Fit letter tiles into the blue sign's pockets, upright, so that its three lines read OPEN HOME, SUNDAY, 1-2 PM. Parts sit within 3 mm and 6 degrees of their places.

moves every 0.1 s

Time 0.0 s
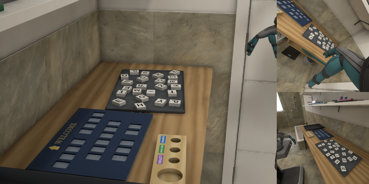C522 R617602596500600500410500544081t513490603i518589604m503590605e670546515

R499500501
R499503501
R499510501e500509500
R500519500e500518500
R500527500e500525500
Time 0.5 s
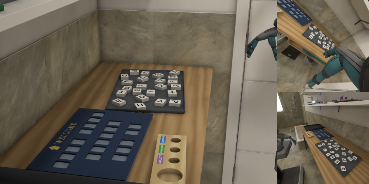C522 R617605596500600500410500544081t513490603i518589604m503590605e670548515

R499529501e500526500
R499527501e500526500
R499520501e500525500
hold
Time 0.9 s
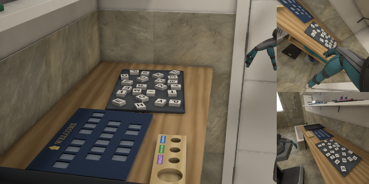C522 R617615596500600500410500544081t513490603i518589604m503590605e670557515

hold
hold
hold
hold
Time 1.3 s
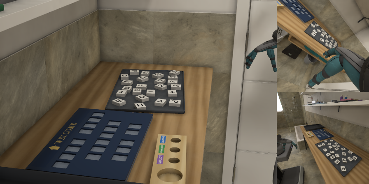C522 R617615596500600500410500544081t513490603i518589604m503590605e670559515

R496502508500501500500t500501501i500499501m500498500
R493504516500503500500t500507501i500493501m500493500
R487508531500506500500t500511501i500488501m500488500
R481512543500509500500t500514501i500490500m500488500
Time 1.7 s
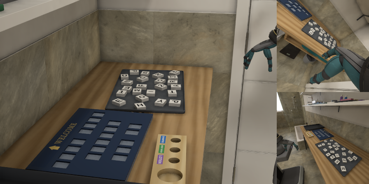C522 R614617602500600500412500548070t513498604i518579607m503581605e667557519

R476516556500512500500t500513500i500494499m500488500
R471519562500514500500t500512500i500493499m500488500
R466528557501521500500t500505500i500491500m500495500
R463537546501527500500t500505500i500496500m500495500
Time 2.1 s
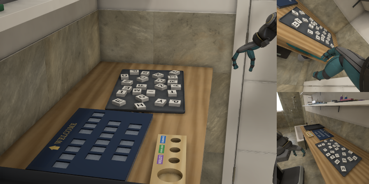C522 R605624622500600499422501563047t513509605i518570606m503570605e648554534

R464541537501530500500i500496500m500497500
R467538533501528500500t500503500i500499500m500498500
R474531528501522500500t501511499i500493499m500496499
R481524522501515500500t500501500i500499500m500499500
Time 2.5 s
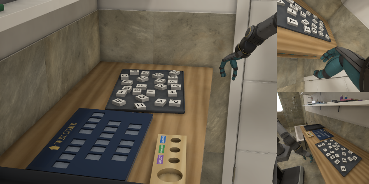C522 R595637633501600499445501584037t513516604i518565605m504566605e631557543

R490514513501509501500t500498500i500499500
hold
hold
R500500500500500500500t500499500
hold
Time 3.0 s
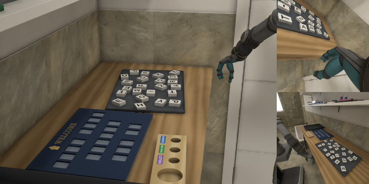C522 R593639635500600500450500586041t513512605i518566605m503566605e627559546

hold
hold
B505497503
B514491507
B525483512
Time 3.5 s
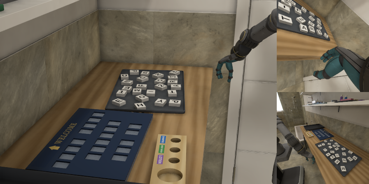C522 R592639636500600500449500586041t513512605i518566605m503566605e625559547

B534476517
B542471522
B549467526
B555464528
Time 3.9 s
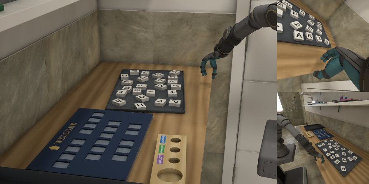C522 R575639649500600500444500583041t513512605i518566605m503566605e614559562

B558462529
B559461530
B558462530
B556463528
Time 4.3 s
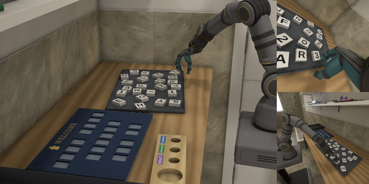C522 R550639666500600500437500578041t513512605i518566605m503566605e596559582

B551467526
B543471522
B534477518
B525482513
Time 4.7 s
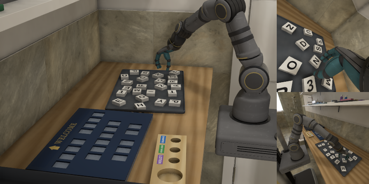C522 R530639677500600500432500574041t513512605i518566605m503566605e581559596

B516489508
hold
hold
hold
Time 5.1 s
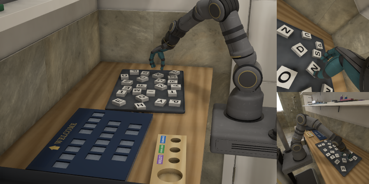C522 R525639680500600500431500573041t513512605i518566605m503566605e578559599

hold
hold
R500496500500496500500t500496500i500504500m500504500
R500493500500491500500
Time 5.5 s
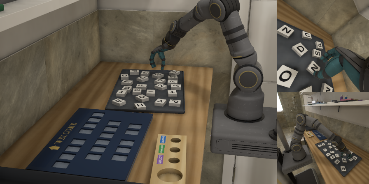C522 R525639679500600500431500572043t513512605i518567605m503567605e578559599

R500493501500483500500i500504500
R500496501500475500500
R500499501500468500500
R501500500500463500500
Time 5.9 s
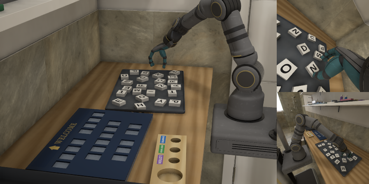C522 R526637680501600500415500553049t513508605i518570605m503570605e580559603

R501500500500460500500
R501500500500459500500
R501500500500459500500
R500500500500459501500
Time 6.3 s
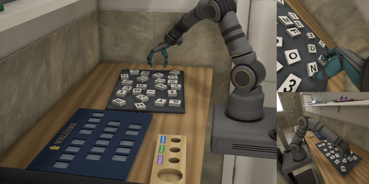C522 R526637679501600500400501508049t513508604i518570605m503570605e578563612

R501500500499459500500
R500500500499459500500
R501502500499461500500
R501504500500464500500
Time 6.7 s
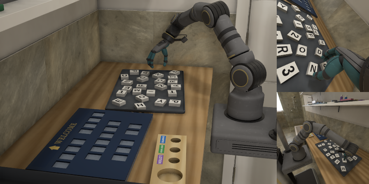C522 R526637680500600500408500461049t513508604i518570605m503570605e575570622

R501507500500470500500
R500509500500476500500
R500509500500484500500
R500507500500490500500
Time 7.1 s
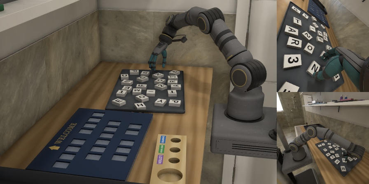C522 R526640680500600500425500434049t513508604i518570605m503570605e573577628

R500504500
hold
hold
hold
R499507501
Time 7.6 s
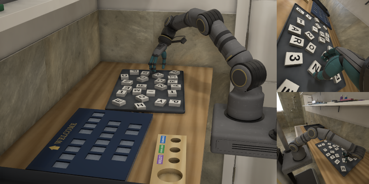C522 R526641680500600500427500431049t513508604i518570605m503570605e572578629

R499514502
R499518502
R500517501t500503500i500497500m500497500
R500512500t500505500i500498500m500499500
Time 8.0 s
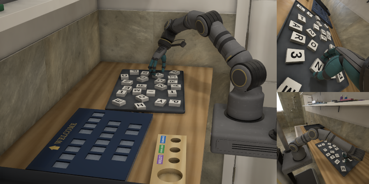C522 R526646680500600500427500431049t513509605i518570605m503570605e572580630

R500508500t501511499i500494499m500497499
R499504500t500504500i500496500m500496500
Rt500504500i500495500m500495500e496502499
Rt500498500i500501500m500498500
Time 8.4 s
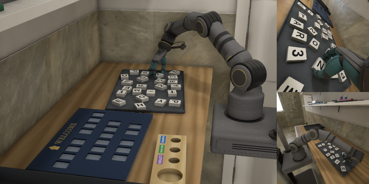C522 R526648680500600500427500431040t513514604i518566605m504566605e571581630

Rt500509499i500495500
Rt501519496i500489498m500496499
R500499500t502526493i500484497m500493498
R500494500t502524494
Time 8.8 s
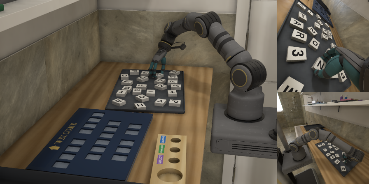C522 R526649680500600500427500431037t513516604i518565605m504566605e570581630

R500487499t502524493i499483496m500491498
R498479492500501500500
R494475483500503500500
R489476466501506500500
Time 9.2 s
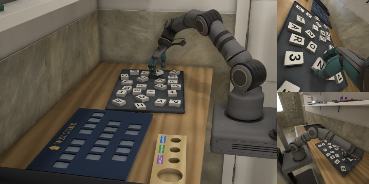C522 R526643678500600500427500432036t513516604i517565605m503566605e571578628

R485480452501508500500
R480487437501511500500
R477493427501512500500
R475498422502513500500
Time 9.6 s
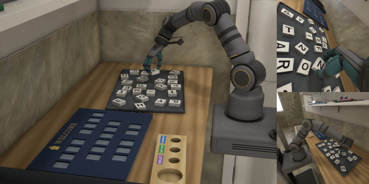C522 R519638660500600502419501441036t513516604i517565605m503566605e575565613

R474499420502513500500
R473500421502514500500
R472500421501514499500
R471500422501514499500
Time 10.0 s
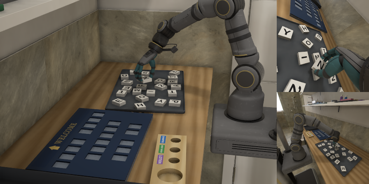C522 R509638633501600504411503455036t513516604i517565605m503566605e583557598

R471499422501513499500
R471499423502514500500
R471499422502514500500
R474500421502514500500
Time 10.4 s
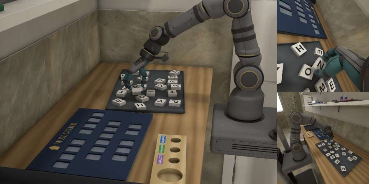C522 R498638606503600507405505470036t513516604i517565605m503566605e587555591

R477499420501514500500
R480499419501514500500
R481499419501514500500
R480500419501514499500
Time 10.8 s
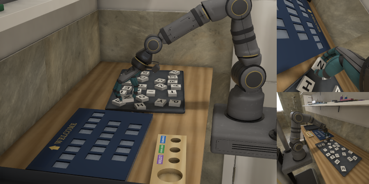C522 R490638579505600508401506486036t513516604i517565605m503566605e584556585

R479500420501515499500e476512464
R478499421501515499500
R478499420501515500500
R477499420501514500500
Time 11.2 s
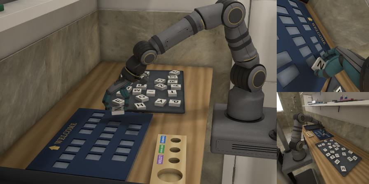C522 R482638552508599509400508503036t513516604i517565605m503566605e575561572

R477499422501514500500
R479499430501512499500
R482499440501511499500
R487501455500508500500
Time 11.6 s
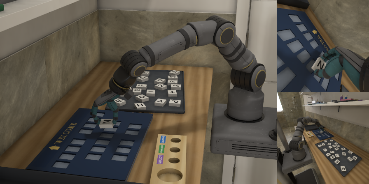C522 R474638527511599509402509518036t513516604i517565605m503566605e564574557

R490503468500506500500
R494505480
R496508489
R498508495
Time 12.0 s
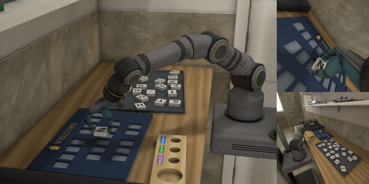C522 R472639518512599509403509523036t513516604i517565605m503566605e559583552

R499507498
hold
hold
hold
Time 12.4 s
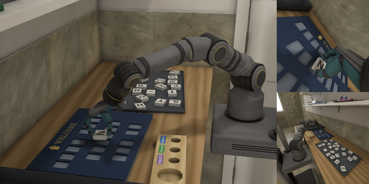C522 R471641517512599509403509523036t513516604i517565605m503566605e559584551

hold
hold
R500499502
hold
hold
R500499502
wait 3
R502500501
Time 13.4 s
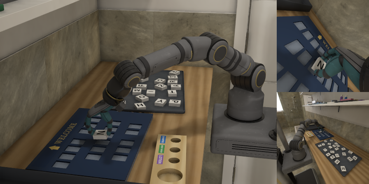C522 R471641518512599509403509523036t513516604i517565605m503566605e559584551

R504502501501499500500
R504505501
R503507501
R501508501
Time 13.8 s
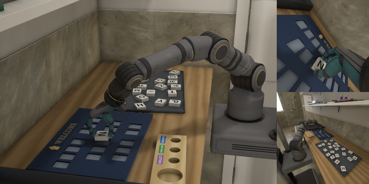C522 R472643518512599510403509522036t513516604i517565605m503566605e559583551

R499507500
R498505500499500501500
R497503499497500503500
R499502501494500507500
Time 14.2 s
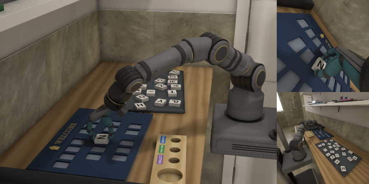C522 R472645517511599509403508522036t513516604i517565605m503566605e559584551

R502503502491500511500t501518496i500488498m500494499
R503503503492500509500t500507499i500496500m500498500
R502502503t500499500i500501500m500501500
Ri500501500m500502500
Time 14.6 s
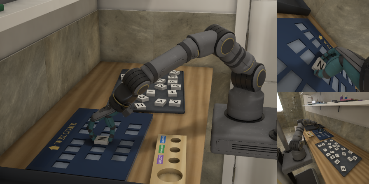C522 R472646517500600501402500522038t513515604i518566605m503566605e564578552

Rt500499500i500502500m500502500
Rt500498500i500502500m500502500
Rt500493500i500506500m500505500
Ri500505500
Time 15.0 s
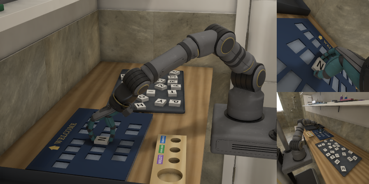C522 R472646518500600501402500522044t513512604i518569605m503569605e564578552

Rt500495500i500502500m500502500
Rt500499500i500499500m500499500
hold
hold
R500493501
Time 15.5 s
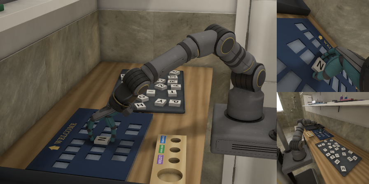C522 R472646518500600501402500522050t513508604i518571605m503570605e564578552

R500486502t500503500i500497500m500497500
R501478509500502501500i500498500m500499500
R502476519500504501500t501511499i500493499m500496499
R504481536500508500500t500502500i500499500m500499500
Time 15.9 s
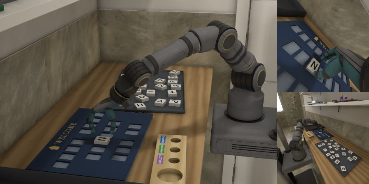C522 R473639521499600501403499524040t513514604i517566605m503568605e566575554

R506488551500511500500t500510499i500493500m500496500
R508494567500514500500t499497500i500501500m500499500
R509498577500516500500i500501500
R510499583500518499500m500501500
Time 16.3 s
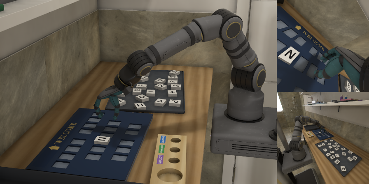C522 R476638543499600500408499540040t512514604i518566605m503566605e571567560

R510500584500519499500
R510500584500519499500
R510500584500519500500
R510500585500518500500
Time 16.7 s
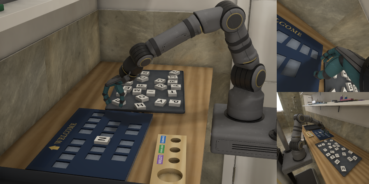C522 R480638571500600500419500559042t512512604i518567605m503567605e575562568

R510499584500518500500
R510499584500518500500
R510500584501519499500
R510500584501519499500
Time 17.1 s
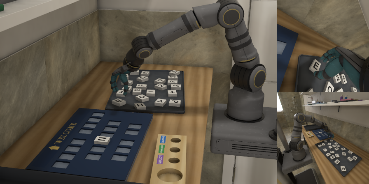C522 R484637600500600500434500575042t512512604i518567605m503567605e576560575

R510500583501518500500
R510500583500518500500
R510500583500518500500
R510499584500519500500
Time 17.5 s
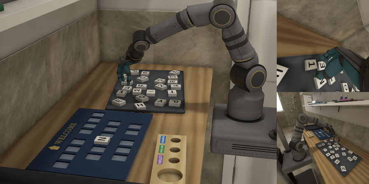C522 R489638628500600500452501588042t512512604i518567605m503567605e572561580

R510500584500518500500
R510499584500518500500
R510500584501518500500
R510500583501518500500
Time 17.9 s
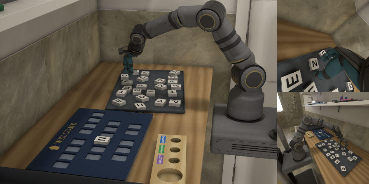C522 R493638656501600500472501596042t512512604i518567605m503567605e565565588

R510500582501518500500
R509501579500517501500
R509504574500516501500
R508507563501514501500
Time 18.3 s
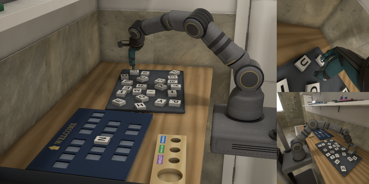C522 R497638683500600499492501600042t512512604i518567605m503567605e556574600

R506509550501511500500
R504509533501507500500
R502507519500504500500
R501504509
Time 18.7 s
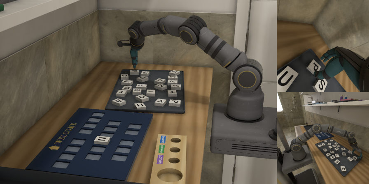C522 R499641694500600499500501600042t512512604i518567605m503567605e553582609

hold
hold
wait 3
R500500499
hold
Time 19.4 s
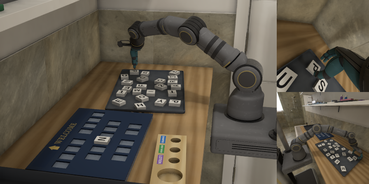C522 R499642695500600500500500600042t512512604i518567605m503567605e552583610

R500500499
hold
hold
R499506499
R498513498
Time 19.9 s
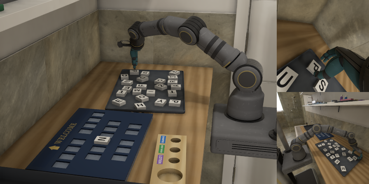C522 R499643694500600500500500600042t512512604i518567605m503567605e552582610

R498517498
R499516499t501503500i500497500m500498500
R500512500t501504500i500498500m500499500
R500509500t501511499i500494500m500497500
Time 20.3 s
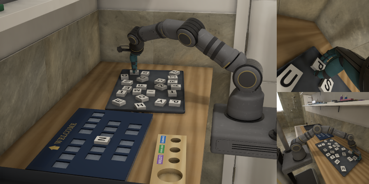C522 R498648694500600500500500600038t513515604i517565605m503566605e551584610

Rt500504500i500496500m500496500
R500502500t500503500i500495500m500491500
Rt500497501i500501500m500496500
Rt500503500i500497500m501500500
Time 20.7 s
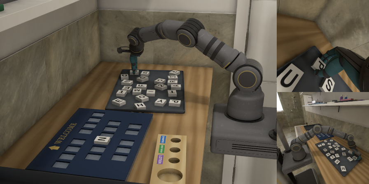C522 R498649694500600500500500600032t513516604i518562605m503561605e551584610

Rt501513497i500492498m500499499
Rt502523493i500486496m500496498
Rt502523493i500485496m500493498
R500498501t502523493i499484496m500492498
R500493501
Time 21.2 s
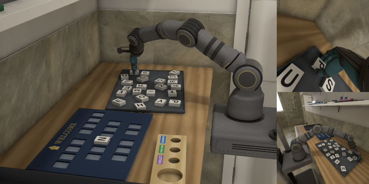C522 R498649694500600500500500600029t513520604i518561605m503561605e551584610

R500486499500499500500i499484496
R500480492500496500500
R501476483500491500500
R500476469500484500500
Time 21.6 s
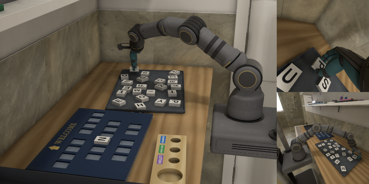C522 R498643692500600500496500600028t513520604i517560605m503561605e553581608

R501479455499476499500
R501487441499469499500
R501494432499464498500
R500499427499462498500
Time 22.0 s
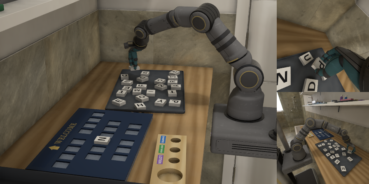C522 R498638674501600500465501593028t513520604i517560605m503561605e563567599

R500500425499461498500
R500500425499461498500
R501500425499461497500
R500499425499461497500
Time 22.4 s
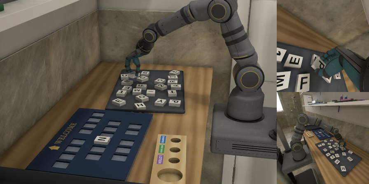C522 R497638648504600500427502568028t513520604i517560605m503561605e577559594

R500499426499460497500
R499499426500460498500
R499500426500460498500
R499500425500461498500
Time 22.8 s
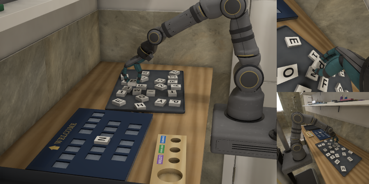C522 R496638623506600504404505527028t513520604i517560605m503561605e586556591

R499500425500461498500
R499500425500461498500
R500500424500461498500
R501500424500461498500
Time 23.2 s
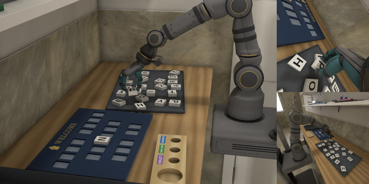C522 R496638597506600508402507482028t513520604i517560605m503561605e588555589

R502500424501460499500
R502499425501460499500
R502499425501460499500
R501500425501461499500
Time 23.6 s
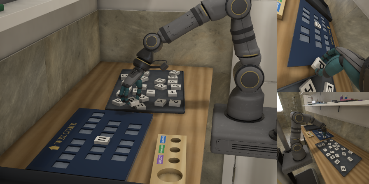C522 R496638572502599512421509439028t513520604i517560605m503561605e584556588

R501500426501461500500
R501502429501463500500
R502504434501465500500
R501507445501471500500
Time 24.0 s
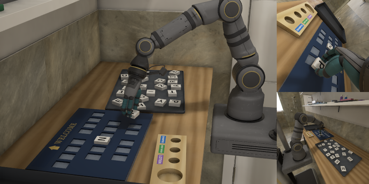C522 R495638547497599514455511411028t513520604i517560605m503561605e575559585

R501509456500477500500
R500509471500485500500
R501507483500491500500
R500504493
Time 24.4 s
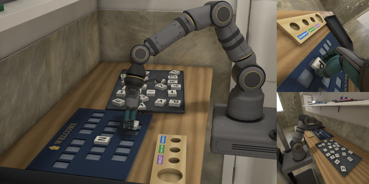C522 R495641534494599514476512404028t513520604i517560605m503561605e568563583

R500501498499498501500
hold
hold
hold
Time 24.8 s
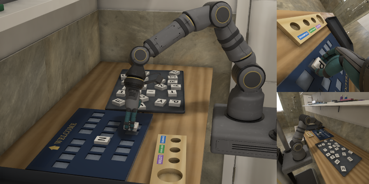C522 R495642533493599513478511403028t513520604i517560605m503561605e568563583

hold
hold
R500500502
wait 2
R500499502
hold
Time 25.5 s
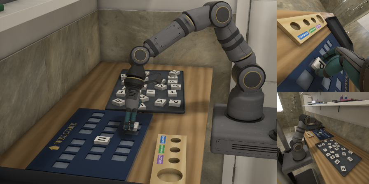C522 R495642534493599513478511403028t513520604i517560605m503561605e568563583

hold
hold
R501505500
R502510500501500501500
R502512500
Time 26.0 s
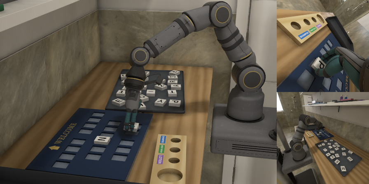C522 R495643534493599513478511403028t513520604i517560605m503561605e567563583

R501508500
R501504499499500499500
R501502498497499498500
R500503500492500496500
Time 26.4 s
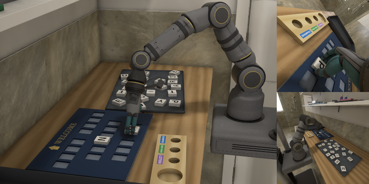C522 R496646533493599513478511403028t513520604i517560605m503561605e567564583

R499504503488500494500t501518495i500489498m500495499
R499503504489500494500t500506499i500496500m500498500
Rt500499500i500501500m500501500
Ri500501500m500501500
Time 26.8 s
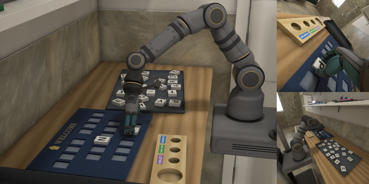C522 R496646534499600501478501402030t512518604i517561605m503562605e564565587

Rt501499500i500502500m500502500
Rt500498500i500503500m500503500
Rt500495500i500506500m500505500
Rt500495500i500507500
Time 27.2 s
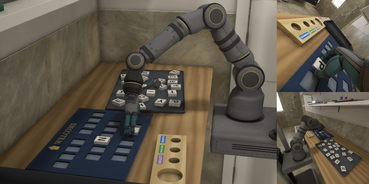C522 R496646534499600501478500402038t513514604i517564605m503565605e564565587

Ri500507500m500504500
Rm501503500
Ri501504500
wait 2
Ri500500501
Ri500499500
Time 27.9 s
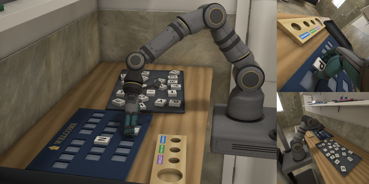C522 R496646534499600501478500402045t513512604i518570605m504569605e564565587

Ri500499500
R500500500i500498500m500498500
R500494501
R501487502i500498500
R503479508i500498500
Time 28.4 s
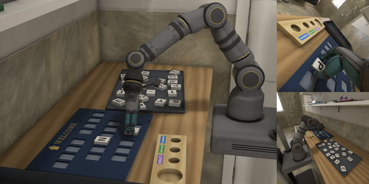C522 R496644534499600501478501402043t513512604i518568605m504567605e564565587

R506476516i500498500
R512480530499499500500
R517487544
R522494557500498500500
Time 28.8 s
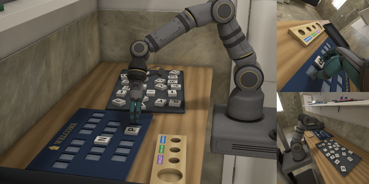C522 R500638544499600500479500402042t513512604i518567605m504567605e571561589

R525497565500498499500
R527499569500497499500
R528500571500497499500
R528500571500497499500
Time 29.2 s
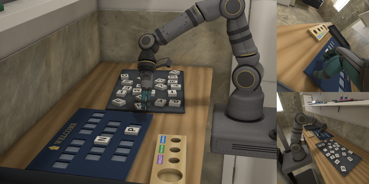C522 R510638567499600500482500402042t513512604i518566605m504567605e581557592

R528500572500497499500
R528500572
R529500572500497499500
R529500571501497499500
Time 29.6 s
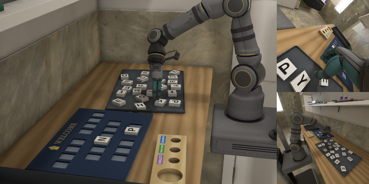C522 R520638590499600499485499401042t513512604i518566605m504567605e587555594

R528500571
R528500572501497500500
R528500572
R528500572500497499500
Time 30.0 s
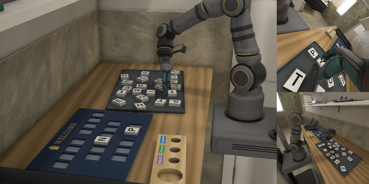C522 R531638614499600500488499401042t513512604i518566605m504567605e588556598

R527500571
R525500564501497499500
R522501554501498499500
R516502541
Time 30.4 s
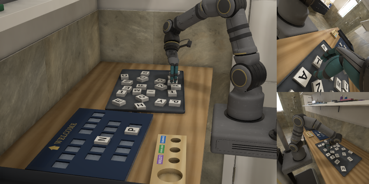C522 R540638635499600500491500400042t513512604i518566605m504567605e586558606

R511504530
R507507519
R504509511500499500500
R502509505
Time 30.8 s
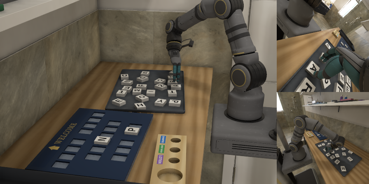C522 R543640641500600500491500400042t513512604i518566605m504567605e585560611

R500507502
hold
R499502500
hold
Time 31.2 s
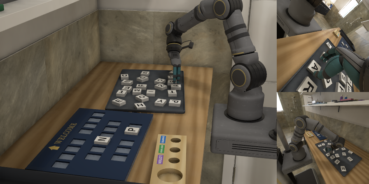C522 R543641641500600500492500400042t513512604i518566605m504567605e584561612

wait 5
R500500499
hold
hold
hold
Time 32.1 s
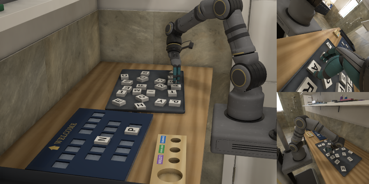C522 R543642641500600500492500400042t513512604i518566605m504567605e584561611

hold
R500506501
R501513501
R501517501
R501516501t500503500i500497500m500498500
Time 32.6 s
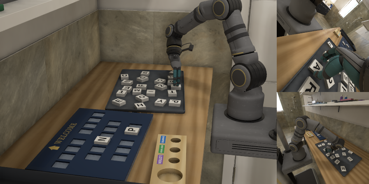C522 R543645641500600500492500400042t513512604i518566605m504567605e583562613

R500512501i500498500m500499500
R500509501t501510499i500494499m500497500
Rt500504500i500496500m500496500
Rt500504500i500495500m500491500
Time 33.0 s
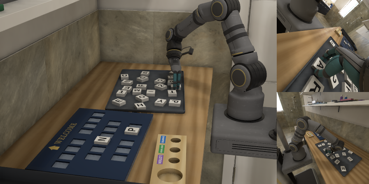C522 R543649642500600500492500400033t513518604i518562605m504564605e582562614

Rt499498500i500501500m500495500
Rt500499500i500499500m499500500
Rt500510498i500494499m500499499
Rt501520495i499488497m500496498
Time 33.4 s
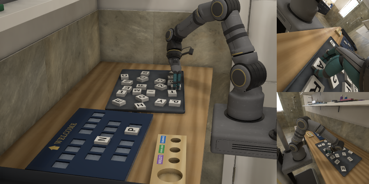C522 R543649642500600500492500400030t513518604i518560605m504561605e582562614

Rt502524493i499485496m500492497
R500499500t502522494i499485496
R500493500t502522494i500484496m500491498
R499487499
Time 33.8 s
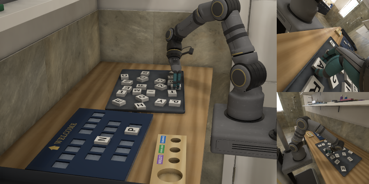C522 R543648642500600500492500400028t512519604i518560605m503560605e583562614

R495479493
R490476484501501500500t503523493
R481476470
R474480456501502501500
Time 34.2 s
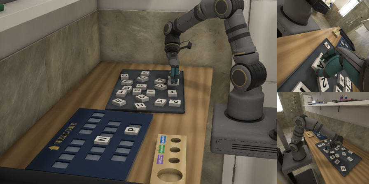C522 R539640635500600501491501400028t513519604i518559605m503560605e584560609

R466487444502502501500
R461494435502503502500
R458498430502503502500
R457500429502503502500
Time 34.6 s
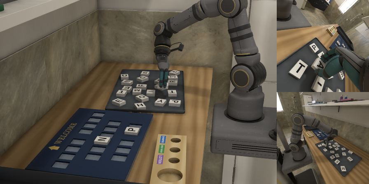C522 R525638614498600504488504401028t513519604i518559605m503560605e586557601

R457500429502503502500
R457500429502503502500
R457500428502503502500
R456500428502503502500
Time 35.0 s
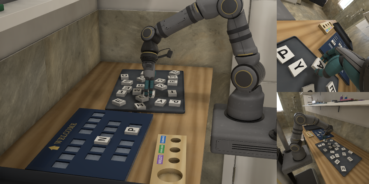C522 R510638590497600507484507401028t513519604i518559605m503560605e583557596

R456500429502503502500
R456500429502503502500
R456500429502503502500
R457500429502503502500e464517482
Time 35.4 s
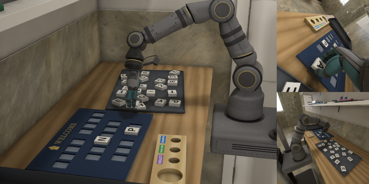C522 R495638566496599510481509402028t513519604i518559605m503560605e573560594

R458502432
R461504437501502502500
R467507447501502502500
R473509458502502502500
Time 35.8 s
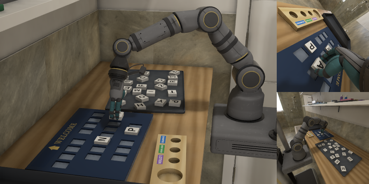C522 R482639546495599512478511403028t513519604i518559605m503560605e561568587

R482509472501502502500
R489508484
R495504494
hold
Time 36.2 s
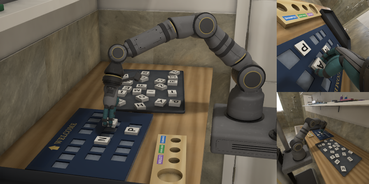C522 R478642540494599513477511403028t513519604i518559605m503560605e556572583

hold
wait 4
R500499502
hold
hold
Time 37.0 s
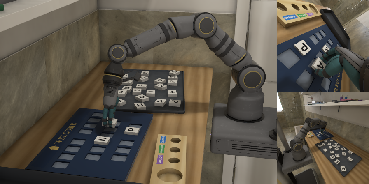C522 R477642540494599513477511403028t513519604i518559605m503560605e556572583

hold
R501505501501499500500
R502509501
R502511500
R501508500
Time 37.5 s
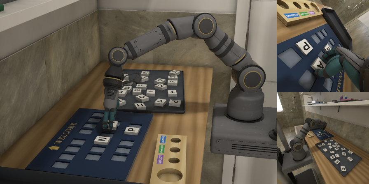C522 R478644540494599514478512403028t513519604i518559605m503560605e555573583

R502505499499500500500
R502503498497500499500
R501503500492500496500
R499504503488500493500t501518495i499488497m500495498
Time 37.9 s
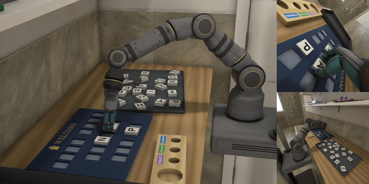C522 R478646540496600509478508403028t513518604i518559605m503560605e555573584

R499503504489500494500t500506499i500496499m500498499
Rt500499500i500501500m500501500
Rt500499500i500501500m500501500
Rt500498500i500502500m500502500
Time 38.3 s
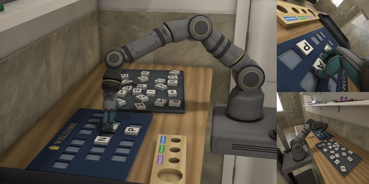C522 R478646540500600501478501402032t512516604i518561605m503561605e552575587

Rt500498500i500502500m500503500
Rt501495500i500506500m500505500
Rt500496500i500506500
Ri500506500
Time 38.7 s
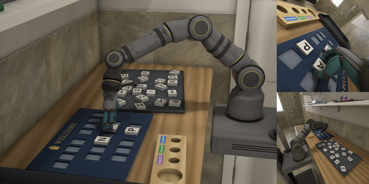C522 R478646540500600501478501402041t513512604i518566605m503566605e552575587

Rt500499500i500505500
hold
Ri500499500
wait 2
R500494500
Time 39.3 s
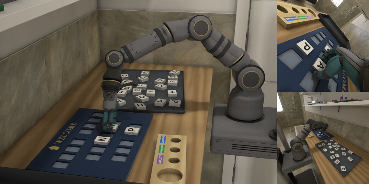C522 R478646540500600501478501402042t513512604i518567605m503566605e553575587

R501487502t500497500i500502500m501504500
R502479508t500496500i500503500m500505500
R504476519m500504500
R508480535499499500500
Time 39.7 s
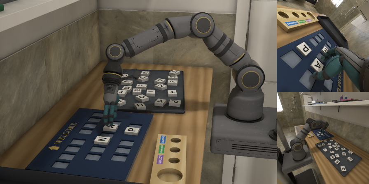C522 R479640543500600501478501402049t513508604i518570605m503571605e555573588

R511486550499498500500
R515493565500497499500
R517497575500497499500
R518500580500497499500
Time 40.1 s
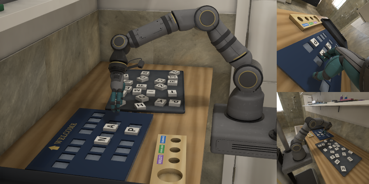C522 R485638565500600500481500402050t513508604i518570605m503571605e560569595

R518500582500497500500
R518500582500496500500
R518500582
R518500581500497499500
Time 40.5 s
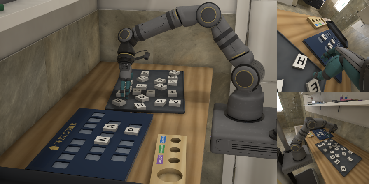C522 R491638592499600500485500401050t513508604i518570605m503571605e566567604

R518500581500497499500
R518501577500497499500
R517504572500497499500
R514507561e496513519
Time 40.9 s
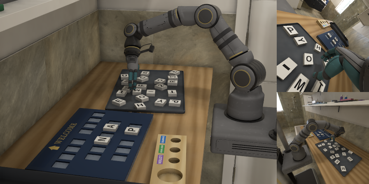C522 R498638618500600500488500401050t513508604i518570605m503571605e567570613

R511509549501498500500
R507509532
R504507519
R502504508500499500500
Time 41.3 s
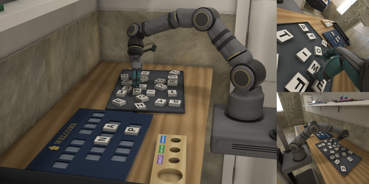C522 R501641629500600500490500401050t513508604i518570605m503571605e566573617

R500502503
hold
hold
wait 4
R500500499
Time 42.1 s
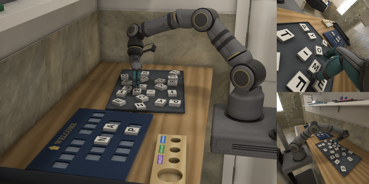C522 R501642629500600500490500400050t513508604i518570605m503571605e565574618

hold
hold
hold
hold
R500506500
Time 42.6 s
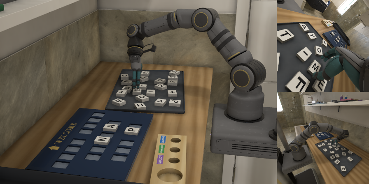C522 R501642629500600500490500400050t513508604i518570605m503571605e566574618

R501513500500499500500
R501517500
R500516500t500503500i500497500m500497500
R500512500t500505500m500499500
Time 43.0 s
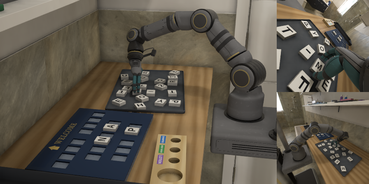C522 R501647629500600500491500400048t513509604i518569605m503570605e565575618

R500509500t501511500i500493500m500497500
Rt500504500i500496500m500496500
Rt500504500i500495500m500495500
Rt500498500i500501500m500495500
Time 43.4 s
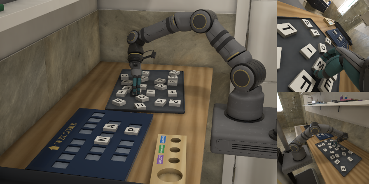C522 R501648629500600500491500400040t513513605i518565605m503566605e564576619

Rt499500500i500499500m500500501
Rt500510498i500494499m500498499
Rt501520496i499487498m500495499
Rt502525494i499484497m500492498
R500499500
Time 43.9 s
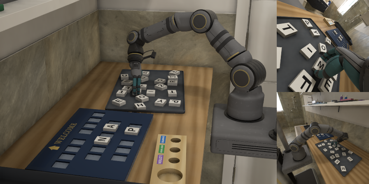C522 R501649629500600500491500400037t513515604i518564605m503565605e564576619

R500493500t502524494i500483497m500491498
R499487499500501500500
R497479495500504500500
R494476488500508500500t503525493i499484496
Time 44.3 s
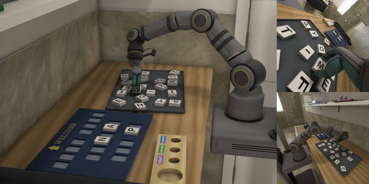C522 R501645629500600500490500401036t512515604i518564606m503564605e565574618

R488476477501516501500
R483480466502523501500
R478487455502530502500
R475493449502535502500
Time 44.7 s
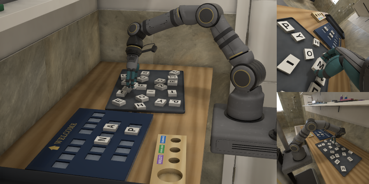C522 R495638619499600502467502406036t513515604i518564605m503565605e569568611

R473498445502537502500
R472499444503538501500
R472500444503539501500
R471500445504539500500
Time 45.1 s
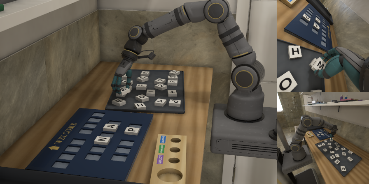C522 R485638600500600506430504429036t513515604i518564605m503565605e573562600

R471500445503539500500
R471500444503538500500
R471499443503538500500
R471499444503538500500
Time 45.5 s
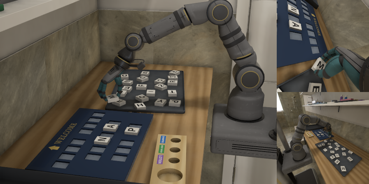C522 R476638582505600509406507468036t513515604i518564605m503565605e570561588

R471501447503537500500
R473503451504535500500
R477506458504530499500
R482508467503524499500
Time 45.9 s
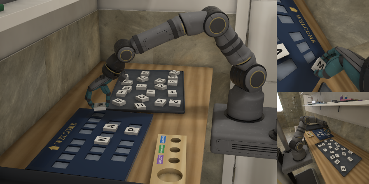C522 R466639565510599509401509508036t513515604i518564605m503565605e563568572

R488508478501516500500
R493507488501509501500
R497504495
Rt501524493
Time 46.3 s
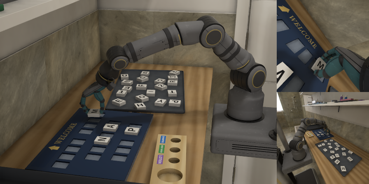C522 R463642558511599509403509523036t513515604i518564605m503565605e559574566

hold
hold
hold
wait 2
R500499502
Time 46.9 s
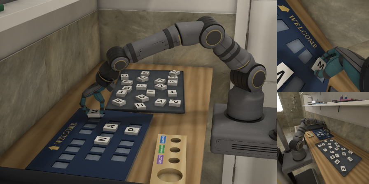C522 R463642558511599509403509523036t512515604i518564605m503565605e559574565

hold
hold
hold
R500505500499501500500
R500509500498501501500
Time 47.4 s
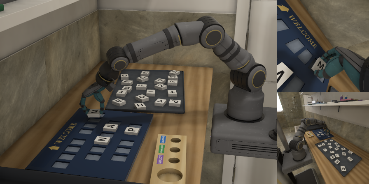C522 R463642559511599509403509523036t512515604i518564605m503565605e559574565

R500511499
R500508500
R498505499498500501500
R497503499497500502500
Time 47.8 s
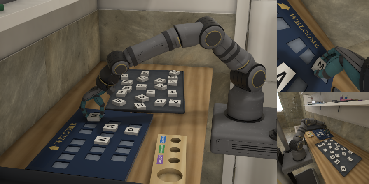C522 R462645558510599507403508524036t512515604i518564605m503565605e558575565

R499503501494500507500
R502504503491500510500t502519496i500488497m500494498
R503503503492500510500t501507499i500496499m500498499
Rt501500500i500501500m500501500
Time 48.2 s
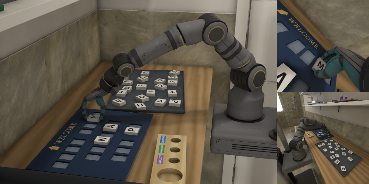C522 R462647558500600499403500523038t512515604i518565605m503565605e561572566

Rt500499500i500501500m500501500
Rt500498500i500502500m500502500
Rt500498500i500502500m500502500
Rt500494500i500506500m500506500
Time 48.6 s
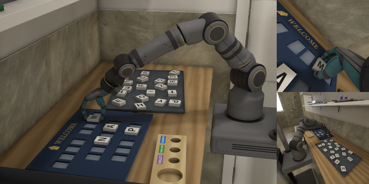C522 R462647558499600498403499523042t512512604i518567605m503567605e561571566

Rt500493500i500505500m500504500
Rt500496500i500503500
hold
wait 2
R500493501
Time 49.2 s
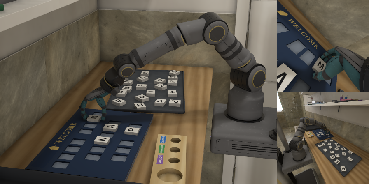C522 R462647558499600498403499523051t512507604i518571605m503571605e561571566

R501486502t500504500i500497500m501497500
R502478508t501504500i500498500m501499500
R505476517t501512500i500493500m500496500
R509481531t500501500i500499500m500499500
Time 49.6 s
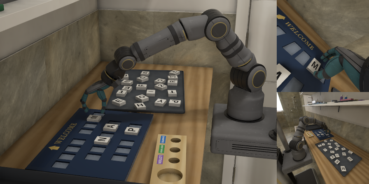C522 R463640561499600498403499523041t513514604i518567605m503568605e563569568

R514487544t500509499i500493500m500496500
R518494558t500497500i500501500m500499500
R520498566501501499500i500501500m500499500
R521499571i500502500
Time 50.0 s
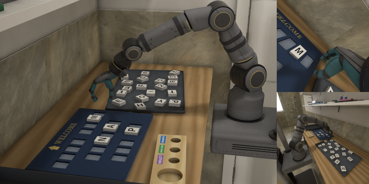C522 R470638580499600499403499524040t513513604i518566605m503567605e569563576

R522500571
R522500572
R522500571501501499500
R521501569
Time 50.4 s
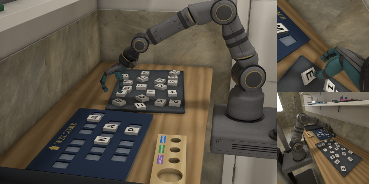C522 R478638604500600499403500525042t513512604i518566605m503567605e574559586

R520503564
R517507554
R513509543
R508509529
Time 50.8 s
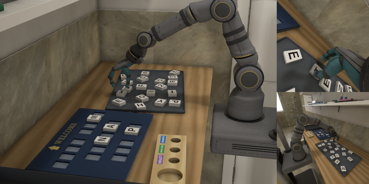C522 R484640621500600500403500525042t513512604i518566605m503567605e576559593

R505507518
hold
R501502503
hold
hold
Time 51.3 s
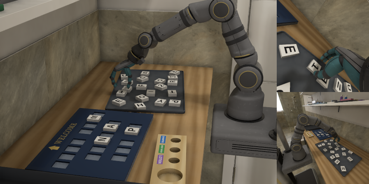C522 R485642625500600500403500525042t513512604i518566605m503567605e576559595

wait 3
R500500500
hold
R499500500
R499500500
hold
hold
R500507500
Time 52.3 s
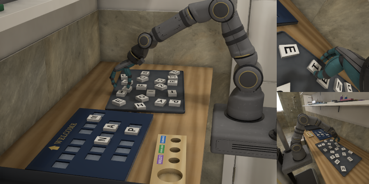C522 R485642624500600500403500525042t513512604i518566605m503567605e576559595

R499513500500499500500
R499517500
R499516500t500503500i500497500m500497500
R500512500t500504500m500499500
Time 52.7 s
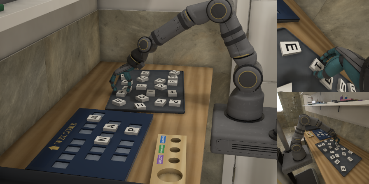C522 R485646624500600500403500524041t513512604i518566605m503566605e574560596

R500509500t500511498i500494499m500497499
Rt500504500i500496500m500496500
Rt500504500i500496500m500495500
Rt500497501i500501501
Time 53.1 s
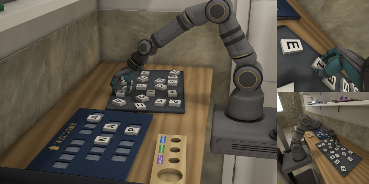C522 R485649624500600500403500524032t513518604i518562605m504562605e573561597

Rt500502500i500498500m500499500
Rt501512497i500493498m500498499
Rt502522494i499486496m500495498
Rt502524493i499485496m500493498
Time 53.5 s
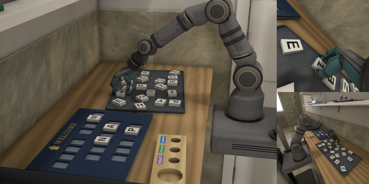C522 R485649624500600500403500524029t513519604i518561605m503562605e573561597

R500499501i499485496m500492498
R500493501i500484496
R500487499500499500500
R500479492500497500500t502523493
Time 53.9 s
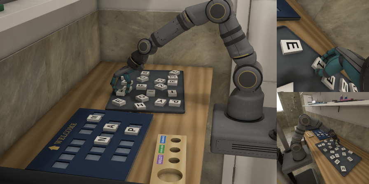C522 R485647624500600500403500524028t513519604i518560605m503561605e574560596

R500476483500494499500
R501476467501489499500
R502480452501483498500
R502487436501478498500
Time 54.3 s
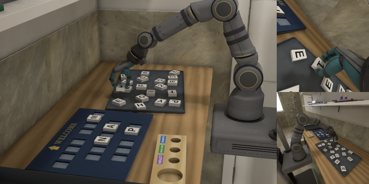C522 R485639615501600501401501513028t513519604i518560605m503561605e578558593

R502493427501474498500
R503498421501472498500
R503500420501472498500
R503500419502472498500
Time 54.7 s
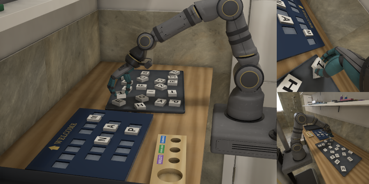C522 R485638589503600503402503482028t513519604i518560605m503561605e580557590

R503500420502472499500
R503500419502472499500
R503500420501472499500
R503500420502472499500e482509484
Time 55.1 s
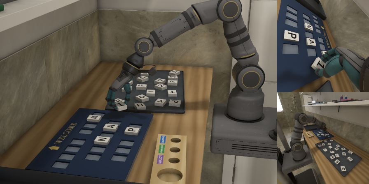C522 R485638561503600507413506451028t513519604i518560605m503561605e576559586

R504500420502472499500e479511482
R504499419502472500500e477514479
R503499420502472500500
R503499420502472500500
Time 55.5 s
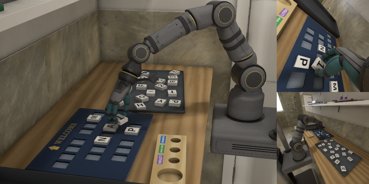C522 R485638534501599511434508425028t513519604i518560605m503561605e568563580

R503500421502472500500
R504502424501473501500
R504504430501475501500
R503506441501479501500
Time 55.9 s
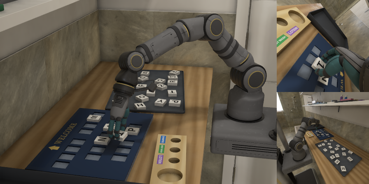C522 R486638507497599513461511408028t513519604i518560605m503561605e558573570

R502508453501484501500
R501508469500489501500
R501507482
R500504493500497500500
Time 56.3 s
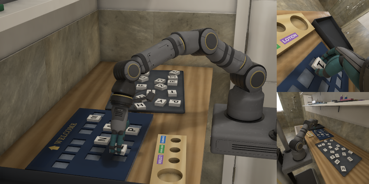C522 R486641494494599513476512404028t513519604i518560605m503561605e553582563

R500501498
hold
hold
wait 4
R500498502
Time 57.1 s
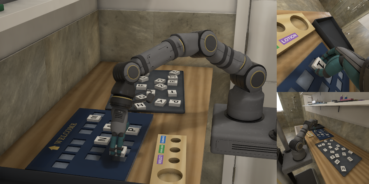C522 R486642493494599513477512403028t513519604i518560605m503561605e552583562

hold
hold
hold
R501505500500501501500
R502510501501502502500
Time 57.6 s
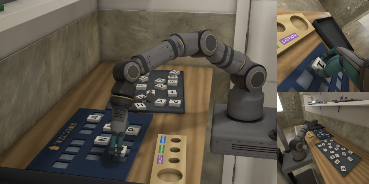C522 R486642494494599513477512403028t513519604i518560605m503561605e553583562

R502511500
R501508500
R501504499499500500500
R502503498497500499500
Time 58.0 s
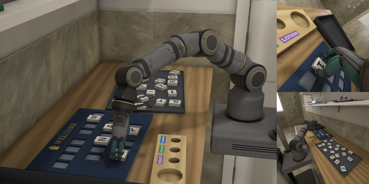C522 R486645493493599514475512404028t513519604i518560605m503561605e553583562

R501503500492500496500t503524492i499486497
R499503503488500494500t502518495i499489498m500494499
R499503504489500494500t501506499i500496500m500498500
Rt500499500i501500500m500501500
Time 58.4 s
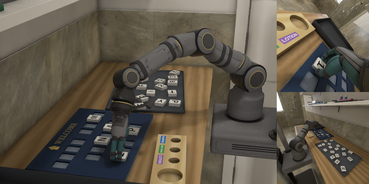C522 R486646493498600504475503403029t512519604i518561605m503561605e551583566

Rt500498500i500501500
Rt500499500i500502500m500502500
Rt500499500i500503500m500503500
Rt501495500i500506500m500505500
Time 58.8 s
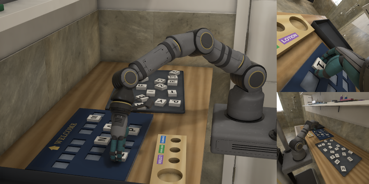C522 R486646493499600501475501403033t512516604i518562605m503563605e550583567

Rt501494500i500507500m500503500
Rt501496500i500508500
Ri500507500
hold
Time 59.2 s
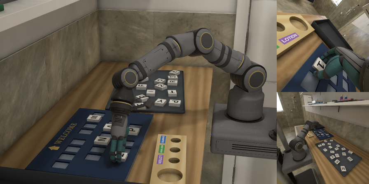C522 R486646493499600501475501403043t513512604i518568605m503566605e550583567

hold
hold
R500494501i500501500
R500487502t500497500i500504500m501504500
R501479509500504500500i500503500m500505500
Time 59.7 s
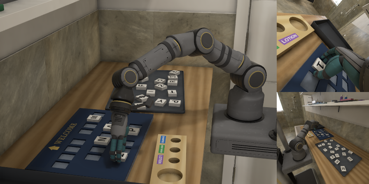C522 R486645493499600502475501403045t513511604i518571605m503567605e551583567

R503475518500509500500t500497500i500499500m500504500
R506479534500517500500
R509486547500525500500
R511493562500532500500
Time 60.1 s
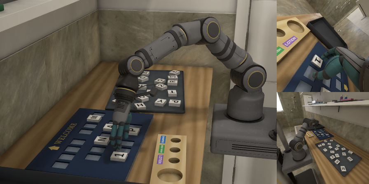C522 R488638502499600502460501408050t513509604i518571605m503571605e558572572

R511497571500537500500
R510499576500540500500
R508500577500541500500
R505500577500542499500
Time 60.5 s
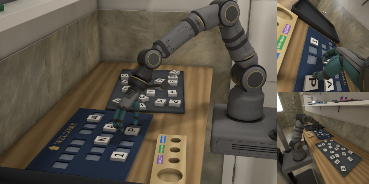C522 R492638526499600502424501435050t513508604i518571605m503571605e575560579

R502499577500541499500
R498499577500541499500
R495499578500541500500
R493500579500542500500
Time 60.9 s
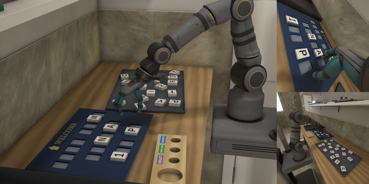C522 R493637552501600501402501478050t513508604i518571605m503571605e585556581

R492501580501542500500
R493500581501541500500
R495500582501541500500
R500500583501540500500
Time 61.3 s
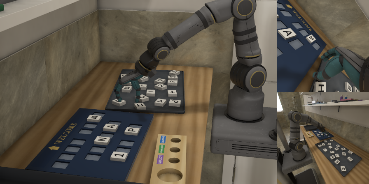C522 R492638579501600500404501526050t513508604i518571605m503571605e587555583

R505500584501539500500
R511500583501538499500
R516499582501537499500
R522499580501537500500
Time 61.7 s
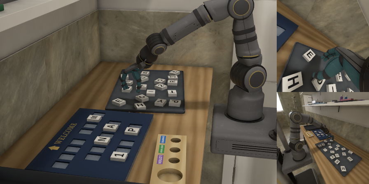C522 R496638607501600499425501566050t513508604i518571605m503571605e587555585

R527500578501537500500
R533500576501536500500
R537500573501536499500
R541500571501536499500
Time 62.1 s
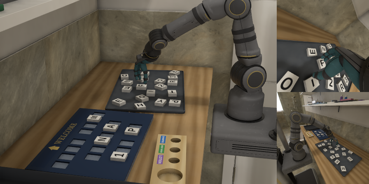C522 R507637633500600499459501591050t513508604i518571605m503571605e587555588

R544500569501536499500
R546500568501536500500
R546499568501536500500e483505504
R545499568501537500500e475508506
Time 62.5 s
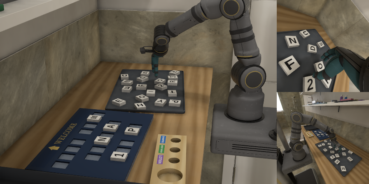C522 R523638656500600499501501600050t513508604i518571605m503571605e584556590

R544499568501538500500
R542501566501537500500
R538504562500535500500
R532507552500530500500
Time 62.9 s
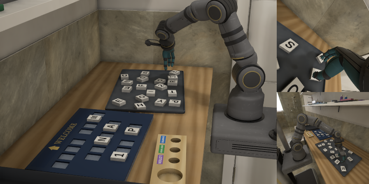C522 R538638678500600500544500590050t513508604i518571605m503571605e573561595

R525509542500524500500
R517509528501516500500
R509507517501509500500
R504504508
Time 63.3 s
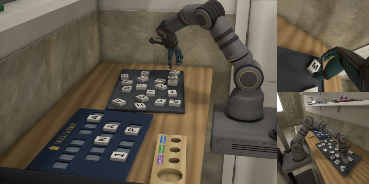C522 R546641689500600500563500577050t513508604i518571605m503571605e566566602

hold
hold
hold
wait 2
R499500499
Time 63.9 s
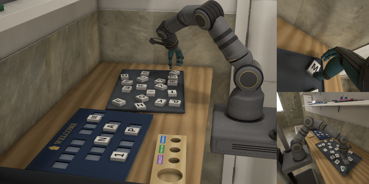C522 R546641690500600500564500577050t513508604i518571605m503571605e565567602

hold
hold
hold
R499507500
R498514500
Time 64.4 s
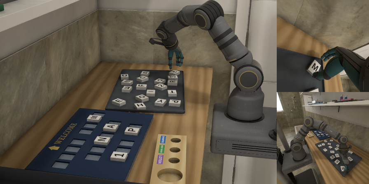C522 R546642690500600500564500577050t513508604i518571605m503571605e565567602

R498518500
R498516500t500503500i500497500m500497500
R500512500t500505500m500499500
R500509500t500511499i500493500m500497500
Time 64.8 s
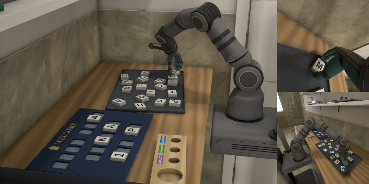C522 R545647689500600500564500577046t513510604i518569605m503569605e563569603

Rt500504500i500496500m500496500
Rt500504500i500495500m500495500
Rt500498500i500501500m500495500
Rt500505500i500497500m500499500
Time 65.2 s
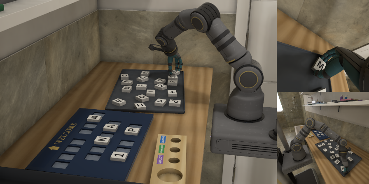C522 R545648690500600500564500577039t513514604i518566605m503566605e562569603

Rt501514498i500491499m500497499
Rt502524494i499485497m500494498
Rt502524493i499485497m500493498
R500499501t502525493i499483496m500491498
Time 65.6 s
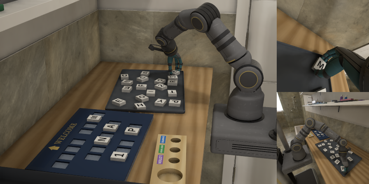C522 R545649689500600500564500577036t513516604i517565605m503566605e562569603

R500494501
R500487499
R497480493500497500500
R493476484499493500500
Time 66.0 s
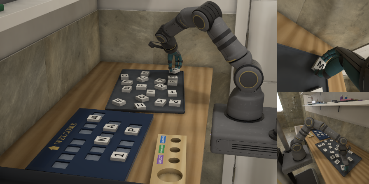C522 R545644688500600500563500578036t513516604i517565605m503565605e564568602

R488476469499487499500
R482479456499482499500
R476487443498477499500
R471494435498473499500
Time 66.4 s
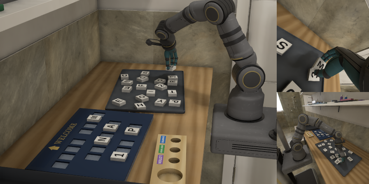C522 R538638673501600499544501590036t513516604i517565605m503565605e573561594

R467499430498471499500
R464500429498471498500
R462501431498471498500
R461501432498472498500
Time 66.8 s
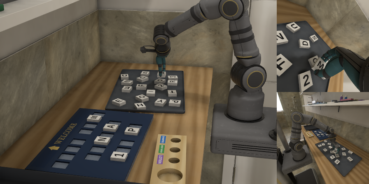C522 R525638650503600498511502599036t513516604i517565605m503565605e584556589

R462500432498472498500
R463500431498473498500t501524493
R466500429498473498500
R469500428498473499500
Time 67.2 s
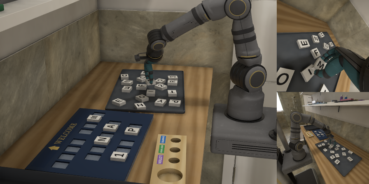C522 R512638626506600498479503598036t513516604i517565605m503565605e586555586

R474499426498472499500
R479499425499472498500
R485500423499471498500
R489500422499471498500
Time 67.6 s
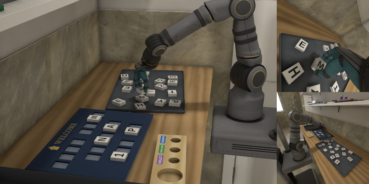C522 R505638600509600500448505585036t513516604i517565605m503565605e587555583

R493500422499470498500
R495500422500469498500
R495500422500468498500
R494500422500468498500
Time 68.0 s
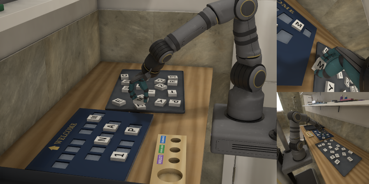C522 R502638573511599504421507561036t513516604i517565605m503565605e587555580

R493501426500470498500
R492503431500472498500
R492507442500476498500
R493509453500481499500
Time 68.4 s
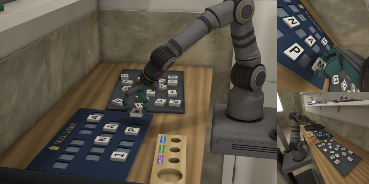C522 R499639551512599508406509533036t513516604i517565605m503565605e583557574

R495509470500487499500
R497507483500492500500
R499504494
R499502498499499500500
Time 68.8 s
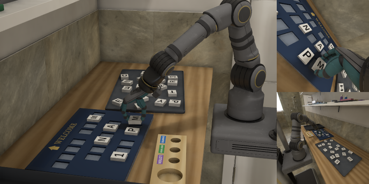C522 R498642544511599510403509524036t513516604i517565605m503565605e580559571

R500500500
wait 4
R499499502
hold
hold
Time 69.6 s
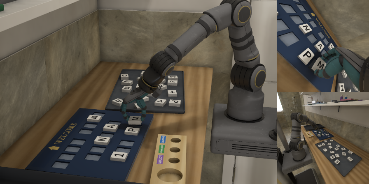C522 R498642544512599509403509524036t513516604i517565605m503565605e580559572

R500499502
hold
hold
R500500501
R500503500
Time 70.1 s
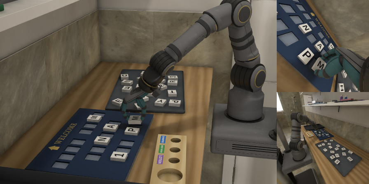C522 R498642544512599509403509524036t513516604i517565605m503565605e581559572

R500507500
R500510500
R499509500t500524493
R499507500499500500500
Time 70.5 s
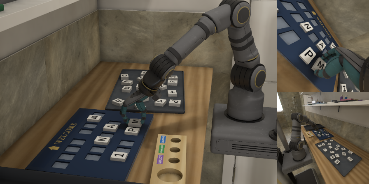C522 R498645544512599509403509524036t512516604i517565605m503565605e580559571

R497504499498500501500
R498503500496500505500
R500503502492500510500
R502504503491500511500t501513498i500492499m500496500
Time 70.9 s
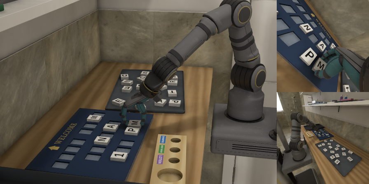C522 R497646544504600503403504523036t511515604i517564605m503565605e580559571

Rt500501500i500501500m500501500
Rt501500500i500502500m500502500
Rt500499500i500502500m500502500
Rt500499500i500502500m500502500
Rt500498500i500503500m500503500
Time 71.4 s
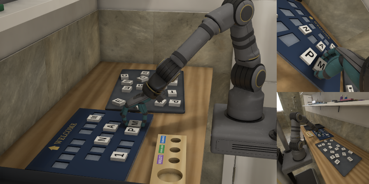C522 R497647544500600500403500523041t511513604i517567605m503567605e582558572

Rt500493500i500507500m500507500
Rt501493500i500505500m500507500
Rm501507500
Rt501499500
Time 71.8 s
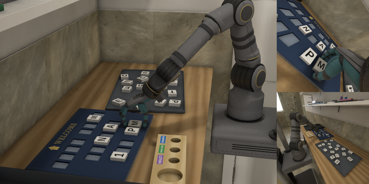C522 R497647544500600500403500523053t512507604i517572605m503574605e582558572

Ri500499500
hold
Rm500500501
hold
Rm500499501
hold
R500500501500499500500m500498500
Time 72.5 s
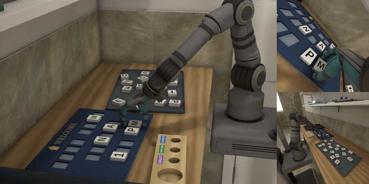C522 R497646544500600500403500523053t512507604i517571605m504575605e582558572

R501498502500498500500
R501497503t500506500i500494500m500495500
Rt500511500i500488500m500490500
Rt500511500m500488500
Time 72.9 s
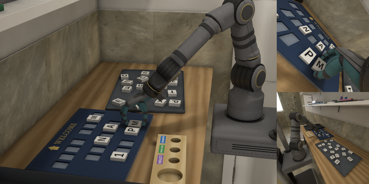C522 R498646544500600500402500522041t512513605i517565605m504568606e583558573

Rt500504500i500499500m500489500
Rt501503499i500497499m500501499
Rt501513497i500491498m500500498
Rt502523495i500484497m500497498
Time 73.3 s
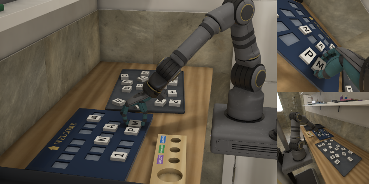C522 R498646544500600500402500522038t513515604i517565605m504566605e583558573

Rt502523495i500484497m500494499
Rt502524494i500482496m500492499
Ri499481496
hold
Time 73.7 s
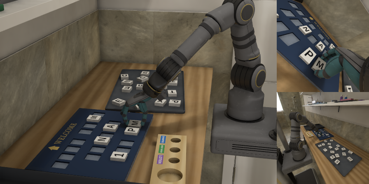C522 R498646544500600500402500522036t512516604i518564605m504565605e583558573

hold
R500491501
R500484501
R500484502497501498500
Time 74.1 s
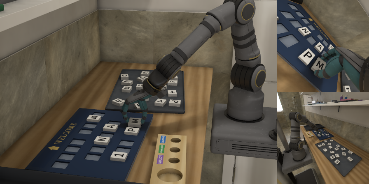C522 R498643544500600500402500521036t512515604i517564605m504565605e584557574

R500491503493502495500
R499497503491502493500
R499499502491502494500
hold
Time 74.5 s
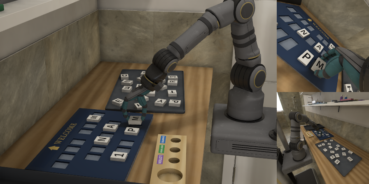C522 R498641545506599490403509523036t512515604i517564605m504565605e584557576

R500500502497501498500
hold
hold
hold
R499504501
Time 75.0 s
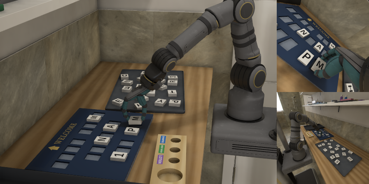C522 R498642545507599488403510524036t512515604i517564605m504565605e584557576

R499508500501500500500
R498510500
R498508500
R497505500499500501500
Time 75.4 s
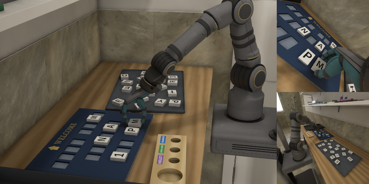C522 R498644544508599489403510524036t512515604i517564605m504565605e582557575

R497503500498500503500
R499503501494500508500
R502504502491500511500t502519496i500486497m500495499
R502503502492500509500t501507499i500496499m500499499
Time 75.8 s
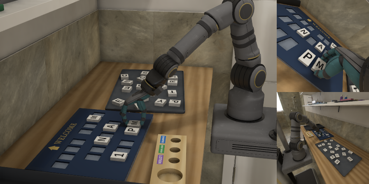C522 R497646544500599484403504524036t512515604i517563605m504564605e584557575

R501502502t500501500i500501500m500501500
Rt500499500i500502500m500502500
R500500501t500499500i500502500m500503500
Rt500498500i500503500m500503500
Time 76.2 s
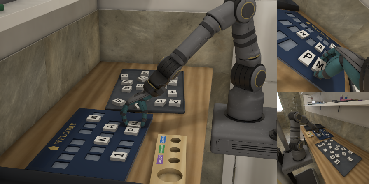C522 R497646544496598481403501524041t512513605i517566605m504566605e585556576

Rt500494500i500505500m500507501
Rm500507501
Rt501496500m500507501
Rt501499500m500506500
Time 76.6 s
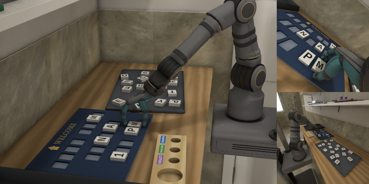C522 R497646544496598481403501524051t512508605i518570605m504572605e585556576

hold
hold
hold
R500494501m499501501
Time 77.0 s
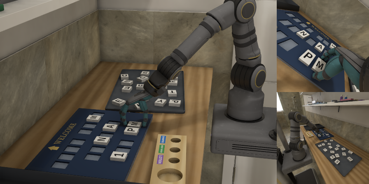C522 R497646544496598481403501524053t513508605i518571605m504575605e585556576

R499487502499499500500
R495479507500498500500m500499500
R491476515500496500500m500495500
R485481530501493500500
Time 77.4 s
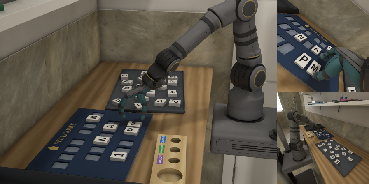C522 R496640547497598481402501521052t513508605i518571605m503573605e587556578

R482489544502489500500
R482495560503486500500
R486498570504484500500
R493499577504483500500
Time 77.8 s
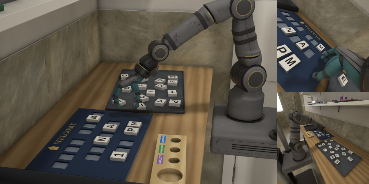C522 R491638567500599484400501505051t513508605i518571605m503571606e586555584

R500499579503483501500
R507499578503483501500
R513499577503483501500
R518500576504482501500
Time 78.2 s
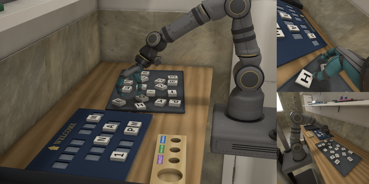C522 R494638594502599488401501486051t513508605i518571605m503571606e587555589

R520500577504482501500
R519500577504482501500
R516499577504482501500
R513500577504482501500
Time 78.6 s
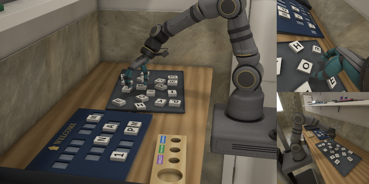C522 R501637620503600492406500466051t513508605i517571605m503571606e584557596

R511500578504482502500
R509500579504482502500
R507501578503482502500e469526538
R506502574503483502500
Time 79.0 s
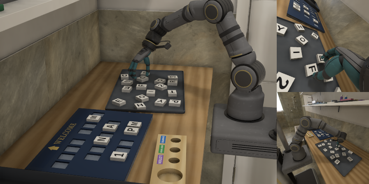C522 R505637646502600497416500446051t513508605i517571605m503571606e575563608

R504505569503484502500
R504507559503487502500
R503509547502490501500
R501509531501493501500
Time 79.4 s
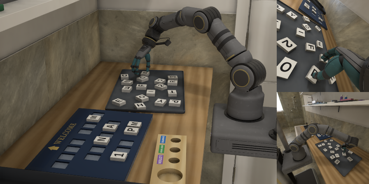C522 R507640666501600499425500434051t513508605i517571605m503571606e568575621

R500507518
R500504508
hold
R500500500501500500500
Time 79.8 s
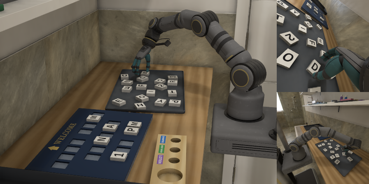C522 R507642669500600500426500432051t513508605i517571605m503571606e567579625

hold
hold
R501507500
R502513500
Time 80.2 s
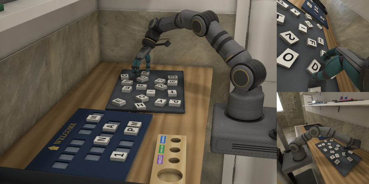C522 R507643669500600500426500432051t513508605i517571605m503571606e567579625

R502517500
R501516500t500502500i500497500m500497500
R501512500i500498500m500499500
R500509500t500509499i500494500m500496499
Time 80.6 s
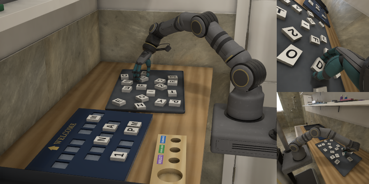C522 R508648669500600500426500432047t513509605i517569605m503569606e566580626

Rt500504500i500496500m500495500
Rt500504500i500495500m500495500
Rt500499500i500498500m500495500
Rt500503500i500498500m500499500
Rt501513498i500493499m500497499
Rt502523495i500487497m500494498
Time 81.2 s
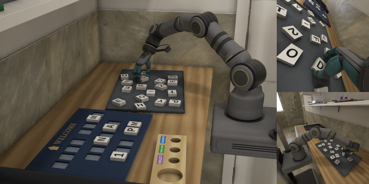C522 R508649669500600500426500432038t513514604i518564605m503565605e566580626

Rt502525494i500485497m500492498
R500499500t502525494i500483497m501490498
R500493500
R500487499i499484496
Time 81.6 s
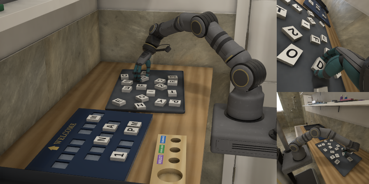C522 R508648669500600500426500432036t513515604i518563606m504564605e566580626

R498479493500502500500
R496476483500504500500
R493476467501507500500
R491480452501509500500
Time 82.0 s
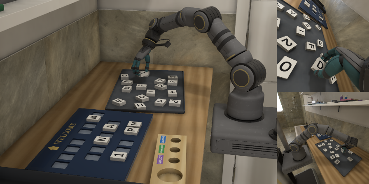C522 R506640662500600501423501436036t513514605i517563605m504564605e568574621

R487487437502512500500
R485493427502514500500
R484498422502515500500
R484499421502515500500
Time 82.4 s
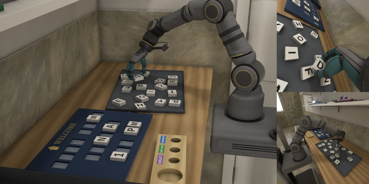C522 R500638638500600504414502450036t513514605i517563605m504564605e574562606

R484500421502515499500
R484500421502515499500
R484500421502516499500
R484499421502516500500
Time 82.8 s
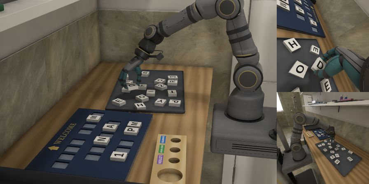C522 R494638611503600506406505466036t513514605i517563605m504564605e581557594

R483499421501516500500
R483499421501515500500
R483500422501516499500
R483499421502516499500
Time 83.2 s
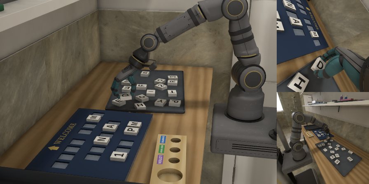C522 R488638585505600508401506484036t513514605i517563605m504564605e583556587

R483499422502516499500
R483499421502516499500e482512460
R483500422501516499500
R483500422501516500500
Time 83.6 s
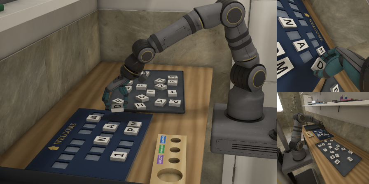C522 R481638558508599509400508502036t513514605i517563605m504564605e576560575

R484501425501515500500
R485503430501514499500
R488506441501512499500
R490509453501510499500
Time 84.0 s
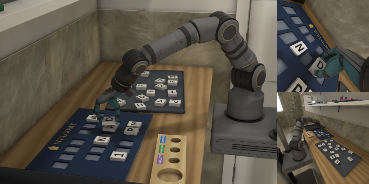C522 R476639535511599509402509519036t513514605i517563605m504564605e568569560

R494509469
R496507483500504500500
R498504493
hold
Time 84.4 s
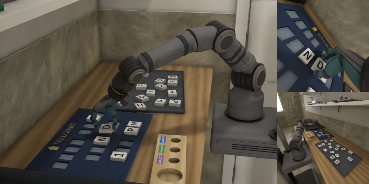C522 R474642528512599509403509524036t513514605i517563605m504564605e564576554

hold
hold
R500504501
R499508501501500499500
R499510501
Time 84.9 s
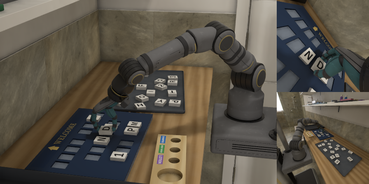C522 R474643528512599510403510523036t513514605i517563605m504564605e564576554

R498508500
R498505500499500500500
R497503499498500502500
R499503501494500507500
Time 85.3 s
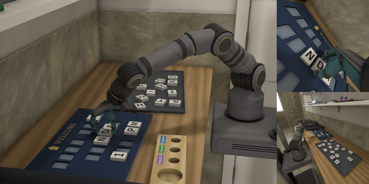C522 R473646528512599509403509524036t513514605i517563605m504564605e563577554

R501503502491500511500t501520496i500488498m500494498
R503502502492500510500t501507499i500496499m500498499
Rt501500500i500501500m500501500
Rt501499500i500502500m500501500
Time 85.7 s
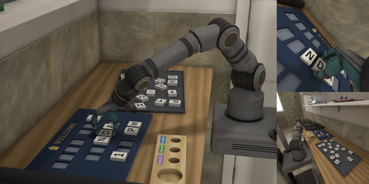C522 R474646528501600501403501523039t513513605i517564605m504565605e567573554

R500500501t501498500i500502500m500502500
Rt500498500i500502500m500503500
Rt500495500i500505500m500506500
Rm500505500
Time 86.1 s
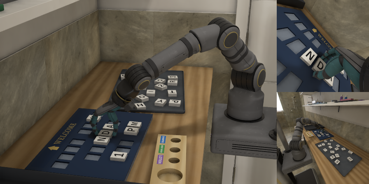C522 R474647528501600501403501523046t513509605i517568605m504569605e567573554

Rt500497500
Rm500502500
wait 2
R500493501
R500486502500499500500m500499500
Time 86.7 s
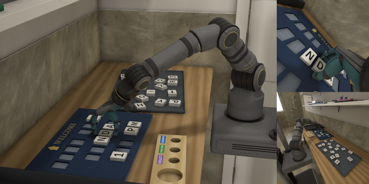C522 R474646528501600501403501523051t513508605i517570605m504571605e567573554

R503479509500496500500m500499500
R506476518500491500500
R513480533499484500500
R518487547499477500500
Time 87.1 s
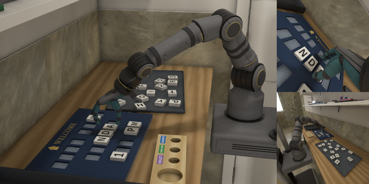C522 R477639535501600501401501511050t513507605i517570605m504571605e571567560

R524495561499471499500
R526498568500467499500
R527499570500466500500
R526499568500467500500
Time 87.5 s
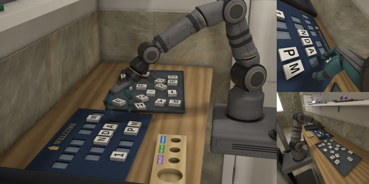C522 R486638557501600501403501474050t513507605i517570605m504571605e578558579

R526499569500467500500
R527499571499465500500
R528499574499462500500
R529499575498461500500
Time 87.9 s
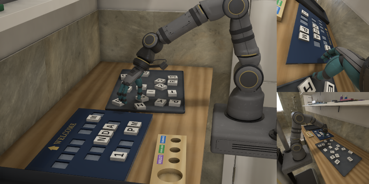C522 R496638581500600502422501438050t513507605i517570605m504571605e584556590

R529499576499461500500
R529499577499461500500
R529500576499462499500
R528503573499464499500
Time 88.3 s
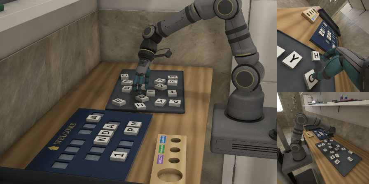C522 R507638606499600501457500410050t513507605i517570605m504571605e581558598

R525506565499468498500
R521509554500474498500
R515509540500480499500
R510509525500488499500
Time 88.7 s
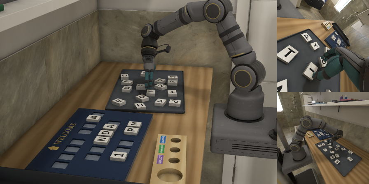C522 R514640623499600500485500401050t513507605i517570605m504571605e574563607

R505506513500493499500
hold
R501501502
R500500501
hold
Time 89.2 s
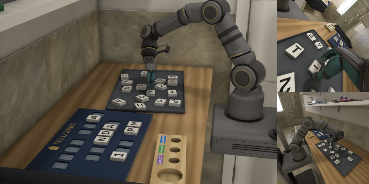C522 R515642625500600500489500401050t513507605i517570605m504571605e573564609

hold
hold
hold
R500500499
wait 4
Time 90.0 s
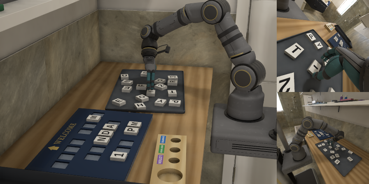C522 R515642625500600500489500401050t513507605i517570605m504571605e573564609

R500507500
R500513500
R500517500
R500515500t500503500i500497500m500497500
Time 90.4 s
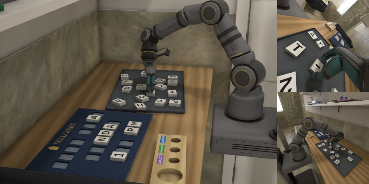C522 R515646625500600500489500401050t513507605i517570605m504570605e572565610

R500512500m500499500
R500509500t500510500i500493500m500497500
Rt500504500i500496500m500496500
Rt500504500i500495500m500495500
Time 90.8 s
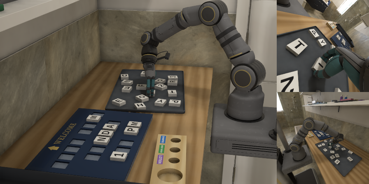C522 R515649625500600500489500401040t513513605i517565605m504567605e571566610

Rt500499500i501500500m500495500
Rm500495500
Rt500507499i500496500m500498500
Rt501517497i499490499m500496499
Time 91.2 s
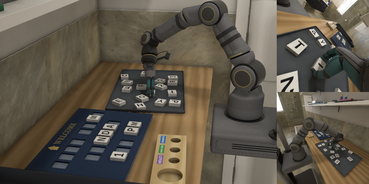C522 R515649625500600500489500401039t513513605i518564605m504564606e571566610

Rt502526494i499484497m500494498
R500499500t502525494m500493498
R500494500t502526493i500483496m500490497
R500487499500501500500
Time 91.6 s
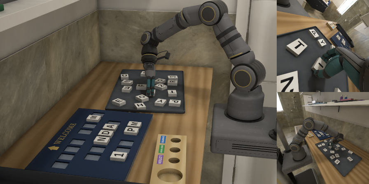C522 R515648625500600500489500401036t513515604i518564605m503564605e571566610

R498479493500503501500
R496475484500507501500i499483496
R493476468501512501500
R490480455501518501500
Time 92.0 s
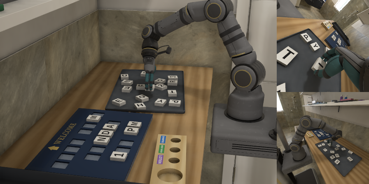C522 R513640618499600501480501402036t513515604i518564605m503564605e575562606

R486487441502523501500
R483494433501527501500
R480498428502529501500
R479500426502529501500
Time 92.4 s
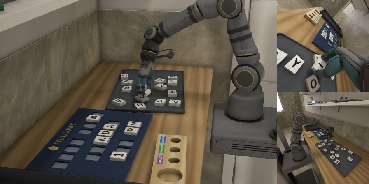C522 R507638596499600504451503413036t513515604i518564605m503564605e583557596

R477500427502529501500
R477500427502529501500
R480499427502530501500
R485499426502530501500
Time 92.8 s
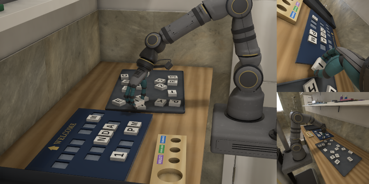C522 R499638571501600507424505435036t513515604i518564605m503564605e587555589

R490499426502529501500
R492499427502528501500e494503475
R493499428502528501500e489506468
R492499427502530500500
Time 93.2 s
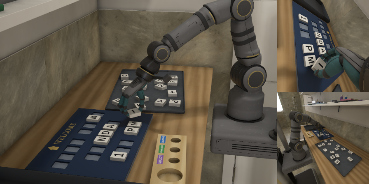C522 R496638547504599509407507463036t513515604i518564605m503564605e585556582

R491498423502531500500
R489498425502531500500
R488500428502530500500
R488502432502528500500
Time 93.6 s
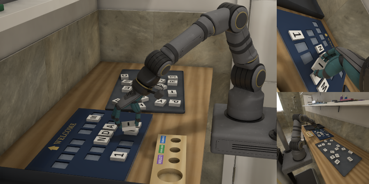C522 R492638522508599510400509498036t513515604i518564605m503564605e576562565

R490506441501524500500t501525494
R491508451500520500500
R494509466500514500500
R496508479500509500500
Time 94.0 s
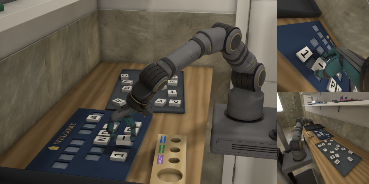C522 R488641506511599510403509521036t512515605i518563605m503564605e568576550

R498505491
hold
hold
hold
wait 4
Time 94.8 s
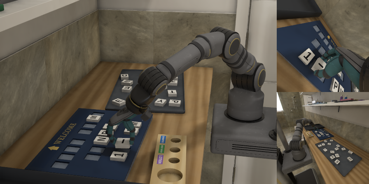C522 R488642504511599509403509523036t512515605i518563605m503564605e567579548

R499504501499500501500
R499508501498499501500
R499510501
R499508501
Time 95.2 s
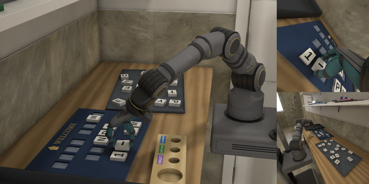C522 R488644504510599508403508522036t512515605i518563605m503564605e567579548

R498505500499500501500
R497503499498500503500
R499502500494500507500
R501503502491500511500t501520495i499487497m500493498
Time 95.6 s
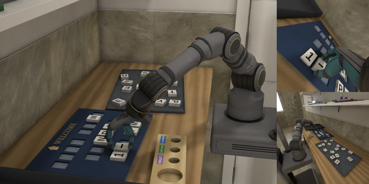C522 R487646504507600506403506522036t512514605i518563605m503564605e568578548

R502502503492500509500t500507499i500496499m500498499
R502501502495500505500t500499500i500501500m500501500
Ri500501500m500502500
R500500501t500499500i500502500m500502500
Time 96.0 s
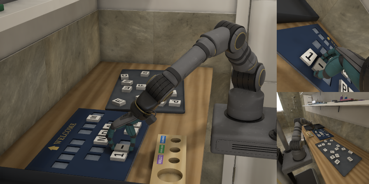C522 R487647504499600499402499522040t512512605i518565605m503565605e571574549

Rt500498500i500502500m500503500
Rt500494500i500506500m500505500
Rt501493499i500506500m500505500
Ri500504500m500503500
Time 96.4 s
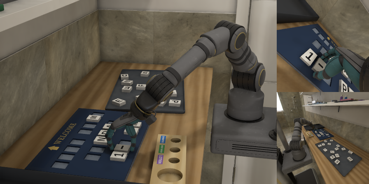C522 R487647504499600498402499522049t512508605i518570605m503570605e571574549

Rt501498500i500501500
R500499501t500501500
Rt500502500
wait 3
R500493501
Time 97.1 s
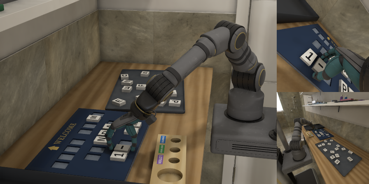C522 R487646504499600499402499522051t513508604i518571605m503571605e571574549

R500486502
R500479509500497500500
R500476519500494500500
R499480536500488500500
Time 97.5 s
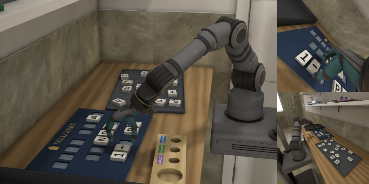C522 R488640507499600498402499518051t513508604i518571605m503571605e573571552

R499487552500484500500
R499494566500479500500
R500498575500475500500
R500499579500474500500
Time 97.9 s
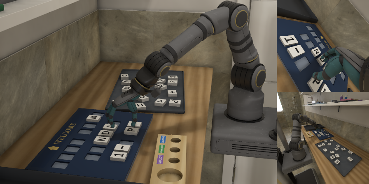C522 R488638529499600498400499493051t513508604i518571605m503571605e577561567

R500499580501474500500
R499499579501474500500
R499500578501474500500
R499500579501474500500
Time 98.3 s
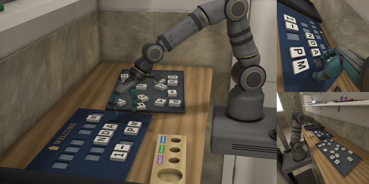C522 R489638555500600499407500463051t513508604i518571605m503571605e581557583

R499499581501473500500
R498499582500472500500
R498499583500472500500
R498500584500472500500
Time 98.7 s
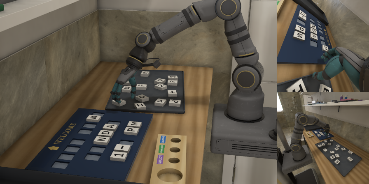C522 R489638582500600499423500436051t513508604i518571605m503571605e579558594

R499500584500472500500
R499500584500472500500
R500500583501473500500
R500501580501474500500
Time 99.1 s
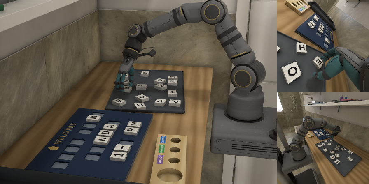C522 R490637611500600499448500415051t513508604i518571605m503571605e571565607

R500503575501475500500
R500507565500478500500
R500509554500482500500
R500509538501488500500
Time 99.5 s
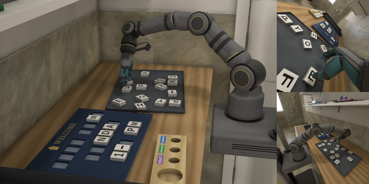C522 R490640633500600499471499404051t513508604i518571605m503571605e562578619

R500508523501492500500
R500505511
hold
hold
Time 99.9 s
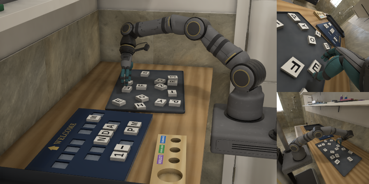C522 R491642637500600500476500403051t513508604i518571605m503571605e560584623

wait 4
R500500499
hold
hold
hold
R500506500
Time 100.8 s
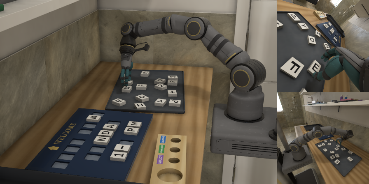C522 R491642637500600500475500403051t513508604i518571605m503571605e560583622

R500513500
R500517500
R500516500t500503500i500497500m500497500
R500511501t500505500i500498500m500499500
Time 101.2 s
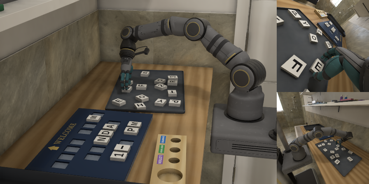C522 R491646637500600500476500403050t513508604i518570605m503570605e559584623

R500508501t500512500i500493500m500497500
Rt500505500i500496500m500496500
R500502500t500504500i500495500m500495500
Rt500498500i500500499m500495500
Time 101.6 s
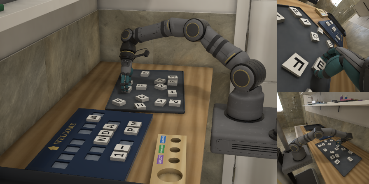C522 R491648637500600500475500403039t513514604i518566606m503566605e559585623

Rt500504500i500497500m500499500
Rt501515498i500491499m501497499
Rt502524494i500485497m501495498
Rt502525493i500485497m500493498
R500499500t502525493i499483496m500491498
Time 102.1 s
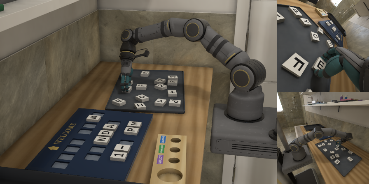C522 R491648637500600500475500403036t513516604i518565605m503566605e559585623

R500494500
R500487499
R498479494500504501500
R495475486501509501500
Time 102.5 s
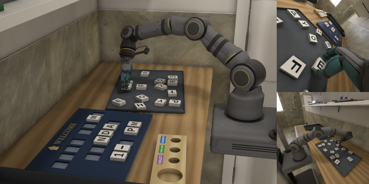C522 R490644636500600500473500404036t513516604i517565605m503565605e560584623

R491476474501517501500
R487480463502524501500
R483487451502531501500
R481493444503536501500
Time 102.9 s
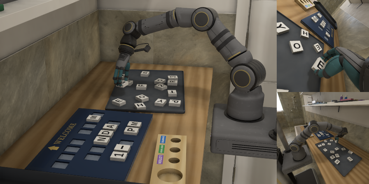C522 R485638623499600503447502415036t513516604i517565605m503565605e565573615

R480497439503539501500
R479499439504540501500
R478500439504541501500
R478500439504541500500
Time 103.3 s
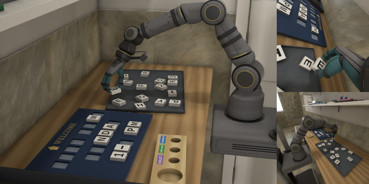C522 R477638603502600508414506449036t513516604i517565605m503565605e569564601

R478499439503541500500
R478499439503540499500
R478500441503538499500
R479502445503536499500e485515444
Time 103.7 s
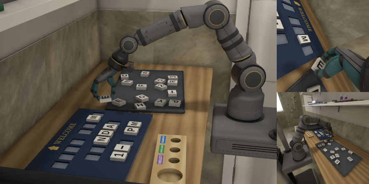C522 R470638582508599509401509492036t513516604i517565605m503565605e567563585

R482505454503531500500
R486507463502525500500
R491508475502517500500
R495507486501510500500
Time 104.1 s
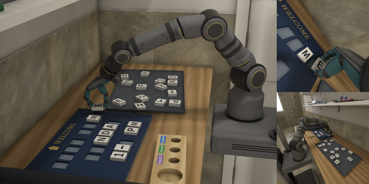C522 R465641570511599509403509521036t513516604i517565605m503565605e562569570

R498505494
hold
hold
R500499501
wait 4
R500500502
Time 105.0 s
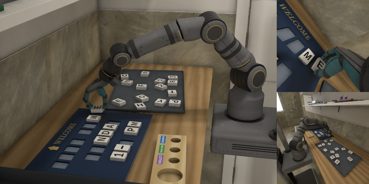C522 R465642569511599509403509523036t513516604i517565605m503565605e561571569

hold
hold
hold
R501499502490500502500
R501500502483500504500
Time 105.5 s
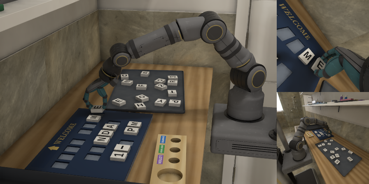C522 R465642569511599507403509522036t513516604i517565605m503565605e561571569

R502503503483500504500
R501506502
R500508501
R499507501
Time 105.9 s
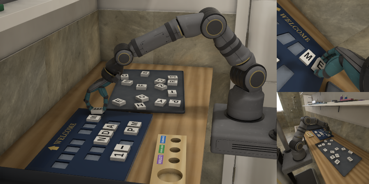C522 R465643569507600493403508521036t513516604i517565605m503565605e562568574

R499505502501500501500
R499503503503501502500
R500504501508501504500
R501505499512500506500t501519495i500488498m500494499
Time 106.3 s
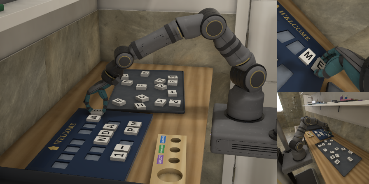C522 R464645570505600496403505522036t513516604i517565605m503565605e562569573

R502504498511500506500t500506499i500496500m500498500
Rt500499500i500501500m500501500
Rt500499500i500501500m500501500
R500500501500500500500t500499500i500502500m500502500
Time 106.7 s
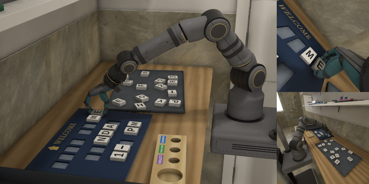C522 R465646569500600506402498522040t513514605i517566605m503567605e563569568

Rt500498500i500502500m500502500
Rt500493500i500506500m500506500
Ri500505500m500504500
Rt500496500i500502500m500502500
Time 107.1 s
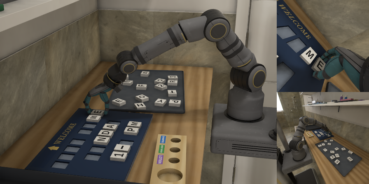C522 R465646569500600506402499522049t513509605i517571605m503571605e563569568

hold
hold
R500499501
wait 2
R500493501
R500486502t500503500i500497500m500497500
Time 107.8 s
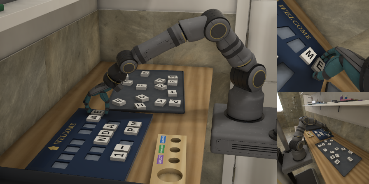C522 R465645569500600506402499522050t513508605i517571605m503571605e563569568

R503479508t500504500i500498500m500499500
R506477517t500512499i500493500m500496500
R511481532t500501500i500499500m500499500
R516488546499500500500t500509499i500493499m500496499
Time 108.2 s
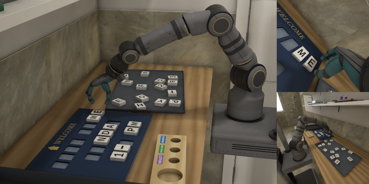C522 R467638576500600506402499522040t513515604i517566605m503568605e567566571

R521495559t500497500i500501500m500499500
R525499568i500501500m500499500
R526500572499500499500
R527500574
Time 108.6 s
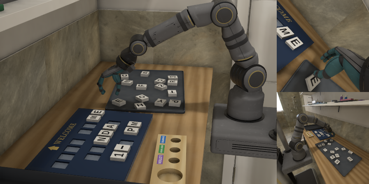C522 R476638598500600504402499522041t513513604i517567605m503567605e573560581

R527499574
R527499574499501500500
R527500574
R526500575
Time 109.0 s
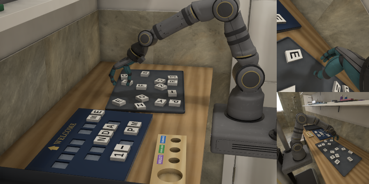C522 R486638622500600503403499523041t513513604i517567605m503567605e578558591

R527500575499500500500
R526499575
R527500574
R527500574499500499500
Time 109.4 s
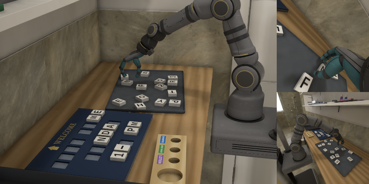C522 R496638647500600502403499523041t513513604i517567605m503567605e579559600

R527500574
R526500574499500500500
R525502571
R524505565
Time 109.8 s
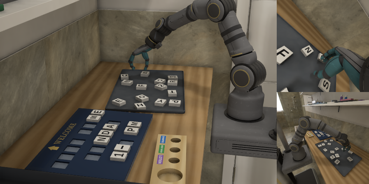C522 R505638672500600500403500523041t513513604i517567605m503567605e578563610

R520508555500500500500
R516509544
R510509529
R506507517
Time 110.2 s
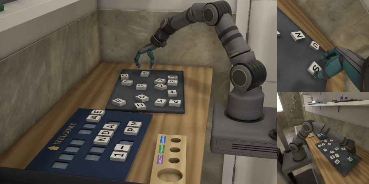C522 R511641686500600500403500523041t513513604i517567605m503567605e576568620

R502505507
R501502503
hold
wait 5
R499500499
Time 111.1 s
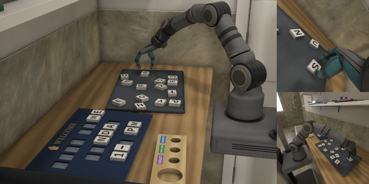C522 R511642687500600500403500523041t513513604i517567605m503567605e576569621

hold
hold
hold
hold
R500507499499501500500
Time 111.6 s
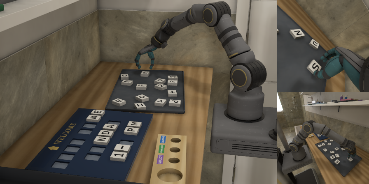C522 R511642687500600500403500523041t513513604i517567605m503567605e576569621

R500513499
R499517499
R499516499t500502500i500497500m500498500
R499512500t500504500i500498500m500499500
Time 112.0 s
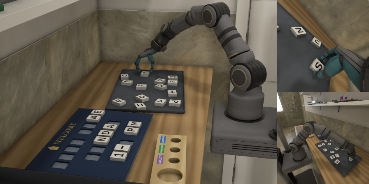C522 R511646687500600499403500524041t513513604i517566605m503567605e576570622

R500509500t500511499i500494500m500497500e496502499
Rt500504500i500496500m500496500
Rt500503500i500495500m500491500
Rt500497500i500501500m500495500
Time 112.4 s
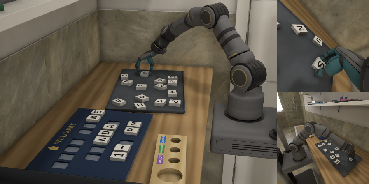C522 R511649687500600500403500524032t513518604i517562605m503562605e575571622

Rt500502500i500498500m500500499
Rt501513498i500492499m500499499
Rt502523494i500486496m500496498
Rt502524493i500485496m500493498
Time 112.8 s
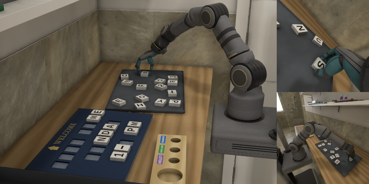C522 R511649687500600500403500524029t513519604i518561605m503562605e575571622

R499499500t502524492i499483495m500491498
R500493500t502523493
R499487498500501500500
R498479492501504499500
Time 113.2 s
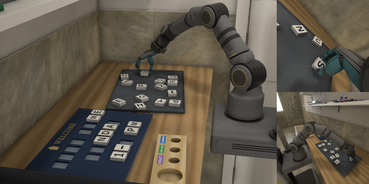C522 R511647687500600499403500524028t513520604i517561605m503561605e575570622

R496476482501507499500
R493475466501513499500
R490479451500519498500
R487486436500525498500
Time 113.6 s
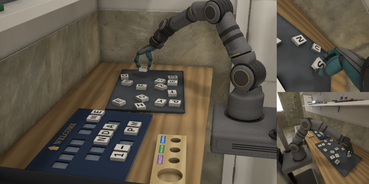C522 R509639677501600500407501536028t513520604i517560605m503561605e576563611

R485493428500529497500
R484498425500530497500
R483500425500530497500
R482500424500530497500
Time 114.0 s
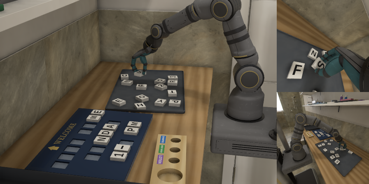C522 R503638653505600499424504565028t513520604i517560605m503561605e578558593

R482500421500531497500
R482499420500533497500
R482498419500533497500
R482499419499533498500e480517456
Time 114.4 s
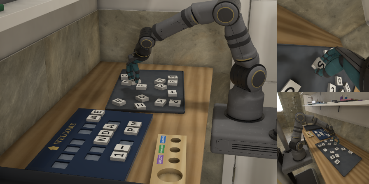C522 R497638626508600497453506588028t513520604i517560605m503561605e575559579

R482499418498533498500
R482500418498533498500
R483500419498532497500
R484500424497530497500
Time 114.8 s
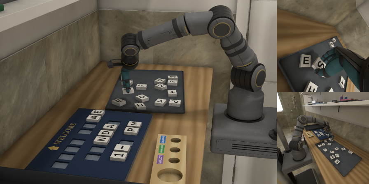C522 R490637599508599492491508599028t513520604i517560605m503561605e567568565

R486500431497527498500t501524492i500484496m501493498
R489502445497522499500
R493504460498517499500
R496504477499510499500
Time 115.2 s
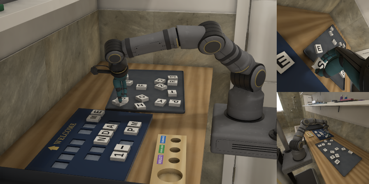C522 R485638577507599488519511598028t512520604i517561605m504561605e558578559

hold
hold
R500499501499500500500
hold
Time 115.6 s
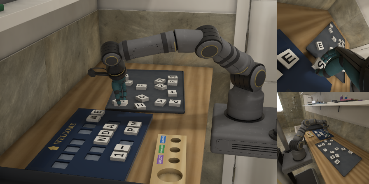C522 R485639575507599487523511597028t512520604i517561605m504561605e556581559

hold
B500504500
B500513500
B500525500
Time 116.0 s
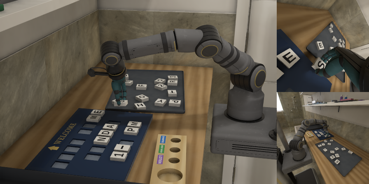C522 R484639573507599487523512597028t512520604i517561605m504561605e556580557

B500537500
B500548500
B499557499
B499564499
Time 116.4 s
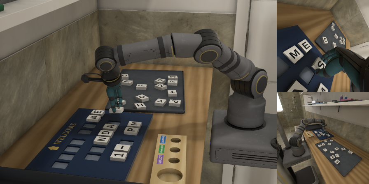C522 R480639556507599487523512597028t512520604i517561605m504561605e552580540

B500569499
B500571500
R499500501 B500571500
B499569500
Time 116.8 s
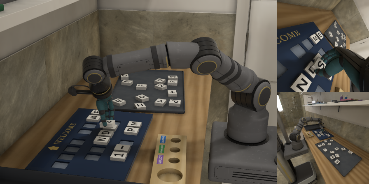C522 R474639528507599487523511597028t512520604i517561605m504561605e546580512

B500565499
B500558499
Rt503523493m500492498 B500549500
B499538500
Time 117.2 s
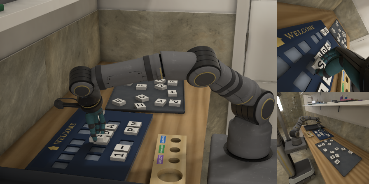C522 R468639505507599487523511597028t512520604i517561605m504561605e540580489

B500527500
B500514500
hold
hold
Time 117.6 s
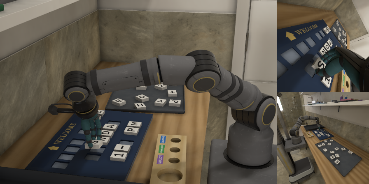C522 R467639498507599487523511597028t513520604i517561605m503561605e539580482

hold
hold
hold
hold
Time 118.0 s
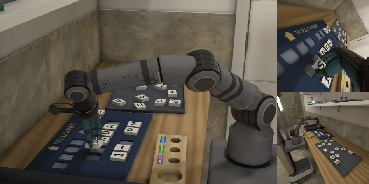C522 R467639498507599487523511597028t513520604i517561605m503561605e539581482

R500500500
R498502494
R497505489499499499500
R497507490
R498508494
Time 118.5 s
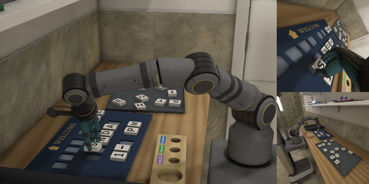C522 R466640496508599486522512597028t513520604i517561605m503561605e537582482

R499505499
hold
hold
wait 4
R501499502
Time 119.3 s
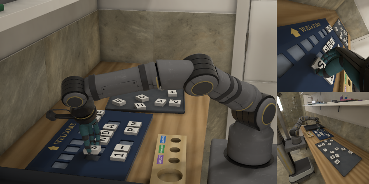C522 R466642495508599486522512597028t513520604i517561605m503561605e537583482

hold
hold
hold
R500505502
R500510502501500500500
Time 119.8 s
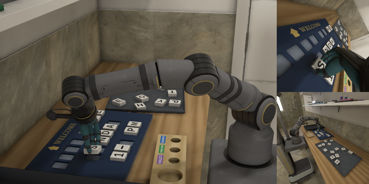C522 R466642495508599486522512597028t513520604i517561605m503561605e537583481

R500512502
R499509502
R499505503501500501500
R498503504503500502500
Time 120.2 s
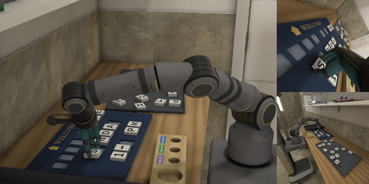C522 R466645496508599487522511597028t513520604i517560605m503561605e537584481

R499502502508500504500
R501503500512500506500t502519494i500489497m500495498
R501502500511500506500t501507499i500497500m500499500
Rt500501500i500501500m500501500
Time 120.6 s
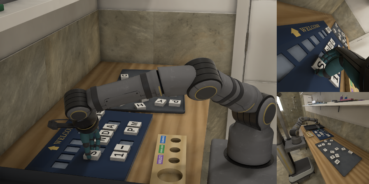C522 R466646496502600498522502598029t513518604i517560605m503560605e539585477

R500500502t500499500i500502500m500502500
Rt500499500i500502500m500503500
Rt500499500i500503500m500503500
Rt500495499i500506500m500506500
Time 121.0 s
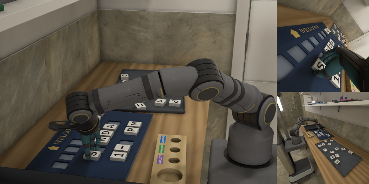C522 R466646496501600500522500598035t512515605i517562605m503563605e539585477

Ri500504500m500503500
Rm500502500
Rt500499500
hold
Rt500501501
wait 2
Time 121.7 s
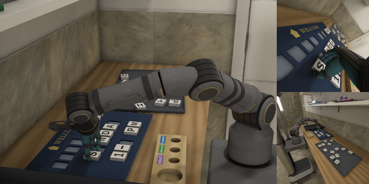C522 R466646496501600500522500598042t512511605i517566605m503566605e539585477

R500494501
R501487502
R505479508
R510476515
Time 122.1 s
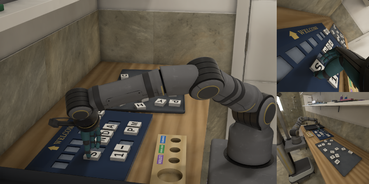C522 R466643496501600500522500598042t512512605i517566605m503566605e540583477

R518480529
R525486541
R533493553
R538497560500501500500
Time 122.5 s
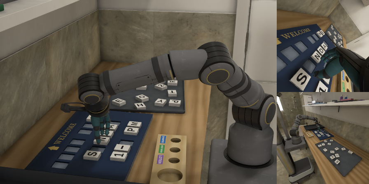C522 R474638508501600500522500598042t512512605i517566605m503566605e547573480

R541500564
R542501566
R541501567500501500500
R540500568
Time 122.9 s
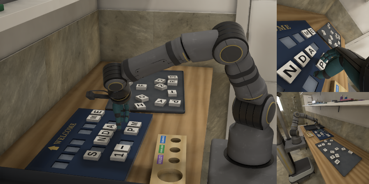C522 R488638530500600500522500597042t512512605i517566605m503566605e557563489

R538500568
R536500569
R533500570501501500500
R531500571
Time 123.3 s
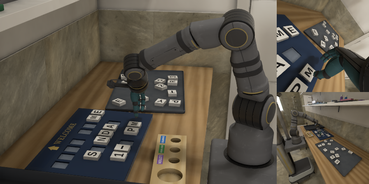C522 R501638552500600499523500597042t512512605i517566605m503566605e564558499

R530500572
R531500572500501500500
R533500570
R537500567
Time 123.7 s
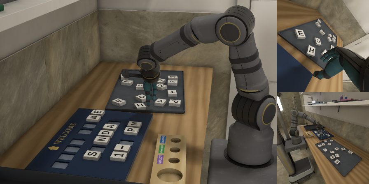C522 R513638576500600499524501597042t512512605i517566605m503566605e563557505

R541501560501501500500
R544504551
R543507537
R538509523
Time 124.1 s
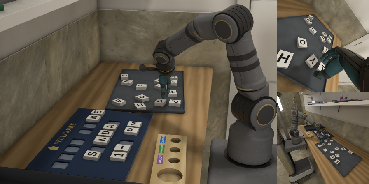C522 R528639594500600500525500597042t512512605i517566605m503566605e564556511

R528509512
R516507505
R507504503
R502502501
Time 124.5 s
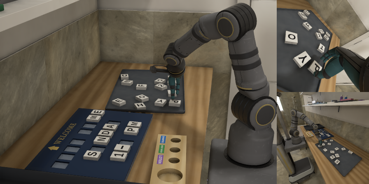C522 R535641597500600500525500597042t512512605i517566605m503566605e566556512

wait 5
R499500500
hold
hold
R500507500
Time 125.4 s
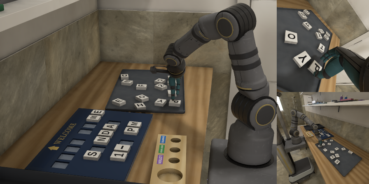C522 R536642597500600500525500597042t512512605i517566605m503566605e566556512

R501514501
R502518501
R501516501t500503500i500498500m500497500
R500512500t501506499i500496500m500498500
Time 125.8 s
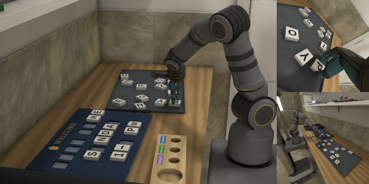C522 R536647597500600500525500597041t512512605i517566605m503566605e561557512

R500508500t500502500i500498500
Rt500505500i500495500m500495500
R500502501t500504500i500495500
Rt500505500i500495500m500495500
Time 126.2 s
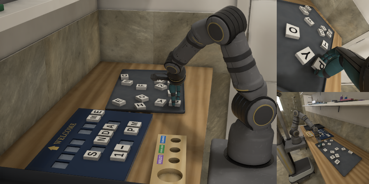C522 R536649597500600500525500597032t513517605i517561606m503562605e560558512

Rt500501500i500499500m501500500
R499500500t501510498i500494498m500498499
Rt502520495i500488497m500495498
Rt502525492i500484495m500492497
R500499500
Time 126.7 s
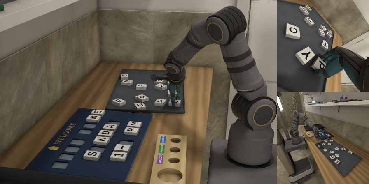C522 R536649597500600500525500597028t513519604i518560605m503561605e559558512

R500494500t502524493i499483496m500491498
R499487500
R492479500500497500500
R482476500499492500500
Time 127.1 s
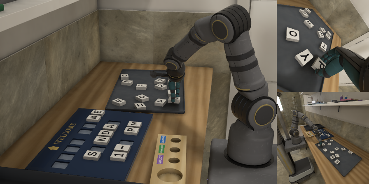C522 R535644597500600500523500597028t513519605i517559606m503560605e562557512

R467476497499484500500
R455480494499477500500
R446487485499469499500
R444493476499464499500
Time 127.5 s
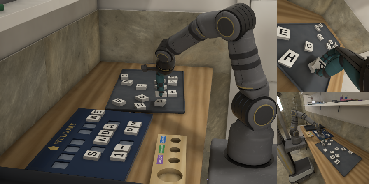C522 R520638595501600499496501600028t513519605i517559606m503560605e566556513

R445498467499461499500
R449499462499460499500
R453500458499460499500
R457499455499460499500
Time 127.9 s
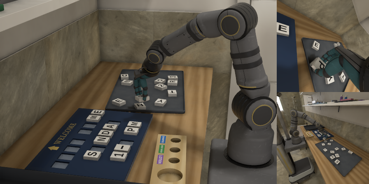C522 R502638582504600499451503587028t513519605i517559606m503560605e568555514

R461499452499461499500
R465499450499460499500
R469500447500460498500
R472500446500460498500
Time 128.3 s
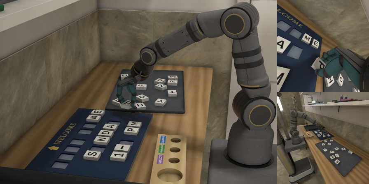C522 R490638565506600501417504555028t513519605i517559606m503560605e569555514

R476500444500460498500
R478500444500460499500
R478500445500460499500
R478500446500460499500
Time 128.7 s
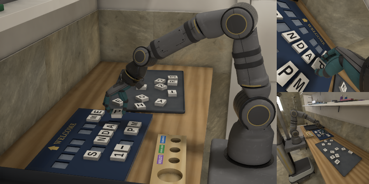C522 R482638547507600505401506512028t513519605i517559606m503560605e569555514

R477500447501460499500
R475500447501460499500
R474500449501460499500
R472500450501460499500
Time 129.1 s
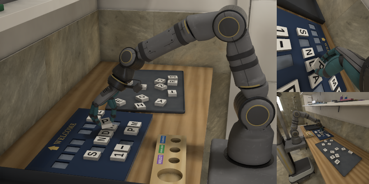C522 R472638529505599509406508466028t513519605i517559606m503560605e563557514

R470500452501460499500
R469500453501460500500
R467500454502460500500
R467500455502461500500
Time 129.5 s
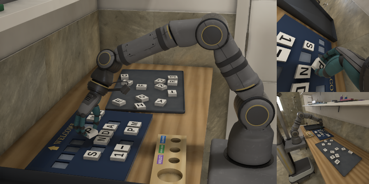C522 R461638513501599512433510427028t513519605i517559606m503560605e551562514

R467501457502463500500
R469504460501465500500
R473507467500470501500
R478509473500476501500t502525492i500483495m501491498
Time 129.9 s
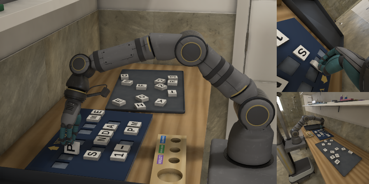C522 R450639500496599513467511406000t514538599i517546602m503553603e536574514

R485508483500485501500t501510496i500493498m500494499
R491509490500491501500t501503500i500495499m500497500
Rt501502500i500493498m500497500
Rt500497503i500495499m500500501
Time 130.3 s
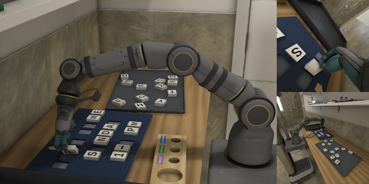C522 R447641496493599512478511403000t514542598i517548604m504548603e531581513

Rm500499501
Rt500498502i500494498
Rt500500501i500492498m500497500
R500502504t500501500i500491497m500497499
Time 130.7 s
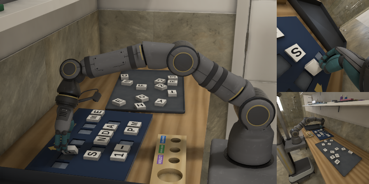C522 R447641496493599512478510403000t514543599i518548604m504547604e530581513

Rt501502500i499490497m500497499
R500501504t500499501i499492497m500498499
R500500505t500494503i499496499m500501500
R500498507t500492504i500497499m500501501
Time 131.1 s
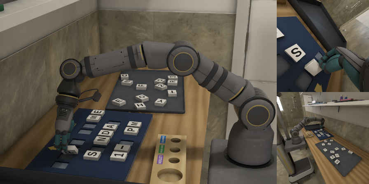C522 R447641496493599512478510403000t513542599i517548605m503547604e531581513

R501497508t500493503
R501497509t500495503i500495499
R501498510t500497502m500499500
R501498510t500498501i500494498m500498499
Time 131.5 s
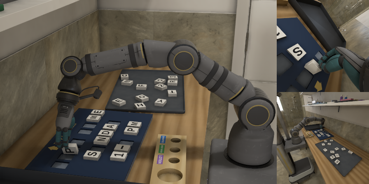C522 R448639497493599512478510403000t514541600i518548605m503547604e531580514

R501498511t500500501i499493497m500497499
R501499510t500501500i499492497
R501499510t501502499i499492497m500498499
R501500508t501504499i500491497m500498500
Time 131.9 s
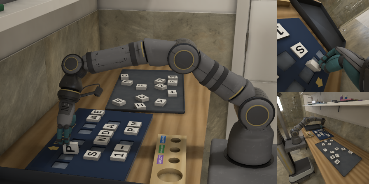C522 R448639500493599512478511403000t513540601i517546605m503545604e531580515

Rt501503499i500492497m500498499
Rt501499501i500495498m501500500
R500500502t500494503i500498500m500498501
Rt500495503i500496500
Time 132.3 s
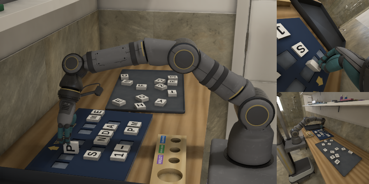C522 R448639501493599512478511403000t513539602i518546605m504545605e532580515

Rt500496503m500497501
Rt500498502m500497500
Rt501503499i499493497m500497498
Rt502512494i498487494m500493496
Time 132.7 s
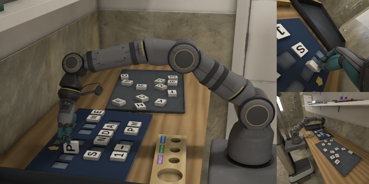C522 R448638501493599513478511403000t512539603i519544606m503543605e532580515

Rt503519490i497482492m501491495
R500502503t503517491m501492496
Rt503511495i498488495m501495498
Rt502506498i498493497m500496499
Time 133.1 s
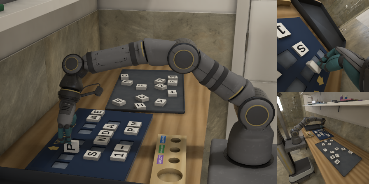C522 R448639501493599513477511403000t512541602i519541605m504542605e532580515

Rt502508497i498492497m500496498
Rt502509496i498491496
Rt503511495i498489495m500495497
Rt503512495i498488495
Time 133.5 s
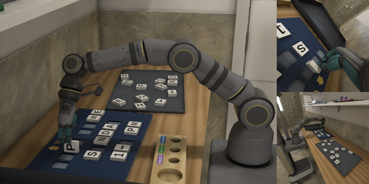C522 R448639501493599513477511403000t512540602i519541605m503541605e532580515

Rt503513494i498489495
Rt503513494i497489495m501494497
Rt501502500i496499499m500498499
Rt500496501i498503501m500499500
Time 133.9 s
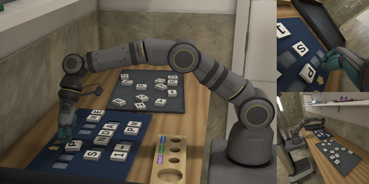C522 R448639501493599513477511403000t512541602i520539604m503541605e532580515

Ri498503501m499500500
Rt500498500i499500500m500499500
Ri500499500
R500498501500502500500t500496501i501502501m500502500
R501495501500506500500t500484502i502513503m499513501
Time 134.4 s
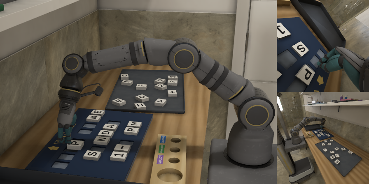C522 R448639501494599513476511404000t511540602i519541605m503542605e532580515

R501494502500513500500t499471502i503525503m499522502
R502495504499521501500t500469501i501526501m499528501
R502497505499530502500i499522499m501518499
R502497507499536502500m501510498
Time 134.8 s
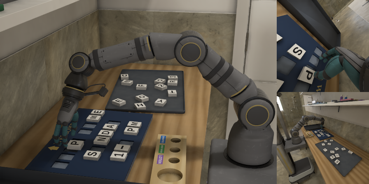C522 R449638502496599513452510413046t511510604i520568607m502569606e536574514

R502497507500540502500t501496500i498506498
R502497507500542502500
R503498507500542502500
R503498507500542502500
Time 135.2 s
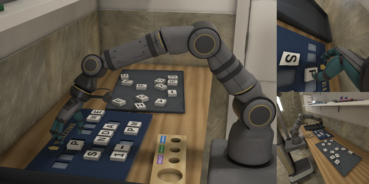C522 R450637505501599514416509446051t512507604i519571606m503571605e544567509

R502498507500542502500t501501501i499499499m501500500
R502497507501543502500
R502497506501540502500
R502497506501535501500
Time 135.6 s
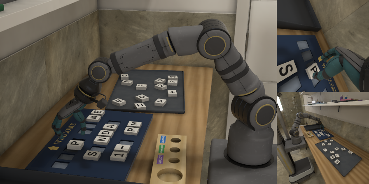C522 R451636507506599514401507491050t512508605i518570605m504571605e548565501

R501498505501528501500
R501499504500522501500
R500499503500515501500
R500500502500509500500
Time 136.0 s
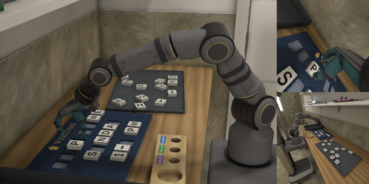C522 R451636508508599512401506516050t513508605i518570605m504571605e549566494

R500500502
R500500501500502500500
R500499501500501500500
hold
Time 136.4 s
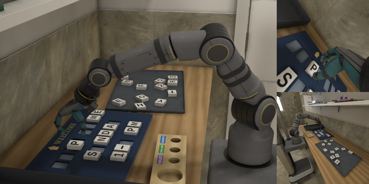C522 R451636508508599512402506519050t513508605i518570605m504571605e549566493

hold
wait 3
R502505503496499503500
R503510505492499505500
R504513507489498506500
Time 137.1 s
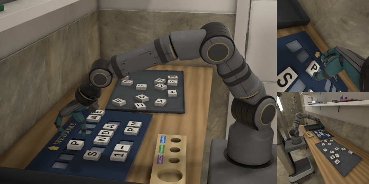C522 R451637508506599509402504518050t513508605i518570605m504571605e549565495

R504512506490499506500
R503511504
R502511502
R500512501
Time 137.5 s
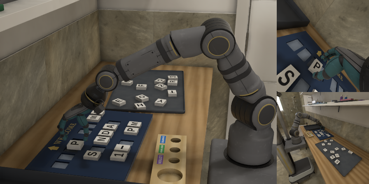C522 R452641509500600500401500517050t513508605i518570605m504571605e550564498

R500511501t500501500i500497500m500497500
R500509501t500502500m500499500
R500507501t501510499i500493500m500497500
Rt500502500i500499500
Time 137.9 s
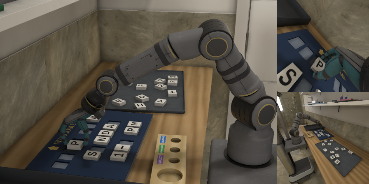C522 R452645509500600500401500517045t513511605i518567605m504569605e549565498

R500502501t500507499i500495499m500496499
Rt500498500i500502500m500499500
Rt500499500i500500501m500495500
hold
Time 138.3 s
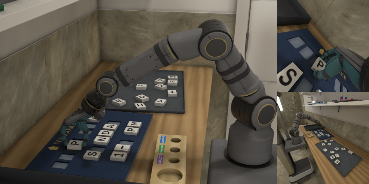C522 R452645510500600500401500517042t513512604i518567605m504566605e549565498

Rm500495500
Rt500505500i500497500m499500500
Rt501516498i500491498m500498499
Rt501525495i500486497m500495499
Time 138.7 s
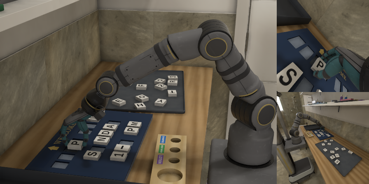C522 R452645510500600500401500517038t513513605i518564606m503565605e549565498

Rt501525494i499485497m500492498
Rt502525493i499483496m500490497
Rm500489497
hold
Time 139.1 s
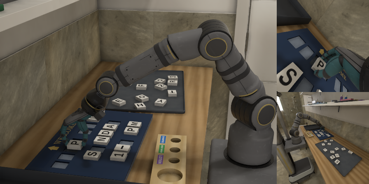C522 R452645510500600500401500517036t513515604i517564605m503564605e549565498

hold
R500493501
R498488496501500499500
R490487474505503493500e493513472
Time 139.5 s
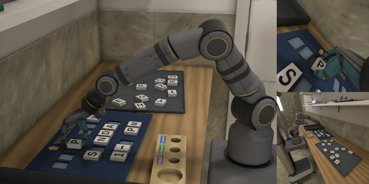C522 R452644509501600501401500517036t513515604i517564605m503564605e549564498

R482491452510506488500
R483496452510506489500
R491498471507504494500
hold
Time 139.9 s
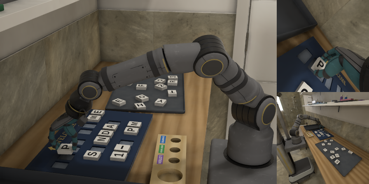C522 R447642496513599510403510523036t513515604i517564605m503564605e544573486

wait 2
Rt501524493
hold
R500499502
hold
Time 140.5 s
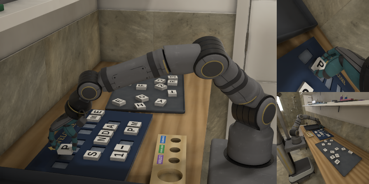C522 R447642496513599510403510524036t513515604i517564605m503564605e544573486

hold
hold
R500505501501498500500
R500510501
R499512501501498500500
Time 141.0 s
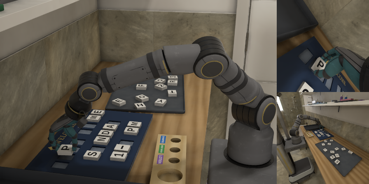C522 R447643496513599511403510522036t513515604i517564605m503564605e543573486

R499509501
R498505500499499501500
R498503499498499503500t500525493
R499503501494500507500
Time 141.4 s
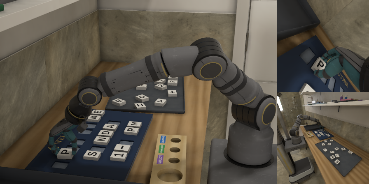C522 R447646496512599511403509521036t513515604i517564605m503564605e543574486

R501503502491500511500t500519496i500488498m501492498
R502502503492500510500t500507499i500496499m500498499
Rt501500500i500501500m500501500
Rt501499500i500502500m500502500
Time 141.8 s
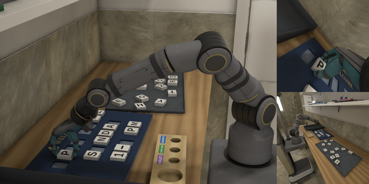C522 R447646496501600503402500521038t513513604i517564605m503564605e546570488

Rt500499500i500502500m500502500
Rt500499500i500503500m500503500
Rt500494500i500506500m500506500
Ri500505500m500504500
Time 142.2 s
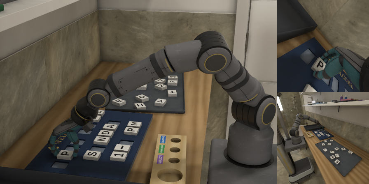C522 R447647496501600503402500521044t513511604i517568605m503568605e546570488

R500500501t500496500i500503500
Rt500499500
hold
Rt500501500
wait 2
R500493501
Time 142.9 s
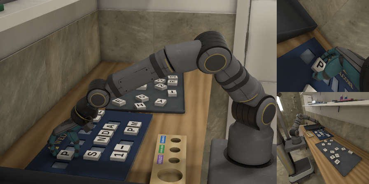C522 R447647496501600503402500521050t513508604i517571605m503570605e546570488

R500486502
R502479508500501500500
R505476517500502500500
R510481532499505500500
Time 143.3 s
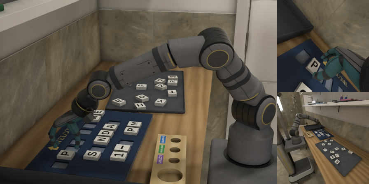C522 R448640499501600503402500522050t513508604i517571605m503570605e548568489

R514487545499507500500
R518494559499508500500
R520497567500509500500
R521499572500510500500
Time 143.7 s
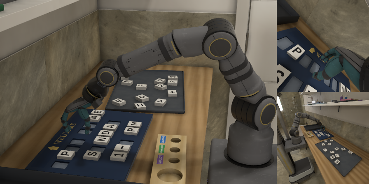C522 R454638518500600502405500531050t513508604i517571605m503570605e551564496

R522500573500510500500
R522500574499510500500
R522500574499510500500
R522500574499511500500
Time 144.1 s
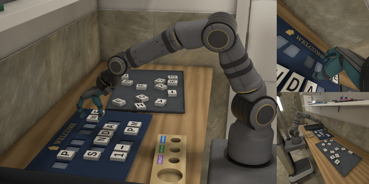C522 R463638543500600501409500542050t513508604i517571605m503570605e554561505

R522500573500511500500
R522500573500510500500
R522500573500510500500
R522500573500510500500e492506522
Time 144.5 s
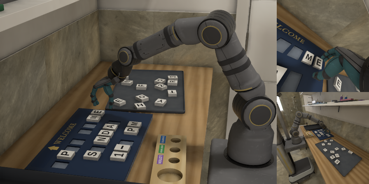C522 R471638568500600500415500553050t513508604i517571605m503570605e554561513

R522500573500510500500
R521502570500510500500
R519504565500509500500
R517507555500508500500
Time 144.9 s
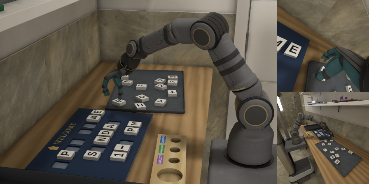C522 R479639591501600500422501562050t513508604i517571605m503570605e550564521

R513509544500506500500
R509509529500504501500
R505507517
R502504507
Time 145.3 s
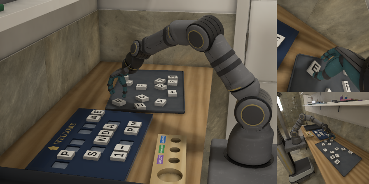C522 R482641601500600499425500566050t513508604i517571605m503570605e548567527

hold
hold
R500500500
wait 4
R500500499
hold
hold
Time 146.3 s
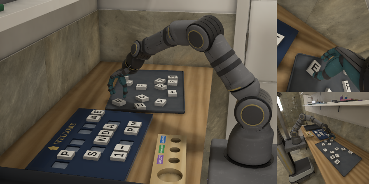C522 R482642601500600500425500566050t513508604i517571605m503570605e548567528

hold
R500506499
R501512498
R501517498
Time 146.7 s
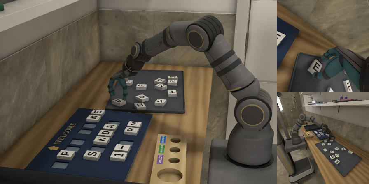C522 R482644600500600500425500566050t513508604i517571605m503570605e548567528

R501516499t500503500i500497500m500497500
R500513500t500504500m500499500
R500509500t500511499i500493500m500497500
Rt500504500i500496500m500496500
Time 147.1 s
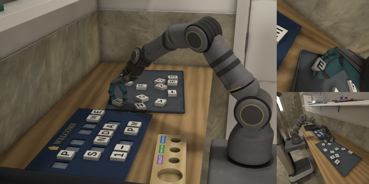C522 R482648600500600500425500566041t513514604i517566605m503568605e548568529

Rt500504500i500495500m500495500
Rt500498500i500501500m500495500
Rt500505500i500497500m500499500
Rt501515498i500491499m500497500
Rt502524494i500485497m500495498
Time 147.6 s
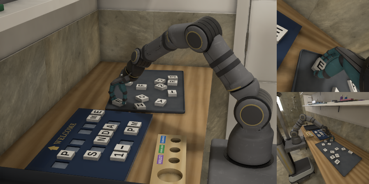C522 R482649600500600500425500566038t513515605i518565605m503565605e548568529

Rt502525494i500485497m500493498
R499499500t502525493i500483496m501491498
R499494500
R499487499
R498479493501499499500m500491498
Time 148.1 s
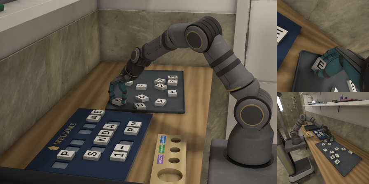C522 R482647600500600500425500566036t513516604i518564605m504565605e548568529

R495475484501498499500
R490476469500496498500
R486480456500494498500
R482487443500491497500
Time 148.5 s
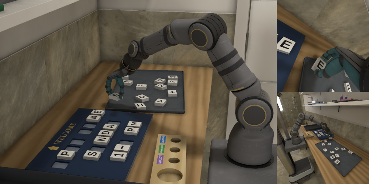C522 R479639591501600500422501563036t513516604i518564605m504565605e550564522

R479494434501490497500
R477498429501489497500
R476500427501489497500
R477500427501489497500e501499472
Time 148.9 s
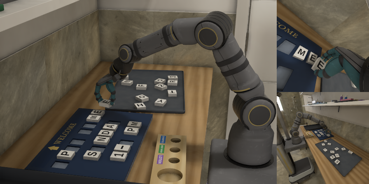C522 R471638569504600502415503553036t513516604i518564605m504565605e552562513

R477500427501489497500e499501472
R477500427501489497500
R477500427501488497500
R477500427501488497500
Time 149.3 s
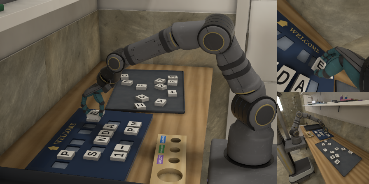C522 R463638544508600504409505541036t513516604i518564605m504565605e551562504

R477500428501489497500
R478501430501490497500
R480504435501490498500
R483507446501491498500
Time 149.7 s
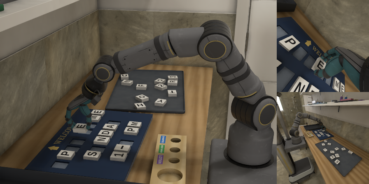C522 R454638520511599507405508530036t513516604i518564605m504565605e549565496

R486509457501493499500
R490509472500496499500
R494507483500497500500
R498504493
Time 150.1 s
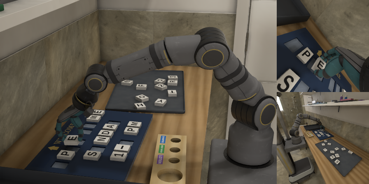C522 R450641508512599509403509523036t513516604i518564605m504565605e545569492

hold
R500500501500500500500
hold
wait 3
Rt503525493i498483496
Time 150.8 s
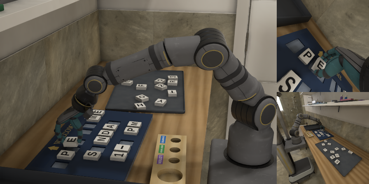C522 R450642507511599509403509523036t513516604i518564605m504565605e545569492

hold
hold
R501504501
R501509501500501500500
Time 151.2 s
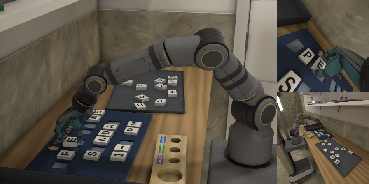C522 R450642507511599509403509523036t514516605i517565605m503565605e545569492

R501511500
R499509500
R498505499500500501500
R497503499498500503500
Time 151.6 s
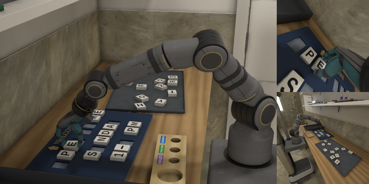C522 R450645507511599509403509524036t514516605i517565605m503565605e544570491

R499503501494500507500
R502504503491500511500t501519496i500487498m500494499
R502503503492500509500t501507499i500496500m500498500
Rt501500500i500501500m500501500
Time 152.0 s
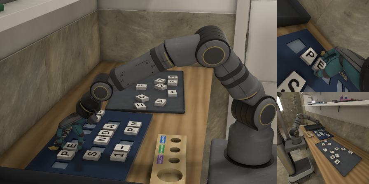C522 R450646507501600502403501523037t514515605i517565605m503565605e547567494

R500500501t500499500i500501500m500501500
Rt500499500i500502500m500502500
Rt501498500i500502500m500503500
Rt500493500i500506500m500506500
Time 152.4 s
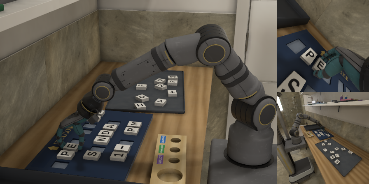C522 R450646507500600500403500523041t514513605i517567605m503567605e547567495

Rm500507500
Rt499496500i501502500m500506500
Rm501505500
hold
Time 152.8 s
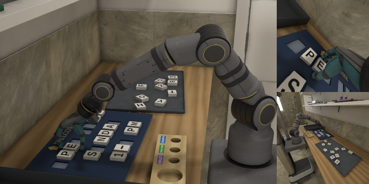C522 R450646507500600500403500523052t513507605i518571605m503574605e547567495

hold
R500494501m500500499
R501487502
R504479508500501501500m500497500
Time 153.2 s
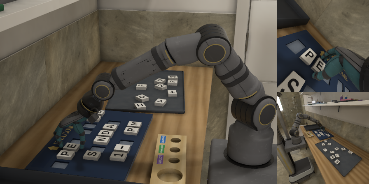C522 R450645507500600500403500523053t513507605i518571605m504575605e547567495

R508476516500503501500m500496501
R515480531500506500500
R522486544500509500500
R529494558500511500500
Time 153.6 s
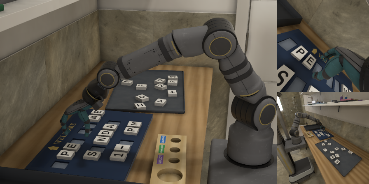C522 R454638515500600501404500529051t513507605i518571605m504571606e552563498

R533497566500513500500
R535499571500514499500e516490516
R536500573500515499500
R536500572500515499500
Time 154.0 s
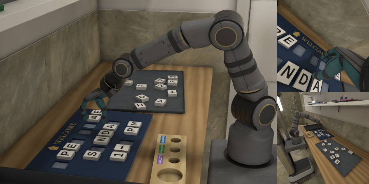C522 R466638538500600500410500543051t513507605i518571605m504571606e558559503

R536500573500515500500
R536500573500514500500
R536500572500514500500
R536500572500514500500
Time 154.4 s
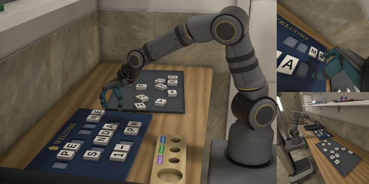C522 R480638562500600500419500558051t513507605i518571605m504571606e562557510

R535500572500514500500
R535500573500515500500
R535500572500515499500
R534502569500514499500
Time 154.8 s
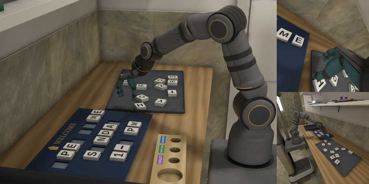C522 R492638586500600500430500571051t513507605i518571605m504571606e560558517

R532504564501512499500
R527508554501511500500
R522509543501509500500
R514509528
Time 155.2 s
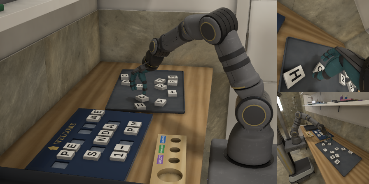C522 R503640606500600500440500580051t513507605i518571605m504571606e556561524

R508507517500503500500
R503504508
hold
hold
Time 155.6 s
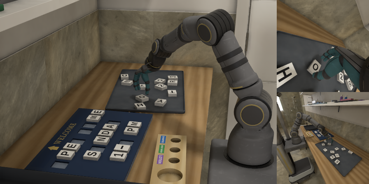C522 R505641610500600500442500582051t513507605i518571605m504571606e555562527

hold
hold
hold
R499500499
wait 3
R499507500
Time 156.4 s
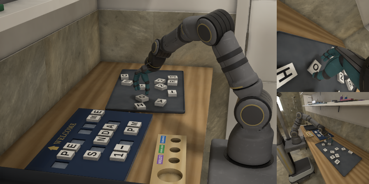C522 R505642610500600500442500582051t513507605i518571605m504571606e555562527

R499514501
R499518501
R500516501t500502500i500497500m500497500
R500512500i500499500m500499500
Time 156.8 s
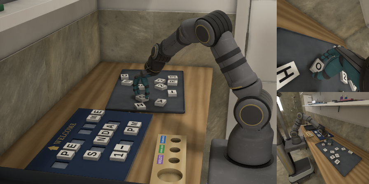C522 R505646610500600500442500582050t513508605i518570605m504570606e554563528

R500509500t500509499i500494499m500497499
Rt499503500i500496500m500495500
Rt499504500i500495500
Rt500499500i500498500m500495500
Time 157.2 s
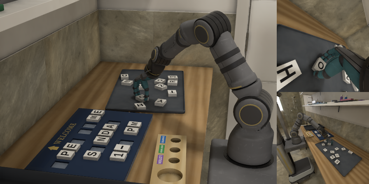C522 R505649610500600500442500582041t513512605i518566605m504566605e554564529

R500500500i500501500m500495500
Rt500507499i500496499m500498499
Rt501517497i500490498m500496498
Rt502526494i499484497m500494498
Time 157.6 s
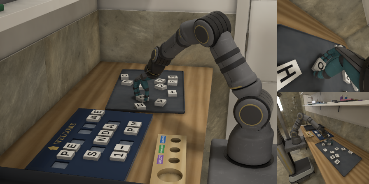C522 R505649610500600500442500582038t513513604i518564605m504564605e554564529

R500499500m500492498
R500493500t502525494i499484497m500491498
R499487499
R497479493500499500500
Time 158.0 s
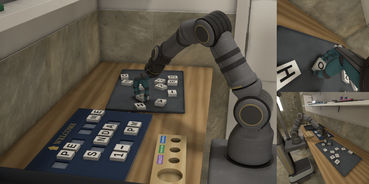C522 R505647610500600500442500582036t513514604i517563605m504564605e554564529

R493476485500498500500e504493482
R487476471500495499500
R480480457500493498500
R474487444500491498500
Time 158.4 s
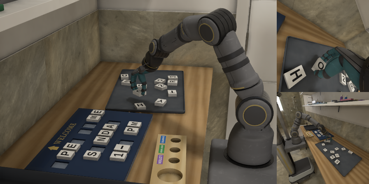C522 R501639602501600500439501579036t513514604i517563605m504564605e556561521

R471494436500489498500
R469498431500488498500
R468500430500488497500
R468500429500489497500
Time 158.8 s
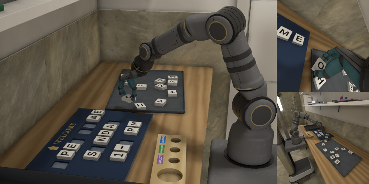C522 R490638580503600501429502570036t513514604i517563605m504564605e560558512

R468500429500489497500
R468499429500488498500
R468500429500488498500
R469500430500488498500
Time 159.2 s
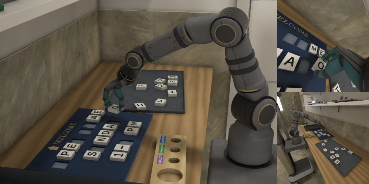C522 R479638556506600502420504560036t513514604i517563605m504564605e560558505

R468500430501488498500e492507475
R469500430500488498500t501524493e490509474
R468499429501488498500e488511474
R468499429500488498500e487512476
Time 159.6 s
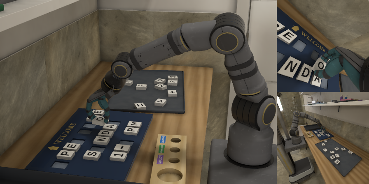C522 R467638532509600504413506548036t513515604i517563605m504564605e557561497

R468499429501488498500
R469500430501488498500
R469500431501488498500
R470502433500489499500
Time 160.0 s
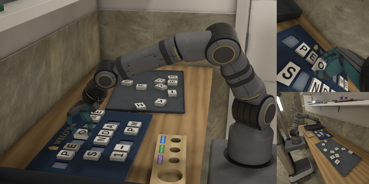C522 R456638508511599507407508536036t512515604i517563605m504564605e551566489

R472504438500490499500
R477507448501491499500
R482509459501493499500
R488509472500495500500
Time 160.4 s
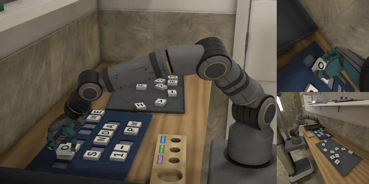C522 R447640489512599509404509525036t512515604i517563605m504564605e544574483

R493507484
R497504494
R498501499
hold
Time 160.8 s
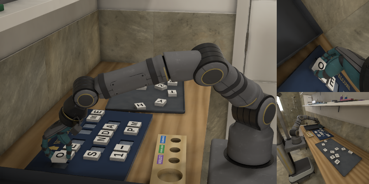C522 R445642485511599509403509523036t512515604i517563605m504564605e542576482

hold
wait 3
R501499502
hold
hold
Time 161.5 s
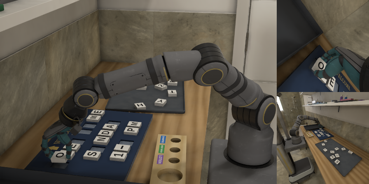C522 R445642485511599509403509523036t512515604i517563605m504564605e543576482

hold
R500504501499500500500
R499509500497499501500
R499511500
R499509500
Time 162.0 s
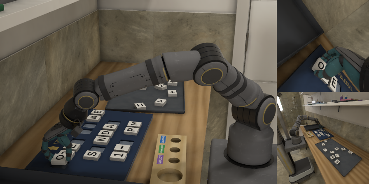C522 R445644485510599507403508522036t512515604i517563605m504564605e542576483

R498505500499500501500
R498503499498500502500
R499502501494500507500
R502503502491500510500t501518497i500488498m500493499
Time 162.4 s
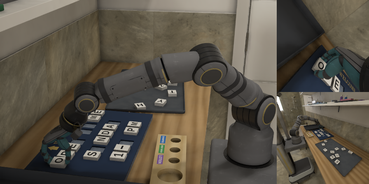C522 R444646484508600504403506522036t512515604i517563605m504564605e542576483

R503502503492500510500t500506499i500496499m500498499
Rt500499500i500501500m500501500
Rt500499500
Rt500499500i500502500m500502500
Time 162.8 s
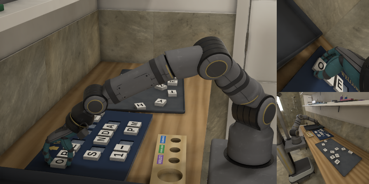C522 R444647484499600498402499522040t512512604i517565605m504565605e545573484

Rt500498500i500502500m500502500
Rt500494500i500506500m500506500
Rt500495500
Rt500497500i500503500m500503500
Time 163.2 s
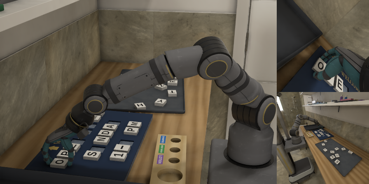C522 R444647484499600498402499522049t512508604i517570605m504570605e545573484

hold
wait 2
R500493501
R501487503t501504500i500497500m500497500
R504479508500499500500t501505500i500498500m500499500
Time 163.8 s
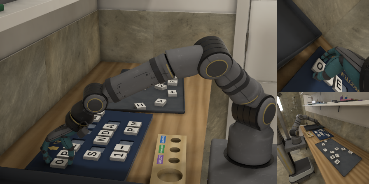C522 R444645484499600498402499522049t512508604i517570605m504570605e545572485

R509476517500498500500t501513499i500493499m500496499
R516480532500496500500t500502500i500499500m500499500
R523487546500494499500t500509499i500493499m500496499
R530494559500493499500t500496501i500501501m500499501
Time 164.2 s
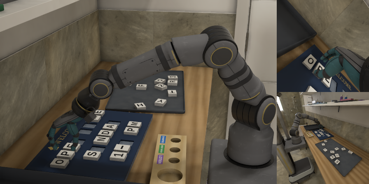C522 R449638493499600498402499518038t513516604i517565605m504567605e550566491

R534497567500492499500
R537499572500491500500
R538500574500490500500
R538500574501490500500
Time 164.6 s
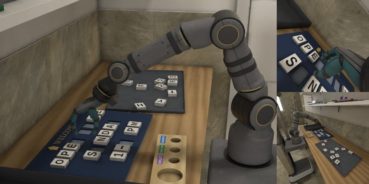C522 R462638516499600498400499508041t513513605i517566606m504567606e559558506

R538500574501490499500
R538499574501490499500
R538499574501490499500
R538500574501490500500
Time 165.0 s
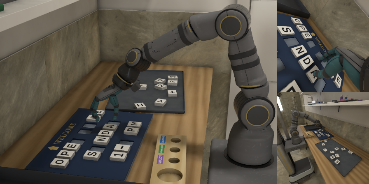C522 R476638540500600498400500497041t513512605i517566606m504567606e565556515

R538500574501490500500
R538500574501490500500e491505518
R538500574501491500500
R536502570501491500500
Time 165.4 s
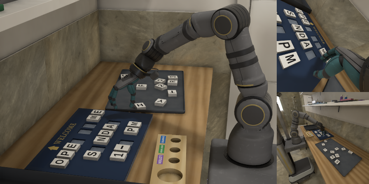C522 R489637565500600499401499485041t513512605i517566606m504567606e564557521

R534504566501492499500
R528507556501493499500
R523510544501494499500
R515510529501496500500
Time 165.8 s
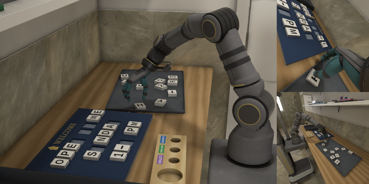C522 R500639585500600500403500477041t513512605i517566606m504567606e559562531

R509508517
R503504507500499500500
R501501503
hold
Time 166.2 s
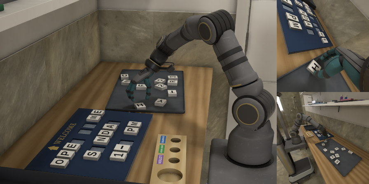C522 R503642589500600500403500474041t513512605i517566606m504567606e558564534

R500500500
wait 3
R499500499
hold
hold
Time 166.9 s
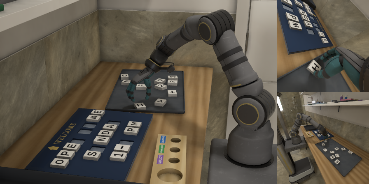C522 R503642589500600500403500474041t513512605i517566606m504567606e558564534

hold
hold
R500507500
R501513500
R501518500
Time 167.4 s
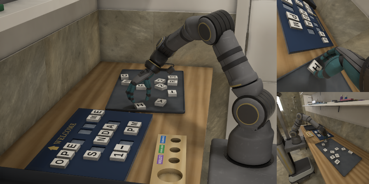C522 R503643589500600500403500474041t513512605i517566606m504567606e557564534

R501516500t500503500i500497500m500497500
R500512500t500506499i500495499m500497499
R499508500t500503500i500497500
R499505501t500505500i500494500m500495500
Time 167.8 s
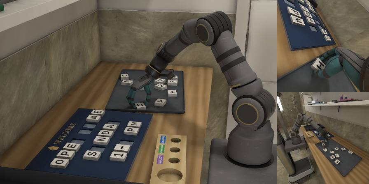C522 R503648589500600500403500474034t513516604i517563605m504564605e556565535

Rt500504500
Ri500494500m500496500
Rt500504499i500496499m500499499
Rt501513497i500491498m500496499
Rt501522494i500485496m500494498
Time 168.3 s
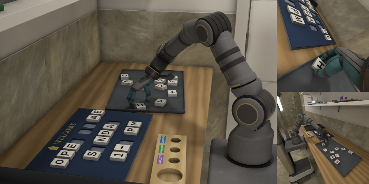C522 R503649589500600500403500474030t513518604i518560606m504561605e556565536

Rt502525492i500484495m500492498
R500498500i499483495m500492498
R500493500
R499487499t502524493i499483495
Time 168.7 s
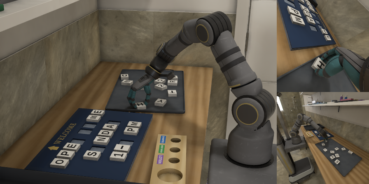C522 R503648589500600500403500474028t513519604i517559605m503560605e556565535

R495480494501497500500
R489476487501493500500
R480476475501486499500
R471479465502480499500
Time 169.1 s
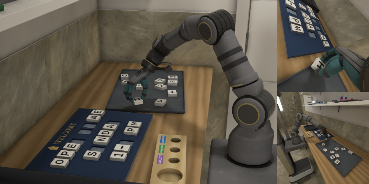C522 R499640584501600501406501465028t513519604i518559605m503560605e557563533

R462487455503474498500
R456493447504470498500
R453499443504467499500
R452500442504467499500e474513490
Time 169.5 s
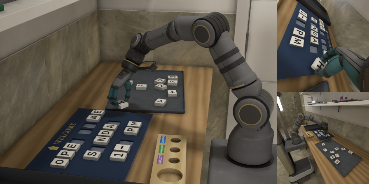C522 R483638567501600506424505435028t513519604i518559605m503560605e553565530

R453500442504467500500e472516490
R453500442504467500500e470520489
R456502445504468501500
R459504449503471501500
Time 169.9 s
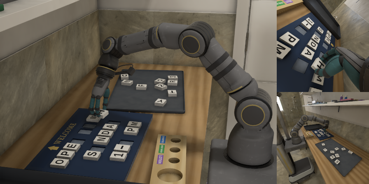C522 R467638548498599511454509411028t513519604i518559605m503560605e543571527

R465507457503475502500
R472509465502480502500
R481509477501487501500
R489507487501492501500
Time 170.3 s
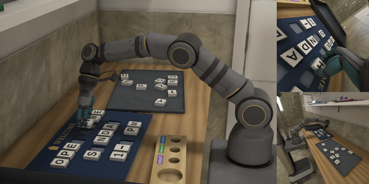C522 R457641537494599513475511404028t513519604i518559605m503560605e534579525

R495504495t503525492m500492497
hold
hold
hold
hold
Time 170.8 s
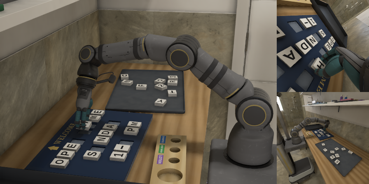C522 R456642536494599513477511403028t513519604i518559605m503560605e533580525

hold
R501499501
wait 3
R501501500497501492500
R501502500495501486500
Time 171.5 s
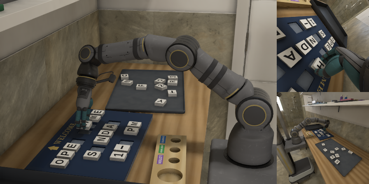C522 R457642536497599512477511403028t513519604i518559605m503560605e533581525

R501506500495501486500
R500508500
R500508500
R500507500
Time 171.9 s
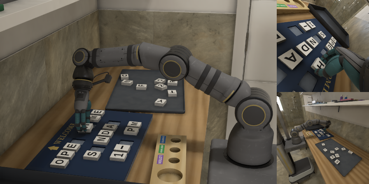C522 R457644536507599508477509403028t513519604i518559605m503560605e529589528

R498505499499500501500
R498503499498500503500
R499503500494500507500
R502504502491500510500t502519495i500487497m500494499
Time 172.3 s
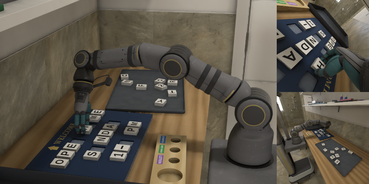C522 R457646536503600504477505403028t513519604i518559605m503560605e529589528

R503503502492500509500t500507499i500496499m500498500
Rt500499500i500501500m500501500
Rt500499500i500501500m500501500
Rt500499500i500502500m500502500
Rt500498500i500502500m500503500
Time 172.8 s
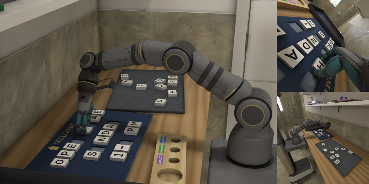C522 R457646536496600499477498403033t513516605i518562606m503562605e531585530

Rt500494500i500506500m500506500
Rm500504500
Rt500494500
Rt500498500i500501500
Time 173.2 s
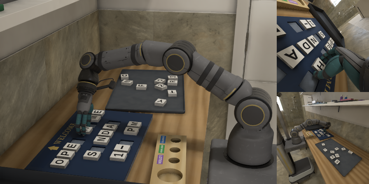C522 R457646536496600499477498403043t513510605i518567606m503566605e531585530

Rt500501500
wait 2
R500494501
R501487502t500498500i500503500m500503500
R505479507500501500500t500496500i500504500m500504500
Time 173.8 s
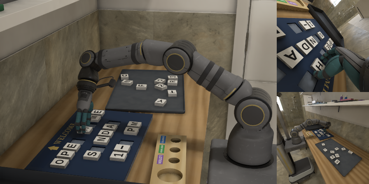C522 R457644536496600499477498403044t513511605i518568606m503568605e531585530

R510476513500502500500
R519480525500503500500
R527487536500505500500
R536494547500506499500
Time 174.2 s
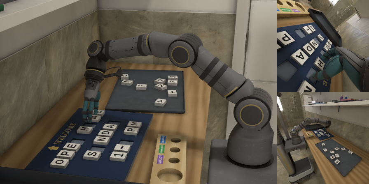C522 R464638545496600499473498404049t513508605i518570606m503570605e536580531

R542498553500507499500e519484512
R545499557500508498500
R546500558500508498500
R546500559500508498500
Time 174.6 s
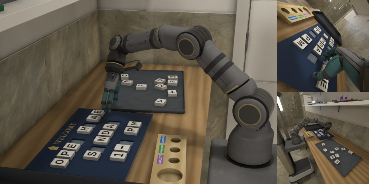C522 R480638563497600499464498407050t513508605i518570606m503570605e542575536

R546500559500508499500
R545499559501508499500
R546499558501508499500
R545500558500508498500
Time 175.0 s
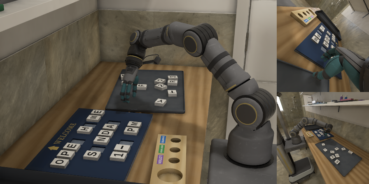C522 R496638583498600500455499410050t513508605i518570606m503570605e548575543

R545500557500508498500
R541500554500507499500
R537500547500506499500
R528502536500505499500
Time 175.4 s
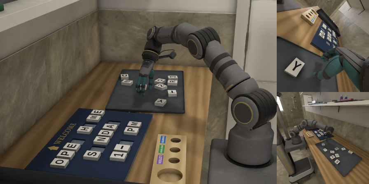C522 R510638600500600499448499414050t513508605i518570606m503570605e553580553

R520504525
R511503514
R505502506501501500500
hold
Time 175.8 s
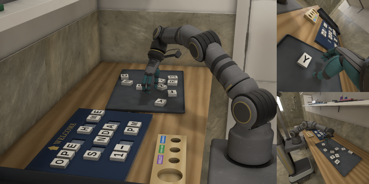C522 R515639605500600500446500416050t513508605i518570606m503570605e555584557

hold
R499499500
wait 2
B500499500
B500493500
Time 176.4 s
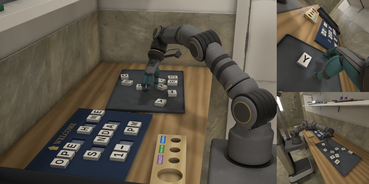C522 R515639605500600500446500416050t513508605i518570606m503570605e555583557

B500480500
B500465500
B500452500
B500442500
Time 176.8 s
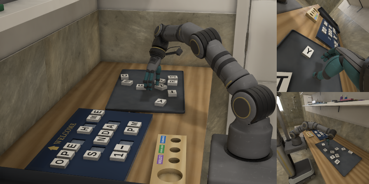C522 R517639617500600500446500416050t513508605i518570606m503570605e557583568

B500436500
B500433500
B500435500
B500441500
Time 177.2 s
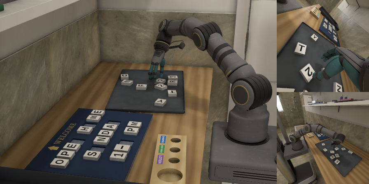C522 R523639642500600500446500416050t513508605i518570606m503570605e563583594

B500450499
B499462499
B499476500
hold
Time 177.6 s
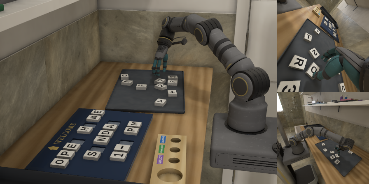C522 R528639659500600500446500416050t513508605i518570606m503570605e568583610

hold
hold
hold
hold
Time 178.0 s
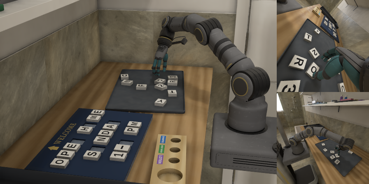C522 R527639658500600500446500416050t513508605i518570606m503570605e568583610

hold
R499509503
R499518506
R499522506
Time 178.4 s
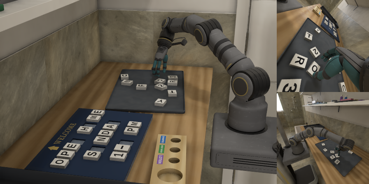C522 R527641659500600500446500416050t513508605i518570606m503570605e567585611

R500518503
R500513501
R500511500t500503500i500498500m500498500
R500509500t500504500
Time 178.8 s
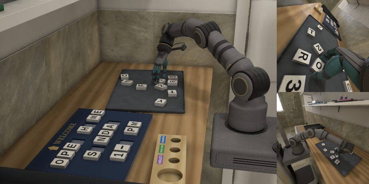C522 R527647660500600500446500416049t513508605i518570606m503570605e567587612

R500507500t500511499i500494499m500496499
R500504500t500504500i500496500m500496500
Rt500504500i500495500m500495500
Rt500501500i500499500m501500500
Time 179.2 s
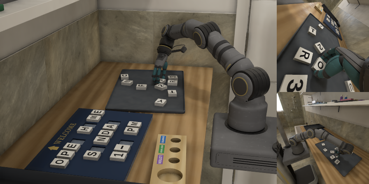C522 R527649660500600500446500416039t513514604i518566605m504567605e567587612

Rt501511498i500493499m500498499
Rt501521496i499488498m500495499
R500499500t502524493i499485497m500492498
R500494499t502523494i499485497
R499487498t502524493i500483496m500491498
R495480492500502500500
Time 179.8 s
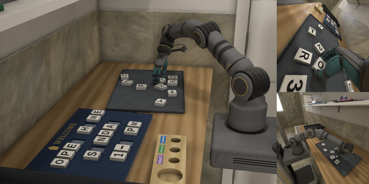C522 R527647660500600500446500416036t513517604i517566605m503566605e567587612

R490475484500505500500
R482476469501509501500
R475479455502514501500
R467487441502518501500
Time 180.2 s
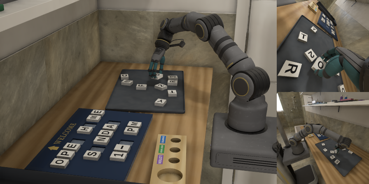C522 R522639652499600501439501421036t513516604i518565605m503566605e567577604

R462493432502521500500
R459498428502522500500
R459499426502522500500
R459500426502523500500
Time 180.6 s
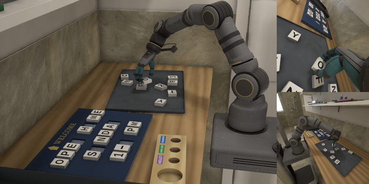C522 R508638629500600504421503439036t513516604i518565605m503566605e570563586

R459500426502523500500
R459500426502523500500
R459500427503523500500
R458500427503523500500
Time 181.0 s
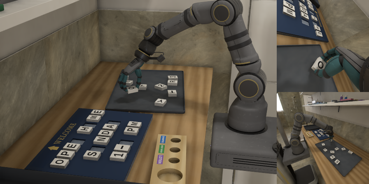C522 R493638604503600507407505463036t513516604i518565605m503566605e575558573

R457499427502523499500
R457499427502523499500e487503469
R457499427502523499500e480508463
R458499426502523500500
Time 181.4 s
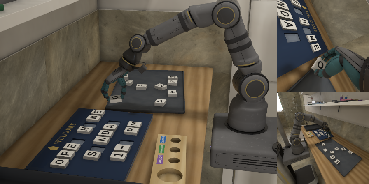C522 R478638580507599509401508489036t513516604i518565605m503566605e571559564

R458499427502523500500
R462499434501521500500
R468500444501518499500
R477501458501514500500
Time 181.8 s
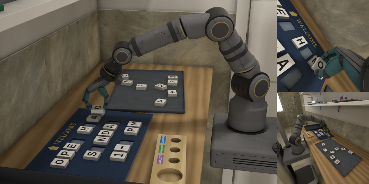C522 R465638557510599509401509514036t513516604i518565605m503566605e561566549

R483504469501510500500
R489507481500506500500
R493509490
R497509496
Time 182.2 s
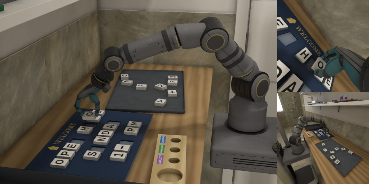C522 R460640548511599509403509523036t513516604i518565605m503566605e557571543

R499507499500501500500
hold
hold
hold
R501501499
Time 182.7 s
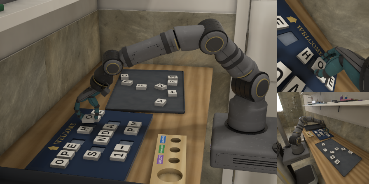C522 R459642548511599509403509524036t513516604i518565605m503566605e556572542

R501502497
R501505497501500500500
R501508499
R500509500
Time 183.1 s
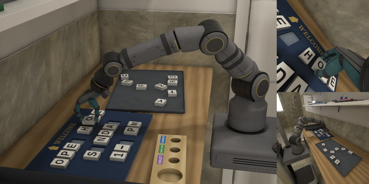C522 R459643547512599510403509524036t513516604i518565605m503566605e556573541

R499507500
R498504500499500500500
R498502500497500502500
R499503501494500507500
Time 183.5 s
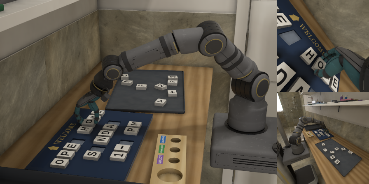C522 R459645547511599509403509524036t513516604i518565605m503566605e555574541

R502504503491500511500t501518496i499487498m500493499
R502504503492500510500t501507499i500496500m500498500
Rt501500500i500501500m500501500
Rt500499500i500502500m500502500
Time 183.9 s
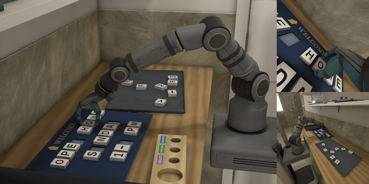C522 R459647547500600501403500523038t513515604i518565605m503566605e558570543

Rt500499500i500502500m500502500
Rt500499500i500503500m500503500
Rt500494500i500505500m500506500
Rt500492500i500505500
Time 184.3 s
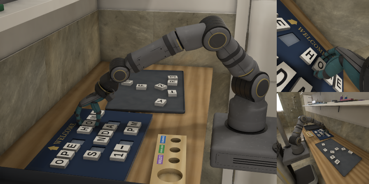C522 R459647547500600501403500523046t513512604i518570605m503570605e558570543

Rt500492500
Rm501503500
Rt500499500i500501500
Rt500502500
Ri500501500
Ri500498500m500500501
R500500501t501510500i500493500m500497500
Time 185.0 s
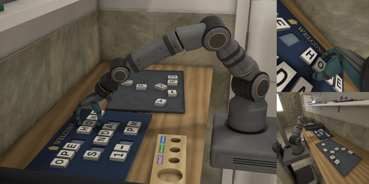C522 R459647547500600501403500523053t513507604i518572605m504574605e558570543

Rt501517499i500488500m500494500
R501499501t501517498i500489499m500493499
R500494501t500510498m500493499
R500487502t500506499
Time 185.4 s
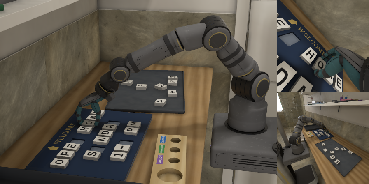C522 R459646547500600501403500523038t513516604i518566605m504568605e558570543

R502479508t500501500i500496500m500498501
R504476518t500498500i500499500m500501501
R508480533500501500500
R512487548500502500500
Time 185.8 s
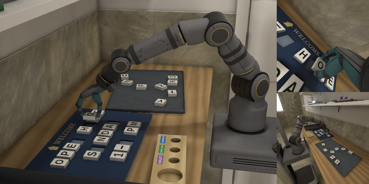C522 R460639552500600501403500523041t513513604i518566605m504567605e561567546

R516494562500503500500
R518497571500503500500
R519499576500503500500
R519499578500503499500
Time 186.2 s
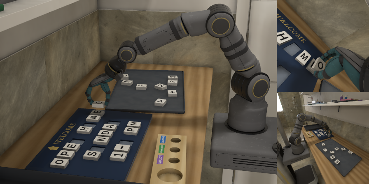C522 R467638574500600501404500527041t512513604i518565605m504568605e565562556

R520500578500503499500
R520500577500503500500
R520500577500503500500
R520500577500503500500
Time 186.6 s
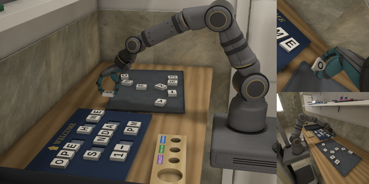C522 R474638600500600501405500530041t512513604i518565605m504568605e567561566

R519499578500503500500e497504527
R519500578500503500500e495507527
R519499577500503500500e493509528
R520500576500503500500
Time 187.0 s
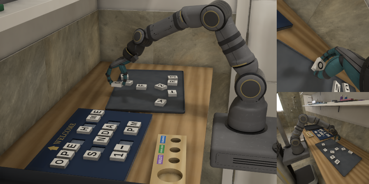C522 R482638626501600500406500533041t512513604i518565605m504568605e566563576

R519501573500503501500
R517504569500503501500
R514507558
R512509547500502500500
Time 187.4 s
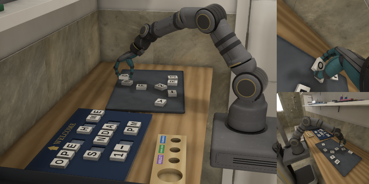C522 R488639649500600500407500536041t512513604i518565605m504568605e564568587

R508509530
R505507518
R502504508
hold
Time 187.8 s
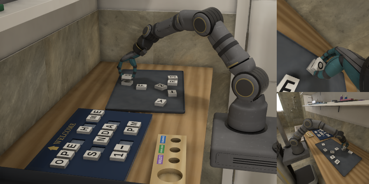C522 R491642658500600500407500537041t512513604i518565605m504568605e563571592

hold
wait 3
R499500499
hold
hold
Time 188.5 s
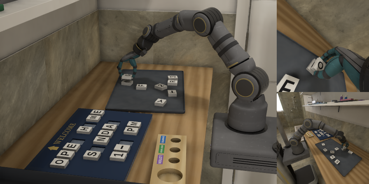C522 R491642658500600500407500537041t512513604i518565605m504568605e563571592

hold
R502492504
R504484509
R506475515
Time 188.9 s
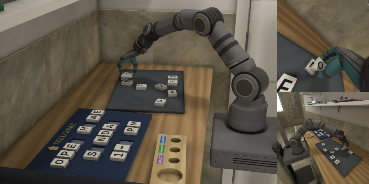C522 R491639659500600500407500537041t512513604i518565605m504568605e563571592

R506473517
R505476515
R504482511
R502489507
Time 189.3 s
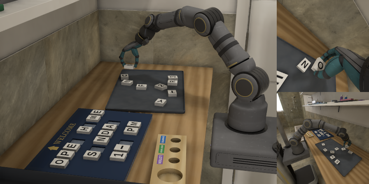C522 R493631664500600500407500537041t512513604i518565605m504568605e564571594

hold
hold
hold
hold
R494522485
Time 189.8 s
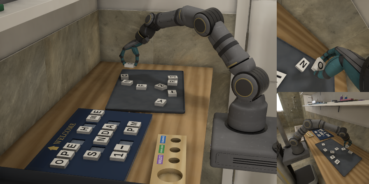C522 R493631664500600500407500537041t512513604i518565605m504568605e564571594

R489540473
R489540472
R494522484
hold
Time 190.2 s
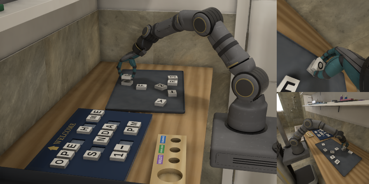C522 R490642657500600500407500537041t513513604i518565605m504568605e563571592

hold
hold
R502492505
R504484510
R506475515
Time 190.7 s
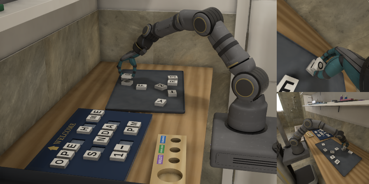C522 R491640658500600500407500537041t513513604i518565605m504568605e563571592

R506472517
R505476515
R504482511
R502490506
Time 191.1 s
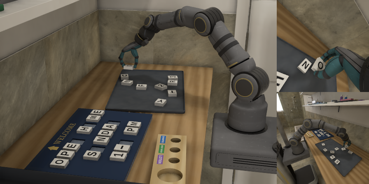C522 R493632663500600500407500537041t513513604i518565605m504568605e564571594

hold
R500498501
hold
hold
R495522487
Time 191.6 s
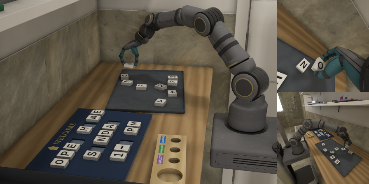C522 R493630664500600500407500537041t513513604i518565605m504568605e564571594

R490540476
R490540475
R494522485
hold
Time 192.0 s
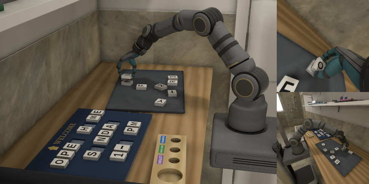C522 R490642657500600500407500537041t513513604i518565605m504568605e563571592

hold
hold
R502492505
R504484510
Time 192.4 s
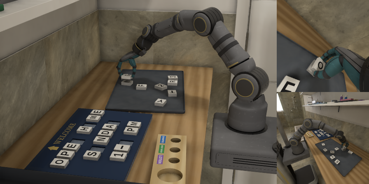C522 R490641657500600500407500537041t513513604i518565605m504568605e563571592

R506476515
R506473517
R505476515
R504481512
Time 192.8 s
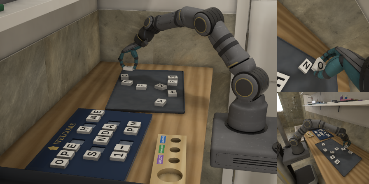C522 R492632663500600500407500537041t513513604i518565605m504568605e564571594

R503489507
hold
hold
hold
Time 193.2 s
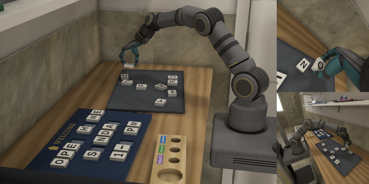C522 R493630664500600500407500537041t513513604i518565605m504568605e564571594

R495522487
R491540476e494498490
R491540475
R495522486
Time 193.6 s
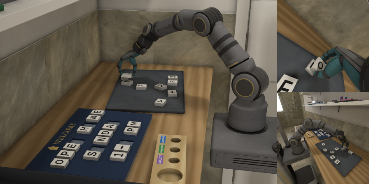C522 R491641657500600500407500537041t513513604i518565605m504568605e563571592

hold
hold
hold
R502492505
R504484510
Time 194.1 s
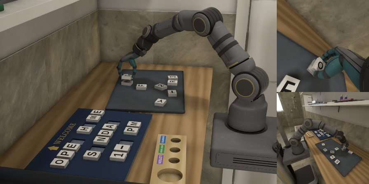C522 R491642657500600500407500537041t513513604i518565605m504568605e562571592

R506475515
R506473516
R505476515
R504482512
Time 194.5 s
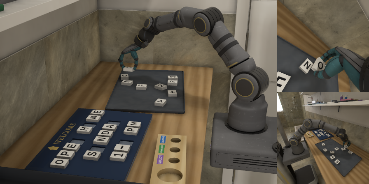C522 R493633662500600500407500537041t513513604i518565605m504568605e563571593

R503489507
hold
hold
hold
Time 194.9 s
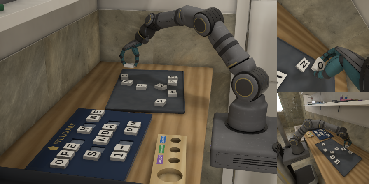C522 R494631664500600500407500537041t513513604i518565605m504568605e564571594

hold
R494522486
R490540474
R490540473
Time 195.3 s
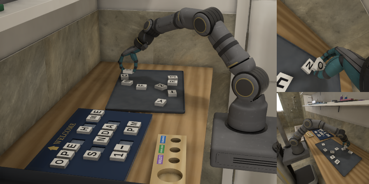C522 R491639659500600500407500537041t513513604i518565605m504568605e563571593

R495522485
hold
hold
hold
R502492505
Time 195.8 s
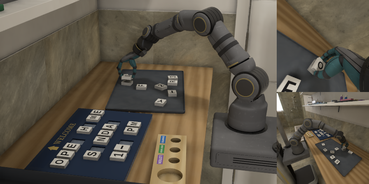C522 R491642657500600500407500537041t513513604i518565605m504568605e563570592

R503484510
R505475516
R506473517
R506476515
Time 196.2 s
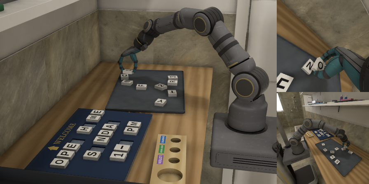C522 R492635661500600500407500537041t513513604i518565605m504568605e563571593

R505482511
R502489506
R501495503
hold
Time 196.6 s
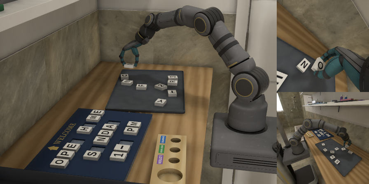C522 R493631664500600500407500537041t513513604i518565605m504568605e564571594

hold
hold
R494522487
R490540476
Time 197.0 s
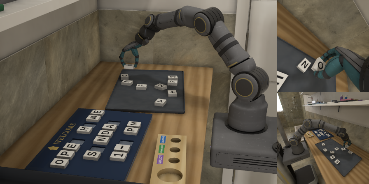C522 R493634662500600500407500537041t513513604i518565605m504568605e564571594

R490540475
R494522486
hold
hold
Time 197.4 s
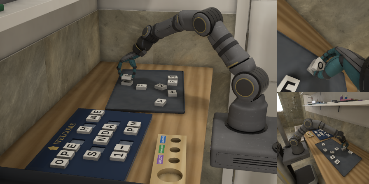C522 R490642657500600500407500537041t513513604i518565605m504568605e563571592

hold
R502492505
R504484510
R506475515
R506473517
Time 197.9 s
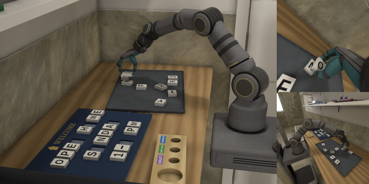C522 R491638659500600500407500537041t513513604i518565605m504568605e563571593

R505476515
R504482511
R502489506
hold
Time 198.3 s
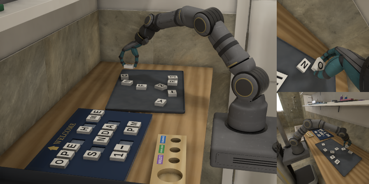C522 R493631664500600500407500537041t513513604i518565605m504568605e564571594

hold
hold
R495514487
R491526475
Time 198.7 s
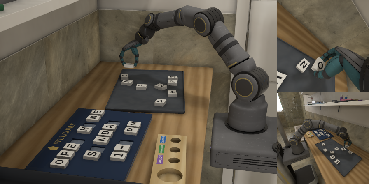C522 R493631663500600500407500537041t513513604i518565605m504568605e564571594

R491526475
R494515485
hold
hold
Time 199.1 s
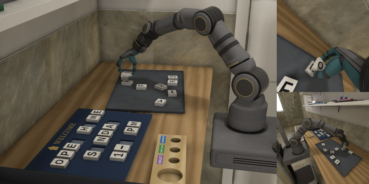C522 R490638657500600500407500537041t513513604i518565605m504568605e563570591

hold
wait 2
R502492505
R504484510
R506475515
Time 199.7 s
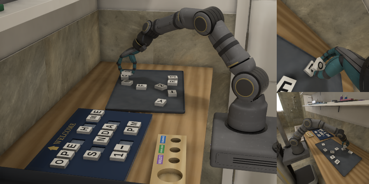C522 R491636658500600500407500537041t513513604i518565605m504568605e563570592

R507473517
R506476515
R504482511
R502489506
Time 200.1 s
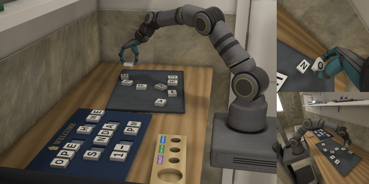C522 R493628663500600500407500537041t513513604i518565605m504568605e564571593

hold
hold
hold
R495521487
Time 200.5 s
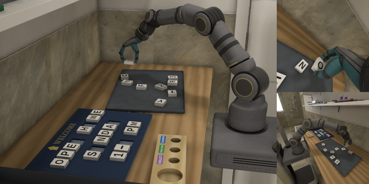C522 R493627664500600500407500537041t513513604i518565605m504568605e564571594

R491539476
R491540475
R494523485
hold
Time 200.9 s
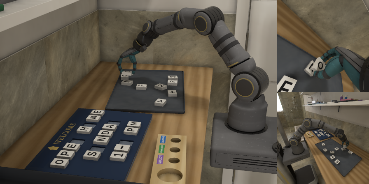C522 R491638657500600500407500537041t513513604i518565605m504568605e563570591

hold
hold
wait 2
R502492505
R504484510e499501500
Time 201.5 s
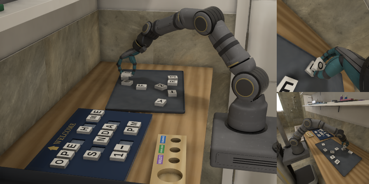C522 R490638657500600500407500537041t513513604i518565605m504568605e563570591

R506475515
R506473517
R506476515
R505482512
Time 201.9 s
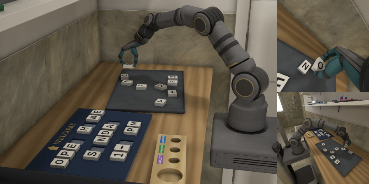C522 R493630662500600500407500537041t513513604i518565605m504568605e563571593

hold
R501495503
hold
hold
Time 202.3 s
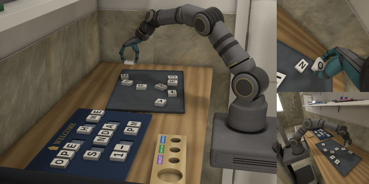C522 R493627664500600500407500537041t513513604i518565605m504568605e564571593

hold
R498523495
R496543490
R493547484
R492531481
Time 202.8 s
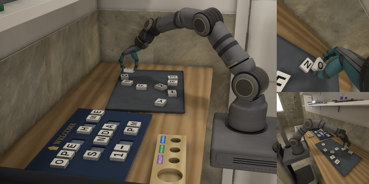C522 R492638661500600500407500537041t513513604i518565605m504568605e563571593

R494515484
R496508489
R498504495
hold
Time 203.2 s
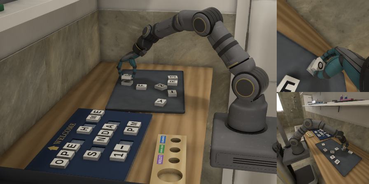C522 R490642657500600500407500537041t513513604i518565605m504568605e562571592

hold
hold
R502492505
R504484510
R506475515
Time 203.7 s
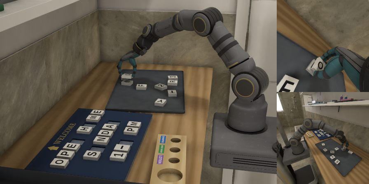C522 R491640658500600500407500537041t513513604i518565605m504568605e563571592

R506472517
R505476515
R504482512
R502490506
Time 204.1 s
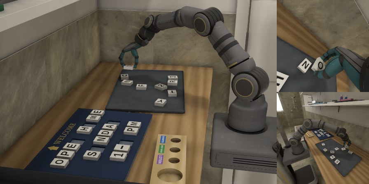C522 R493632663500600500407500537041t513513604i518565605m504568605e563571594

R501495503
hold
hold
hold
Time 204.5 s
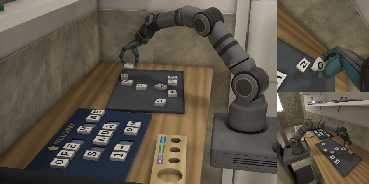C522 R493631664500600500407500537041t513513604i518565605m504568605e564571594

R495521486
R491540475
R490540475
R495522486
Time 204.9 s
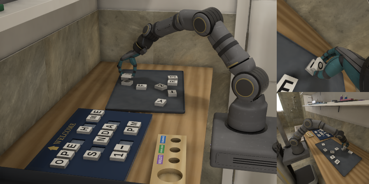C522 R491641657500600500407500537041t513513604i518565605m504568605e563571592

hold
hold
hold
R501492505
R503484510
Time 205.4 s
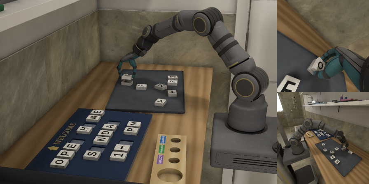C522 R491642657500600500407500537041t513513604i518565605m504568605e563571592

R506476515
R506473517
R506476515
R504481512
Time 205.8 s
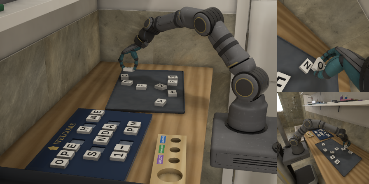C522 R493633662500600500407500537041t513513604i518565605m504568605e564571593

hold
R501495503
hold
hold
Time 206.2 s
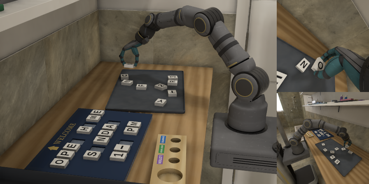C522 R493631664500600500407500537041t513513604i518565605m504568605e564571594

hold
R495521487
R490540475
R490540474
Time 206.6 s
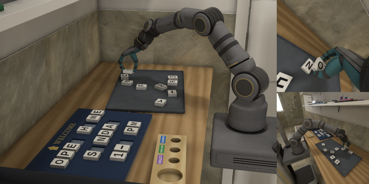C522 R491639659500600500407500537041t513513604i518565605m504568605e563571593

hold
R499506496
hold
hold
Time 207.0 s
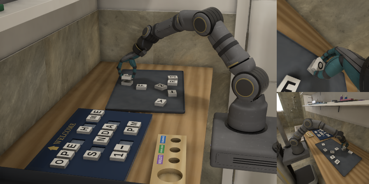C522 R490642657500600500407500537041t513513604i518565605m504568605e563571592

R502492505
R504483510
R506475515
R506473517
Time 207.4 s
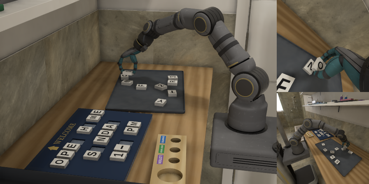C522 R492637660500600500407500537041t513513604i518565605m504568605e563571592

R505476515
R504482512
R502489507
hold
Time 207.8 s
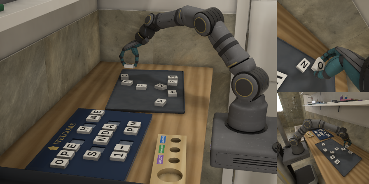C522 R493631664500600500407500537041t513513604i518565605m504568605e564571594

hold
hold
R495522487
R490540476
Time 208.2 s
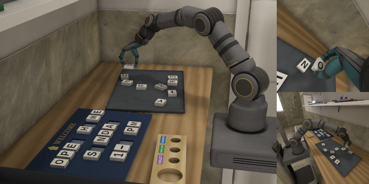C522 R493634662500600500407500537041t513513604i518565605m504568605e564571594

R490540475
hold
R499506496
hold
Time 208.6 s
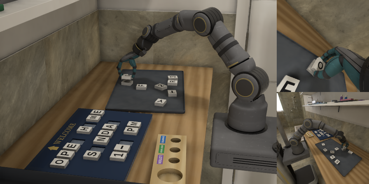C522 R490642657500600500407500537041t513513604i518565605m504568605e563571592

hold
R502492505
R504484510
R506475515
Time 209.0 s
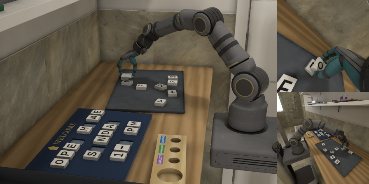C522 R491639659500600500407500537041t513513604i518565605m504568605e563571593

R506473517
R505476515e499503502
R504482511
R502489506
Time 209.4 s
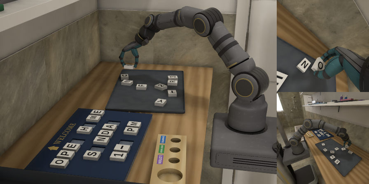C522 R493631664500600500407500537041t513513604i518565605m504568605e563571594

hold
hold
hold
hold
R497500492t501507500i499497500m500498500
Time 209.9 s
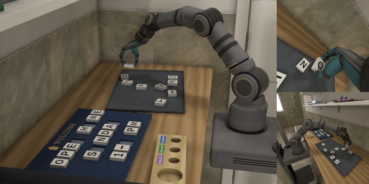C522 R493631664500600500407500537041t513513604i518565605m504568605e563572594

R495501482t502515498i499491499m500495499
R491502465500499499500t503523495i499485497m500492498
R487502451t502523494i500483497m500492498
R483503435500498498500t502524494i500482496m500491498
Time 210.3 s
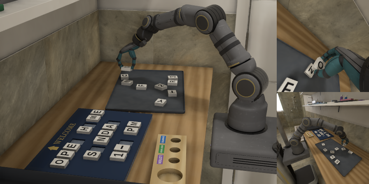C522 R490631652501600500407501537037t513516604i518565605m504566605e564568588

R481504426500498498500
R479505420500497498500
R479505419500497498500
R479505418500497498500
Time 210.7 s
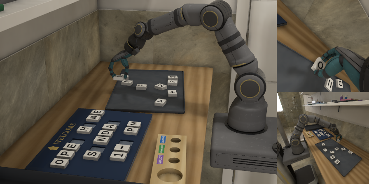C522 R482633625503600501406503534036t513515605i518564605m504565605e566562576

R479505419500498498500
R479505419500498498500
R478505419499498498500
R479505419499498498500
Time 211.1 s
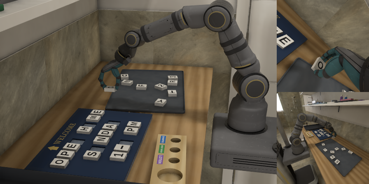C522 R474635598505600501405505531036t513515605i518564605m504565605e566561566

R479505419499498498500
R479504419500497498500
R479505419e488512466
R480506423500498499500e486514466
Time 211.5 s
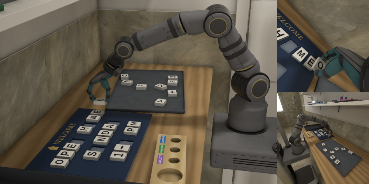C522 R466637570508600501404507529036t513515605i518564605m504565605e563563556

R481508428500498499500
R484509440500498499500
R487510452
R492509468499499500500
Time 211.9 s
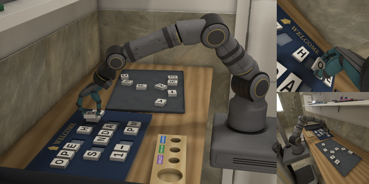C522 R460640550509600501404508527036t513515605i518564605m504565605e558569546

R495507482
R498504493
R499502498
hold
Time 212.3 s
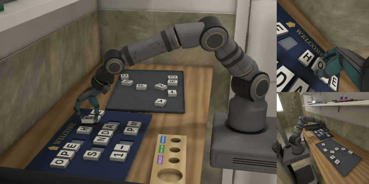C522 R459642546509600501404508527036t513515605i518564605m504565605e557571544

hold
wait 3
R500499502
R500499503
hold
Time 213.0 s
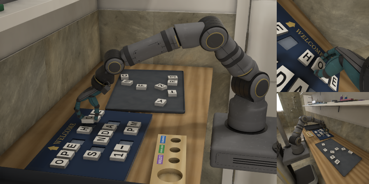C522 R459642547509600501404508527036t513515605i518564605m504565605e557571544

hold
hold
R501504501499498500500
R501508502498497501500
R500510502
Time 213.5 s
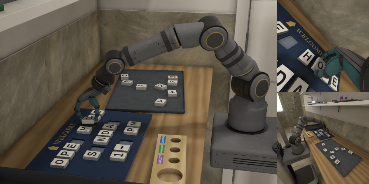C522 R459643547508600500404508525036t513515605i518564605m504565605e556570545

R500508502
R498505503
R498504504502500501500
R499504502508500504500
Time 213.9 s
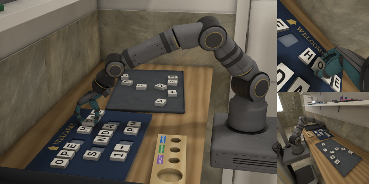C522 R459645548507600499403507524036t513515605i518564605m504565605e556571545

R501505499513500506500t501519495i499487497m500495499
R502504498511500506500t500507499i500496500m500499500
Rt499500500i500501500m500501500
Rt500499500i500502500m500502500
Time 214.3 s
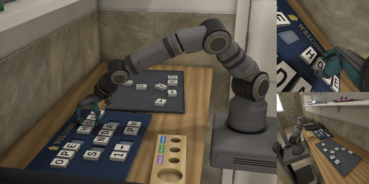C522 R459646547502599511403499524038t514514605i518565605m504566605e558572540

Rt500498500i500502500m500502500
Rt500498500i500502500m500502500
Rt499493500i500505500m500505500
Rt499493500m500504500
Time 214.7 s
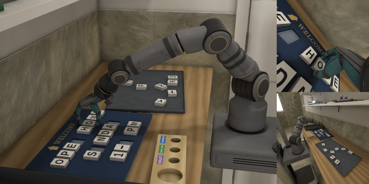C522 R459646547502599511403499524044t514512605i518568605m504569605e558572540

R500500501t499493500i500503500m500502500
hold
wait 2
Rt500503500i500498500m499499500
Rt501510500i499494500m500497500
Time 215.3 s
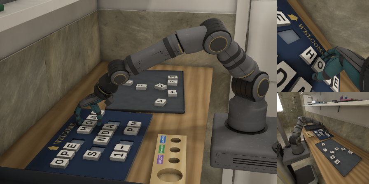C522 R459646547502599511403499524051t512506605i518570605m504570605e558572540

Rt501516499i499491499m500495499
Rt501515498i499492499
R500499501t500494500i500506500m500503500
R500494501t500489500i501509500m500506501
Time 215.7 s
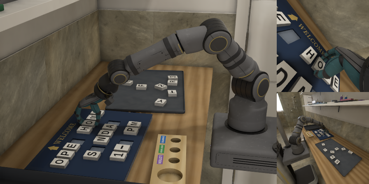C522 R459646547502599511403499524043t513512604i517568605m504568605e558572540

R500487502t500492500i501505500m500503501
R502479508t500497500m500501500
R504476518t500501500
R508481534499501500500i500499500
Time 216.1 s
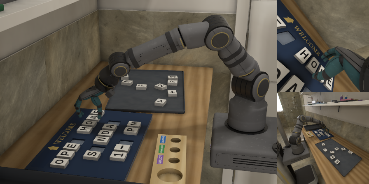C522 R460640551501599511403499524052t513507604i518571605m504571605e560569541

R512488547
R516495562498502500500t500501500
R518498570498503500500
R519499576498503500500
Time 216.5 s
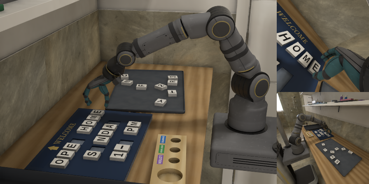C522 R466638571501600509404499527051t513508605i518571605m504571605e563564550

R519500577498503500500
R520500577498503500500
R520500577498503500500
R520499577498503500500
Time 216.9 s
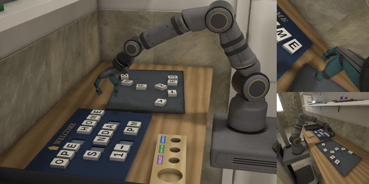C522 R473638596501600507405499530050t513508605i518571605m504571605e566561562

R519499577498503500500
R519499577498503500500
R520500577497503501500
R520500577
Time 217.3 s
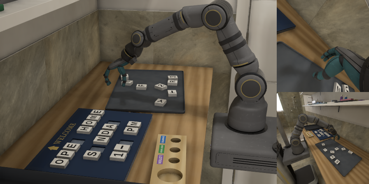C522 R480638622501600503406500533050t513508605i518571605m504571605e567561573

R520500577498502501500
R519502574498502500500e492515532
R518504568498503500500
R515507558
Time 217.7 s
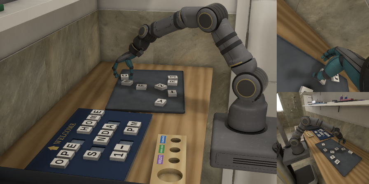C522 R487639646501600501407500536050t513508605i518571605m504571605e565566585

R512509546499502501500
R508509531
R504507518
R501504508
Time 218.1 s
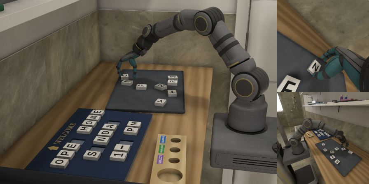C522 R490641657500600500407500537050t513508605i518571605m504571605e564570592

hold
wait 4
R500500499
hold
hold
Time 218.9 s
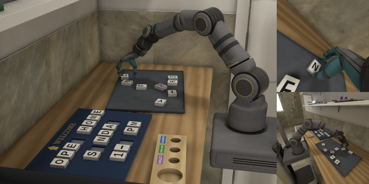C522 R490642657500600500407500537050t513508605i518571605m504571605e564571593

hold
hold
R499507499
R499513499500501500500
R499517499
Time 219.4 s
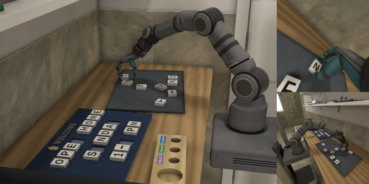C522 R490644657500600500407500537050t513508605i518571605m504571605e563571593

R500515499t500503500i500497500m500497500
R500512500t500504500m500499500
R500509500t500511499i499493500m500497500
Rt500504500i500496500m500496500
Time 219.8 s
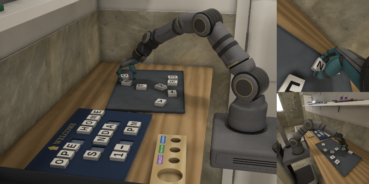C522 R490648657500600500407500538044t513512604i518568605m504569605e563572594

Rt500504500i500495500m500495500
Rt500498500i500501500m500495500
Rt500501500i500499500m499500500
Rt500511498i500493499m500498499
Rt501521496i499487498m500495499
Rt502525494i499484497m500492498
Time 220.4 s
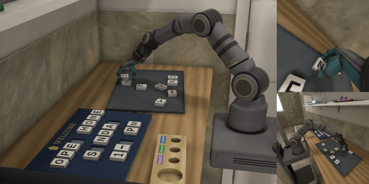C522 R490649657500600500407500538038t513515604i518565605m504566605e563572594

R500499500t502523494
R500493500t502524494i500483497m500491498
R499487499
R498479492
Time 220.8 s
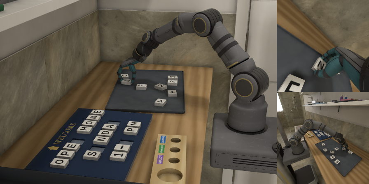C522 R490647657500600500407500538036t513515604i518564605m503565605e563572594

R496476483500499499500
R492476467
R488480453501498498500
R484487438
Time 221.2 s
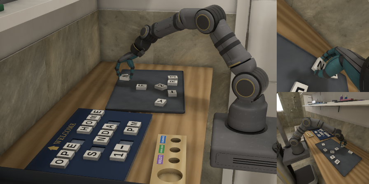C522 R488639648501600501407501537036t513515604i518564605m503565605e564567587

R483493429501498498500
R482498424501498498500
R482499423501497498500
R481500422501497498500
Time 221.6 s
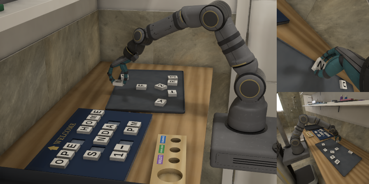C522 R481638623503600502406502534036t513515604i518564605m503565605e566562575

R481500423501497498500
R481500422501497498500
R481500423501497498500
R481499422501497498500
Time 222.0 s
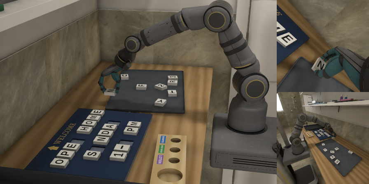C522 R474638597505600504405504531036t513515604i518564605m503565605e566561564

R481500423501498498500
R481500422501498498500
R481500423501498498500e489512465
R481499422501497498500
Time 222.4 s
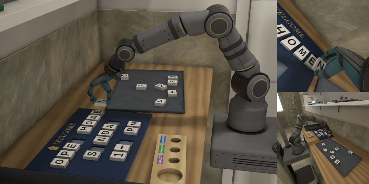C522 R467638570508600506404506528036t513515604i518564605m503565605e563564554

R481499423
R482500423501497499500
R482500424501497499500
R483502427501497498500
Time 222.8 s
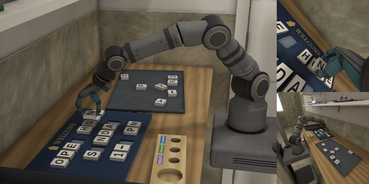C522 R460638544509599508404507525036t513515604i518564605m503565605e557571543

R484504432501498498500
R486507443
R489509454500498499500
R493508469
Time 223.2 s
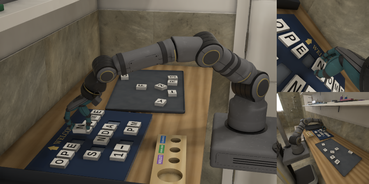C522 R454640523512599509403509524036t513515604i518564605m503565605e550582535

R495507483
R498503493
hold
hold
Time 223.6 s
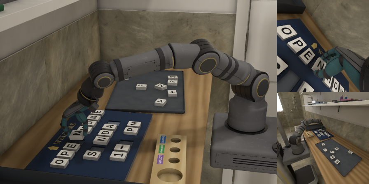C522 R453642518512599509403510523036t513515604i518564605m503565605e548586534

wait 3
R500499502
hold
hold
R500500502
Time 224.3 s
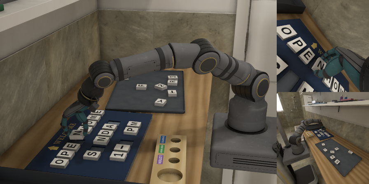C522 R453642518512599509403509523036t513515604i518564605m503565605e549586534

hold
hold
R500499501
R500501500
R499506500500501500500t503525493i499484496
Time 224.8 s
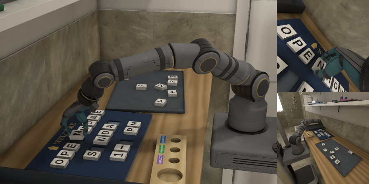C522 R453642518512599509403509523036t513515604i518564605m503565605e548586534

R499509500499502500500
R499509500
R499506500499501501500
R498503500499500502500
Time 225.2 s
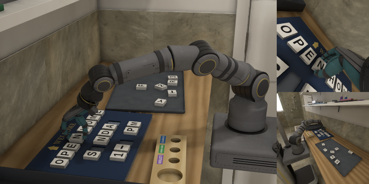C522 R452645518512599508403509524036t513516604i518564605m503565605e548587533

R498502500496500505500
R500503502492500509500
R502503503491500510500t501513498i500492499m500496500
R502502503t501500500i500501500m500501500
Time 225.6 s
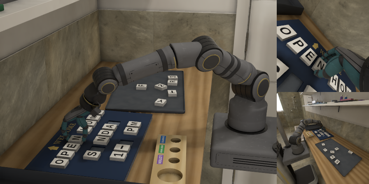C522 R452646518503600501403503524037t513515604i518564605m503565605e551583533

R501501502t500499500i500501500
R500500501499500501500t500499500i500502500m500502500
Rt500499500i500502500m500502500
Rt500498500i500503500m500503500
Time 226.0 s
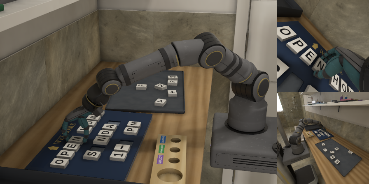C522 R452647518500600499403501524041t513513605i518567605m503567605e552581533

Rt500493500i500505500m500506500
Rt500495500i500503500
hold
hold
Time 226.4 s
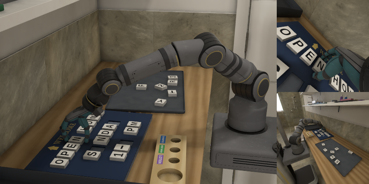C522 R452647518500600499403501524051t513508605i518570605m503572605e552581533

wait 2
R501493501t500498500i500502500m500502500
R501486502t500501500i500501500m501500500
R504478508500501500500t500501500m500499500
R509476517500502500500t500501500i500499500m500497500
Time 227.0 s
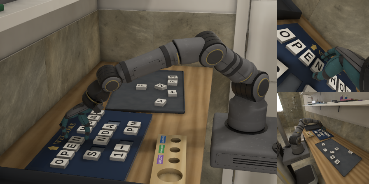C522 R452643518500600499403501524052t513508605i518571605m504573605e553579534

R517480532500504500500m500498500
R525487545500506500500
R532494559500507500500
R536498567500508500500
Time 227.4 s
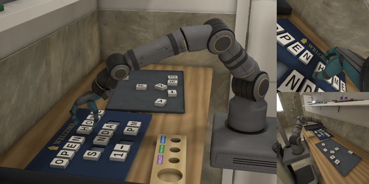C522 R460638531500600499404500529050t513508605i518571605m504571605e561570539

R539500572500509499500
R539500574501510499500
R538500575501510499500
R536500576501510499500
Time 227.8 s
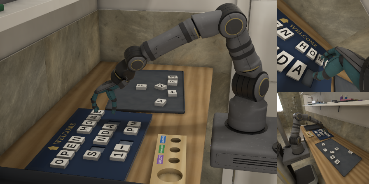C522 R474638556499600499408500539050t513508605i518571605m504571605e572560548

R533500577500509499500
R531500578500509499500
R528500579500509500500
R526500579501510500500
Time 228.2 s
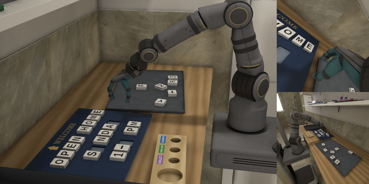C522 R485638581500600499413500549050t513508605i518571605m504571605e579556557

R525500579501510500500
R525500579501509499500
R528500578500509499500
R531500577500509500500
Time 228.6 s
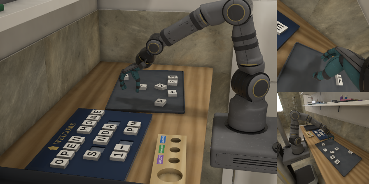C522 R495638608500600500419500558050t513508605i518571605m504571605e580555564

R537499574500509500500
R541500570501508500500
R546502562501508500500
R549504553501507500500
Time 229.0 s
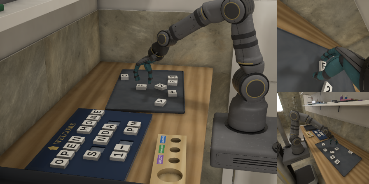C522 R509638631500600500425500566050t513508605i518571605m504571605e582555569

R547507538500506500500
R542509525500505499500
R529510513
R518508507
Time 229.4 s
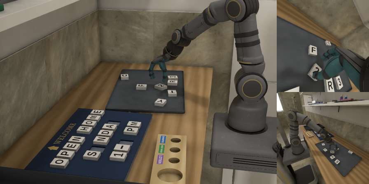C522 R524640642500600500430500571050t513508605i518571605m504571605e586554571

R508504503501501500500
hold
hold
hold
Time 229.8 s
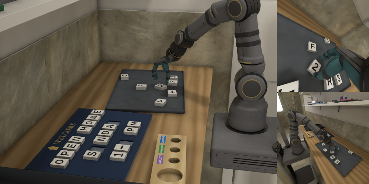C522 R527641642500600500430500572050t513508605i518571605m504571605e587554571

hold
hold
R499501500
hold
hold
R499500500
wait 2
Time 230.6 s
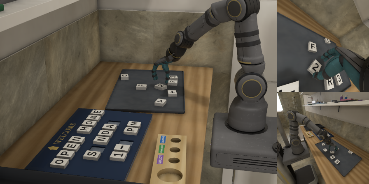C522 R526642642500600500430500572050t513508605i518571605m504571605e586554571

hold
R499507501
R499513501
R499517501
R499516501t500502500i500497500m500497500
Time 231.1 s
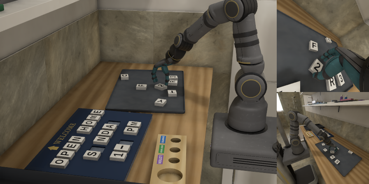C522 R526645642500600500430500571050t513508605i518571605m504571605e584555572

R500512501t500503500i500498500m500499500
R500509500t501510499i500494499m500497499
Rt500504500i500496500m500496500
Rt500504500i500495500m500495500
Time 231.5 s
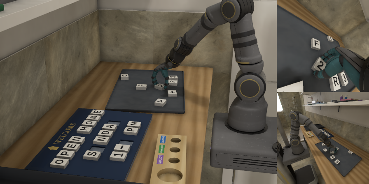C522 R526649642500600500430500572041t513514604i518566605m504568605e582556573

Rt500498500i500500501
Ri500501500m500498500
Rt500509499i500494499
Rt501519497i500488498m500495499
Rt502525494i500484497m500492498
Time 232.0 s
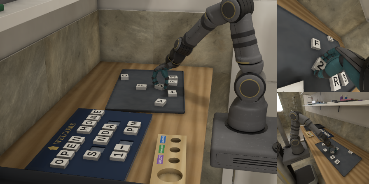C522 R526649642500600500430500572037t513515604i518564605m504565605e582556573

R499499501
R499494501t502524494i499483497m500490498
R498487500499499500500i499483496
R492479498
R484476495500498499500
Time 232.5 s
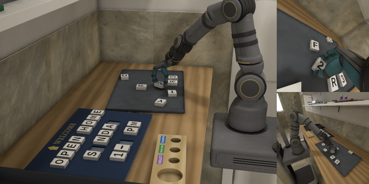C522 R525645642500600500430500571036t513515605i518564605m503564605e584555572

R471476487500496499500
R460480477500495498500
R454487461500493498500
R453494448501492498500e491501484
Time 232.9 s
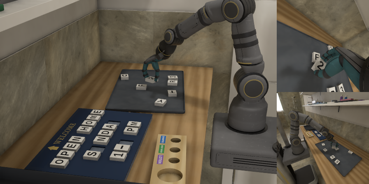C522 R514638636502600500426502567036t513515605i518564605m503564605e582555570

R457498437501491498500
R462500432501491498500
R467500429500492498500
R471500427500492498500
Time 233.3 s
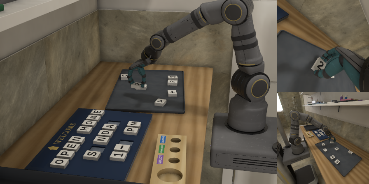C522 R499638614504600502419503559036t513515605i518564605m503564605e580555564

R477500425500492499500
R482500423500492498500
R488500423500492498500
R493500422500492498500
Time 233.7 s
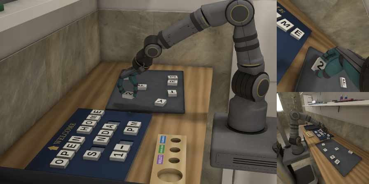C522 R492638588506600503414504551036t513515605i518564605m503564605e581555559

R498500422500491498500
R503499422501491498500
R506499423501491498500
R508499423501491498500
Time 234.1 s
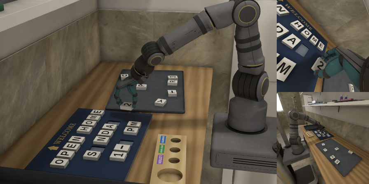C522 R491638561508600505410506542036t513515605i518564605m503564605e583555555

R507500423500490498500e500504478
R505500423501490498500e497506473
R501501426501490498500e494509469
R498503432501491498500
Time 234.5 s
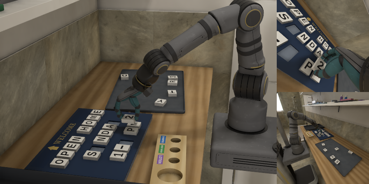C522 R492638535510599507405507532036t513515605i518564605m503564605e582557547

R496507442500492498500
R495509454500494499500
R496509469500496499500
R497507483
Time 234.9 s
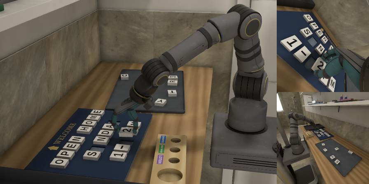C522 R491641517511599509403509524036t513515605i518564605m503564605e578561538

R499504493
R500501499499499500500
hold
R500499501
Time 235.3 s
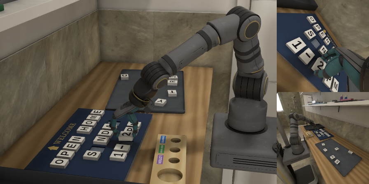C522 R490642515511599509403509523036t513515605i518564605m503564605e577562537

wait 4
R500499502
hold
hold
hold
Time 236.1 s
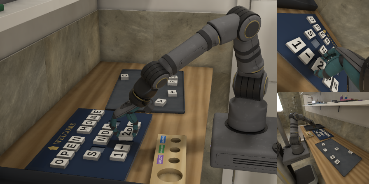C522 R490642516511599509403509523036t513515605i518564605m503564605e578562537

R499505501502500500500
R499510501
R499512500502500500500
R499509500
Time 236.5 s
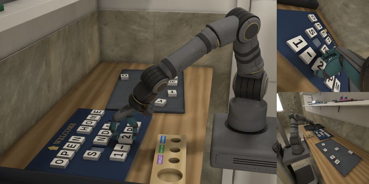C522 R490645516511599511403509523036t513515605i518564605m503564605e577563536

R498505500500500501500
R497502499498500502500
R498502501494500507500
R501503503491500510500t501519496i499488498m500493499
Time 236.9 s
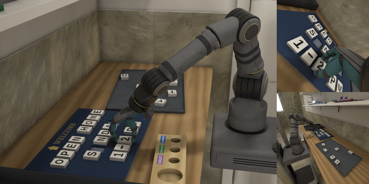C522 R489646515507599508403505523036t513514605i518563605m503564605e577563535

R502503504492500509500t500507499i500496499m500498499
Rt501500500i500501500m500501500
Rt500499500i500502500m500502500
Rt500499500i500502500m500502500
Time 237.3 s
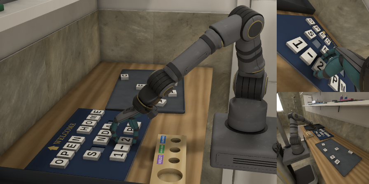C522 R490646515501600502403500523040t513512605i518565605m503565605e580561537

Rt500499500i500503500m500503500
Rt500494500i500506500m500506500
Ri500507500m500506500
Ri500506500
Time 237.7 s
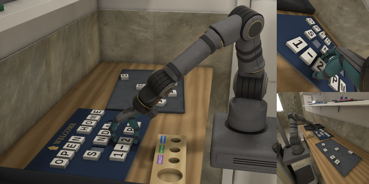C522 R490646515501600502403500523051t513508605i518571605m503571605e580561537

Rt500499500m500503500
Ri500500501
Rt500501500i500498500
hold
Ri500497500m500498500
Ri500498500
hold
R500499501t500498500i500501500m500501500
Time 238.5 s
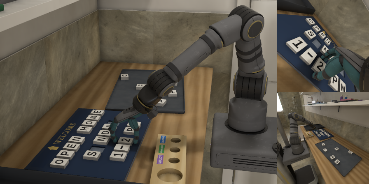C522 R490646515501600502403500523051t513508605i518571605m503571605e580561537

R500494501
R500487502t500499500i500499500m501500500
R500479508500496501500t500505500i500496500m500498500
R500476517500492501500t500501500i500499500m500499500
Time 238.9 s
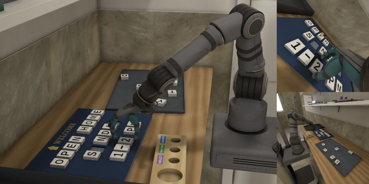C522 R490642516500600503402500521049t513508605i518569605m504571605e580560539

R499480532499484500500t500505500i500497500m500498500
R497487544499478499500t500499500i500502500m499500500
R495495552499474499500m499500500
R493498554499474500500i500502500m500501500
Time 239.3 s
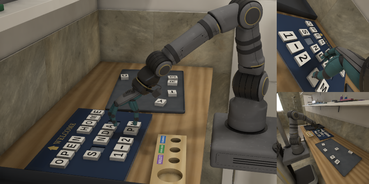C522 R489638531501600501400501496049t513509605i518570605m503570605e583556551

R493499555500474500500
R495499558500474500500m501500500
R499499562500474500500e496499523
R506499565499473501500
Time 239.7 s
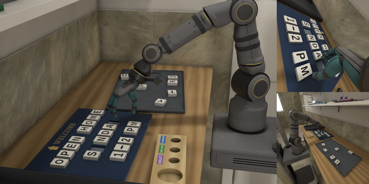C522 R489638550501600501406501467050t513508605i518571605m504571605e582555560

R515498569499472501500
R525498569499472501500
R534499567500472501500
R542500563500472500500
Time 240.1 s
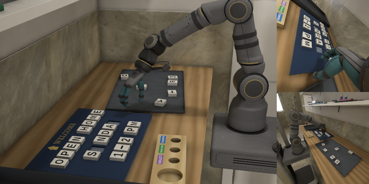C522 R498638572499600500421500438050t513508605i518571605m504571605e582555566

R547500559500471500500
R548502555500471499500
R546504551500472499500
R540507544501476498500
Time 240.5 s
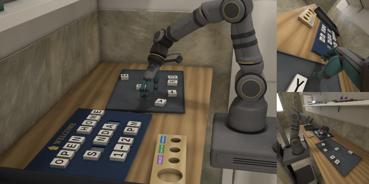C522 R514638590499600499446499416050t513508605i518571605m504571605e581555570

R533509537501480499500
R523510526501486499500
R514509517500491499500
hold
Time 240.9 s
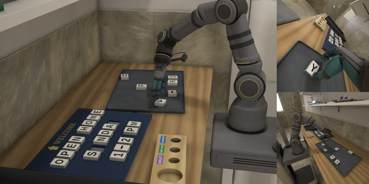C522 R522641598499600500460499408050t513508605i518571605m504571605e578557574

hold
hold
R500500500
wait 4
R500500500
hold
hold
R501507501
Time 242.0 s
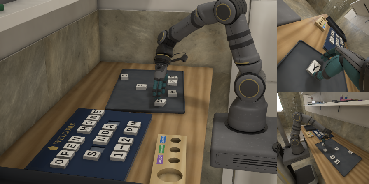C522 R523642599500600500461500408050t513508605i518571605m504571605e577557574

R502514502
R502518502
R501516501t500502500i500497500m500497500
R501512501t500503500i500498500m500499500
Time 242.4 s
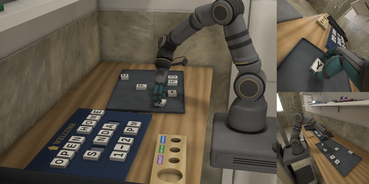C522 R523647599500600500461500408049t513508605i518570605m504570605e575558576

R500508501t500510499i500494499m500497499
R500504501t500503500i500496500m500496500
Rt500504500i500495500m500495500
Rt500499500i500501500
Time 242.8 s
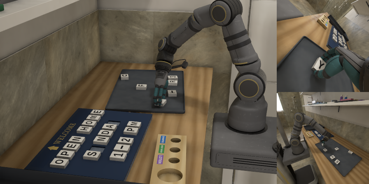C522 R524649599500600500461500408040t513513605i518566605m504566605e574559576

Rt500502500i500499500m499500500
Rt501511498i500493499m500498499
Rt501521496i500487498m500495499
Rt502525494i500484497m500492498
Rt502523494
R499494500t502524493i499483496m500490498
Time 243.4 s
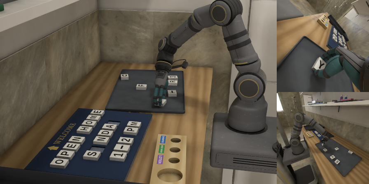C522 R524649599500600500461500408037t513516604i518565605m503565605e574559576

R499487499
R495479496501503500500
R490476492501507500500
R479476484501515501500
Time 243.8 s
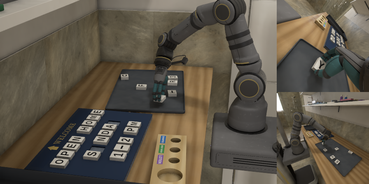C522 R522643598500600501458501409036t513516604i518564605m503565605e577557574

R469480476502522501500
R458487469503529501500
R451494464503533501500
R448498461503535501500
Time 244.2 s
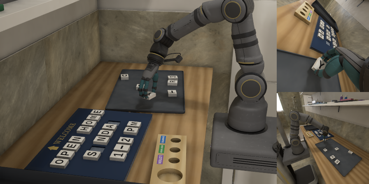C522 R509638589500600504433503426036t513516604i518564605m503565605e582555570

R449500458503536500500
R455500454504536500500
R463501452504536500500
R471500451504535500500
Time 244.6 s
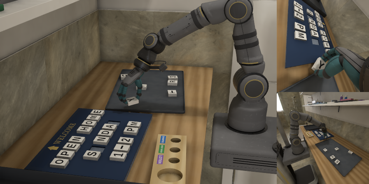C522 R493638575504600508409507460036t513516604i518564605m503565605e582555566

R476499453503534500500
R477500455503533500500
R477502458502532500500
R477505464502529500500e478510468
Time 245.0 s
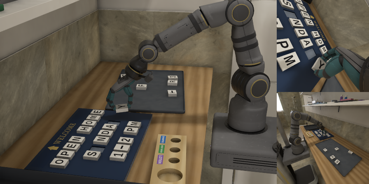C522 R485638559508599509400509498036t513516604i518564605m503565605e578556560

R480507471502524500500
R485508481502517500500
R491507489501510500500
R496505496500505500500
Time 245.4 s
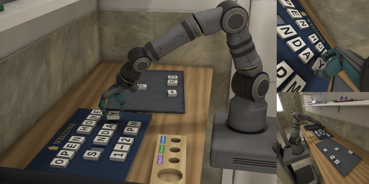C522 R479641551511599509403509521036t513516604i518564605m503565605e572559550

hold
hold
hold
R500505500501501500500
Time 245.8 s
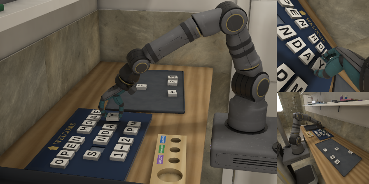C522 R479642551511599509403509523036t513516604i518564605m503565605e571560550

R500509499502501500500
R500511499
R499508499501501500500
R498505499499501501500
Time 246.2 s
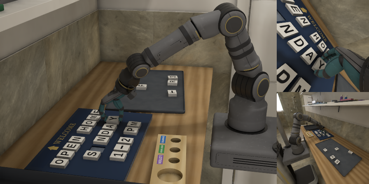C522 R479645550511599511403508524036t513516604i518564605m503565605e570561548

R497503499498500502500
R499503501494500507500t501524494
R501504503491500510500t501518496i500487498m501493498
R502504502492500509500t501507499i500496500m500498500
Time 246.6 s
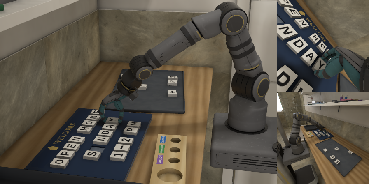C522 R479646550503600504403502524037t512515604i518564605m504565605e571560549

R501502501495500505500t501500500i500501500m500501500
Rt500499500i500502500m500502500
R500500501t500499500i500502500m500502500
Rt501499500i500503500m500503500
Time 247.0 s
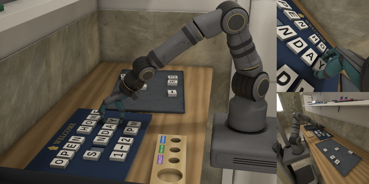C522 R479646550500600502403500524041t512513604i518566605m503567605e572559550

Rt501494500i500506500m500505500
Rt501493500i500507500
Rt500495500i500504500m500502500
Rt500499500i500501500
Ri500498500
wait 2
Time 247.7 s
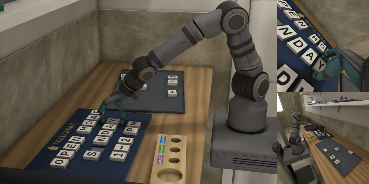C522 R479647550500600502403500524050t513508605i518571605m503571605e572559550

R500494501t500498500i500501500m500502500
R500487502t499500500i500499500m500499500
R500479508500502500500m500499500
R501476518500505500500t500501500i500499500m500499500
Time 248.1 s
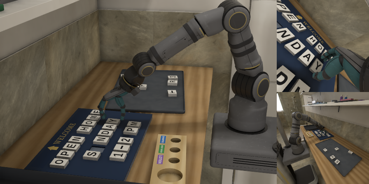C522 R479642551500600502403500525050t512507605i518570605m503571605e574559551

R501481534500510500500
R502487548500514500500
R502495563500518500500
R503498572500520500500
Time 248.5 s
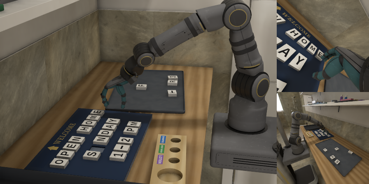C522 R480638568501600501409500540050t513508605i518570605m503571605e576557554

R503500578500522500500
R503500579500523500500
R503499580500523500500
R503500579500523500500
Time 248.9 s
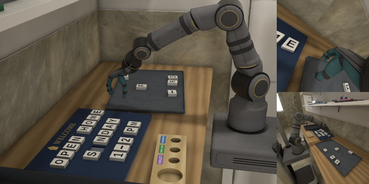C522 R482638594501600501423500563050t513508605i518570605m503571605e572558557

R503499579500522501500
R503500579500522501500
R503499579500522501500
R503500579500523500500
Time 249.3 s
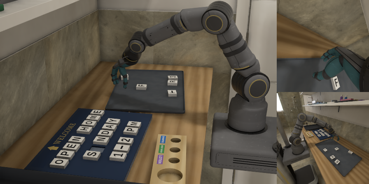C522 R484638621500600500442500581050t513508605i518570605m503571605e564562562

R503500579500523500500
R503500579501523500500
R503500579501523500500
R503500578501522501500
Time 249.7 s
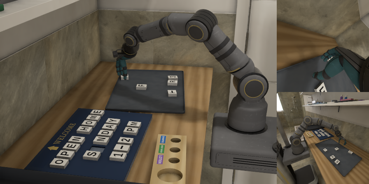C522 R485638648501600500466500594050t513508605i518570605m503571605e554570571

R503501575500521501500
R503503570500520501500
R502506559501517500500
R501509547501513500500
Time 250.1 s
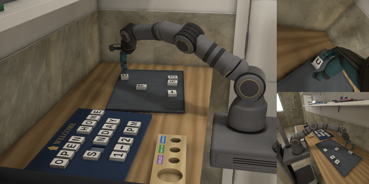C522 R487639671501600499489501599050t513508605i518570605m503571605e546584586

R501509531501508501500
R500507518501505501500
R500503508
hold
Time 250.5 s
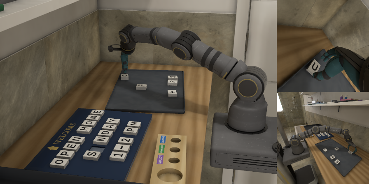C522 R488642677500600500495500600050t513508605i518570605m503571605e545592594

R500500501500500500500
hold
hold
R499506500
R497512499
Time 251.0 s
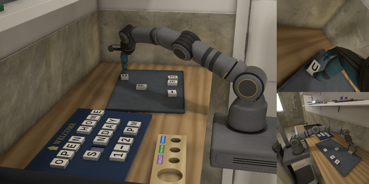C522 R488642678500600500495500600050t513508605i518570605m503571605e545593594

R497517499500499500500
R498515499t500503500i500497500m500497500
R500512500t500504500m500499500
R500508500t500511499i500493499m500496499
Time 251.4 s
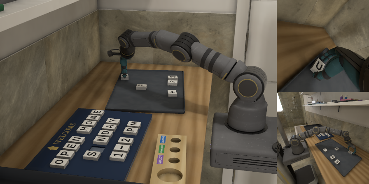C522 R487647677500600500494500600046t513510605i518568605m503569605e544594594

R500505500t500504500i500496500m500496500
Rt500504500i500495500m500495500
Rt500498500i500500501m500496500
Rt500504500i500498500m500499500
Rt501514498i500492499m500497500
Rt502523495i500486497m500495499
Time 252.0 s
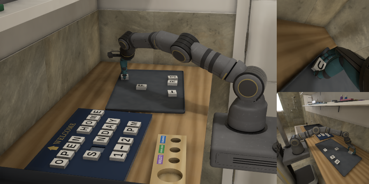C522 R487649677500600500494500600038t513515604i518565605m503565605e544595594

Rt502524494i500484497m500493498
R500499500t502525493i499483496m500491498
R500493500
R500487499
R500479493500499500500i500483496
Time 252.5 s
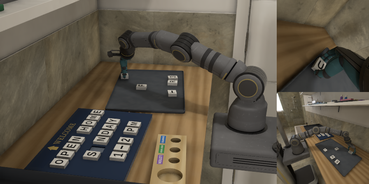C522 R487647677500600500494500600036t513516604i517565605m503565605e544594594

R499476483500497500500
R497475466500493499500
R496479451499489499500
R495487436499486498500
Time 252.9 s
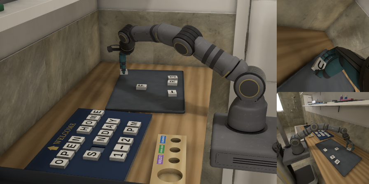C522 R486639668501600500487500599036t513516604i518565605m503565605e545585586

R495494427499484498500
R495498421499483498500
R495500420499483498500
R494500420499483498500
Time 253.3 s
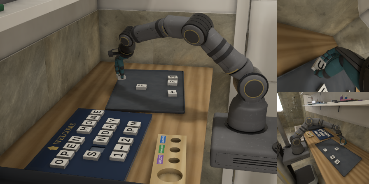C522 R483638642502600500468501595036t513516604i518564605m503565605e551572570

R494500420499483497500
R494500420499483497500
R494500420499483497500
R494500420499483498500
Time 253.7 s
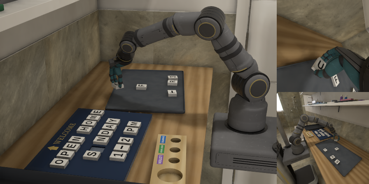C522 R480638615505600500450502586036t513516604i518564605m503565605e559565559

R494500420499483498500
R494500420499483498500e516494479
R494500420499483498500
R494500420500483498500
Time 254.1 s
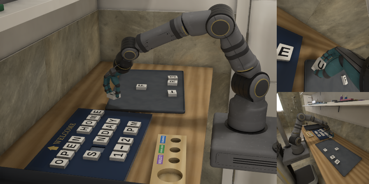C522 R477638587507600501433504574036t513516604i518564605m503565605e565563551

R494500420500483498500
R493500420500483498500
R493500420500482497500
R494499420500482498500
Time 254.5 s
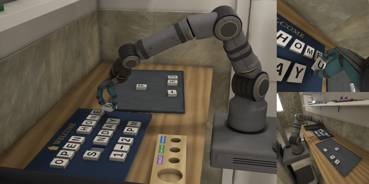C522 R474638560509600503420506559036t513516604i518564605m503565605e567563545

R494499420500482498500
R494499420500483498500
R494500421500483498500
R494501425500484498500
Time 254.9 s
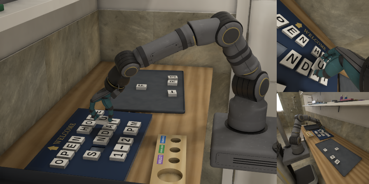C522 R472638532511599506409508542036t513516604i518564605m503565605e565567539

R495503430500485499500
R495506441500487499500
R496509453500489499500
R497508469500493500500
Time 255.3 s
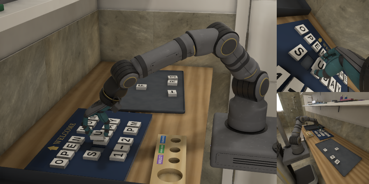C522 R469640511512599509404509526036t513516604i518564605m503565605e561574532

R499507482500496500500
hold
hold
hold
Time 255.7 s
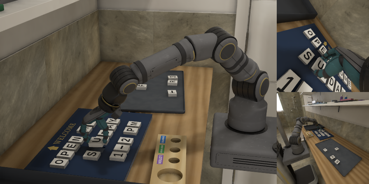C522 R469642506511599509403509523036t513516604i518564605m503565605e560576530

R500500501
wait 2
R500504501501499500500
R500509501502498500500
R499511500t501524493
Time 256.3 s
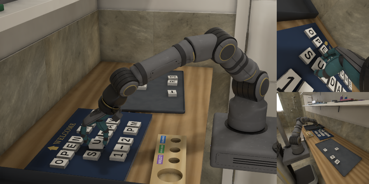C522 R469644506511599511403509522036t513516604i518564605m503565605e559576530

R499509500
R498504499499500502500
R497502500498500503500
R499502501494500507500
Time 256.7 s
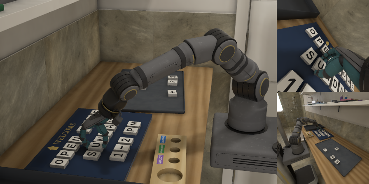C522 R468645505509599510403507522036t512516604i518564605m503565605e559577529

R501503503491500510500t501518496i499487498m501493499
R502503503492500510500t500507499i500496500m500498500
Rt500501500i500501500m500501500
Rt500499500i500502500m500502500
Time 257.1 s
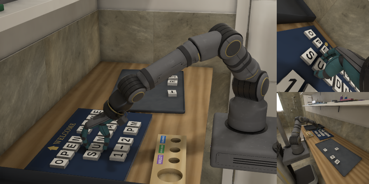C522 R468647506499600502402499521039t512514604i518565605m503565605e563573530

Rt500499500i500502500m500503500
Rt500499500i500503500m500503500
Rt500494500i500505500m500506500
Rt500493500m500504500
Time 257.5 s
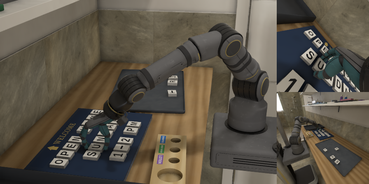C522 R468647506499600502402499521047t512510605i518569605m503570605e563573530

Ri500502500m500502500
Rt501498500
Rt501501500
hold
Rt500501500
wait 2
R500493501t500498500i500502500m500502500
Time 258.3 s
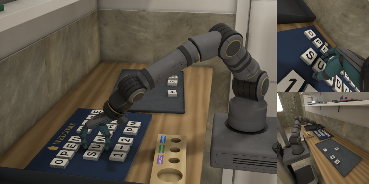C522 R468647506499600502402499521051t513508605i518570605m503571605e563573530

R501486501
R506479499499497500500
R513475498499493499500t500497500i500503500m500502500
R524470495499486499500t500492500i500508500m500508500
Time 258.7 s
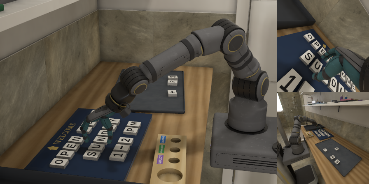C522 R471640505500600502401499517056t513505605i518573605m503573605e565570532

R534466493500480499500i500508500
R544465490500475500500
R551466488500471500500
R554468487499469499500
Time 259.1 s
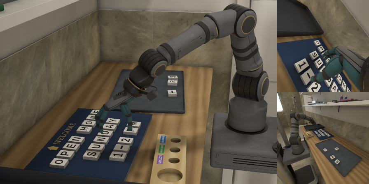C522 R485628501499600501401499487069t513498605i518580605m503580605e576560542

R555469487499468499500
R551471488499470499500
R545474489500473499500
R535480492500480499500
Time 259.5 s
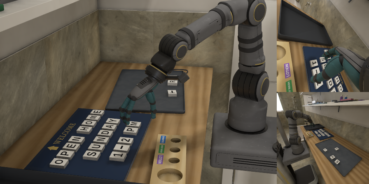C522 R502619496499600500411499454070t513498605i518580605m503580605e586555554

R524486495500486498500
R513492497499492499500
R505496499
hold
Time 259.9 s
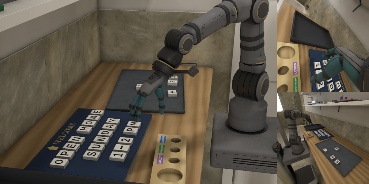C522 R507616494499600500416499446070t513498605i518580605m503580605e589554557

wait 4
R500499502
hold
hold
R499500501
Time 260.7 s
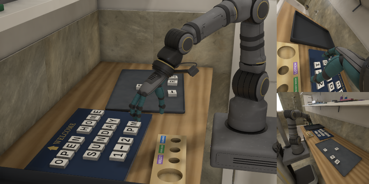C522 R507616495500600500416500446070t513498605i518580605m503580605e590554558

R499500501
hold
hold
hold
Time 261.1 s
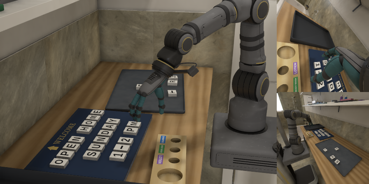C522 R507616495500600500416500446070t513498605i518580605m503580605e589554557

hold
hold
hold
hold
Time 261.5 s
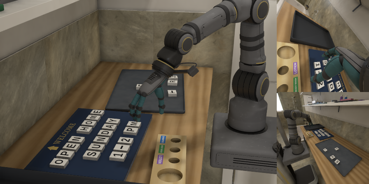C522 R507616495500600500416500446070t513498605i518580605m503580605e589554557

done
